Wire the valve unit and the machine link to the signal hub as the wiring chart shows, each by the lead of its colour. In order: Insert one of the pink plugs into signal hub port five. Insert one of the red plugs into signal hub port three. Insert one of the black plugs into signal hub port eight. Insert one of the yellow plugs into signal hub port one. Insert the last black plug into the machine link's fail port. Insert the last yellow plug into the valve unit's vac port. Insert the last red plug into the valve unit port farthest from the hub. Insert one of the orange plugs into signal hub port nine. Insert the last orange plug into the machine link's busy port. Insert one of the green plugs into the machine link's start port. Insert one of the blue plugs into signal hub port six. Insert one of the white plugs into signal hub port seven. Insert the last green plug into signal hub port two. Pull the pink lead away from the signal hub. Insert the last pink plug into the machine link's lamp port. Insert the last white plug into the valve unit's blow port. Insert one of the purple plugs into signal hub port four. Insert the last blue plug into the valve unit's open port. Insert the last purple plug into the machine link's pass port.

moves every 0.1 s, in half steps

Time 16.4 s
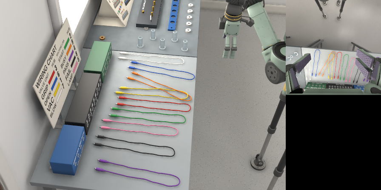C546 R586749558500600500493500400120e621733629

hold
B503501500
B510505500
B520511500
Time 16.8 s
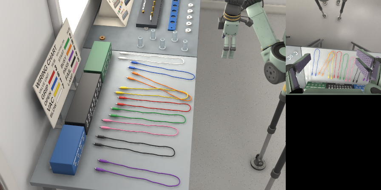C546 R583749558500600500493500400120e619733628

B531517500
B541522500
B547525499
B553528499
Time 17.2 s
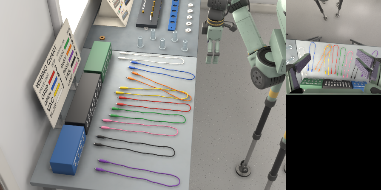C546 R565749549500600500493500400120e603733621

B557530499
B559531500
B559532500
B557530499
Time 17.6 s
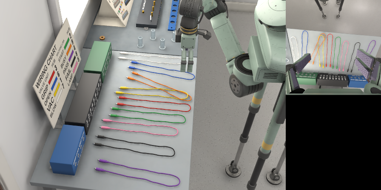C546 R542750539500600500493500400120e577733610

B555529499
B548526500
B542523500
B534518500
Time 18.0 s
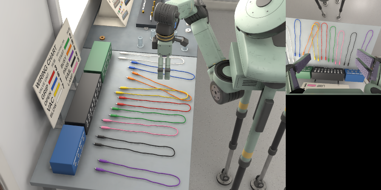C546 R517750528500600500492500400120e555733600

B523512500
B513507500
hold
hold
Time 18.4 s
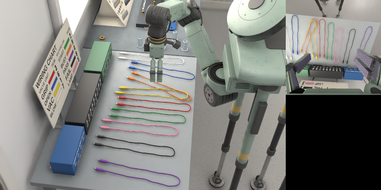C546 R512750526500600500492500400120e548733597

hold
hold
hold
hold
R501500498498500499500
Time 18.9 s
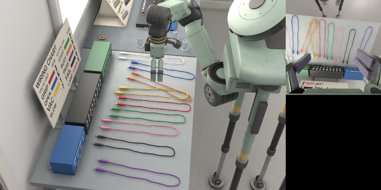C546 R513749527500600500492500400120e548733597

R502504492496500499500
R505508485493502496500
R507510477490502493500e503502503
R509512471484502491500e507502504
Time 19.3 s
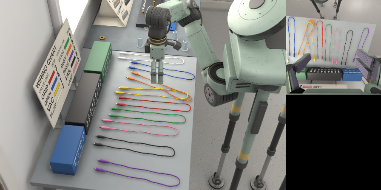C546 R513751523503600495491495400120e548733597

R512514466480504490500e506506508
R515514458477508487500e503508509
R517512451474510484500e503508509
R521508446470510481500e505510510
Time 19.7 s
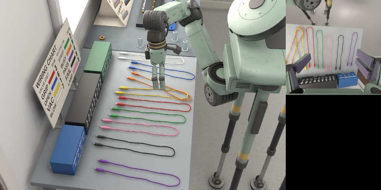C546 R517754515512597479485481403120e549734599

R522506442467512477500e507512512
R522500436464518474500e507514512
R523492432461522469500e508516515
R519482431458524466500e508516515
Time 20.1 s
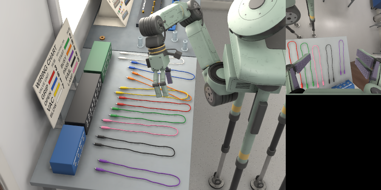C546 R521754501525585454469462413120e550736601

R513472431455528461500e509518517
R506464431455532457500e509520517
R495456434454538451500e511520518
R480446442456542447500e511520518
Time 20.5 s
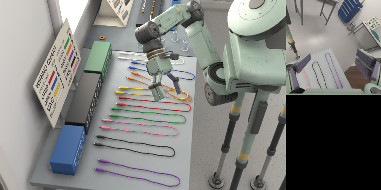C546 R523747487533557424437453438120e552739604

R465442452455546440500e513522519
R445444462455548436500e515524519
R424448475456552432500e515526519
R404458492459556427500e516526522
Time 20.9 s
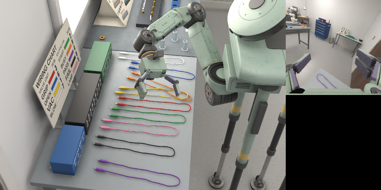C546 R514736478522521405408472472120e555743607

R390476511463558422500e517526520
R375494525463560416500e517526520
R371510538465560416500e516524517
R378518544467560417500e511520512
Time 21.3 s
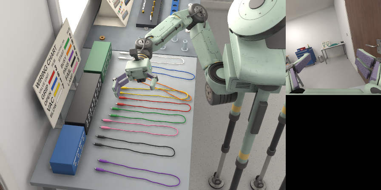C546 R487733482478491403408536518120e558748611

R394518545469556422500
R408512543471552424500
R425506540471548429500
R445508538475546432500e491496495
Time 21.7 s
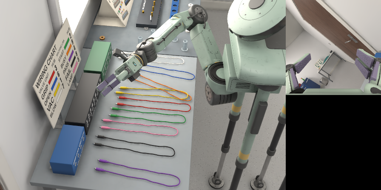C546 R467735491440496420452582532120e558749611

R462518536475544432500e487498496
R476532537475542430500e483500495
R488548532476542426500e477498493
R493570523475542417500e463494485
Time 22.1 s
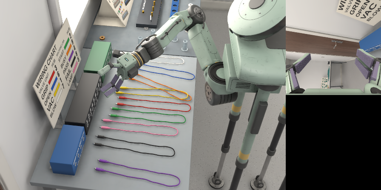C546 R461742498422521441510597521120e554749610

R493596502468542405500e435494472
R492618479465542395500e412494459
R497624461469542395500e402494445
R511616455480544402500e404496437
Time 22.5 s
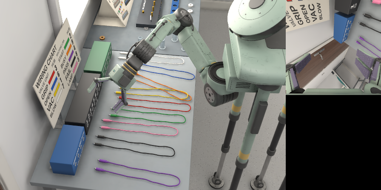C546 R460765495438563453575565488120e538749602

R528604456488546409500e413496434
R536588469496550415500e427496438
R533562495501554429500e444502450
R523536520505558443500e464506468
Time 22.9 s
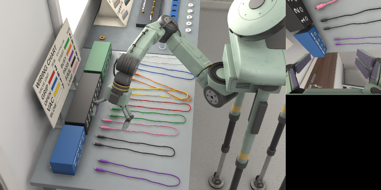C546 R466784489471590466588510453120e522749590

R513516541506560458500e480508483
R507506554508562467500e489508495
R503500559508560473500e497508503
R501494559507556477500e499508504
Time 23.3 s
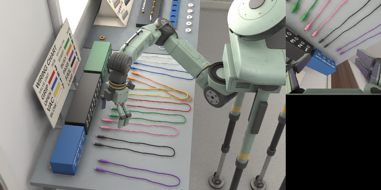C546 R468786500485597480559493420120e520751589

R501492559508554481500e501508504
R503492557509550484500e502508507
R505492554508546486500e502506507
R504492547508542488500e501506504
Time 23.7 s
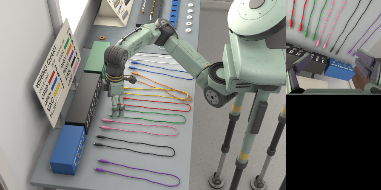C546 R469785512491599490525492403120e520753590

R504494543510538488500e501506504
R505494539507534490500e499506502
R505494531507528492500e501504502
R505494526506524494500e501502502
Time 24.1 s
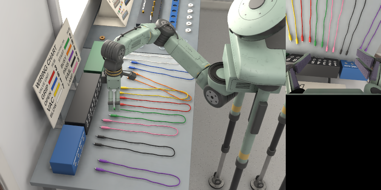C546 R470783520497600496499496400120e520754591

R504496522506520495500e501502502
R503498518505516497500e501502502
R502498513503510497500e501502502
R502498507502506499500
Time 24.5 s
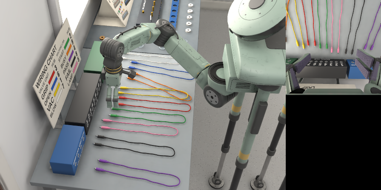C546 R471783524499600499487499401120e521755592

hold
R500500500500500500500
hold
hold
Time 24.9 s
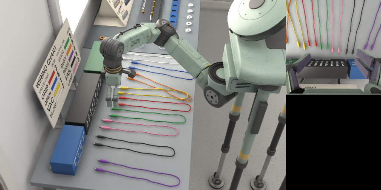C546 R471782524500600500485500401120e521754592

R496504501500500500460
R489510501500500500460e504490499
R482516503500500500460e507480496
R475520505500500500460e503488497
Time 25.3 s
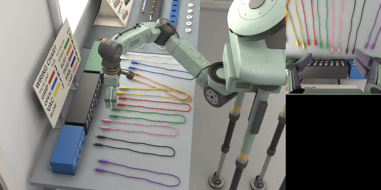C546 R469784525500600500486500401111e522753592

R471526506500500500460
R465532504500500500460
R463534505500500500460
R462538507500500500460
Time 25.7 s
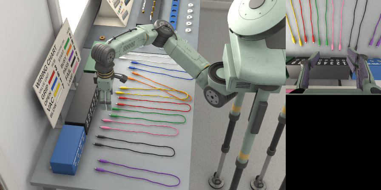C546 R462790526501600500485500401080e519755590

R463538505499498502460
R463540505499498502460
R467538505499500502464
R473534506
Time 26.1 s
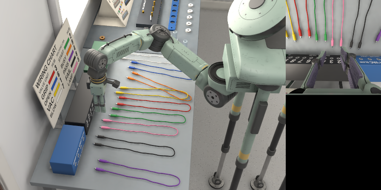C546 R454799527500600500486500401039e515760589

R480528504e493508496
R484524504502500501500
R489516501
R492512500
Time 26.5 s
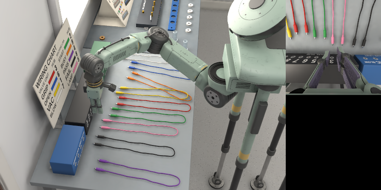C546 R450804528500600501486501401021e514762588

hold
hold
hold
hold
hold
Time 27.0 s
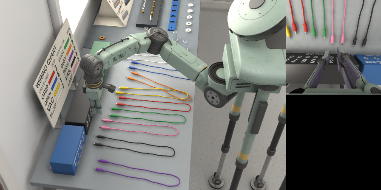C546 R450805528500600501486501401021e514763588

R519506499
R540516500
R552532499498502499500
R551544499e524514530
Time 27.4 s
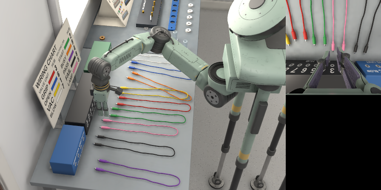C546 R458810528500600500485500401021e517765593

R532554499
R513554500
R502550499
R500540500
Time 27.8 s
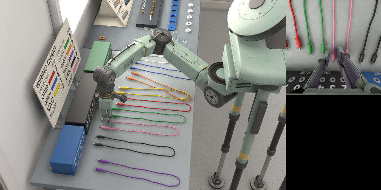C546 R461820527500600500485500401021e519770596

R500522500
hold
hold
R500498500500500500479
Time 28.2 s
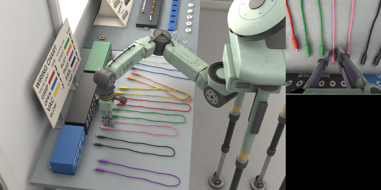C546 R461823527500600500485500401021e519771596

hold
hold
hold
hold
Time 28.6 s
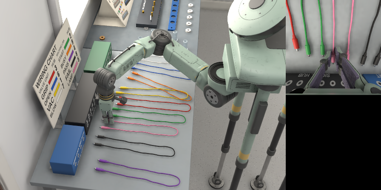C546 R461823527500600500485500401011e519771596

hold
hold
hold
R502484499
R506464500
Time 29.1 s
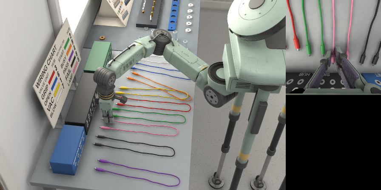C546 R461820527500600500485500401011e519771596

R509442505e509466498
R510432514
R500444540
R490466566
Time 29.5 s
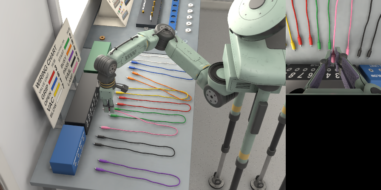C546 R462809531500600500485500401011e522765597

R482500572
R479522563e521512521
R482532538
R489528515
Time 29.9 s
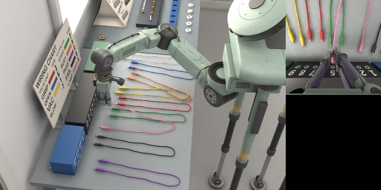C546 R458811544501600499485499401011e526767602

R494518505
hold
R500500500
hold
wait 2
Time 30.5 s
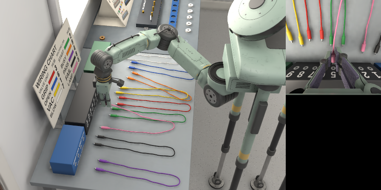C546 R458814545500600500485500401011e526768602

R489506501
R480510502
R479508502
R480502502
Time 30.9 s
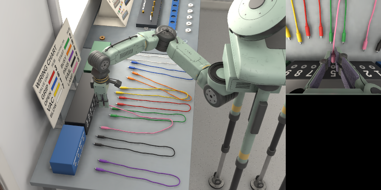C546 R455815545501600500485500401011e524769601

R482498503
R484500504
R485500502
R485500502
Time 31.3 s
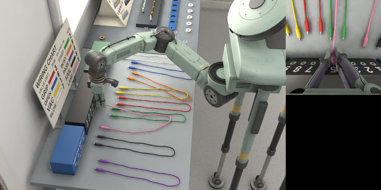C546 R452815545501600500485500401011e522770599

R482500503
R480500504
R482502503501502504500
hold
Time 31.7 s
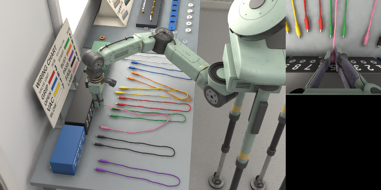C546 R450815546502600500485500401011e521770598

hold
R496500501501500504500
R502500501
hold
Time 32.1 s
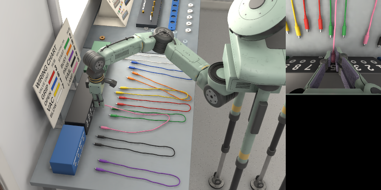C546 R450815546500600500485500401011e521770598

hold
R502498501
Re504492501
hold
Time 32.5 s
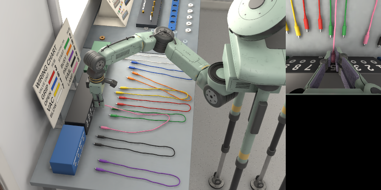C546 R450815546500600500485500401011e522769599

hold
R502498501500500500510
hold
hold
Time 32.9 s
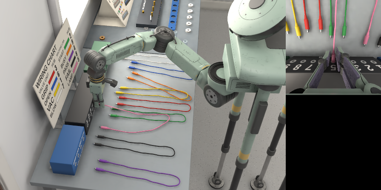C546 R450815546500600500485500401021e522769599

hold
R502490499
R504470499
R515458513
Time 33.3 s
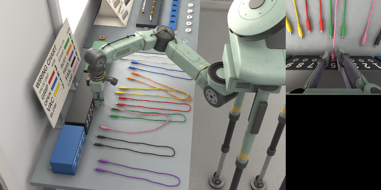C546 R451812545500600500485500401021e522768599

R531456536
R543466559e550484534
R549484573e569478542
R544498570e571472536
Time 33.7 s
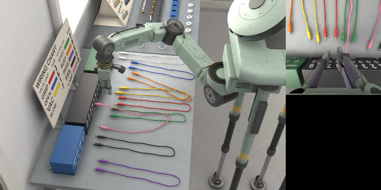C546 R460805559499600500485500401021e533764606

R532500552e551480524
R518500529
R507500512
hold
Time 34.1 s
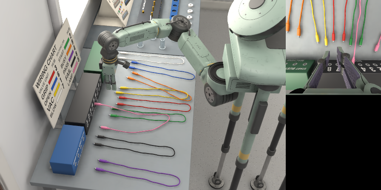C546 R464805564499600500485500401021e540762609

hold
R516504496
R531508495501502498500
R548514492
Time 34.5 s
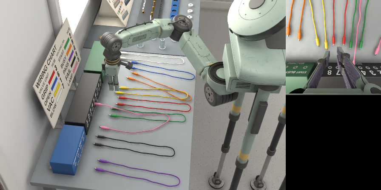C546 R468806563500600500484500401021e542762610

R559524491e542508521
R548536494e538512520
R531546495
R513550498
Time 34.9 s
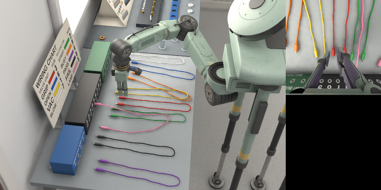C546 R477813562500600500484500401021e549765614

R504548499
R502540501
R500530500
R500516500
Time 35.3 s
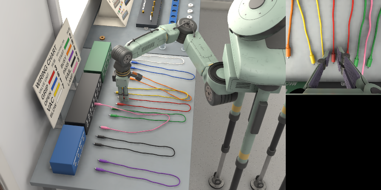C546 R477822562501600500484500401021e549770615

hold
hold
R500500500500500500479
hold
hold
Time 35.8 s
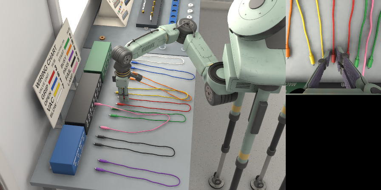C546 R477823562500600500484500401015e549770616

hold
hold
hold
hold
hold
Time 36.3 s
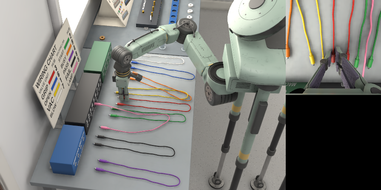C546 R477823562500600500484500401011e549770616

R502480499e506484500
R507456498
R508432494
R504424487
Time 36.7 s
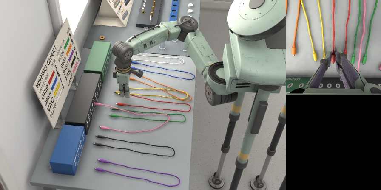C546 R478814562500600500484500401011e550766615

R484436462e470460476
R463456435e440464463
R448482417e420476453
R439494411e414484447
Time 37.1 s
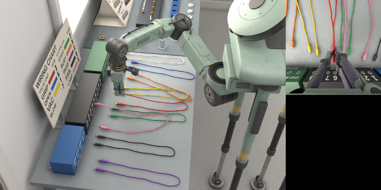C546 R472804549501600500484501401011e539759607

R437502412499500502500e416490441
R438506414e422496441
R444524429e436508449
R454540451e454516465
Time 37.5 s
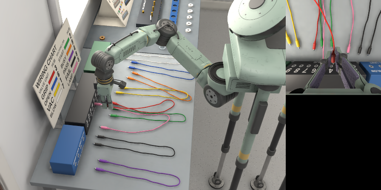C546 R459806532501600501484501401011e522758595

R472546475
R486538492
R494524500
hold
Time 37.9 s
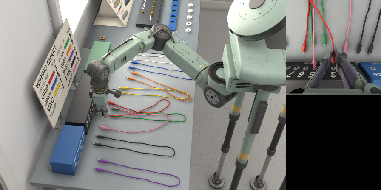C546 R455814529500600500484500401011e518762593

hold
hold
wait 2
R502500501
hold
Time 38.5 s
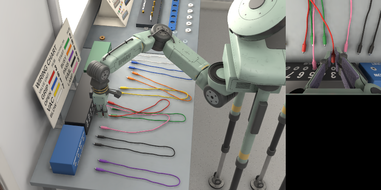C546 R455814529500600500484500401011e518762593

hold
hold
R489504501
R480508502
R478508504500498500500
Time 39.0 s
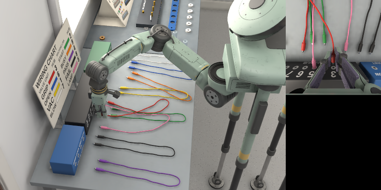C546 R454814529500600500484500401011e517762592

R480502502
R482500503
R482500503
R485500502
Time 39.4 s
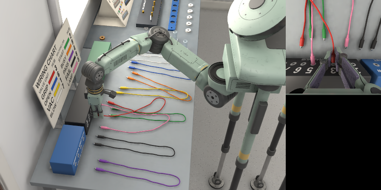C546 R450815529501600500485500401011e515763590

R484500504
R482500503
R480500504
hold
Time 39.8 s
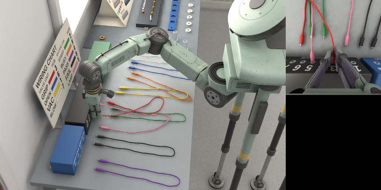C546 R448815530502600500485500401011e514764589

hold
R496500501e507492504
R502500501
hold
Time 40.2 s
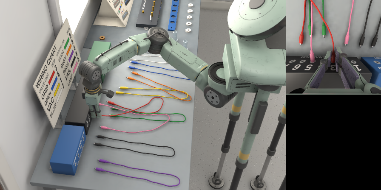C546 R448815530501600500485500401011e515763589

R502500501
hold
hold
R502500501500502500510
hold
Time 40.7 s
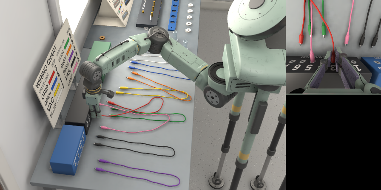C546 R448815530500600500485500401011e515763590

R502498501500500500500
hold
R501488498
R504470499
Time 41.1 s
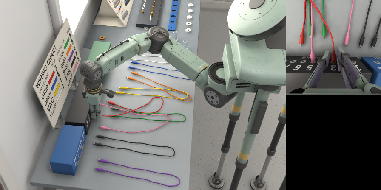C546 R448814530500600500485500401021e515763590

R505456483500502500500
R502454452e485472468
R496468424500504500500e470476449
R491484407500506500500e460486438
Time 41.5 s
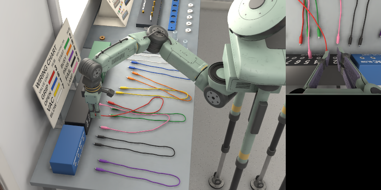C546 R449806523500600500484500401021e512758584

R490498415500506500500e462494440
R491502439500504500500e474496456
R496500465
R498498487
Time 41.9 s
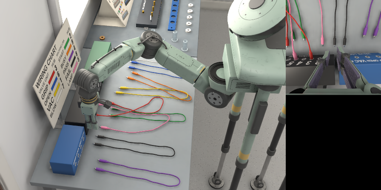C546 R447805507500600500480500402021e506757574

hold
R500500500
hold
R509504498
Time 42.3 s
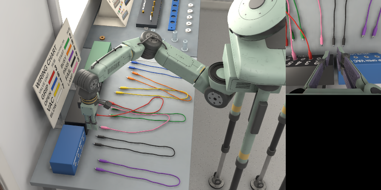C546 R447805507500600500480500402021e506757574

R525510495
R538524491
R543540488
R531552493
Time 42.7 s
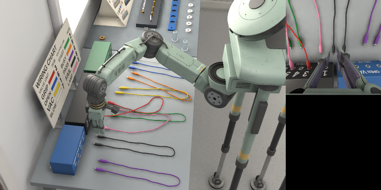C546 R455812505500600500480500402021e507759577

R516556496e499520510
R504550499e498516506
R500542500
R500530500
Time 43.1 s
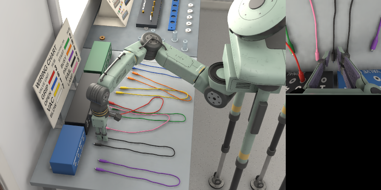C546 R456822504500600500480500402021e507763579

hold
hold
R500498500500500500479
hold
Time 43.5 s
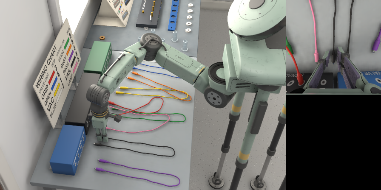C546 R456823504500600500480500402019e507764579

hold
hold
hold
hold
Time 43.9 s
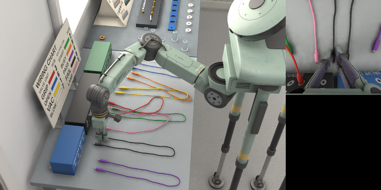C546 R456823504500600500480500402011e507764579

hold
hold
R502480499
R506458500
R511434503e513464500
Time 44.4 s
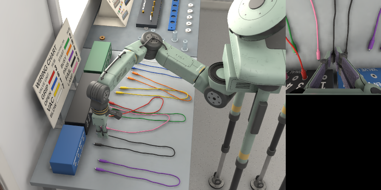C546 R457817504500600500480500402011e507762579

R513424512
R513436541
R513456575
R512480598500498500500e552494562
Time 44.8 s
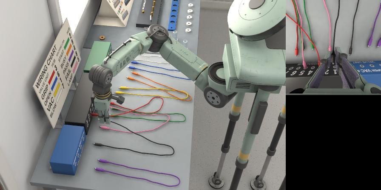C546 R459805515500600500480500402011e513756584

R512494606e556502565
R511500610501498498500e555510561
R509502607501496498500e556514557
R507502607e556512550
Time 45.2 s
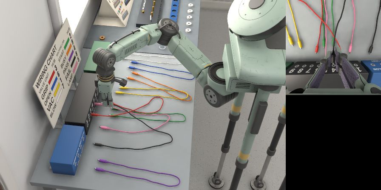C546 R461804539500600499483499402011e526758598

R509500607e555512546
R509500609501498498500e554512542
R507504602e550514536
R502522589502498501500e539518529
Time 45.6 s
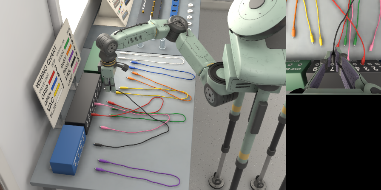C546 R463805559500600499484499401011e537761607

R497540566502498501500
R493544538
R493538515
R495520503
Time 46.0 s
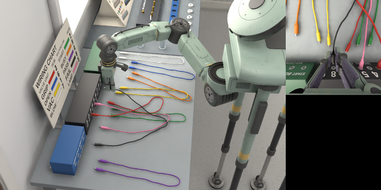C546 R462814568500600500485500401011e540766611

R498508499
hold
hold
R489494501
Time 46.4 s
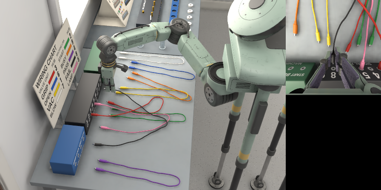C546 R461814568500600500485500401011e540767611

R479488502
R476488503
R482494503
R487498502
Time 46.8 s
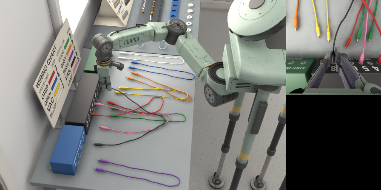C546 R457812569500600500484500401011e537766609

R489500501
R494500500
hold
hold
R504504499
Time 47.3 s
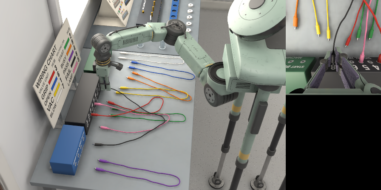C546 R456812569501600500485500401011e536766608

R509510498
R504512499e507500504
R498512501
R491506502
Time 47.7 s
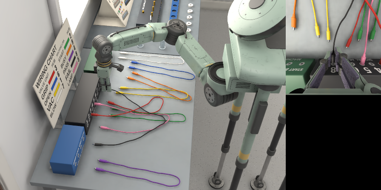C546 R457814569500600500484500401011e537767609

R489504501
R494500500
hold
hold
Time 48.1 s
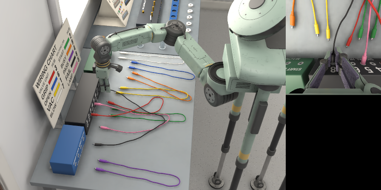C546 R456815569501600500485500401011e535767608

R493498502
R489498503
R484498504
R482498503
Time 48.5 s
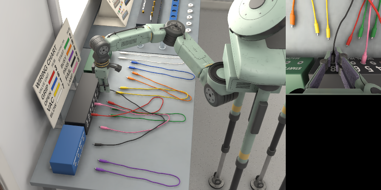C546 R455815569502600500485500401011e534767608

R484498504
hold
hold
hold
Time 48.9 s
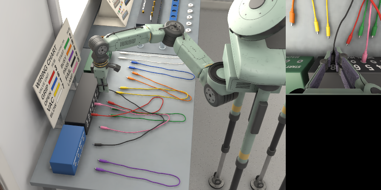C546 R454815569502600500485500401011e534767607

hold
hold
hold
hold
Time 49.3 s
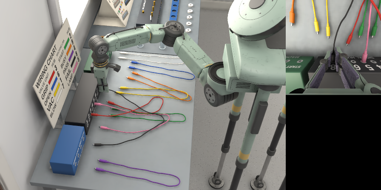C546 R454815569502600500485500401011e534767607

R498498501
R502498501
R504498499
hold
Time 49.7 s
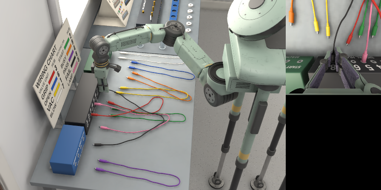C546 R454815569500600500485500401011e534768608

hold
R502498501500500500510
hold
hold
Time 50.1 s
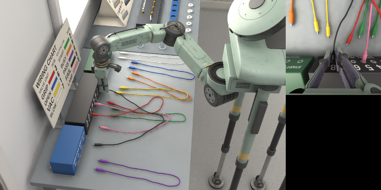C546 R454815569500600500484500401017e535768608

hold
R502492499
R504478499
R510464503e509478498
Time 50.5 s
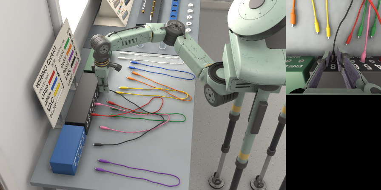C546 R454814569500600500484500401021e535767608

R520456510500498500500e518476503
R525462514e523480507
R523480515500498500500
R515494513
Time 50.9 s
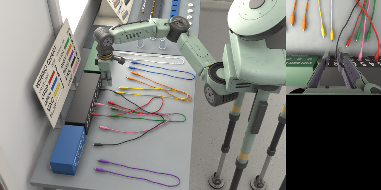C546 R459805572499600500486500401021e540763609

R506500506
hold
hold
R515506498
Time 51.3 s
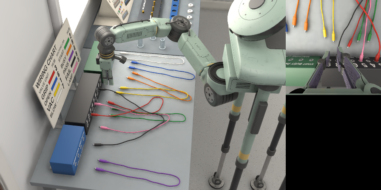C546 R460805572500600500486500401021e540763610

R532510497501498498500
R551514497
R558522495e547508523
R547534496e540514520
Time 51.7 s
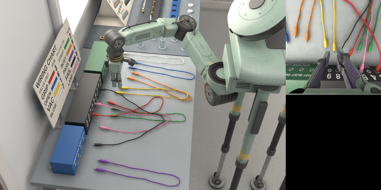C546 R471809572500600501487501401021e548764613

R530546497498498499500e526524516
R513550498e512526510
R504548501e505520506
R500540500e501518504
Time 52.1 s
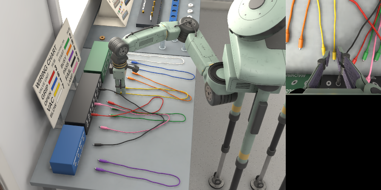C546 R474820571500600500488500401021e551769616

R500530500
R500518500
hold
hold
R500498500500500500479
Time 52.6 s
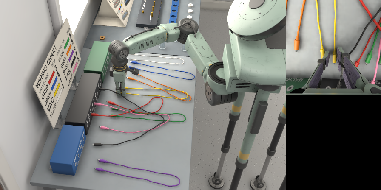C546 R474823571500600500488500401021e551771616

hold
R500500500
hold
hold
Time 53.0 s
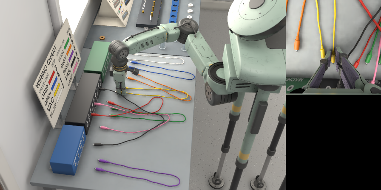C546 R474823571500600500488500401011e551771616

hold
hold
hold
R502480499
R507458498
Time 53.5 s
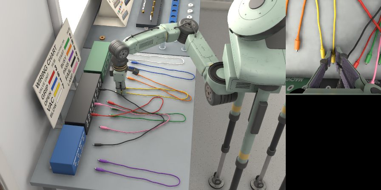C546 R474821571500600500488500401011e551771616

R510434495
R508426488e499458489
R496434459
R482454430501502498500
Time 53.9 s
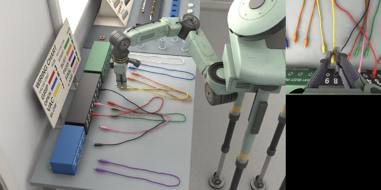C546 R475807567500600500488500401011e550763614

R468480411
R463494403500502500500e431480460
R463500401e428480453
R463500401e430486449
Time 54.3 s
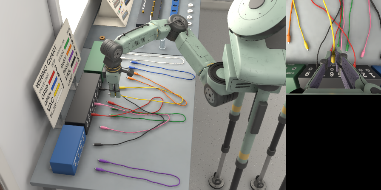C546 R468804550501600500486500401011e535758605

R463502401499502502500e429490445
R462500399e431492439
R462500399e432492434
R462504405e437496433
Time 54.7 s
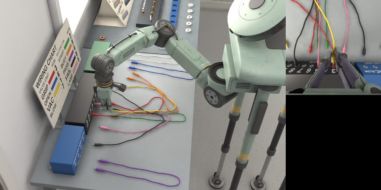C546 R460804525501600500485500401011e519756591

R465522423e448506444
R471540445e460518461
R479544473e478522483
R488538490e490518497
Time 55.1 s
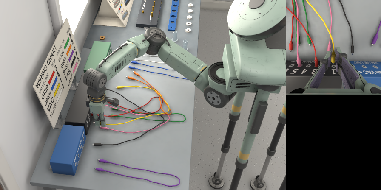C546 R453811513501600500485501401011e510759582

R496522499
hold
R499500502500502500500
hold
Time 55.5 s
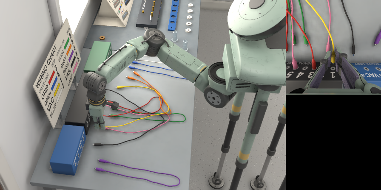C546 R453814513500600500485500401011e510760582

hold
R491506503
R480510504
R478508504
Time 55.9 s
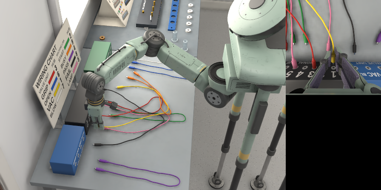C546 R451815513500600500484500401011e509761582

R480502502
R483498501
R485500502
R484500504
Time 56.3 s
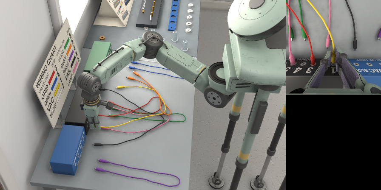C546 R447815514501600500485500401011e508762580

R484500504
R482500503
R480502504
hold
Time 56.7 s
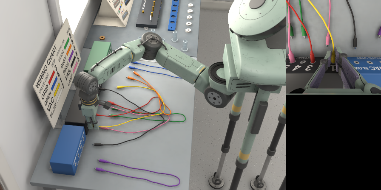C546 R445815514502600500485500401011e507763579

hold
hold
hold
R497500503
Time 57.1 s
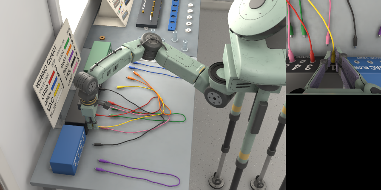C546 R445815514502600500485500401011e507763578

R502500501
R504500501
hold
hold
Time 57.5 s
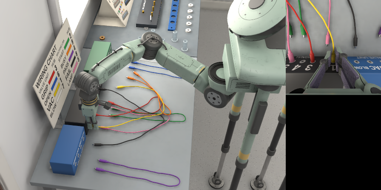C546 R445815514500600500485500401011e507763579

R502500501500500500510
hold
hold
hold
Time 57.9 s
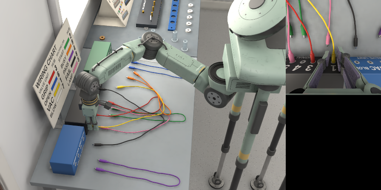C546 R445815514500600500485500401021e507763580

R500490500
R502472499e504480495
R504452499e506470494
R507438498e507468492
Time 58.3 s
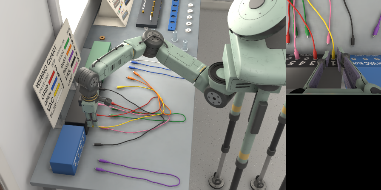C546 R446810514500600500485500401021e508759579

R500440485500498500500e498472479
R489452459501492498500e484480457
R477474437501486498500e469492438
R471490422500482500500e463500428
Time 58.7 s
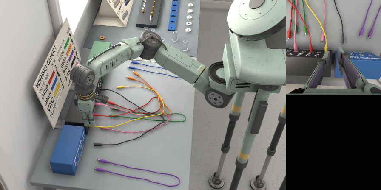C546 R443799504501600500492500400021e505755571

R473500429500484500500
R480500448499488502500
R488500471
R495500490499498502500
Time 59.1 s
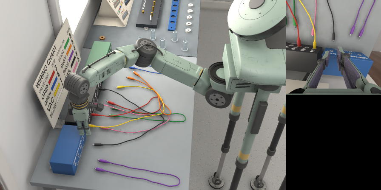C546 R440799495500600500499500400021e500756560

hold
hold
hold
R519502499
R540504500
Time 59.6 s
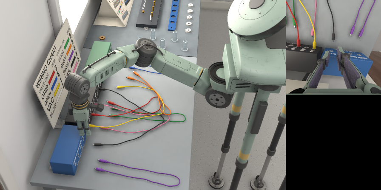C546 R441800495500600500499500400021e500756561

R559508499e517492534
R567516499501500498500e520492537
R548532500
R521548500
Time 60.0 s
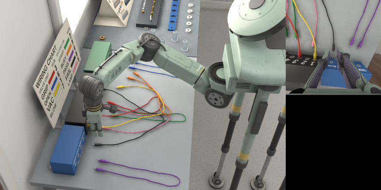C546 R453803494500600500499500400021e504756568

R504556499
R500556500
R500552500e496520507
R500550500
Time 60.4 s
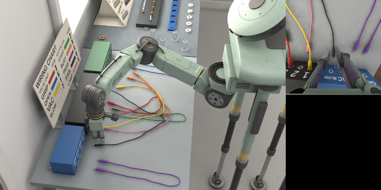C546 R453815495500600500499500400021e502761570

R500546500
R500536500
R500518500
hold
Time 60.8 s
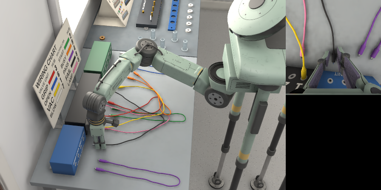C546 R453823494501600500499500400021e502765571

R500500500
R500500500500500500479
hold
hold
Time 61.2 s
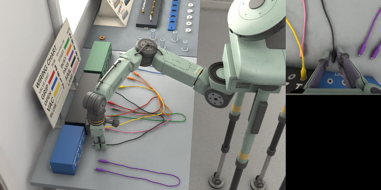C546 R453823494500600500499500400018e502765571

hold
hold
hold
hold
hold
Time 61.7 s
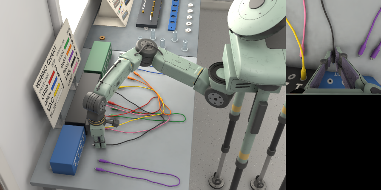C546 R453823494500600500499500400011e502765571

R504480501
R506458500
R511436503e512466502
R513426512e517458505
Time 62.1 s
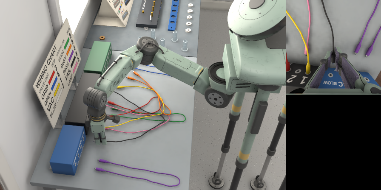C546 R455815495500600500499500400011e503761571

R515432540e529464528
R516454572500502500500
R515480594500504500500
R515494603501504498500e549502571
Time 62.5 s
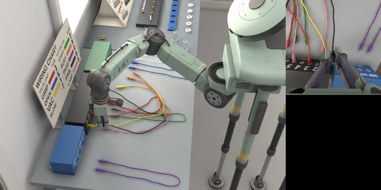C546 R458804505499600500498500400011e511756581

R514500607501504498500e554502569
R514500607e556504565
R513500608502504499500e557510561
R512500606e557510555
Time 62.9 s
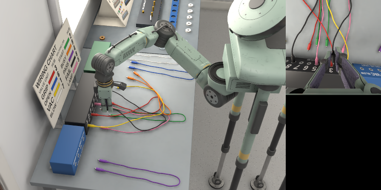C546 R461804531500600500495500400011e523758595

R514502607500504500500e558510551
R514500605500504500500e559510547
R514500605e556512542
R512500604502504499500e555510538
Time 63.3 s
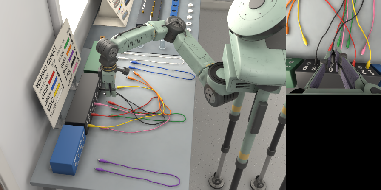C546 R464804554500600500493500400011e536760606

R512500606e555510533
R513500608500504500500e554510529
R513500608500504500500e551510526
R514500607e546510522
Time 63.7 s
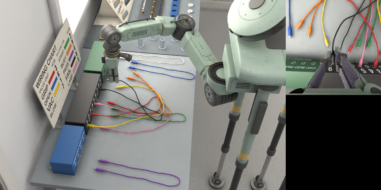C546 R466804574500600499490499400011e547763613

R514500607502504499500e542510519
R514500607e538504514
R514500607502504501500e532506512
R514500605500504500500e528508511
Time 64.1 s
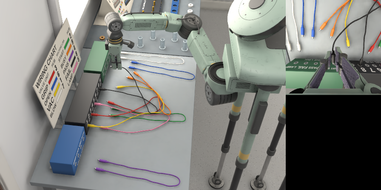C546 R469804597500600500488500401011e555765616

R514500605500504500500e527504508
R511504602502504501500
R505522585
R500540563
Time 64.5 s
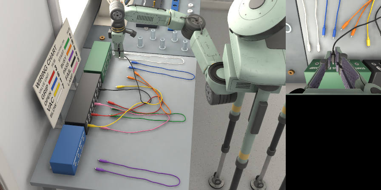C546 R471806620500600499485499401011e559767618

R495546536
R493538515
R496520501
R498506499
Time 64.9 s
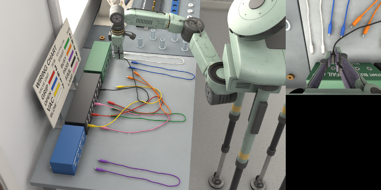C546 R470814625500600500485500401011e558771619

hold
hold
R489506501500502500500e490496497
R479510502e481498494
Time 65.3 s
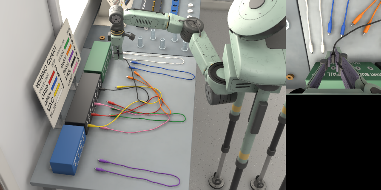C546 R469815625500600500484500401011e558771618

R476508503e479500494
R480502502
R484498504
R485500502
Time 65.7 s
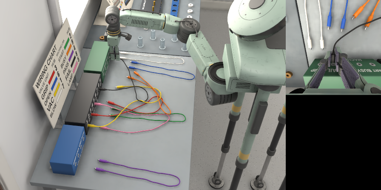C546 R465815626500600500484500401011e553771617

R485500502
R484500504
R482500503
R480500504
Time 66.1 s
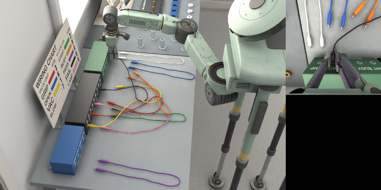C546 R463815626501600500484500401011e550771616

R482500503
hold
hold
R496500501
R500500500
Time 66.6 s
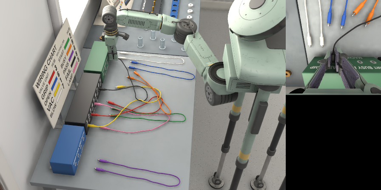C546 R463815626502600500485500401011e550771616

R502500499
hold
hold
R500500500500500500510
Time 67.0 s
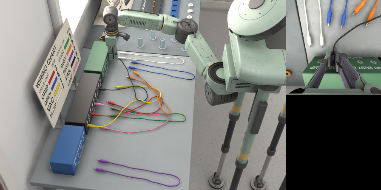C546 R463815626500600500484500401011e551771616

hold
hold
hold
R502496501
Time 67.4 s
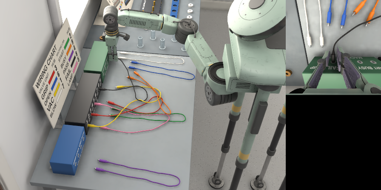C546 R463815626500600500484500401021e551771616

R504478499
R506460494500498500500
R504454468500494500500e502472494
R500460437500488500500e500472494
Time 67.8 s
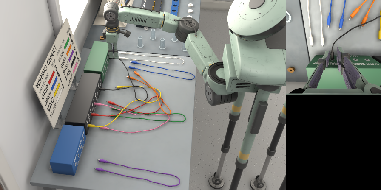C546 R464808624500600500486500401021e552768616

R494476408500484500500e495482494
R492492397498482499500e489492495
R489500390498480499500
R488500388498480499500
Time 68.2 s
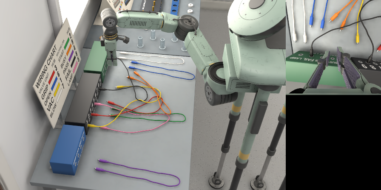C546 R463805606500600500497500400021e550765614

R490500395500482500500
R492500403500482500500e471496487
R494500425498486499500e475490486
R494500450498492499500
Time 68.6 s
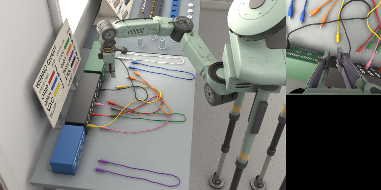C546 R461805584500600501511501401021e544765612

R497500476498496499500
hold
hold
hold
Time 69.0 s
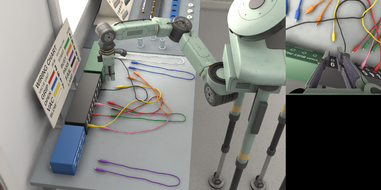C546 R460805579500600500514500401021e542765611

R500482500
R497462495
R489454474
R481458452
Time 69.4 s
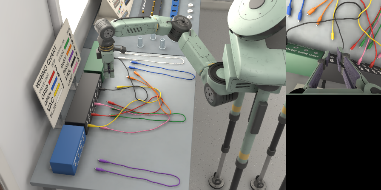C546 R459799577500600500514500401021e540762609

R481470452
R486480464e479482481
R493492483
R497498495
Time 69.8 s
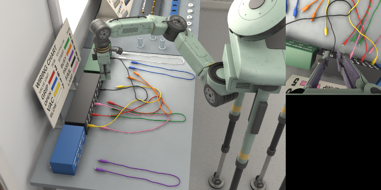C546 R456794569500600500514500401021e535758605

hold
hold
R512510508
R526522518
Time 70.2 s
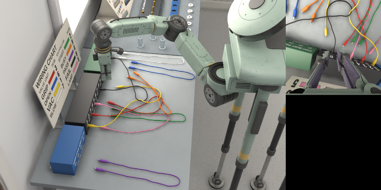C546 R457795570500600500514500401021e536759606

R541534531
R552542537500502500500
R557548540e567514535
R555550540e573492526
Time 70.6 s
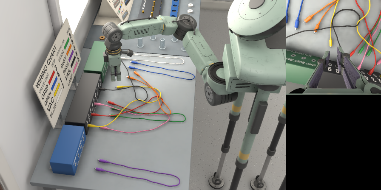C546 R467804577500600500513500401021e548763613

R541552529e557500519
R528558519e535520517
R514558510e517530513
R505552504e506526508
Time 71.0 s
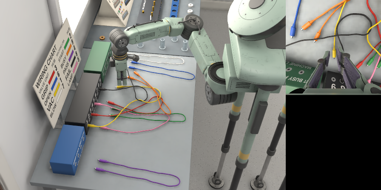C546 R474817582500600500513500401021e556766617

R502544501e501520504
R498532499500502500500e499510502
R500518500e499508502
hold
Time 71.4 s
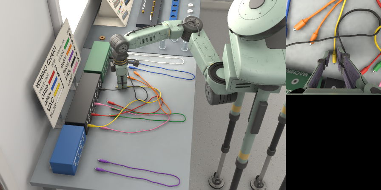C546 R474823582500600500512500401021e556769618

hold
R500498500500500500479
hold
hold
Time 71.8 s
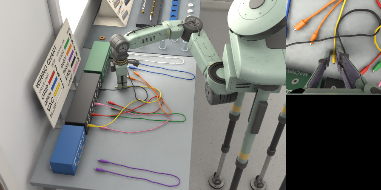C546 R474823582500600500512500401017e556769618

hold
hold
hold
hold
hold
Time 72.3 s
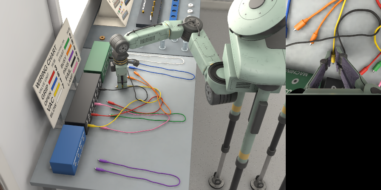C546 R474823582500600500512500401011e556769618

R502480501
R506456500
R509432497
R508422488e501460490
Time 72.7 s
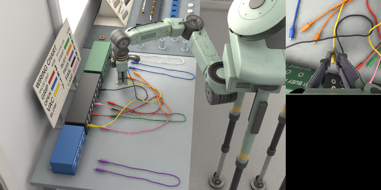C546 R475814582500600500512500401011e557766617

R499436456500504500500e482456482
R486460423500506500500e458464475
R476482401501508498500e438472469
R471496395500508500500e433480467
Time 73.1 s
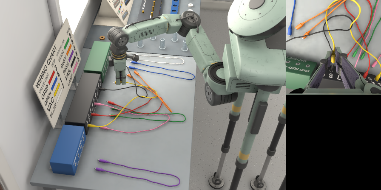C546 R474804570500600500509500400011e550758612

R470500393500508500500e430482462
R470500391498508501500e429484458
R470500393498508501500e431482452
R472500393498510501500
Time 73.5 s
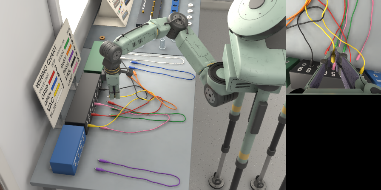C546 R467804544500600500502500400011e534754603

R471500395500510500500
R470500393500508500500
R469500395499508502500e427516438
R472500393499508502500
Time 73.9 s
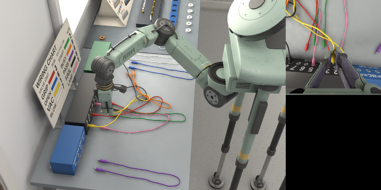C546 R460804522500600501495501400011e519754589

R472500393499508502500
R470498393499508502500
R471500395498508501500e450496416
R471504395498508501500e455498413
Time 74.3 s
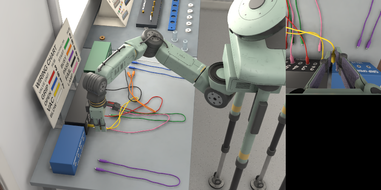C546 R454804499501600500489500401011e506755572

R472520412499508502500e462508426
R474538436499506502500e469520443
R479546464e482522471
R487540488
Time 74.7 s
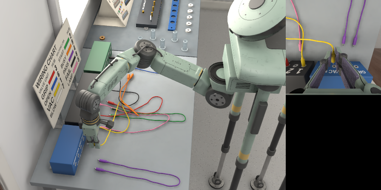C546 R449811484501600501485501401011e499758559

R494522498
hold
hold
hold
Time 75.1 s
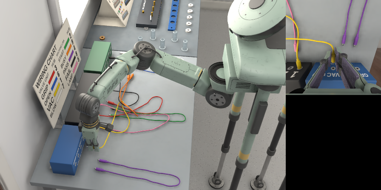C546 R448814484500600500485500401011e499759559

R489504501500502500500
R478508504
R476508503
R482502503
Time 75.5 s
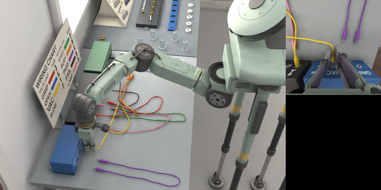C546 R445815485500600500484500401011e498761558

R484498504
R485500502
R483500501
R482500503
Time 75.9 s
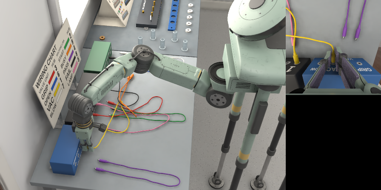C546 R442815485501600500485500401011e497761556

R480500504
R480500504
hold
R489500503
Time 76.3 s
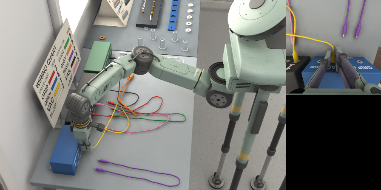C546 R441815485502600500485500401011e497762555

hold
hold
hold
R496500501
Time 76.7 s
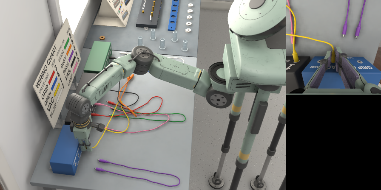C546 R441815485502600500485500401011e497762555

R500500500
R502500501
hold
hold
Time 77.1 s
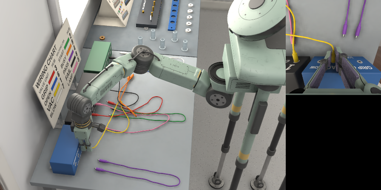C546 R441815485500600500485500401011e497762556

R502500501500500500510
hold
hold
hold
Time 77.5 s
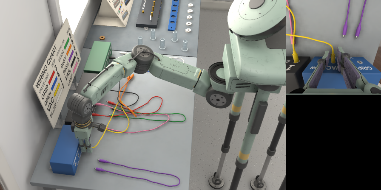C546 R441815485500600500485500401021e497762556

hold
hold
R500488500e503488497
R502468499e504478493
R504444499e507472492
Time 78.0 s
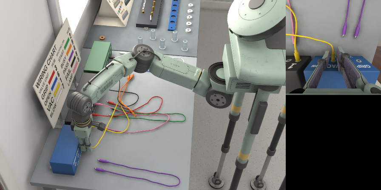C546 R441812485500600500484500401021e498760555

R506430500e509468492
R510436524500504500500e515470513
R512460562500508500500e523478547
R513484594501510498500e532488573
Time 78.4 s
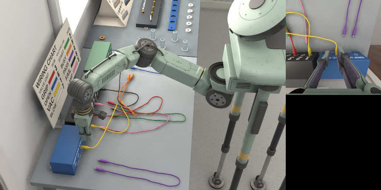C546 R443800491499600500482500402021e501754559

R516496607501512498500e538494582
R516500613500514500500e543496586
R514500611500514500500e547496579
R514500613501514498500e549500573
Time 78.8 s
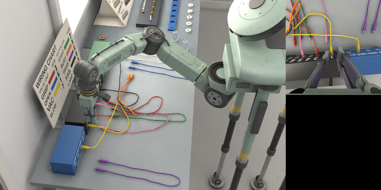C546 R446799512499600500474500404021e510752577

R516500613501514498500e550504569
R514502611501514498500e550504563
R514500613501514498500e555504561
R515500609501512498500e551502551
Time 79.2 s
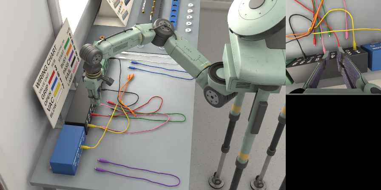C546 R449799536500600500464500407021e521753592

R515500603500512500500e549504546
R513500589502512501500e541502536
R509500566502508499500
R505500537501504498500
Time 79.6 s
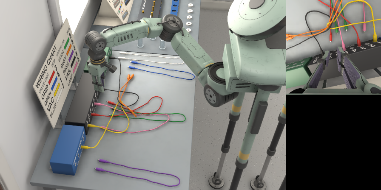C546 R452799556500600500456500410021e530754600

R500500515
R499500504
R500500500502500501500
hold
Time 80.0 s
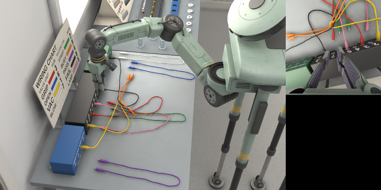C546 R452799559500600500455500411021e531754600

R500500500
R507502496
R524502489
R544506480
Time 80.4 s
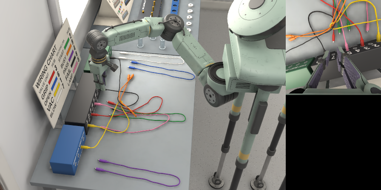C546 R454800558500600500455500411021e532754601

R560512474e535494521
R555526477e532500520
R531540486e518512516
R509552497e503522511
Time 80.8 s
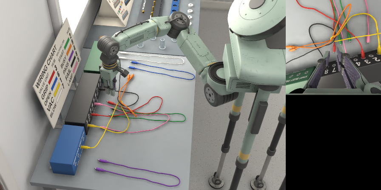C546 R464803554499600501455500411021e538755605

R502556499e497526510
R500554500e498524508
R500554500
R500550500
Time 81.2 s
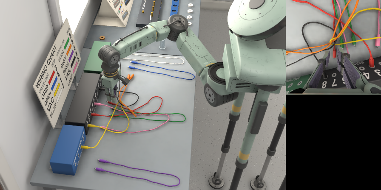C546 R465817554500600500455500411021e537760607

R500540500
R500526500
R500512500
hold
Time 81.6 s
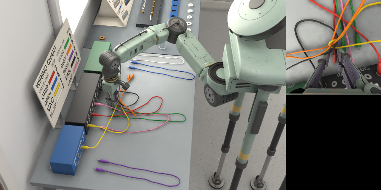C546 R465823554500600500455500411021e537763608

hold
R500500500500500500479
hold
hold
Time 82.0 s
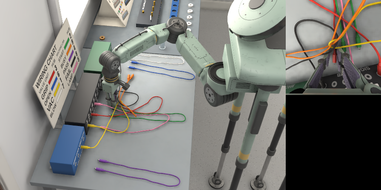C546 R465823554500600500455500411020e537763608

hold
hold
hold
hold
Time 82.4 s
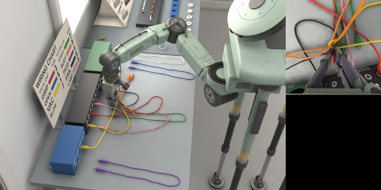C546 R465823554500600500455500411011e537763608

hold
R500478500
R501452498e504472493
R500428492500498500500
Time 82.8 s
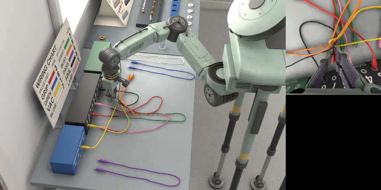C546 R465816554500600500455500411011e537761607

R499420481
R492438450500496500500
R486462416500492500500e451474456
R479484397500490500500e437480445
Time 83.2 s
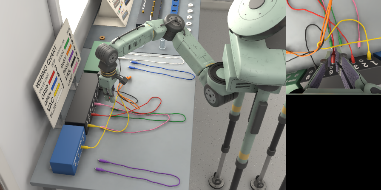C546 R463804541500600500459500409011e532754601

R477496391500490500500e433488440
R477500391500488500500e433494438
R477500389500488500500e437496433
R477500389498490501500e440498430
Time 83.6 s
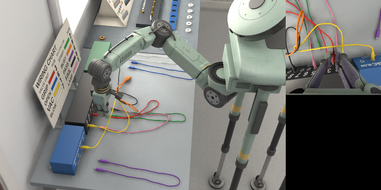C546 R458804517501600501467501406011e518752587

R478500387498490501500e442500424
R477500391499490502500e445500419
R477500389499488502500e447504413
R477500389499488502500e453506408
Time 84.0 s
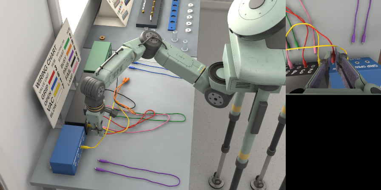C546 R453804493500600501475501403011e505753569

R479500391498490501500e459506406
R477500389498490501500e465508402
R477504391499490502500e470512399
R477520410499490502500e474520413
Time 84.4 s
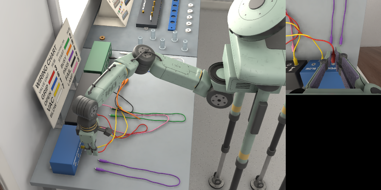C546 R448805470501600501482501402011e498755547

R478540435e481524438
R482546463498496501500
R488542486
R494522500
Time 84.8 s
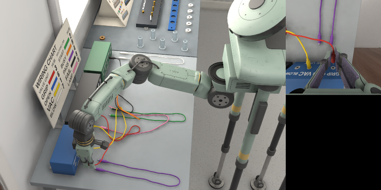C546 R445814463500600500485500401011e495760539

R498508501
hold
hold
R489506503
R480510504
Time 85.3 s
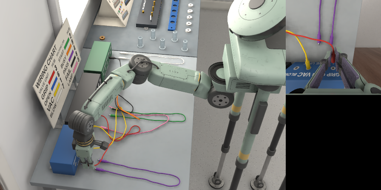C546 R444814464500600500485500401011e494761539

R478508504
R482502503
R482500503
R482500503
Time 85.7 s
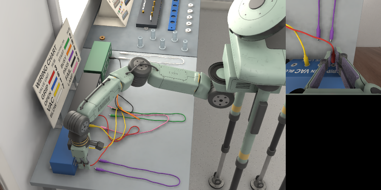C546 R440815464500600500485500401011e494762537

R485500502
R484500504
R480500504
R478500504
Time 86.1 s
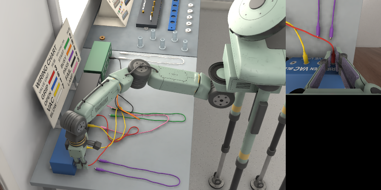C546 R438815464501600500485500401011e493763535

hold
hold
R495500503
R502500501
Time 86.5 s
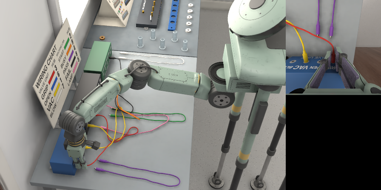C546 R437815464501600500485500401011e493763534

R502500501
hold
hold
R502500501502502501510
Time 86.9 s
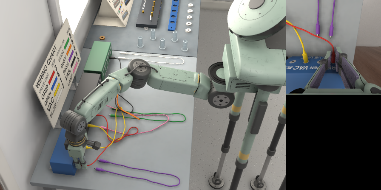C546 R438815465500600500485500401011e493763535

hold
R500500500500500500500
hold
R502488499e502490499
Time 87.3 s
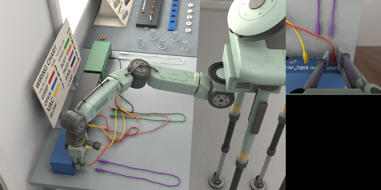C546 R438815465500600500484500401021e493763535

R505468497e506478495
R512456514500506500500e509472513
R521454542500516500500e512470543
R525466568500526500500e518472572
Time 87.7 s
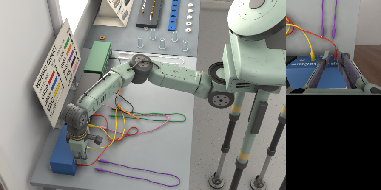C546 R440808468499600500479500402021e495758539

R530482586500532500500e523476590
R532496595501536498500e529482599
R531502597499538498500
R531502597501538498500e530508593
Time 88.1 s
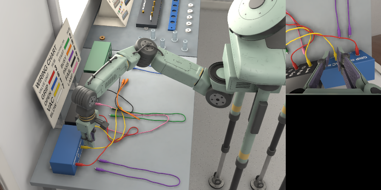C546 R447805487499600500455499411021e501753560

R531500599501538498500e533514590
R531500599501538498500e543504586
R532500600501538498500e551492580
R531500597501536498500e555490575
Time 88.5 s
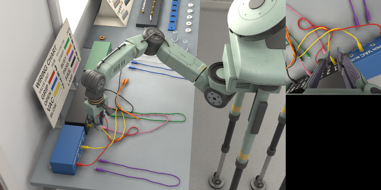C546 R452805506499600500435500424021e510754579

R529500597501536498500e558492570
R532500595501536498500e561494567
R532500595501538498500
R531500597500538500500e557522565
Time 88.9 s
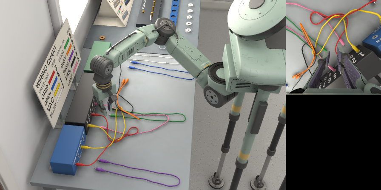C546 R459805526500600500417500444021e523753593

R532502600500538500500e561526562
R532502600501538498500
R531498599501536498500
R531498597501536498500
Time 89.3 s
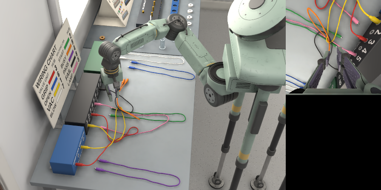C546 R467805550500600500404499473021e537757606

R531500597501536498500e571496534
R530500595500536500500e570494530
R531500597500538500500e571500528
R531500597501538498500e566500522
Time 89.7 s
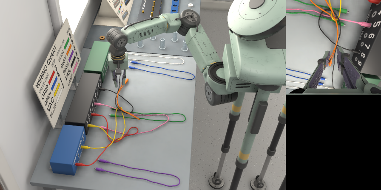C546 R472805568499600500400499497021e553757613

R531502597502536499500e564500517
R532500595502536501500e560500514
R531500591500536500500e555502512
R524500578501530498500e541500508
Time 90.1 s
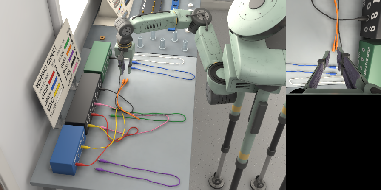C546 R480805592500600500404500527021e566757616

R518500558501520498500e528500504
R510500535502512501500
R505500512502506501500
hold
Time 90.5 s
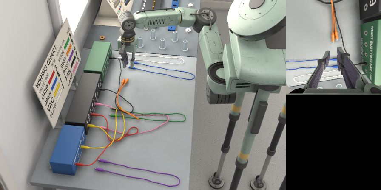C546 R482805600500600500407500538021e570757617

hold
hold
R502518501500498500500
R502540501500496500500
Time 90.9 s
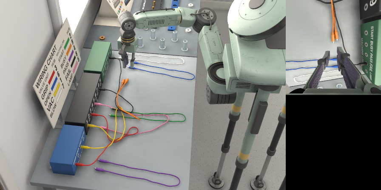C546 R482805600500600500407500538021e570758617

R502556501500496500500
R501560498
R500556494e500522506
R497548489e497514503
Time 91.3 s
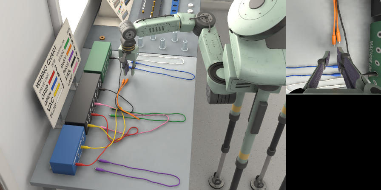C546 R483819599500600500407500536021e571764619

R492528479
R490510470
R505500470
R520500477
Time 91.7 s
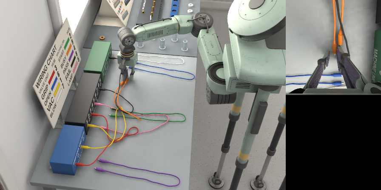C546 R482822594500600501407500535021e569765619

R514500475498504499500
R500500466498506499500
R491500466500506500500
R492500470500506500500
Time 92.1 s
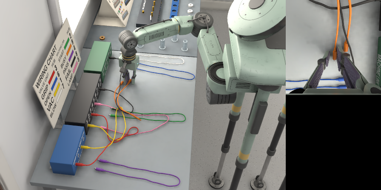C546 R483822588500600500408500539021e568764619

hold
R499500496
R500500500
hold
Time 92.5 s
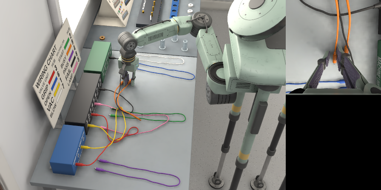C546 R483822586500600500408500540021e567764619

hold
hold
hold
hold
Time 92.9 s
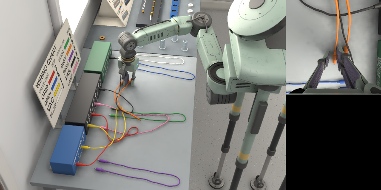C546 R483822586500600500408500540021e567764619

R501500502500500500479
hold
hold
R500502500
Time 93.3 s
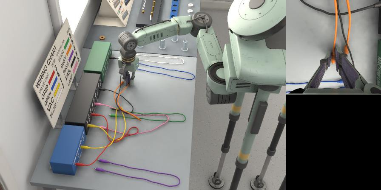C546 R483822586500600500408500540011e567764619

Re501492498
hold
hold
hold
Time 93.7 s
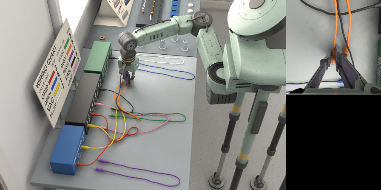C546 R483823586500600500408500540011e567763618

R500480500
R500456500500498500500
R497440497500490500500
R493440496500482500500
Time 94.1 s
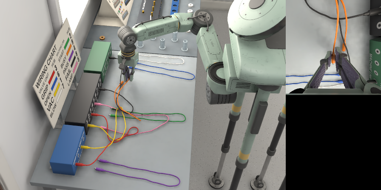C546 R482813586500600500407500536011e567760618

R489456495500472500500
R489472495501464498500
R488484492501462498500e482498497
R486490492500462500500e482500497
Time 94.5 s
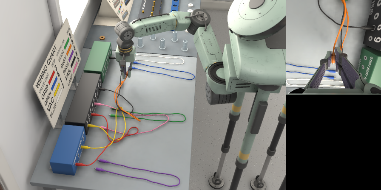C546 R480808584500600500401500514011e563759617

R488494492500462500500e484504497
R488496492500462500500
R488498492500462500500
R488498492500462500500
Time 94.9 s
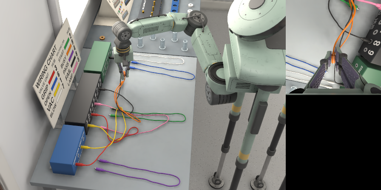C546 R477806583500600500402500482011e560761616

R488500492500462500500
R487500494500464500500
R485500493500462500500e484504497
R486500492500462500500
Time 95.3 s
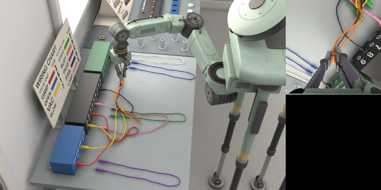C546 R474806581500600500411500455011e556763616

R488500492500462500500
R488500492500462500500
R487500494500464500500
R488500492500462500500
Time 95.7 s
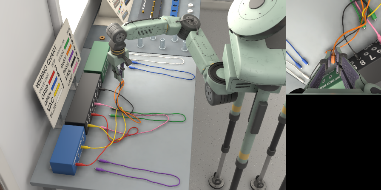C546 R472806580500600500426500432011e552765615

R488502492500462500500e487504496
R488502492502462501500e492486493
R487502494500462500500e495472490
R485502493499462502500
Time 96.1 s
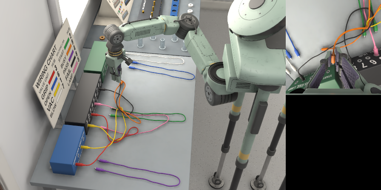C546 R469807578501600500449501414011e550763614

R485506493499464502500
R486508492500464500500
R484512491500462500500
R483518495500464500500
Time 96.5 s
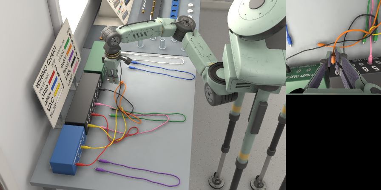C546 R466809576500600500474500403011e547765613

R484526497500474500500e486512498
R486530498500484500500
R492520500
hold
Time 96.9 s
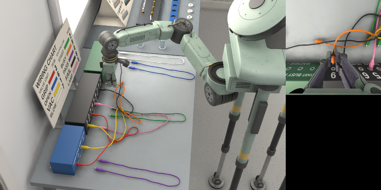C546 R463814576500600500484500401011e544768613

hold
hold
R489504501
R480508502500498500500
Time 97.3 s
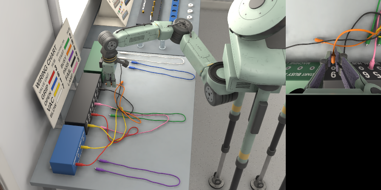C546 R462814576500600500484500401011e544768613

R480508502
R482504503
R484500504
R485500502
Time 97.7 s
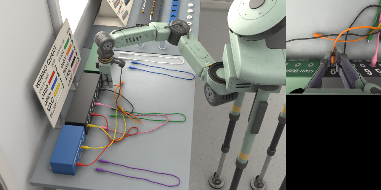C546 R458815577500600500485500401011e540769611

R485500502
R484500504
R482500503
R480500502
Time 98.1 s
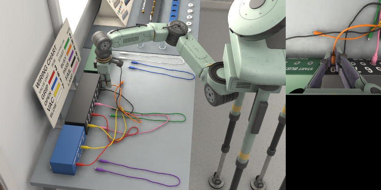C546 R456815577502600500485500401011e538769610

hold
R487500502
hold
hold
R498500501
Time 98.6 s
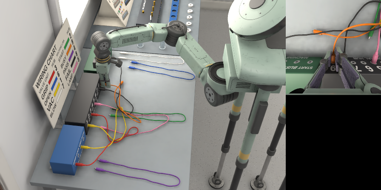C546 R456815577502600500485500401011e537769610

R502500499
hold
R502498499
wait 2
R502498499500500500510
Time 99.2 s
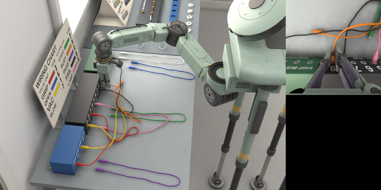C546 R456815577500600500485500401011e538770610

hold
hold
hold
hold
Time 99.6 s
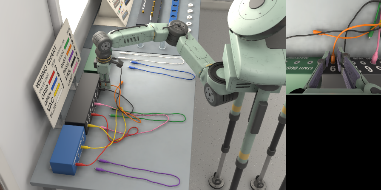C546 R456815577500600500485500401021e539769610

hold
R502490501e502490499
R504470499e505480497
R508458502500508500500e504472495
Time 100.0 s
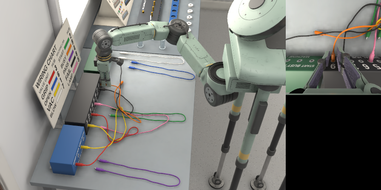C546 R457811577500600500484500401021e539767610

R510460507500522500500
R513472512500532500500
R512484514500536500500
R510492514500538500500
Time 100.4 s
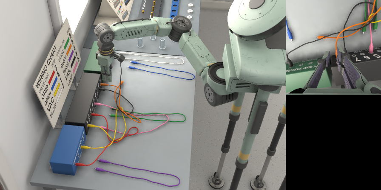C546 R459805579500600500461500408021e542763610

R509498513500538500500
R507500512500536500500e511492503
R508500515500536500500e512486502
R508500515500536500500
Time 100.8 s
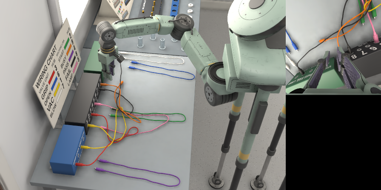C546 R461805582500600501438500422021e544762611

R508500515500538500500
R509500513498536499500
R510500514500538500500
R509500513500538500500
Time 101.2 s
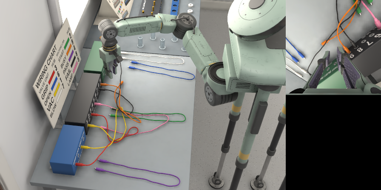C546 R463805585500600500419500442021e547761612

R509500513500536500500e512488502
R508500515500536500500e515484500
R508500515500536500500
R509500513500536500500
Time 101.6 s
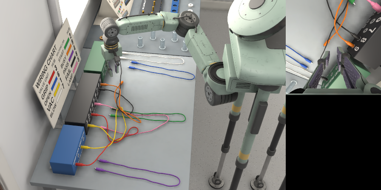C546 R464805588500600500406500466021e550758612

R509500513500536500500
R509500513500536500500
R508500515500538500500
R508500515500538500500
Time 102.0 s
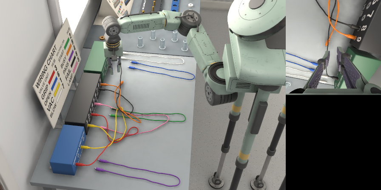C546 R466805591500600500400500493021e552758613

R508500515500536500500e515486500
R509500513500536500500
R509498513500536500500
R509500513500536500500
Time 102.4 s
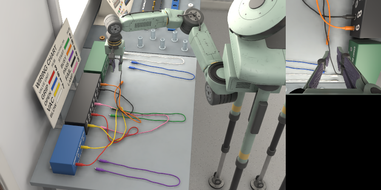C546 R468805594500600500401500517021e555755613

R509500513500536500500
R507500511500528500500
hold
hold
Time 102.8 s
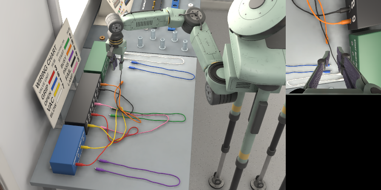C546 R469805596500600500406500535021e557755613

hold
R489514507493500502500
R481528515486498506500
R481548515481498507500e502544515
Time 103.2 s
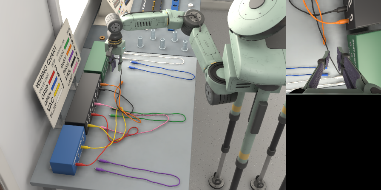C546 R467809598498600493406500534021e557758615

R488558511483500507500e512544516
R499556504483500507500e518548518
R509546497483500507500e526546518
R520526489481500507500e539536516
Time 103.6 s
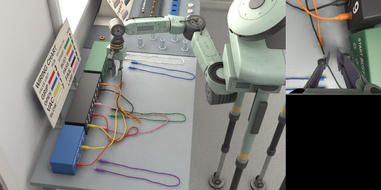C546 R467820598493598480406500535021e560768618

R529508486481500507500
R534500485483500507500
R532500483484500506500
R522500477489500503500
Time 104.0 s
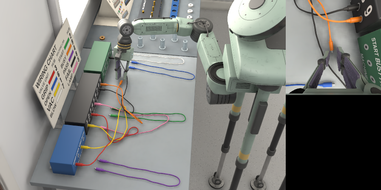C546 R474821595488594469406500535021e569774621

R508500473
R497500468
R490502465
R489502467
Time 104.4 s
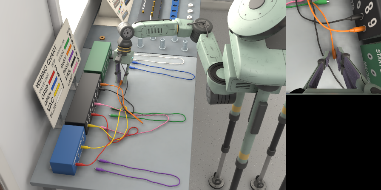C546 R473821588488594468406500535021e569775621

R492500472e486494498
R494500484e494490498
Re496496499
R500500500
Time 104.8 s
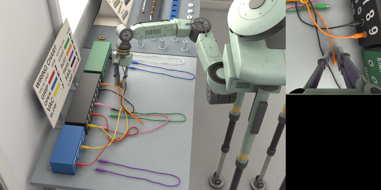C546 R472821585488594468406500535021e567773621

hold
hold
hold
R500502500506488500500
R502502501511480497500
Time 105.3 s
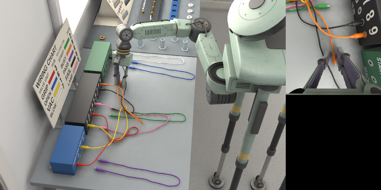C546 R472821585489594468406500534021e567773621

R499502502514484496500
R499502502514492496500
R500502500514490496500
R502502501514486496500
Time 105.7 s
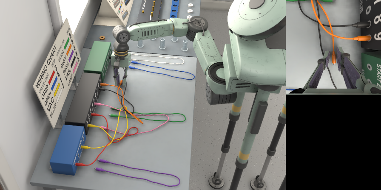C546 R472821585494597477403500524021e563770619

R501502502509490498500
hold
hold
R500500500500500500479
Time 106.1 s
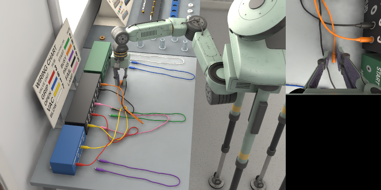C546 R472821585496598481402500518021e562769619

hold
hold
hold
hold
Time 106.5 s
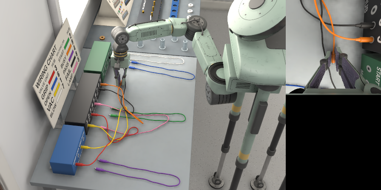C546 R472821585497598481402500518011e562769619

hold
hold
hold
R485490508507500498500
R471478514513500498500
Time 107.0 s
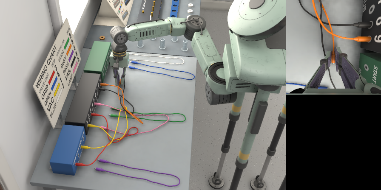C546 R470820586497599484402500518011e560768618

R476458511518496497500e468452480
R491442508520492498500
R500448506519484499500
R501470511515476498500
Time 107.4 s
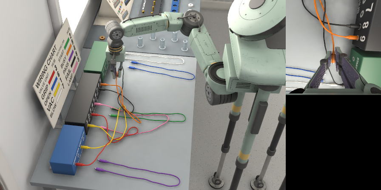C546 R468810588499600497400499509011e555759615

R500484513509472498500
R501488511504470499500
R503492511502470499500
R501494511500470500500
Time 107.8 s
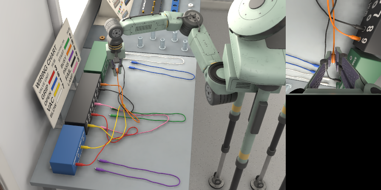C546 R468808591500600501401500487011e555759614

R499496510500470500500e502502501
R501498511500472500500e502500501
R501498511500472500500
R501498511500470500500
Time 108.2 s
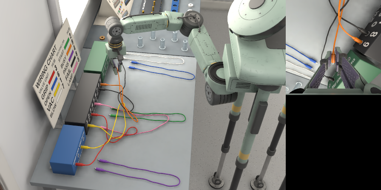C546 R469807593500600500406500466011e555760615

R501498511500470500500
R501500511500470500500
R501500511501472498500
R500500513501472498500
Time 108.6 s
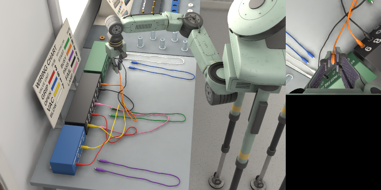C546 R469807595500600500416500446011e555762615

R501500511500472500500e502502501
R501500511500472500500e504502501
R501500511500470500500e501506502
R499500510500470500500e501506502
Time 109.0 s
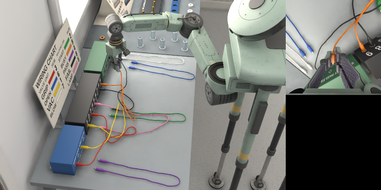C546 R469807597500600500428500431011e555763616

R501502511500472500500
R501502511502472501500
R500502513502470501500
R501502511500470500500
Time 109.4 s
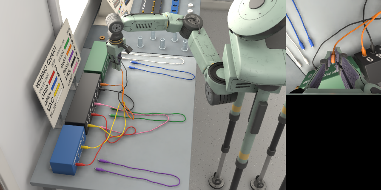C546 R469808600500600500447500415011e556765616

R499502510500470500500
R498504512500472500500
R498506512500472500500e502502501
R499508510500472500500
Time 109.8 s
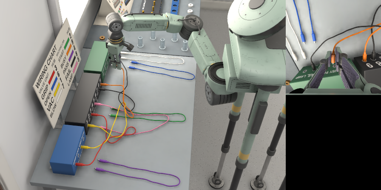C546 R469808602500600500463500407011e556766617

R497510510500472500500
R495516511500472500500
R493522508500478500500
R494524506500486500500
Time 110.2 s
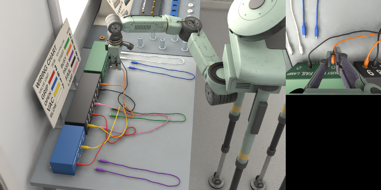C546 R468812604500600500483500401011e555769617

R495516503
R498506501
R500500500502500501500
hold
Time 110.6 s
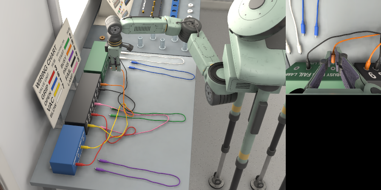C546 R467814604500600500485500401011e555770617

hold
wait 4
R489506503
R480510504
R478508504
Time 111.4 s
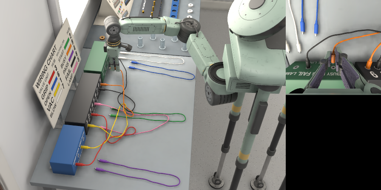C546 R465815605500600500485500401011e553771617

R482502503500500500500
R485500502
R485500502
R484500504e487492494
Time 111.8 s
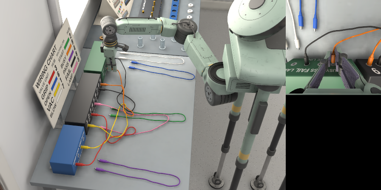C546 R462815605500600500485500401011e549771616

R484500504
R482500505
R480500504
hold
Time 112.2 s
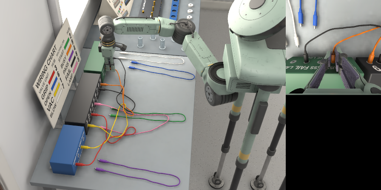C546 R460815606502600500485500401011e547770615

hold
R496500501
R502500501
hold
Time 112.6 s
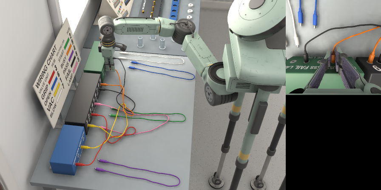C546 R460815606501600500485500401011e548771615

R502500501
hold
hold
R502500501500500500510
hold
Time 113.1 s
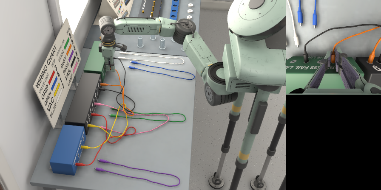C546 R460815606500600500485500401011e548771615

hold
hold
hold
hold
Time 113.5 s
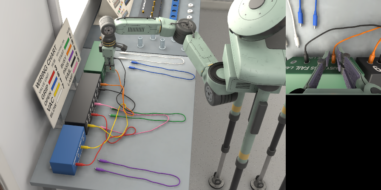C546 R460815606500600500485500401021e548771615

R501488498
R504472499
R507458485
R505454462500502500500
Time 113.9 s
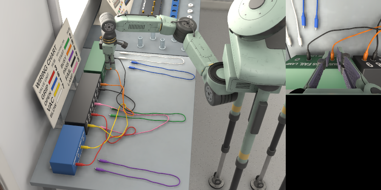C546 R461809603500600500485500401021e549768615

R501464434e486476490
R498482410500504500500e483480488
R497498401e475486486
R495502398499504498500e470488482
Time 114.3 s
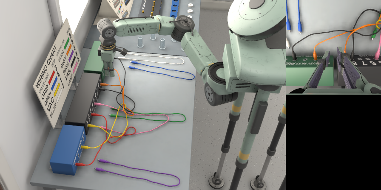C546 R461806584500600501482501402021e545764612

R495500398
R496500396498502499500
R497500401499504502500e463492478
R496500405e463490476
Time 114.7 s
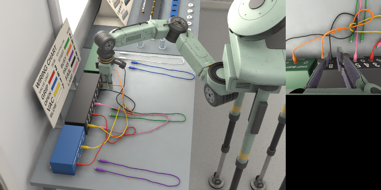C546 R460805565500600501480501402021e537763608

R497500420498502499500e467492477
R498500443e474494482
R499500470
R500500487
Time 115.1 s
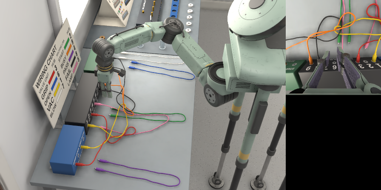C546 R460805552500600500479500402021e532761604

hold
R500500500
hold
R502504501500508500500
R505514504500522500500
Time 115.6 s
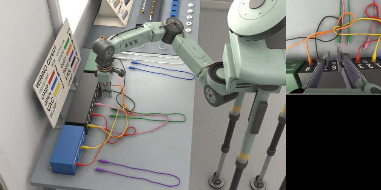C546 R460806552500600500477500403021e532761604

R507526504500530500500
R507540504500530500500
R508550502500522500500
R507556498e507520511
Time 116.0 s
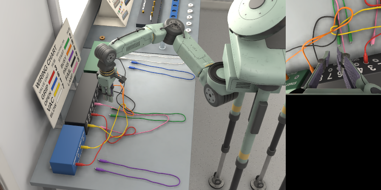C546 R461814553500600500458500409021e533764606

R511544491e505512506
R518522482500496500500
R525504474500492500500
R527498473500486500500
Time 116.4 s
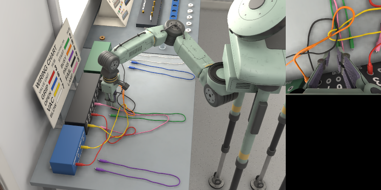C546 R465820549500600500459500409021e534766607

R528500475500482500500
R525500480500480500500
R517500484500482500500
hold
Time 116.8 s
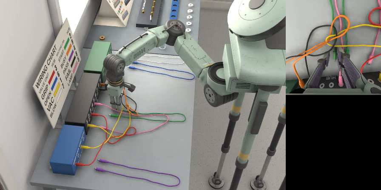C546 R470819545500600500471500404021e535766607

hold
R500500500
hold
R500504500
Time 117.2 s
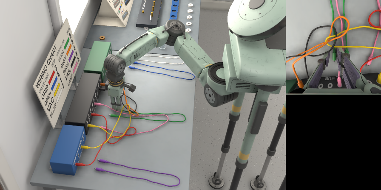C546 R470820545500600500473500404021e535766607

R498510499
R498512499
R501512498
R501510498
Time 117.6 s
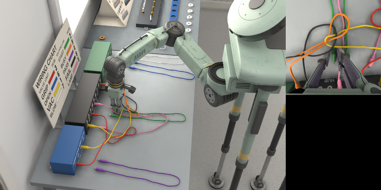C546 R470822545500600500473500404021e534768608

hold
hold
R499500502500500500479
hold
hold
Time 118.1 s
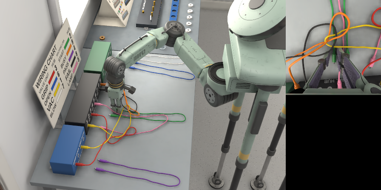C546 R470822545500600500473500404020e534768608

hold
hold
hold
hold
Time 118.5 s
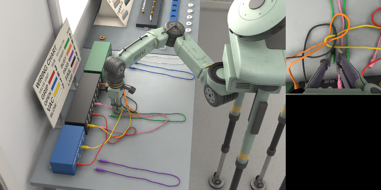C546 R470822545500600500473500404011e534768608

hold
R491496516e504494501
R483488528e506492502
R484462526e506484500
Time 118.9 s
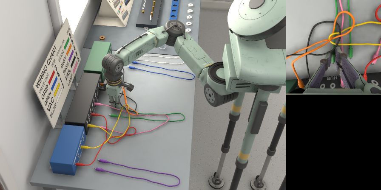C546 R468821548500600500473500404011e535767608

R490436518e507470496
R497422522e512462495
R500428540500498500500
R500452569500494500500
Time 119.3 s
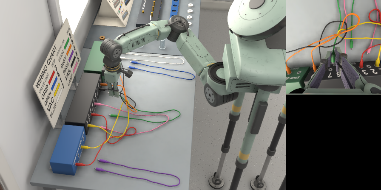C546 R467805555499600500474500403011e538761608

R502480590500492500500
R502496603501492498500e543510524
R502500605501492498500e542508521
R502502603502492501500e536512519
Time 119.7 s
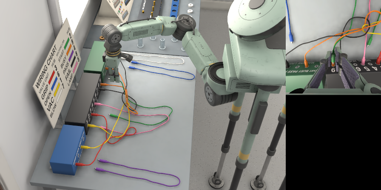C546 R467804577500600499480499402011e547763613

R501506601502492501500e533512516
R497522585502494501500
R493540563502496501500
R492544533
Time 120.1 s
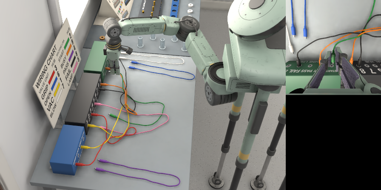C546 R467809592500600500484500401011e552768616

R492536514
R495520503
hold
hold
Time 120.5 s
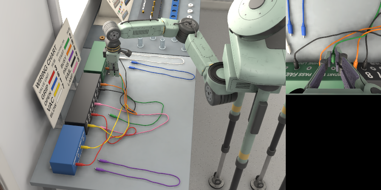C546 R465814594500600500484500401011e551770616

hold
R489504501
R479508502
R476508503501498498500
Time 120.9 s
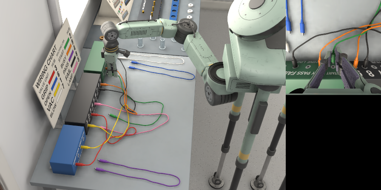C546 R463815594500600500484500401011e549771616

R480502502
R485500502
R484500504499500502500e491494495
R484500504
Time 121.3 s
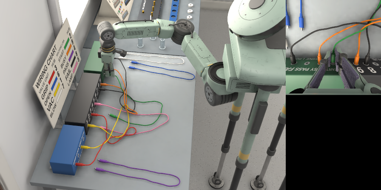C546 R459815595501600500485500401011e546771614

R484500504
R482500503
R480500502
hold
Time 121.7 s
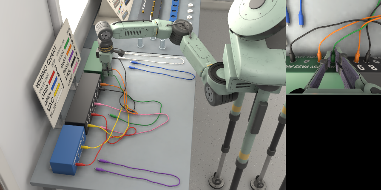C546 R458815595502600499485500401011e544770613

R489500501
hold
hold
R496500501
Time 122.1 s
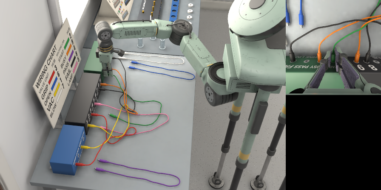C546 R458815595502600500485500401011e543770613

R502500501
R502500499
hold
hold
R502498501500500500510
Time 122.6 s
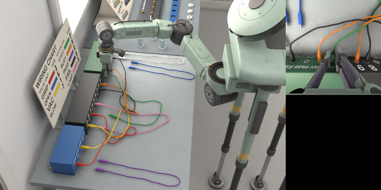C546 R458815595500600500485500401011e545771614

hold
hold
hold
R501492498
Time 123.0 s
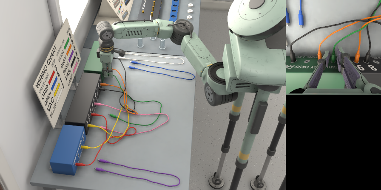C546 R458815595500600500485500401021e545771614

R502474499
R512460508500502500500
R525456527500506500500e526472504
R539464550500510500500
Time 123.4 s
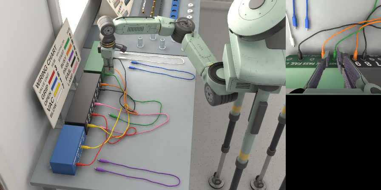C546 R460809596500600500484500401021e547767614

R550480569501514498500e557476513
R552498576499514498500e561474512
R549502573500514500500e557482511
R542500561500512500500
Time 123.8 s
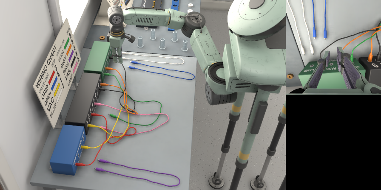C546 R471805613500600500473500404021e560762617

R528500540500508500500
R516500524
R505500510500502500500
hold
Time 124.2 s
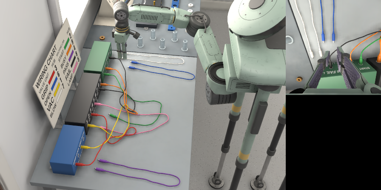C546 R475805619500600500469500405021e564763618

hold
hold
R514504494
R531510488
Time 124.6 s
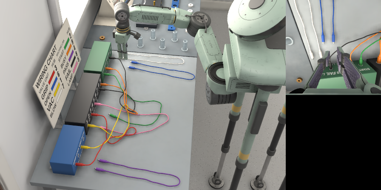C546 R477806618500600500469500405021e565763618

R548516485500498500500e550504509
R558522482501496498500e560506508
R548534485e546516508
R528546490e531524507
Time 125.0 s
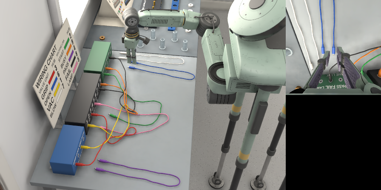C546 R488812615500600501471501404021e576765620

R512550495e515524507
R504548499e509520505
R500540500
R500530500
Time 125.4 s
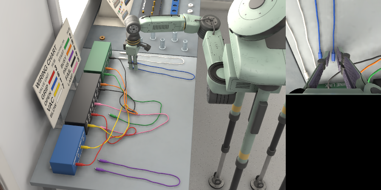C546 R488821614501600500471500404021e578770621

R500516500
hold
hold
R500500500499500502479
hold
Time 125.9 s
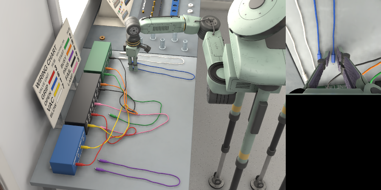C546 R488823614500600500471500404021e578771621

hold
hold
hold
hold
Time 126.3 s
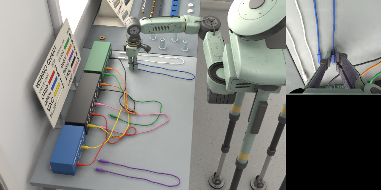C546 R489823615500600500471500404011e578771621

hold
hold
R502478499
R505454497
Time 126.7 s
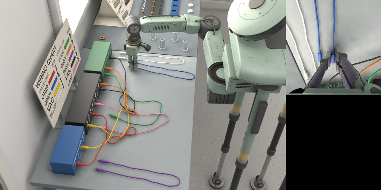C546 R489821614500600500471500404011e578771621

R509430492
R506420481501498498500e495456490
R487438452501496498500e476458489
R467462421500494500500e455470489
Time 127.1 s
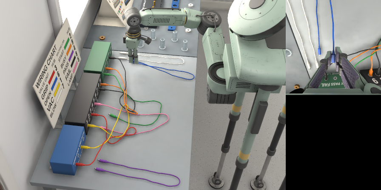C546 R488806607500600500472500404011e577763619

R454484403500494500500e441480488
R451496399498494499500e433486488
R449500399498494499500e427486484
R449502399500494500500e426490482
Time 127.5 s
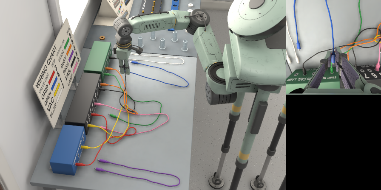C546 R479804588501600500476500403011e563759616

R449500399499494502500e423492477
R451500399499492502500e423490470
R451500399498492501500e421490465
R450504401498494499500e420494461
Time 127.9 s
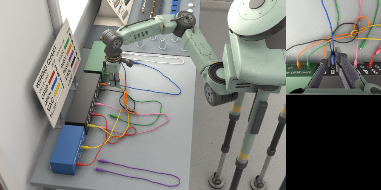C546 R467804564501600500482500402011e546756610

R454520419500496500500e433504467
R461538436499496502500e444514472
R473544467e468518488
R485540487499498502500
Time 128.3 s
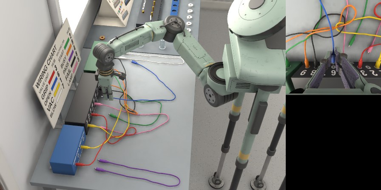C546 R460811552501600500484500401011e533758604

R494524500
hold
hold
hold
R491504502
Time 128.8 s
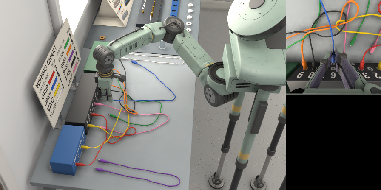C546 R459814552500600500485500401011e533760604

R480508504
R478508504
R482502503
R485500502
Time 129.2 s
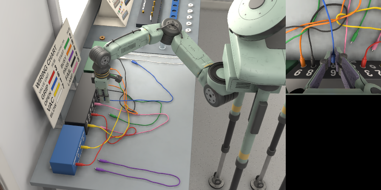C546 R455815553500600500485500401011e530761603

R484500504
R484500504
R484500504
R482500503
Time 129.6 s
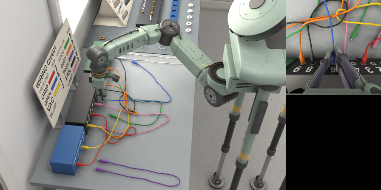C546 R453815553501600500485500401011e528762601

R480500502
hold
hold
hold
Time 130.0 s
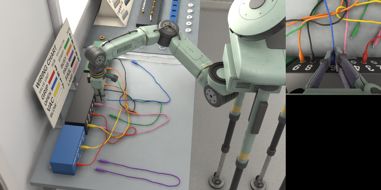C546 R451815553502600500485500401011e527762601

R498500501
R502500501
R504500499
hold
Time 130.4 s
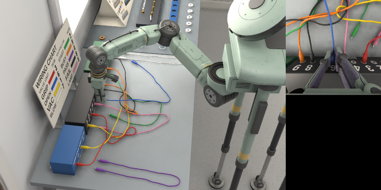C546 R451815553500600500485500401011e528762601

hold
R502498501500500500510
hold
hold
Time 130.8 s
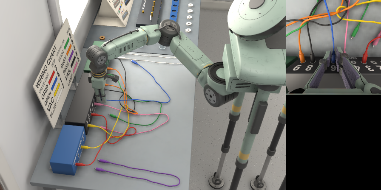C546 R452815553500600500485500401018e528762602

hold
R502490499e501488496
R504468499e506478495
R510456516e514478502
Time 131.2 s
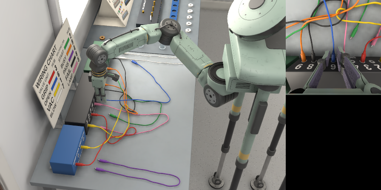C546 R452812553500600500485500401021e529760601

R515456546e529480513
R518468579
R518486598
R519496610e549508532
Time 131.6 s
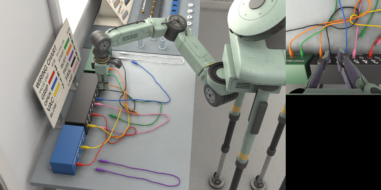C546 R455805565499600500485500401021e537758606

R519502610e546504527
R519500610501500498500e543506524
R519500610e535512521
R518500612e534512519
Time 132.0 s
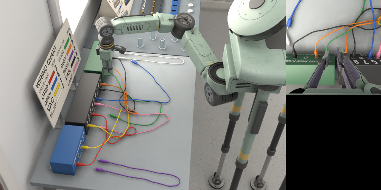C546 R460805592500600500485500401021e546760612

R517500610e531506514
R518502612e526506512
R518500612e518508510
R517500608e515508507
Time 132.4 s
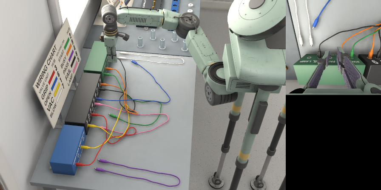C546 R463805613500600500485500401021e552762614

R517500601e507504504
R515500588e501504502
R511500562e500502500
R505500533
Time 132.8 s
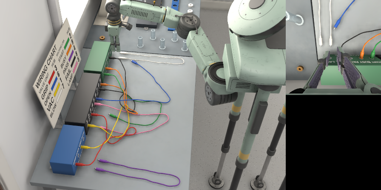C546 R466805634500600499485499401021e552763615

R500500513
hold
hold
hold
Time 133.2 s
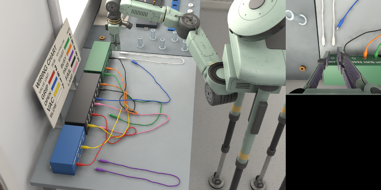C546 R467805636500600500485500401021e552763615

R518506497
R535514494500502500500
R544532494
R540548493
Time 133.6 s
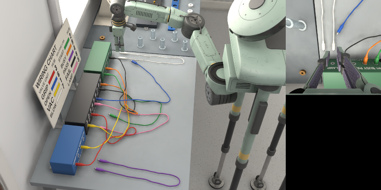C546 R473809635500600501484501401021e559765617

R525556495e534522512
R509554498e517518507
R502544501
R500536500
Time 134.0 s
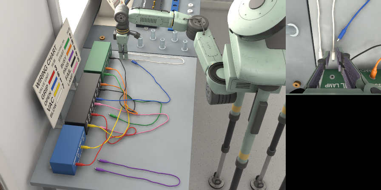C546 R476820634500600500484500401021e564770619

R500522500
hold
hold
R500498500500500500479
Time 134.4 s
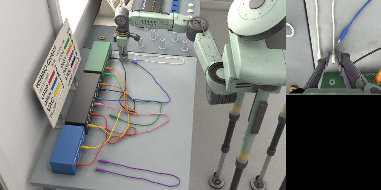C546 R476823634500600500484500401021e564771620

hold
hold
hold
hold
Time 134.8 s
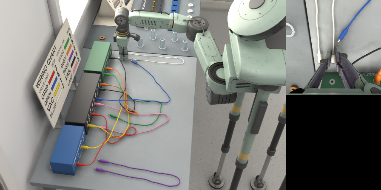C546 R476823634500600500484500401011e564771620

hold
hold
hold
R502480499
R507458498
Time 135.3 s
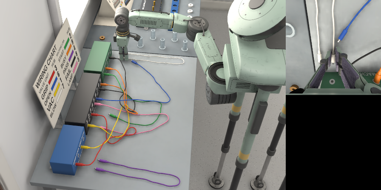C546 R476822634500600500484500401011e564771620

R510432495
R510424486e507460492
R501436456500500500500e501460490
R490458424e492472491
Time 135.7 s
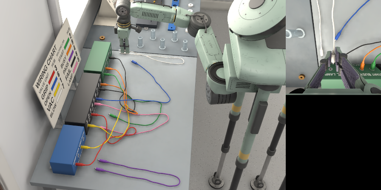C546 R477807630500600500484500401011e565763618

R481482404e483484493
R478494395e481486492
R477500397e473492492
R476500394e467494490
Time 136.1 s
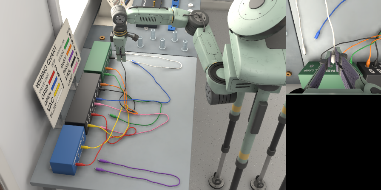C546 R473804608500600501484501401011e561760616

R475500396e462494488
R474500392e458490485
R474500392e453488482
R476500394e452488479
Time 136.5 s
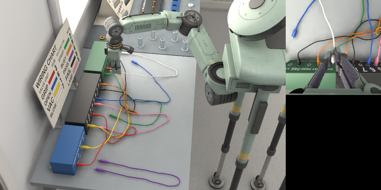C546 R468804585500600501484501401011e552758613

R477502397e449490476
R476504399e447492474
R476522415e451502477
R477538437e459512483
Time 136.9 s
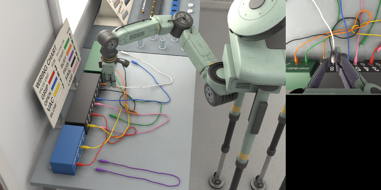C546 R463806565500600501484501401011e541756608

R483544468e475520494
R489538488e487518500
R494522498499498502500
hold
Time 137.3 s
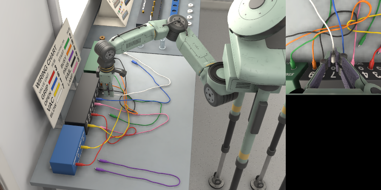C546 R460814560500600500484500401011e537759607

hold
hold
R489504503
R480508504
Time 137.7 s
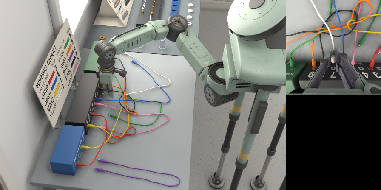C546 R460814560500600500485500401011e537760607

R478506504
R482502503
R484500504
R484500504
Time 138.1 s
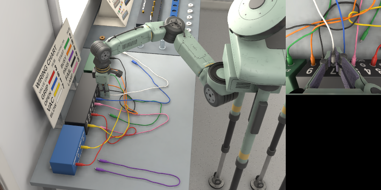C546 R455815561500600500485500401011e534761605

R485500502
R484500504
R482500503
R480500502
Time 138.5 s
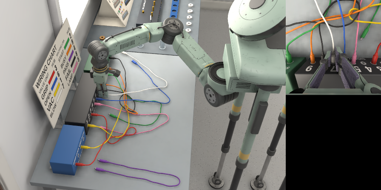C546 R454815561501600500485500401011e532762604

R482500503
hold
hold
R496500501
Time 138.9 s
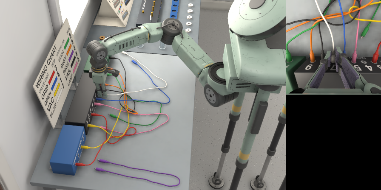C546 R452815561502600500485500401011e531762603

R502500501
hold
R502498501
hold
hold
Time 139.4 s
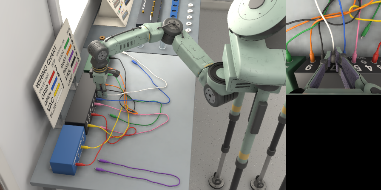C546 R453815561500600500485500401011e532762604

R502498501500500500510
hold
hold
hold
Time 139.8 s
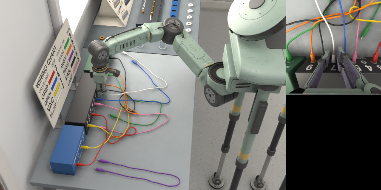C546 R453815562500600500485500401021e532762604

hold
hold
R501492498e501488496
R502476499
R507460490500506500500
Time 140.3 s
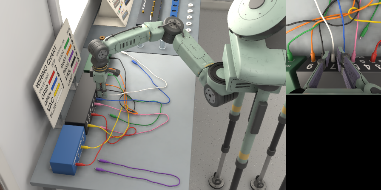C546 R453813561500600500485500401021e532760604

R509454476500514500500
R507462456500522500500
R504482445500528500500e484476478
R504496439498530499500e480478475
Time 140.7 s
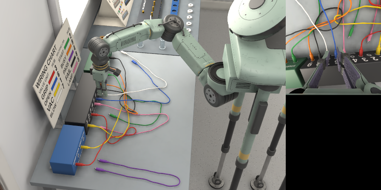C546 R455805553500600500470500404021e531755601

R503500434500532500500e476488476
R503500442500530500500e472510483
R503500457498522499500e474516488
R501500475498514499500e485510493
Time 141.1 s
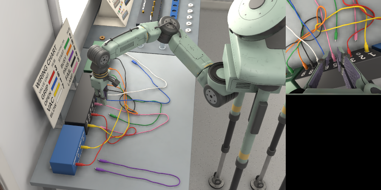C546 R455805542500600500453500412021e526755597

hold
R499500498
hold
hold
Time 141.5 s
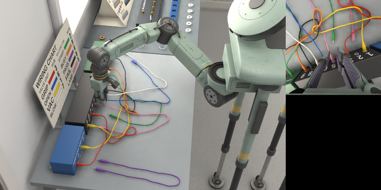C546 R455805540500600500449500414021e525755596

R516506490
R533512481
R546526472
R549540471
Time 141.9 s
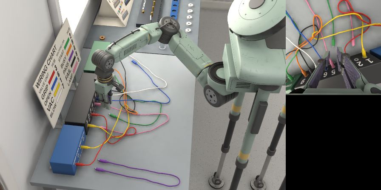C546 R461808536500600500449500414021e527756598

R533556481e505514510
R516562490
R510552495
R511534493
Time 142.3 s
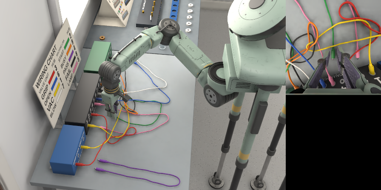C546 R466819533500600500449500414021e527760600

R507514496
hold
hold
hold
R500502500
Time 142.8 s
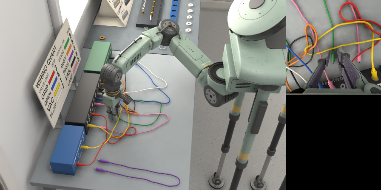C546 R467822533500600500449500414021e527761600

R500506500500500500479
hold
hold
hold
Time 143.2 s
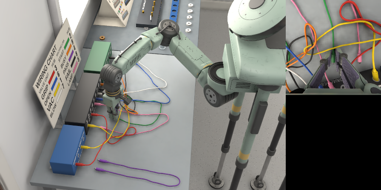C546 R467823533500600500449500414012e527761601

hold
hold
hold
hold
R498484501
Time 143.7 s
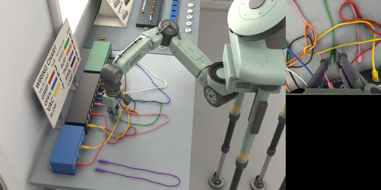C546 R467823533500600500449500414011e527761601

R493466504
R488446505500498500500e501474490
R484436499500492500500e495470482
R476444482502482501500
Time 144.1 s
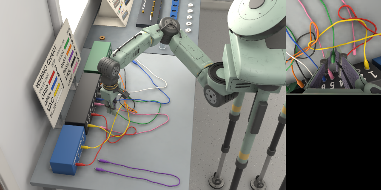C546 R465812533500600500451500413011e527757599

R472464468500474500500
R472482460500470500500
R475498459500468500500
R472514460502468501500
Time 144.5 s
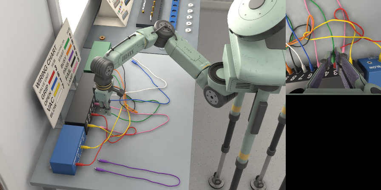C546 R459807526500600500471500404011e519757592

R471526466500472500500
R477530478500482500500e478514483
R486528492e491510495
R494516498499498502500e498506501
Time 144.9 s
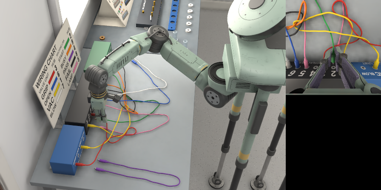C546 R454813521501600500484501401011e514760587

hold
R500500500
hold
R498502499
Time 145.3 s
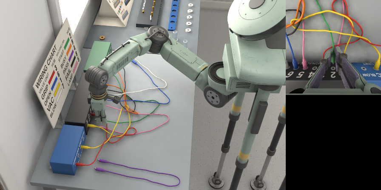C546 R454814521500600500485500401011e514761588

R489506501
R480508502
R480506504
R482502503
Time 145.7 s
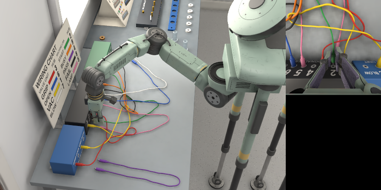C546 R450815521500600500485500401011e513762587

R485500502
R484500504
R484500504
R484500504
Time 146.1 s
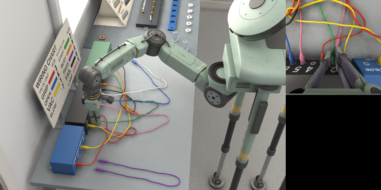C546 R448815522501600500485500401011e511763585

R482500503
R480500502
hold
hold
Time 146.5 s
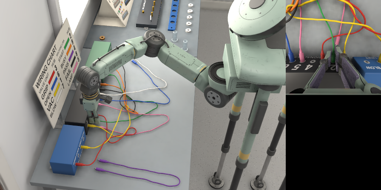C546 R446815522502600500485500401011e510763584

R496500501
R502500501
R502500499
hold
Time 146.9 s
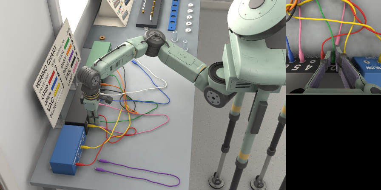C546 R446815522500600500485500401011e511763585

hold
R502500501500500500510
Re502492499
hold
hold
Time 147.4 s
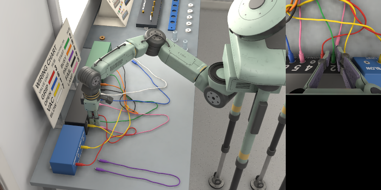C546 R447815522500600500485500401019e511762585

hold
hold
R502490499
R504474499
R516460496500498500500
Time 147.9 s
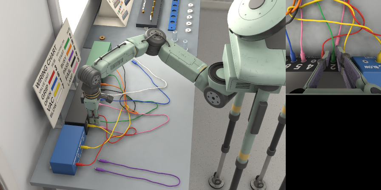C546 R447814522500600500485500401021e511761585

R536454492500496500500
R558460486500490500500e524472516
R581480483501484498500
R592496480501482498500
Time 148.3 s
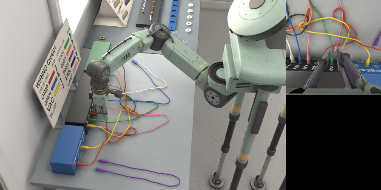C546 R459805519500600500492500400021e516756588

R597502477501482498500e527496527
R595502477500482500500e527492523
R595500477499482498500e523494520
R592500478499482498500e520496517
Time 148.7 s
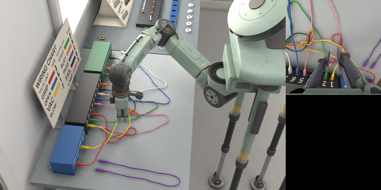C546 R479805514499600500505500400021e522755593

R585500480499484498500
R570500484501488498500
R548502487501490498500
R528502492
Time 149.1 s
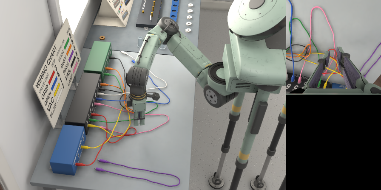C546 R494805511499600501515501401021e524754595

R511500497499498498500
hold
hold
hold
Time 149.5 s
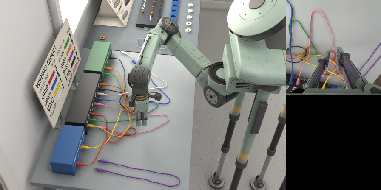C546 R496805511500600500516500401021e525755596

R510514503500496500500
R519528506500492500500
R519542506500492500500
R512550502e500518508
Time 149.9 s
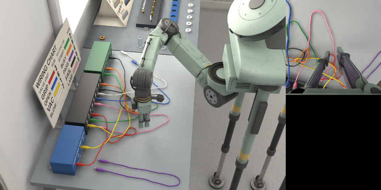C546 R498809511500600500519500402021e525758597

R506552500500498500500e498516506
R502548501e496518505
R500540500e496516505
R500532500
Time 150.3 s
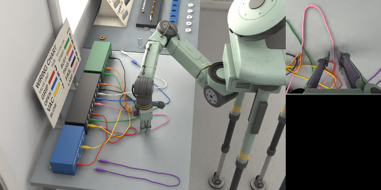C546 R499821511500600500521500402021e524761598

R500518500
hold
hold
R500500500500500500479
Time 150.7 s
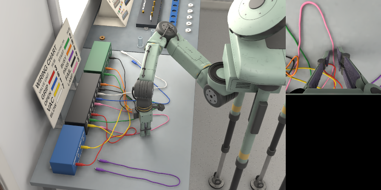C546 R499823511500600500521500402021e524762598

hold
hold
hold
hold
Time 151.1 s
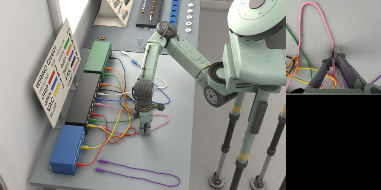C546 R499823511500600500521500402003e524762598

hold
hold
hold
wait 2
R517496505
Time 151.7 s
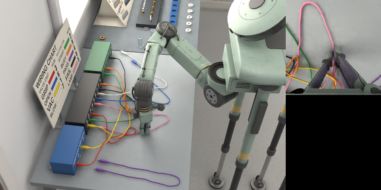C546 R499823511500600500521500402003e524762598

R536494511
R550496513
R554500514
R548500513
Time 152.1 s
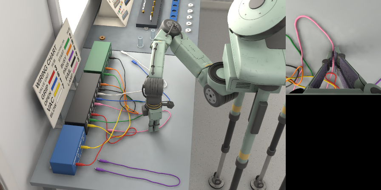C546 R509822514499600500521500402003e529762602

R537500509
R519500506
hold
hold
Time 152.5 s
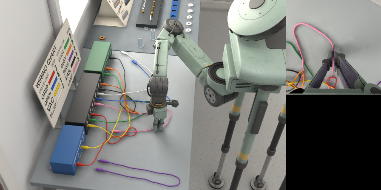C546 R514822515500600500521500402003e531762604

R500500500
R500500500500500500518
hold
hold
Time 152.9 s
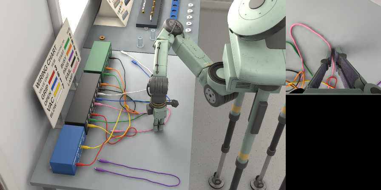C546 R514822515500600500521500402012e531763604

hold
hold
hold
R500498500
R500482500e505486497
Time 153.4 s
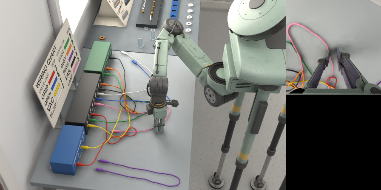C546 R514822515500600500521500402021e531762604

R500462500e509478498
R500440500
R494432500
R465442498500504500500
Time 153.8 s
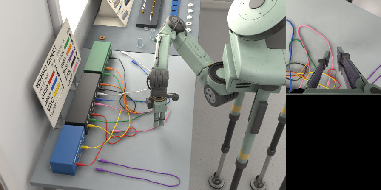C546 R513811516500600500521500402021e533758603

R434460497501508498500
R411480498501510498500e474488475
R403494498500512500500e470494474
R398500498499512502500e466500473
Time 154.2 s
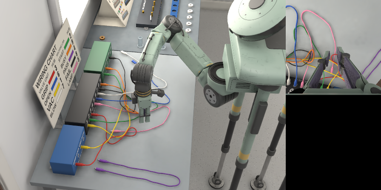C546 R496805515501600500514500401021e528755599

R398502498501512502500e463500470
R398502498501512502500e462500466
R397500496499512502500e461502463
R405500496499512502500e463504464
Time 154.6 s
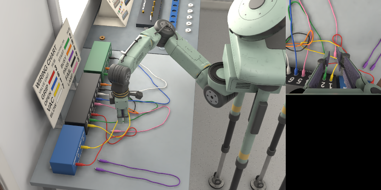C546 R477805514501600500506500400021e520756591

R415500499501510502500e466504467
R432502498501508502500e475502473
R459502498
R479500500499502502500
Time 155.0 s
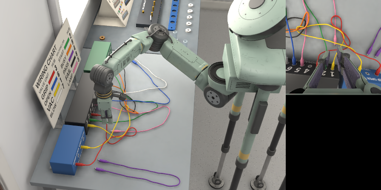C546 R460806514501600500499500400021e514756585

hold
hold
hold
R517504499
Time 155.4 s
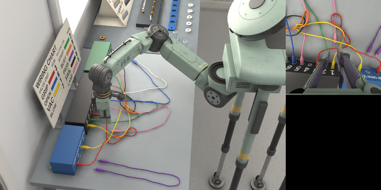C546 R459805514501600500499500400021e514757585

R534510500501498502500
R552518499499494502500
R561528500500492500500e523506528
R546542499
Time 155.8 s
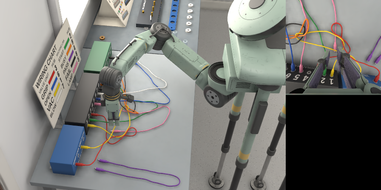C546 R469809514499600500502500400021e517758590

R523550499
R503548497
R491540495
R491532495
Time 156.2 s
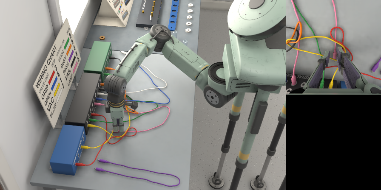C546 R472818513500600500503500400021e517762591

R496526499500502500500
R501514498
R501506498500502500500
hold
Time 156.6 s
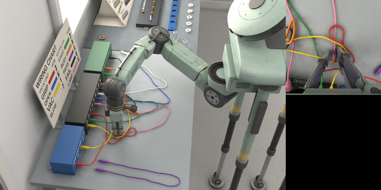C546 R471823513500600500502500400021e516764591

hold
R500498500500500500479
Re504492501
hold
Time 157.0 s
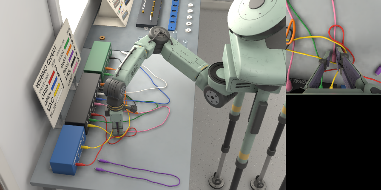C546 R471822513500600500501500400016e516763591

hold
hold
hold
hold
hold
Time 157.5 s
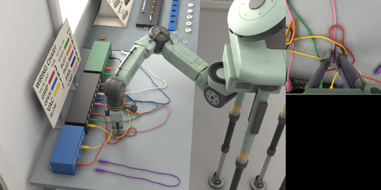C546 R471822513500600500501500400011e516763591

R515498511
R532490520
R532464520
R521438515
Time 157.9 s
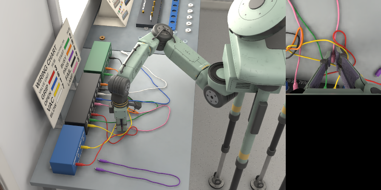C546 R475821515500600500501500400011e520762595

R508424521e524466509
R500426540500502500500e533468516
R499452571500504500500e546486533
R498480597501504498500e557508547
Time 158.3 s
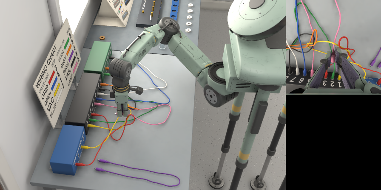C546 R477805525499600500500500400011e527756599

R497496608501504498500e562518550
R497500612500504500500e565518547
R498500610502504501500e563516542
R498500610502504499500e558518536
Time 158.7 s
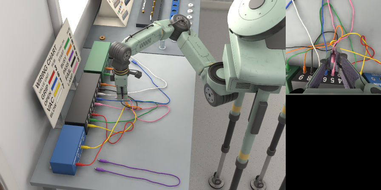C546 R476804548499600499497499400011e541760609

R497500612501506498500e555518531
R497502612e555516527
R498500610502504501500e551504520
R497500612502504501500e553482512
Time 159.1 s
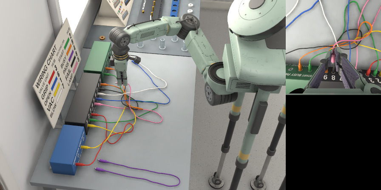C546 R475804572500600499494499400011e553764615

R497500612502506501500e548480508
R497500612502506501500e537496509
R497500612502504501500e527506508
R499500613502504501500e521506506
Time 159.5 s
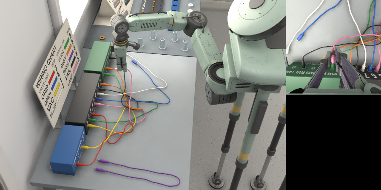C546 R475804596500600499490499400011e561762617

R499500608502504501500e511510505
R497500608502504501500e505508504
R495502611502506501500e498506501
R497504608e494506500
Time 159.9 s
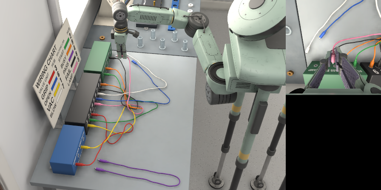C546 R474804617500600499487499401011e562764618

R493520592502504501500e487512500
R489536570
R490544541
R491538516
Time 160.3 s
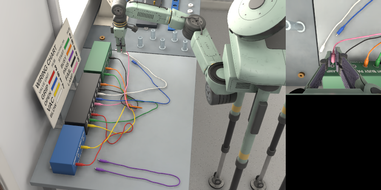C546 R473811635500600499485499401011e560768618

R493522502
hold
hold
hold
hold
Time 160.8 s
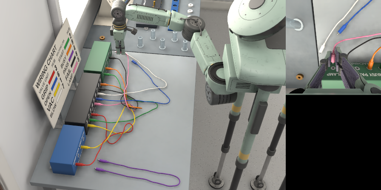C546 R472814636500600500485500401011e559769618

hold
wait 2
R489506501
R480510504
R478508504
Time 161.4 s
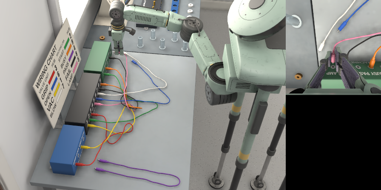C546 R470815636500600500485500401011e557770618

R480502502
R482500503
R484500504
R485500502
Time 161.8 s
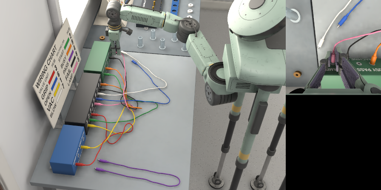C546 R466815636500600500485500401011e553770617

R484500504
R482500505
R480500504501502502500
R482500503
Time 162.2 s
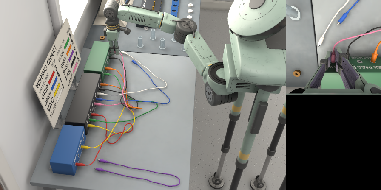C546 R464815637502600499484500401011e549770616

hold
hold
R496500501e508492502
R502500501
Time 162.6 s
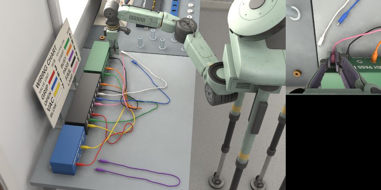C546 R464815637501600500484500401011e550770616

R504500499
hold
hold
hold
R502498499500500500510
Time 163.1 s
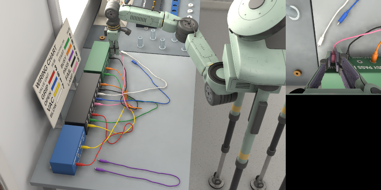C546 R464815637500600500484500401011e551770616

hold
hold
hold
R500498500
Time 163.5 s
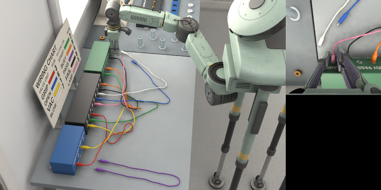C546 R465815637500600500484500401021e552770616

R502482501
R502460499
R504442499
R506436502500502500500
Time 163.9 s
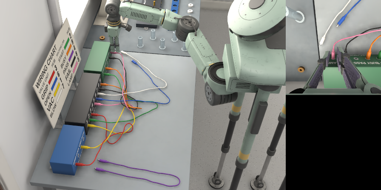C546 R465809636499600500484500401021e551766615

R506448514500512500500e493468489
R504468528501524498500
R502486536499532498500
R499496537500536500500
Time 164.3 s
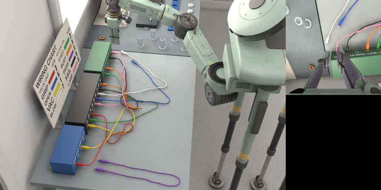C546 R466799642500600500469500405021e548762613

R499500539502536501500
R500500540500534500500
R500502535500532500500
R499502531502526501500
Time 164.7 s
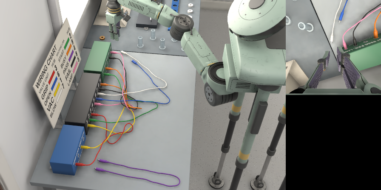C546 R466799650500600499446499416021e544762611

R499500518502516501500
hold
hold
hold
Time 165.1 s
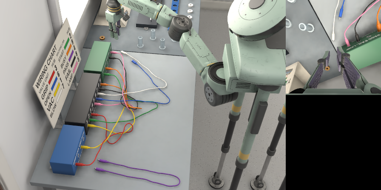C546 R466799652500600500440500420021e543762611

R514500490
R530504478e556494521
R548510465
R555516458
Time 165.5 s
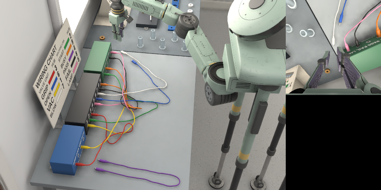C546 R470800649500600501440500420021e553762615

R538532470
R516548488
R503556497
R500556500e508522507
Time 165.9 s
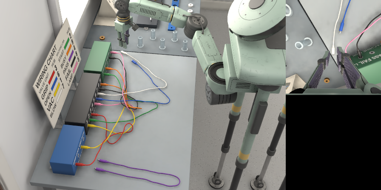C546 R477809644500600501440500420021e562767618

R498554499
R500552500
R500544500
R500534500
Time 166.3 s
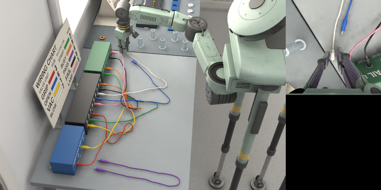C546 R477820644500600500440500420021e563772620

R500518500
hold
hold
R500500500500500500479
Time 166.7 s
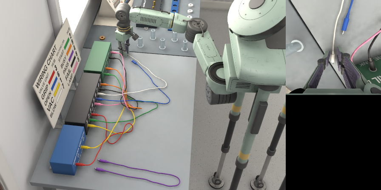C546 R477823644500600500440500420021e563773620

hold
hold
hold
hold
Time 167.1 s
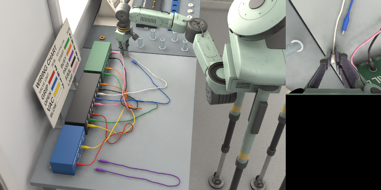C546 R477823644500600500440500420011e563773620

hold
hold
hold
R503478497
R506454494
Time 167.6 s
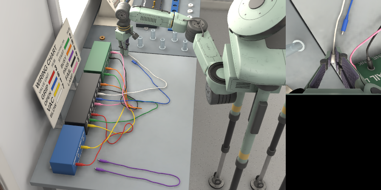C546 R477820643500600500440500420011e563773620

R510430488e506462494
R509424478500498500500e505454491
R499436449500496500500e502464492
R489460419500492500500e497478495
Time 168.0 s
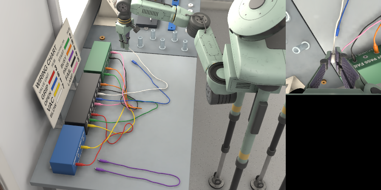C546 R478806635499600500442500418011e565765618

R483480399500490500500e495488496
R482496394498490499500e487492496
R478502387498490499500e481494494
R477500389498490499500e475492492
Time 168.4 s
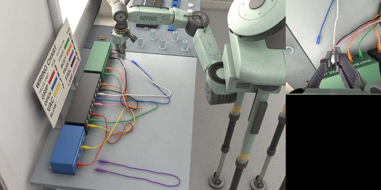C546 R474804612500600501448501414011e563762617

R477500389498490499500e469492491
R479500389498490499500e464492489
R479500389498488499500e460496488
R479500391498488499500e455494484
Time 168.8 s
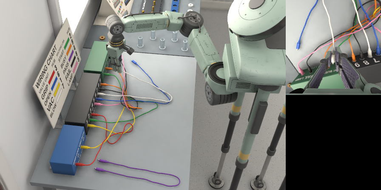C546 R469804589500600500456500410011e555760615

R479500391500490500500e451492481
R479500389500490500500e450492479
R479500391498490499500e445490473
R478500393498490499500e443488468
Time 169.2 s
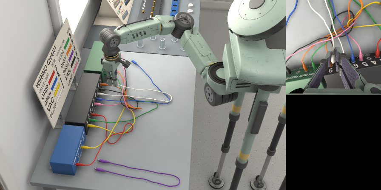C546 R465804565500600500462501407011e544758610

R479500389499490502500
R479500389499490502500
R479500389498490499500e434494455
R479500391498490499500e436490449
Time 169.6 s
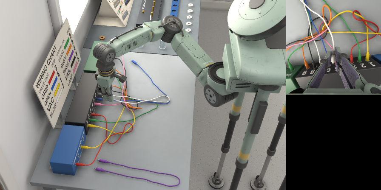C546 R461804542501600500469500405011e530756601

R478500393499490502500e438492443
R479500391499490502500e439494440
R479500391500490500500e440496436
R479500391500488500500e440498430
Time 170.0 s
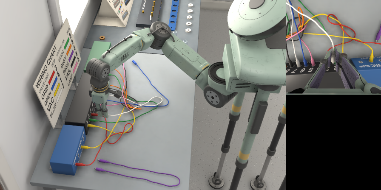C546 R456804518501600501477501403011e516755587

R479500391499488502500e445500427
R479504396498490501500e451502427
R479520410498492501500e457510435
R480540435499494502500
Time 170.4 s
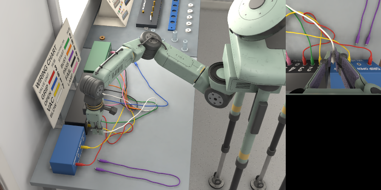C546 R452807498500600500484500401011e505756571

R484546464
R489540488
R494520500
R498508501
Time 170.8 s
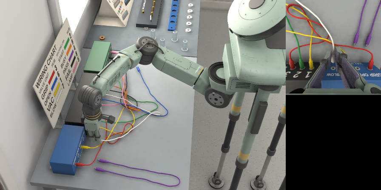C546 R450814494500600500484500401011e502760568

hold
hold
hold
R491504503
R480508504
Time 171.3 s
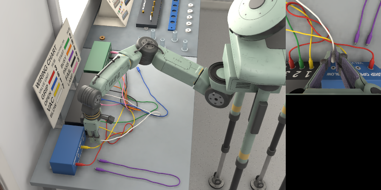C546 R448815495500600500484500401011e502760568

R478508504
R483502501
R485500502
R484500504
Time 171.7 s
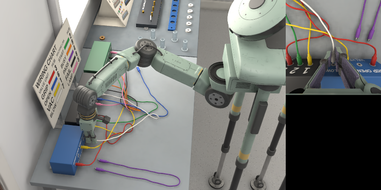C546 R445815495500600500484500401011e501762566

R484500504e498496493
R484500504
R482500505
R480500504
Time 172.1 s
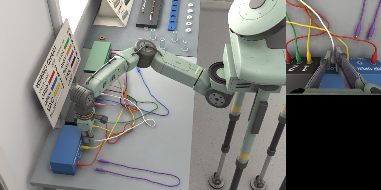C546 R443815496501600500485500401011e500762565

hold
hold
R495500503
R502500501
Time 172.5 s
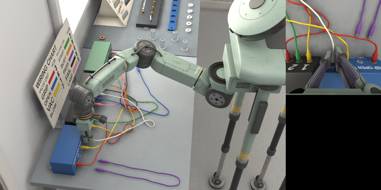C546 R442815496501600500485500401011e500762564

hold
R502500501
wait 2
R502500501501500498510
hold
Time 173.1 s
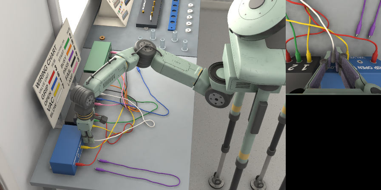C546 R442815496500600500485500401011e500762565

R502500501
hold
hold
hold
R502490501
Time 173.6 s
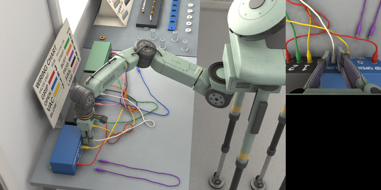C546 R442815496500600500485500401021e500762565

R504472499
R508458486500502500500
R511452464500506500500e500470471
R512462441500510500500
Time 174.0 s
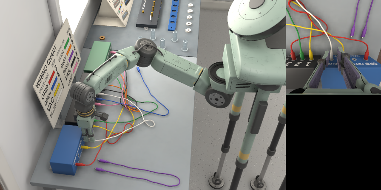C546 R444808492500600500483500402021e500758562

R512482424500512500500
R510496426500512500500
R506502447500510500500
R503500470
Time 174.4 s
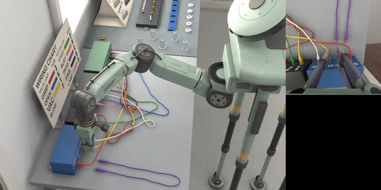C546 R446805478501600500474500403021e497757551

hold
hold
hold
R514504496e504492507
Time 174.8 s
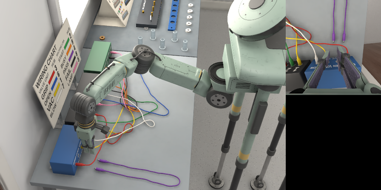C546 R446805477500600500474500403021e497757550

R532510491
R550516486
R557524484
R548534487500500500500
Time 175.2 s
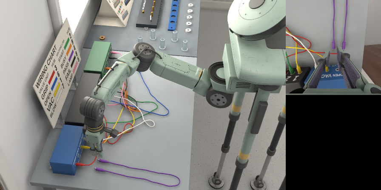C546 R456809474500600500474500403021e498756554

R530544492e501508511
R514550496
R504548499
R500540500
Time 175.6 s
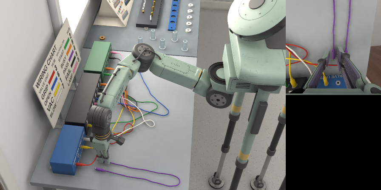C546 R460819473500600500474500403021e498759555

R500530500
R500516500
hold
hold
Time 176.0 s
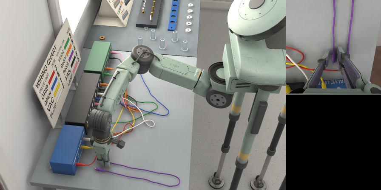C546 R460823473500600500474500403021e497762555

R500500500500500500479
hold
hold
hold
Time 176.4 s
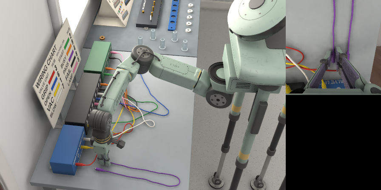C546 R460823473500600500474500403011e497762555

hold
hold
hold
hold
R502480499
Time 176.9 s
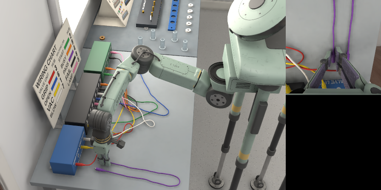C546 R460823473500600500474500403011e497762555

R506456500
R510432503e513464500
R512424510e517458505
R508436542500498500500e522468532
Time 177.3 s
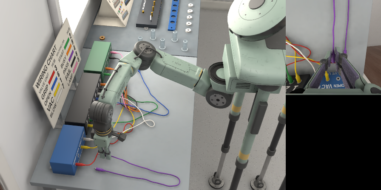C546 R461812473500600500474500403011e499755556

R502456576500496500500e528480559
R498480597501496498500e533496577
R496496603501496498500e533506577
R493500606501494498500e539508579
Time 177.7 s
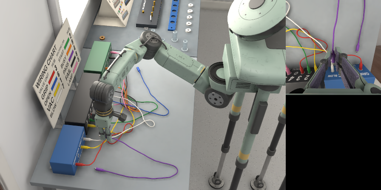C546 R462804490500600500476499403011e506753571

R494500611500494500500e542508575
R494500611502494501500e545510572
R494502611502494499500e545512566
R493502606501494498500e543512557
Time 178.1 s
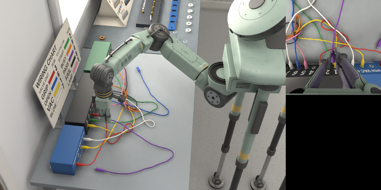C546 R460804516500600500481500402011e515756587

R492504602e543514553
R490522587502496501500e535520544
R488540565e522524532
R489546536e509522517
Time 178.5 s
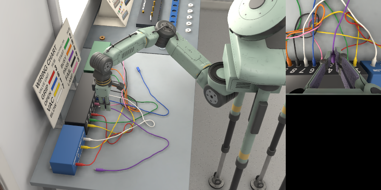C546 R458809535500600500484500401011e523760597

R492536514
R495522503
hold
hold
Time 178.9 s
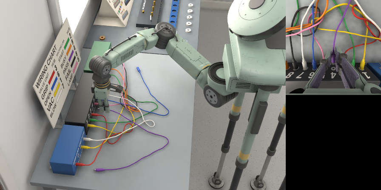C546 R457814537500600500484500401011e523763597

hold
R489504501
R480508502
R478506504
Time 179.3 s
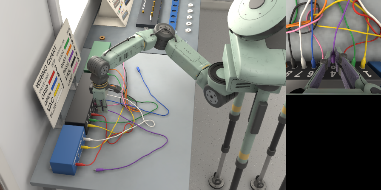C546 R454815537500600500484500401011e522763597

R482502503500498500500
R484500504
R484500504
R485500502
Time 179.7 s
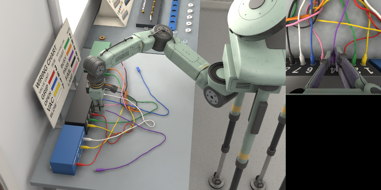C546 R451815537501600500485500401011e520764595

R485500502
R482500503
R480500504
hold
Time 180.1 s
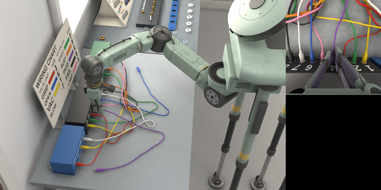C546 R449815538501600500485500401011e518765594

R489500503
hold
hold
hold
R496500501
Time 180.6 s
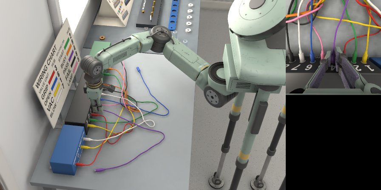C546 R449815538502600500485500401011e518765594

R502500501
hold
R502500501
hold
hold
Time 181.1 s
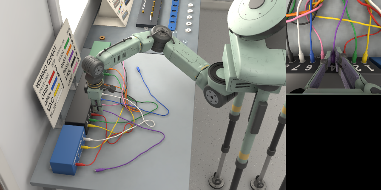C546 R449815538500600500485500401011e519765594

R502498501500500500510
hold
hold
hold
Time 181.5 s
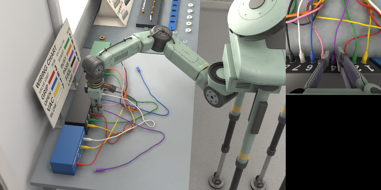C546 R449815538500600500485500401021e519765595

hold
hold
R502490499e502488499
R504470499e505478497
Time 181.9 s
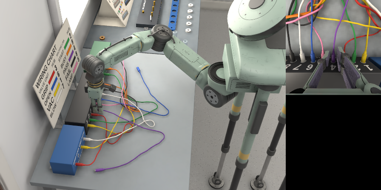C546 R450814538500600500485500401021e519764594

R515456513500506500500e519476508
R526454539500516500500e535476521
R537466565500526500500e553484539
R543484586500532500500e567490549
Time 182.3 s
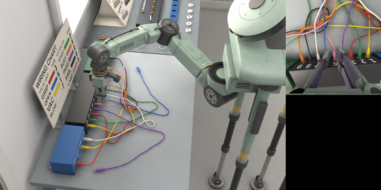C546 R456805547499600500472500404021e526759599

R545498593498536499500e573494549
R547502600501538498500
R548500598501536498500
R546500596501536498500e575500535
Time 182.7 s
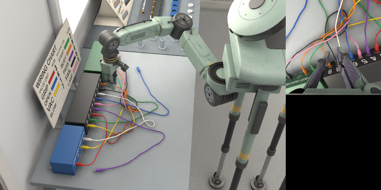C546 R465805568500600500447500415021e542759609

R547500600500538500500e578498532
R546500597500538500500e575498527
R546500596501536498500e571500521
R546500596501536498500e566500516
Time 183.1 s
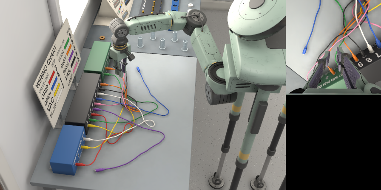C546 R475805589500600500426500433021e559759615

R547500600501538498500e567502514
R546500597500536500500e562500510
R546502597500536500500e558500507
R543500592500536500500
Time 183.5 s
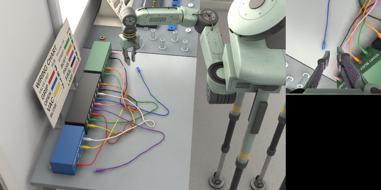C546 R484806608500600499412499453021e573759618

R536500576502530499500
R527500554502520499500
R516500530501512498500
R507500512
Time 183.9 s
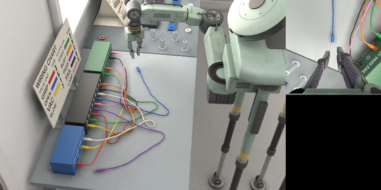C546 R490805620500600499405500469021e579760619

hold
hold
hold
R506506481
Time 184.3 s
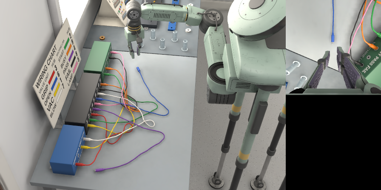C546 R490806620500600500405500468021e579760619

R514514460e519498499
R520528448501502502500e525500499
R521540446
R514554462498502499500
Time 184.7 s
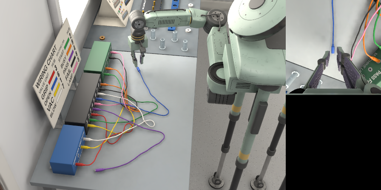C546 R494812609499600501405500469021e583761619

R506556487
R501550498
R501540498
R500522500e502502501
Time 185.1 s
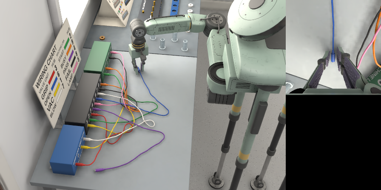C546 R494822609500600500405500470021e584766620

Re502494499
R500500500
R500500500500500500479
hold
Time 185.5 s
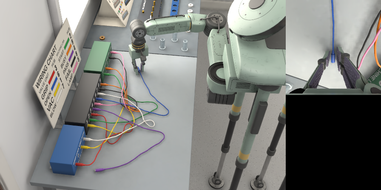C546 R494823609500600500405500470018e584766620

hold
hold
hold
hold
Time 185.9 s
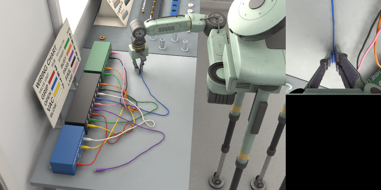C546 R494823609500600500405500470011e584766620

hold
hold
R501478496
R502454492
R502432486
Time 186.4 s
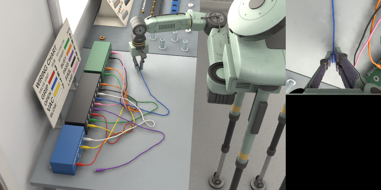C546 R495816608500600500405500470011e584764620

R498422472500496500500
R485436445500488500500e478462489
R475460417500482500500
R466482400500478500500
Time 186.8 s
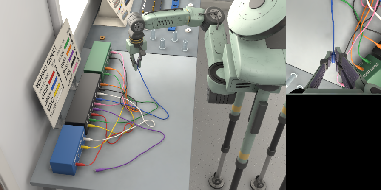C546 R491804594500600500408500461011e579757617

R464496397500476500500e434486490
R462500397500474500500e428490489
R462502392498474499500e423490485
R460502392498474499500e418490479
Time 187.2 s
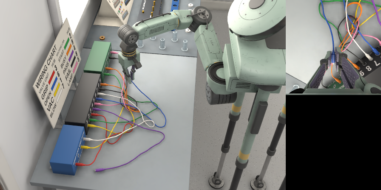C546 R484804574500600500416500446011e564754615

R461500394500474500500e418490475
R462500392499474502500e414492468
R463500395498474501500e419494465
R463500395498474501500e414502459
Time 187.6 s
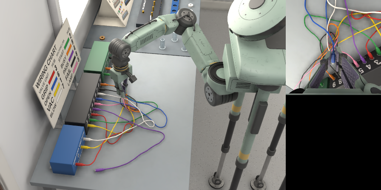C546 R475804548500600500430500429011e545752608

R463498395500476500500e404524458
R463500395500474500500e404528452
R461500394499474502500e412512440
R461500394499474502500e422500433
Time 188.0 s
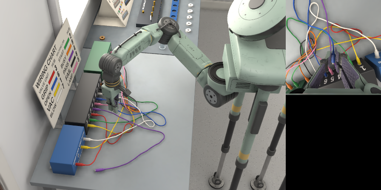C546 R468804528500600501443501418011e525755597

R463500395499474502500e426500427
R463502395499476502500e431502423
R461500394498476501500e435504418
R461500394498474501500e441504413
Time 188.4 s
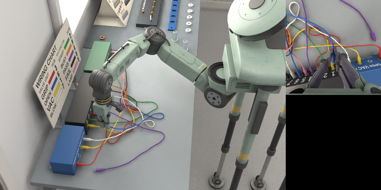C546 R459804502500600500461500408011e510756579

R463500395499474502500e446504408
R463500395499474502500e452506404
R462502399499476502500e458510404
R463522416499480502500e466520419
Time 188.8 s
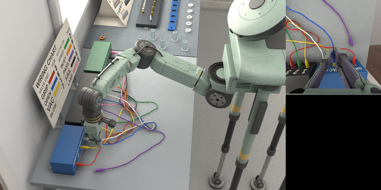C546 R451805480500600500479501402011e499757558

R465540435499484502500e474524436
R475546465499490502500
R485538487
R494524500
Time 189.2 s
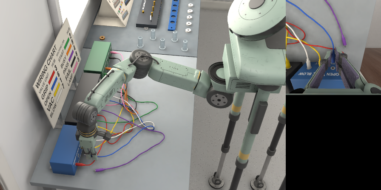C546 R447814473500600501485501401011e495762549

hold
hold
hold
R489504503
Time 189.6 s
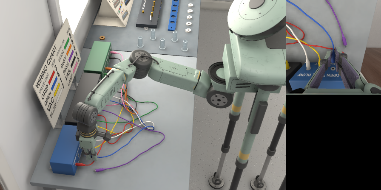C546 R447814474500600500485500401011e495763549

R479508506
R477508506
R480502502
R482500503
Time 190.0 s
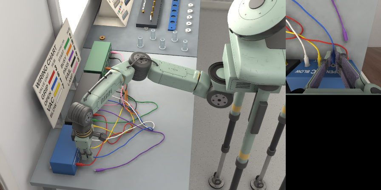C546 R442815474500600500485500401011e494764548

R484500504
R484500504
R484500504
R482500503
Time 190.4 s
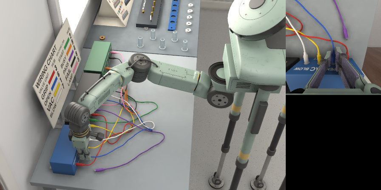C546 R440815475501600500485500401011e494765546

R480500504
hold
hold
hold
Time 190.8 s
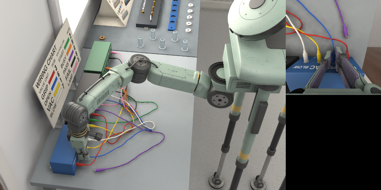C546 R439815475501600500485500401011e494765545

R496500501
R502500501
hold
R502498501
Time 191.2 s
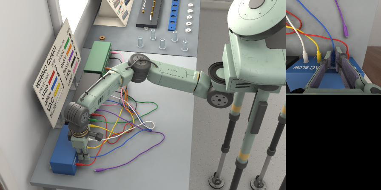C546 R439815475500600500485500401011e494765546

Re504490501
R502498501
hold
R502498501500500500510
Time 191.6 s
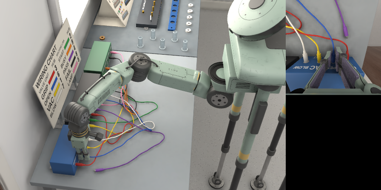C546 R439815475500600500485500401011e494764546

hold
hold
hold
R500498500
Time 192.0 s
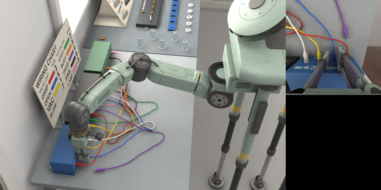C546 R439815475500600500485500401021e494764546

R502482499
R507464496500498500500
R510454482500490500500
R512456468501480498500
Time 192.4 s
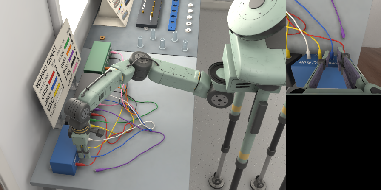C546 R441808473500600500490500401021e495761545

R511474457501472498500
R510490453500466500500
R507500456500470500500
R507500464500476500500
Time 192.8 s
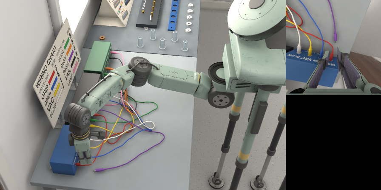C546 R443805463500600500512500401021e494761536

R503500482500488500500e500496485
R500500494
hold
hold
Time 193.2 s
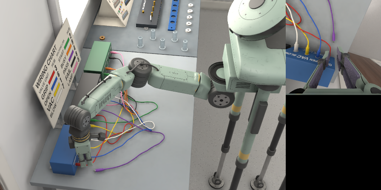C546 R443805462500600500515500401021e494761534

R516504503
R532510505499498502500
R550516509
R560524510e505500545
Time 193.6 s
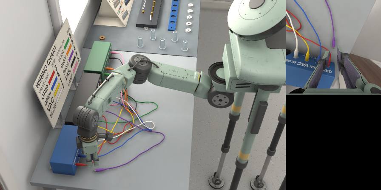C546 R451808463499600500516500401021e494761540

R550536507e504506537
R530546505e497518522
R512550502e495522511
R504548501
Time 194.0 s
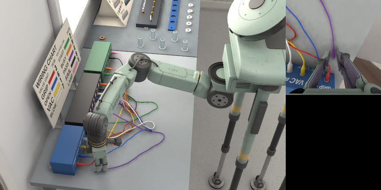C546 R457817464499600500516500401021e494764546

R502538501
R500530500
R500516500
hold
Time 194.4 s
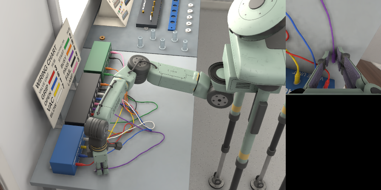C546 R457823464500600500516500401021e493767546

hold
R500500500500500500479
hold
hold
hold
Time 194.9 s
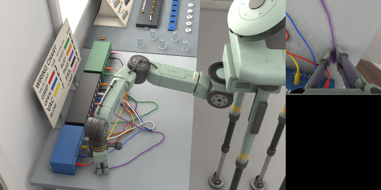C546 R457823464500600500516500401014e493767546

hold
hold
hold
hold
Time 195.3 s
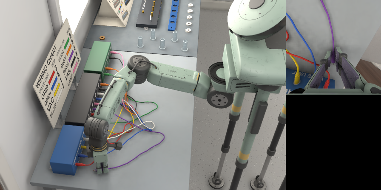C546 R457823464500600500516500401011e493767546

R502478501
R508454502
R512430508e511462505
R514422517e514458510
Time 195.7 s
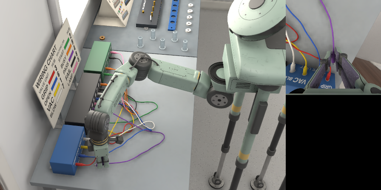C546 R458812465499600500516500401011e495763547

R515434548501502498500e519464539
R513462581501506498500e525478570
R510482603501506498500e531490591
R509494609501506498500e534500594
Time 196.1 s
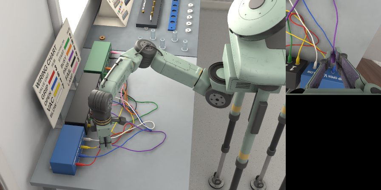C546 R461804482499600500513500401011e500758560

R508500613501508498500e539504593
R508502613501508498500e544504589
R509502614501506498500
R508500611500506500500
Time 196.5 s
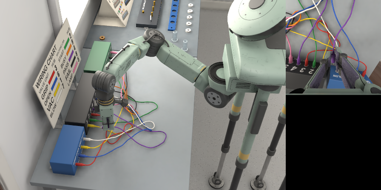C546 R463804506500600499508499400011e509759580

R508500613502506501500e555508575
R509502614502508499500e558506570
R510502612501508498500e560508564
R508500611501506498500e563510561
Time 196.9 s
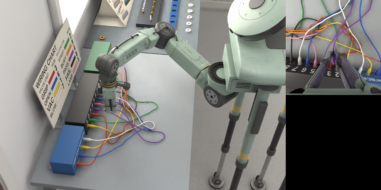C546 R464805531500600499502499400011e522761596

R508500611502506499500e561510554
R509500609502506501500e559512547
R509500614500508500500e563514546
R508500611500508500500e563508540
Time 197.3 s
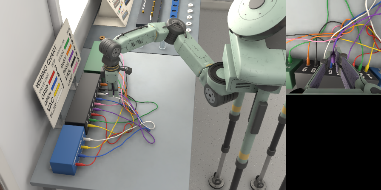C546 R466805554500600499497499400011e535764607

R508500613502506499500e568482531
R508500611502506499500e562478523
R509498609500508500500e556496523
R508500611500508500500e548506521
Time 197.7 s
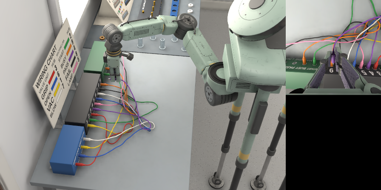C546 R468804575500600499493499400011e548762613

R509500614502506501500e543506517
R508502611502506501500e533510514
R509502609502506501500e530506511
R507504609502508501500
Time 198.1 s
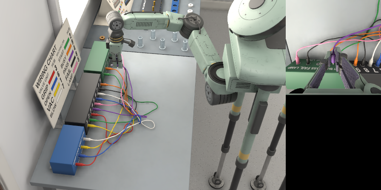C546 R470805602500600499488499401011e556764616

R504520591502506501500
R498540568501504498500
R492546539
R491540516
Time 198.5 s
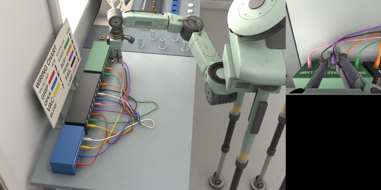C546 R469812615501600499485499401011e557769618

R496522501
R498508499501500502500e502496501
hold
hold
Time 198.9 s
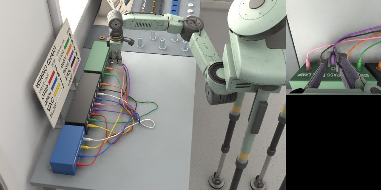C546 R468814615500600500485500401011e557769618

hold
R489504501
R480506502
R479506502
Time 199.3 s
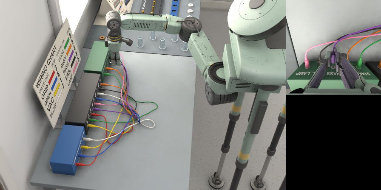C546 R466815615500600500485500401011e555770618

R483502501
R485500502
R485500502
R484500504
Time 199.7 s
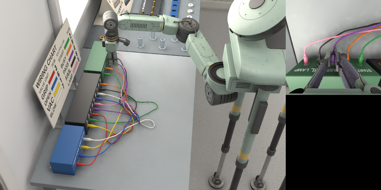C546 R463815616500600500485500401011e552770617

R482500503
R482500503
R480500502
hold
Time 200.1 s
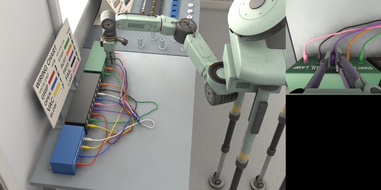C546 R461815616501600499485500401011e549770615

hold
R496500501
R500500500
R502500499
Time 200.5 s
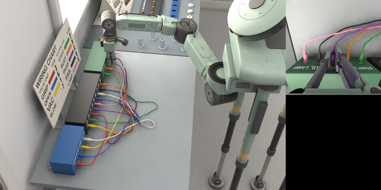C546 R461815616500600500485500401011e550771616

hold
hold
R500500500500500500510
hold
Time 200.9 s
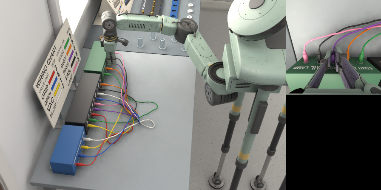C546 R461815616500600500485500401012e550771616

hold
hold
R502496501
R502480499
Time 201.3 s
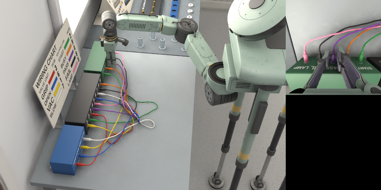C546 R461815616500600500485500401021e550771616

R502460499e500472494
R504442499
R505434497
R501432484
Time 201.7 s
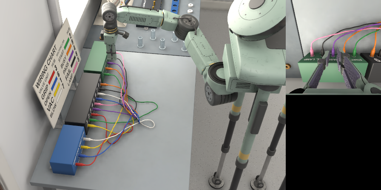C546 R462802615499600500485500401021e550765615

R495438467
R485452439e479466481
R476466415
R472472406
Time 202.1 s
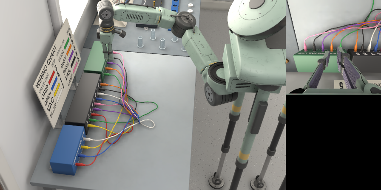C546 R459793601499600500485500401021e546758611

R473474404
R473472402e457480470
R473474402e456476466
R471472401e453476461
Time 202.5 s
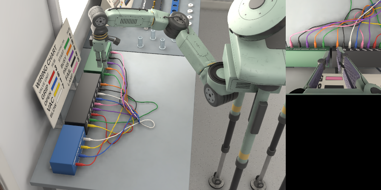C546 R454787583500600500485500401021e537754604

R472474406e453482461
R473474408e455478457
R477476418
R482482436
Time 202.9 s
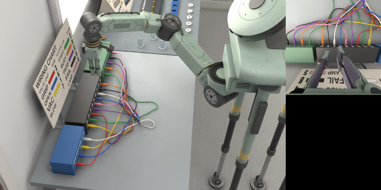C546 R448781561500600500485500401021e528750595

R487488459
R493496481
hold
R500500500
hold
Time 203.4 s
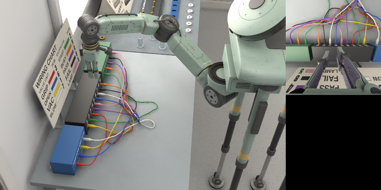C546 R447780558500600500485500401021e525749592

R504498499500500500540
R521494498500500500540
R544488494500500500540
R570480490500500500540e546484528
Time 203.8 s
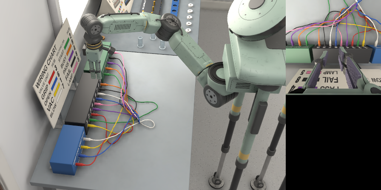C546 R450780557500600500485500401032e528749595

R590472486501500498534e562476531
R601468483e566478530
R606468482e568482531
R601470485e565484526
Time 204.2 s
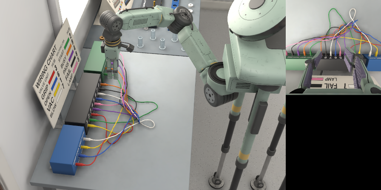C546 R472773554499600501485501401070e541744602

R596470485e560486522
R572478489e544492513
R548486492499500498500e529494509
R524494497
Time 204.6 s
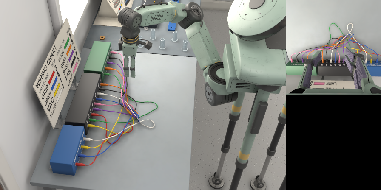C546 R488768551499600501485501401070e552742605

hold
R500500500
hold
hold
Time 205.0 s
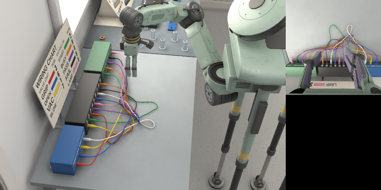C546 R489768551500600500485500401070e552742605

hold
hold
hold
hold
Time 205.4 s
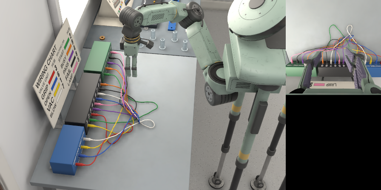C546 R489768551500600500485500401070e552742605

hold
hold
hold
hold
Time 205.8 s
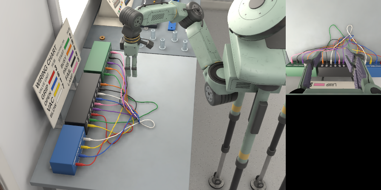C546 R489768551500600500485500401070e552742605

done
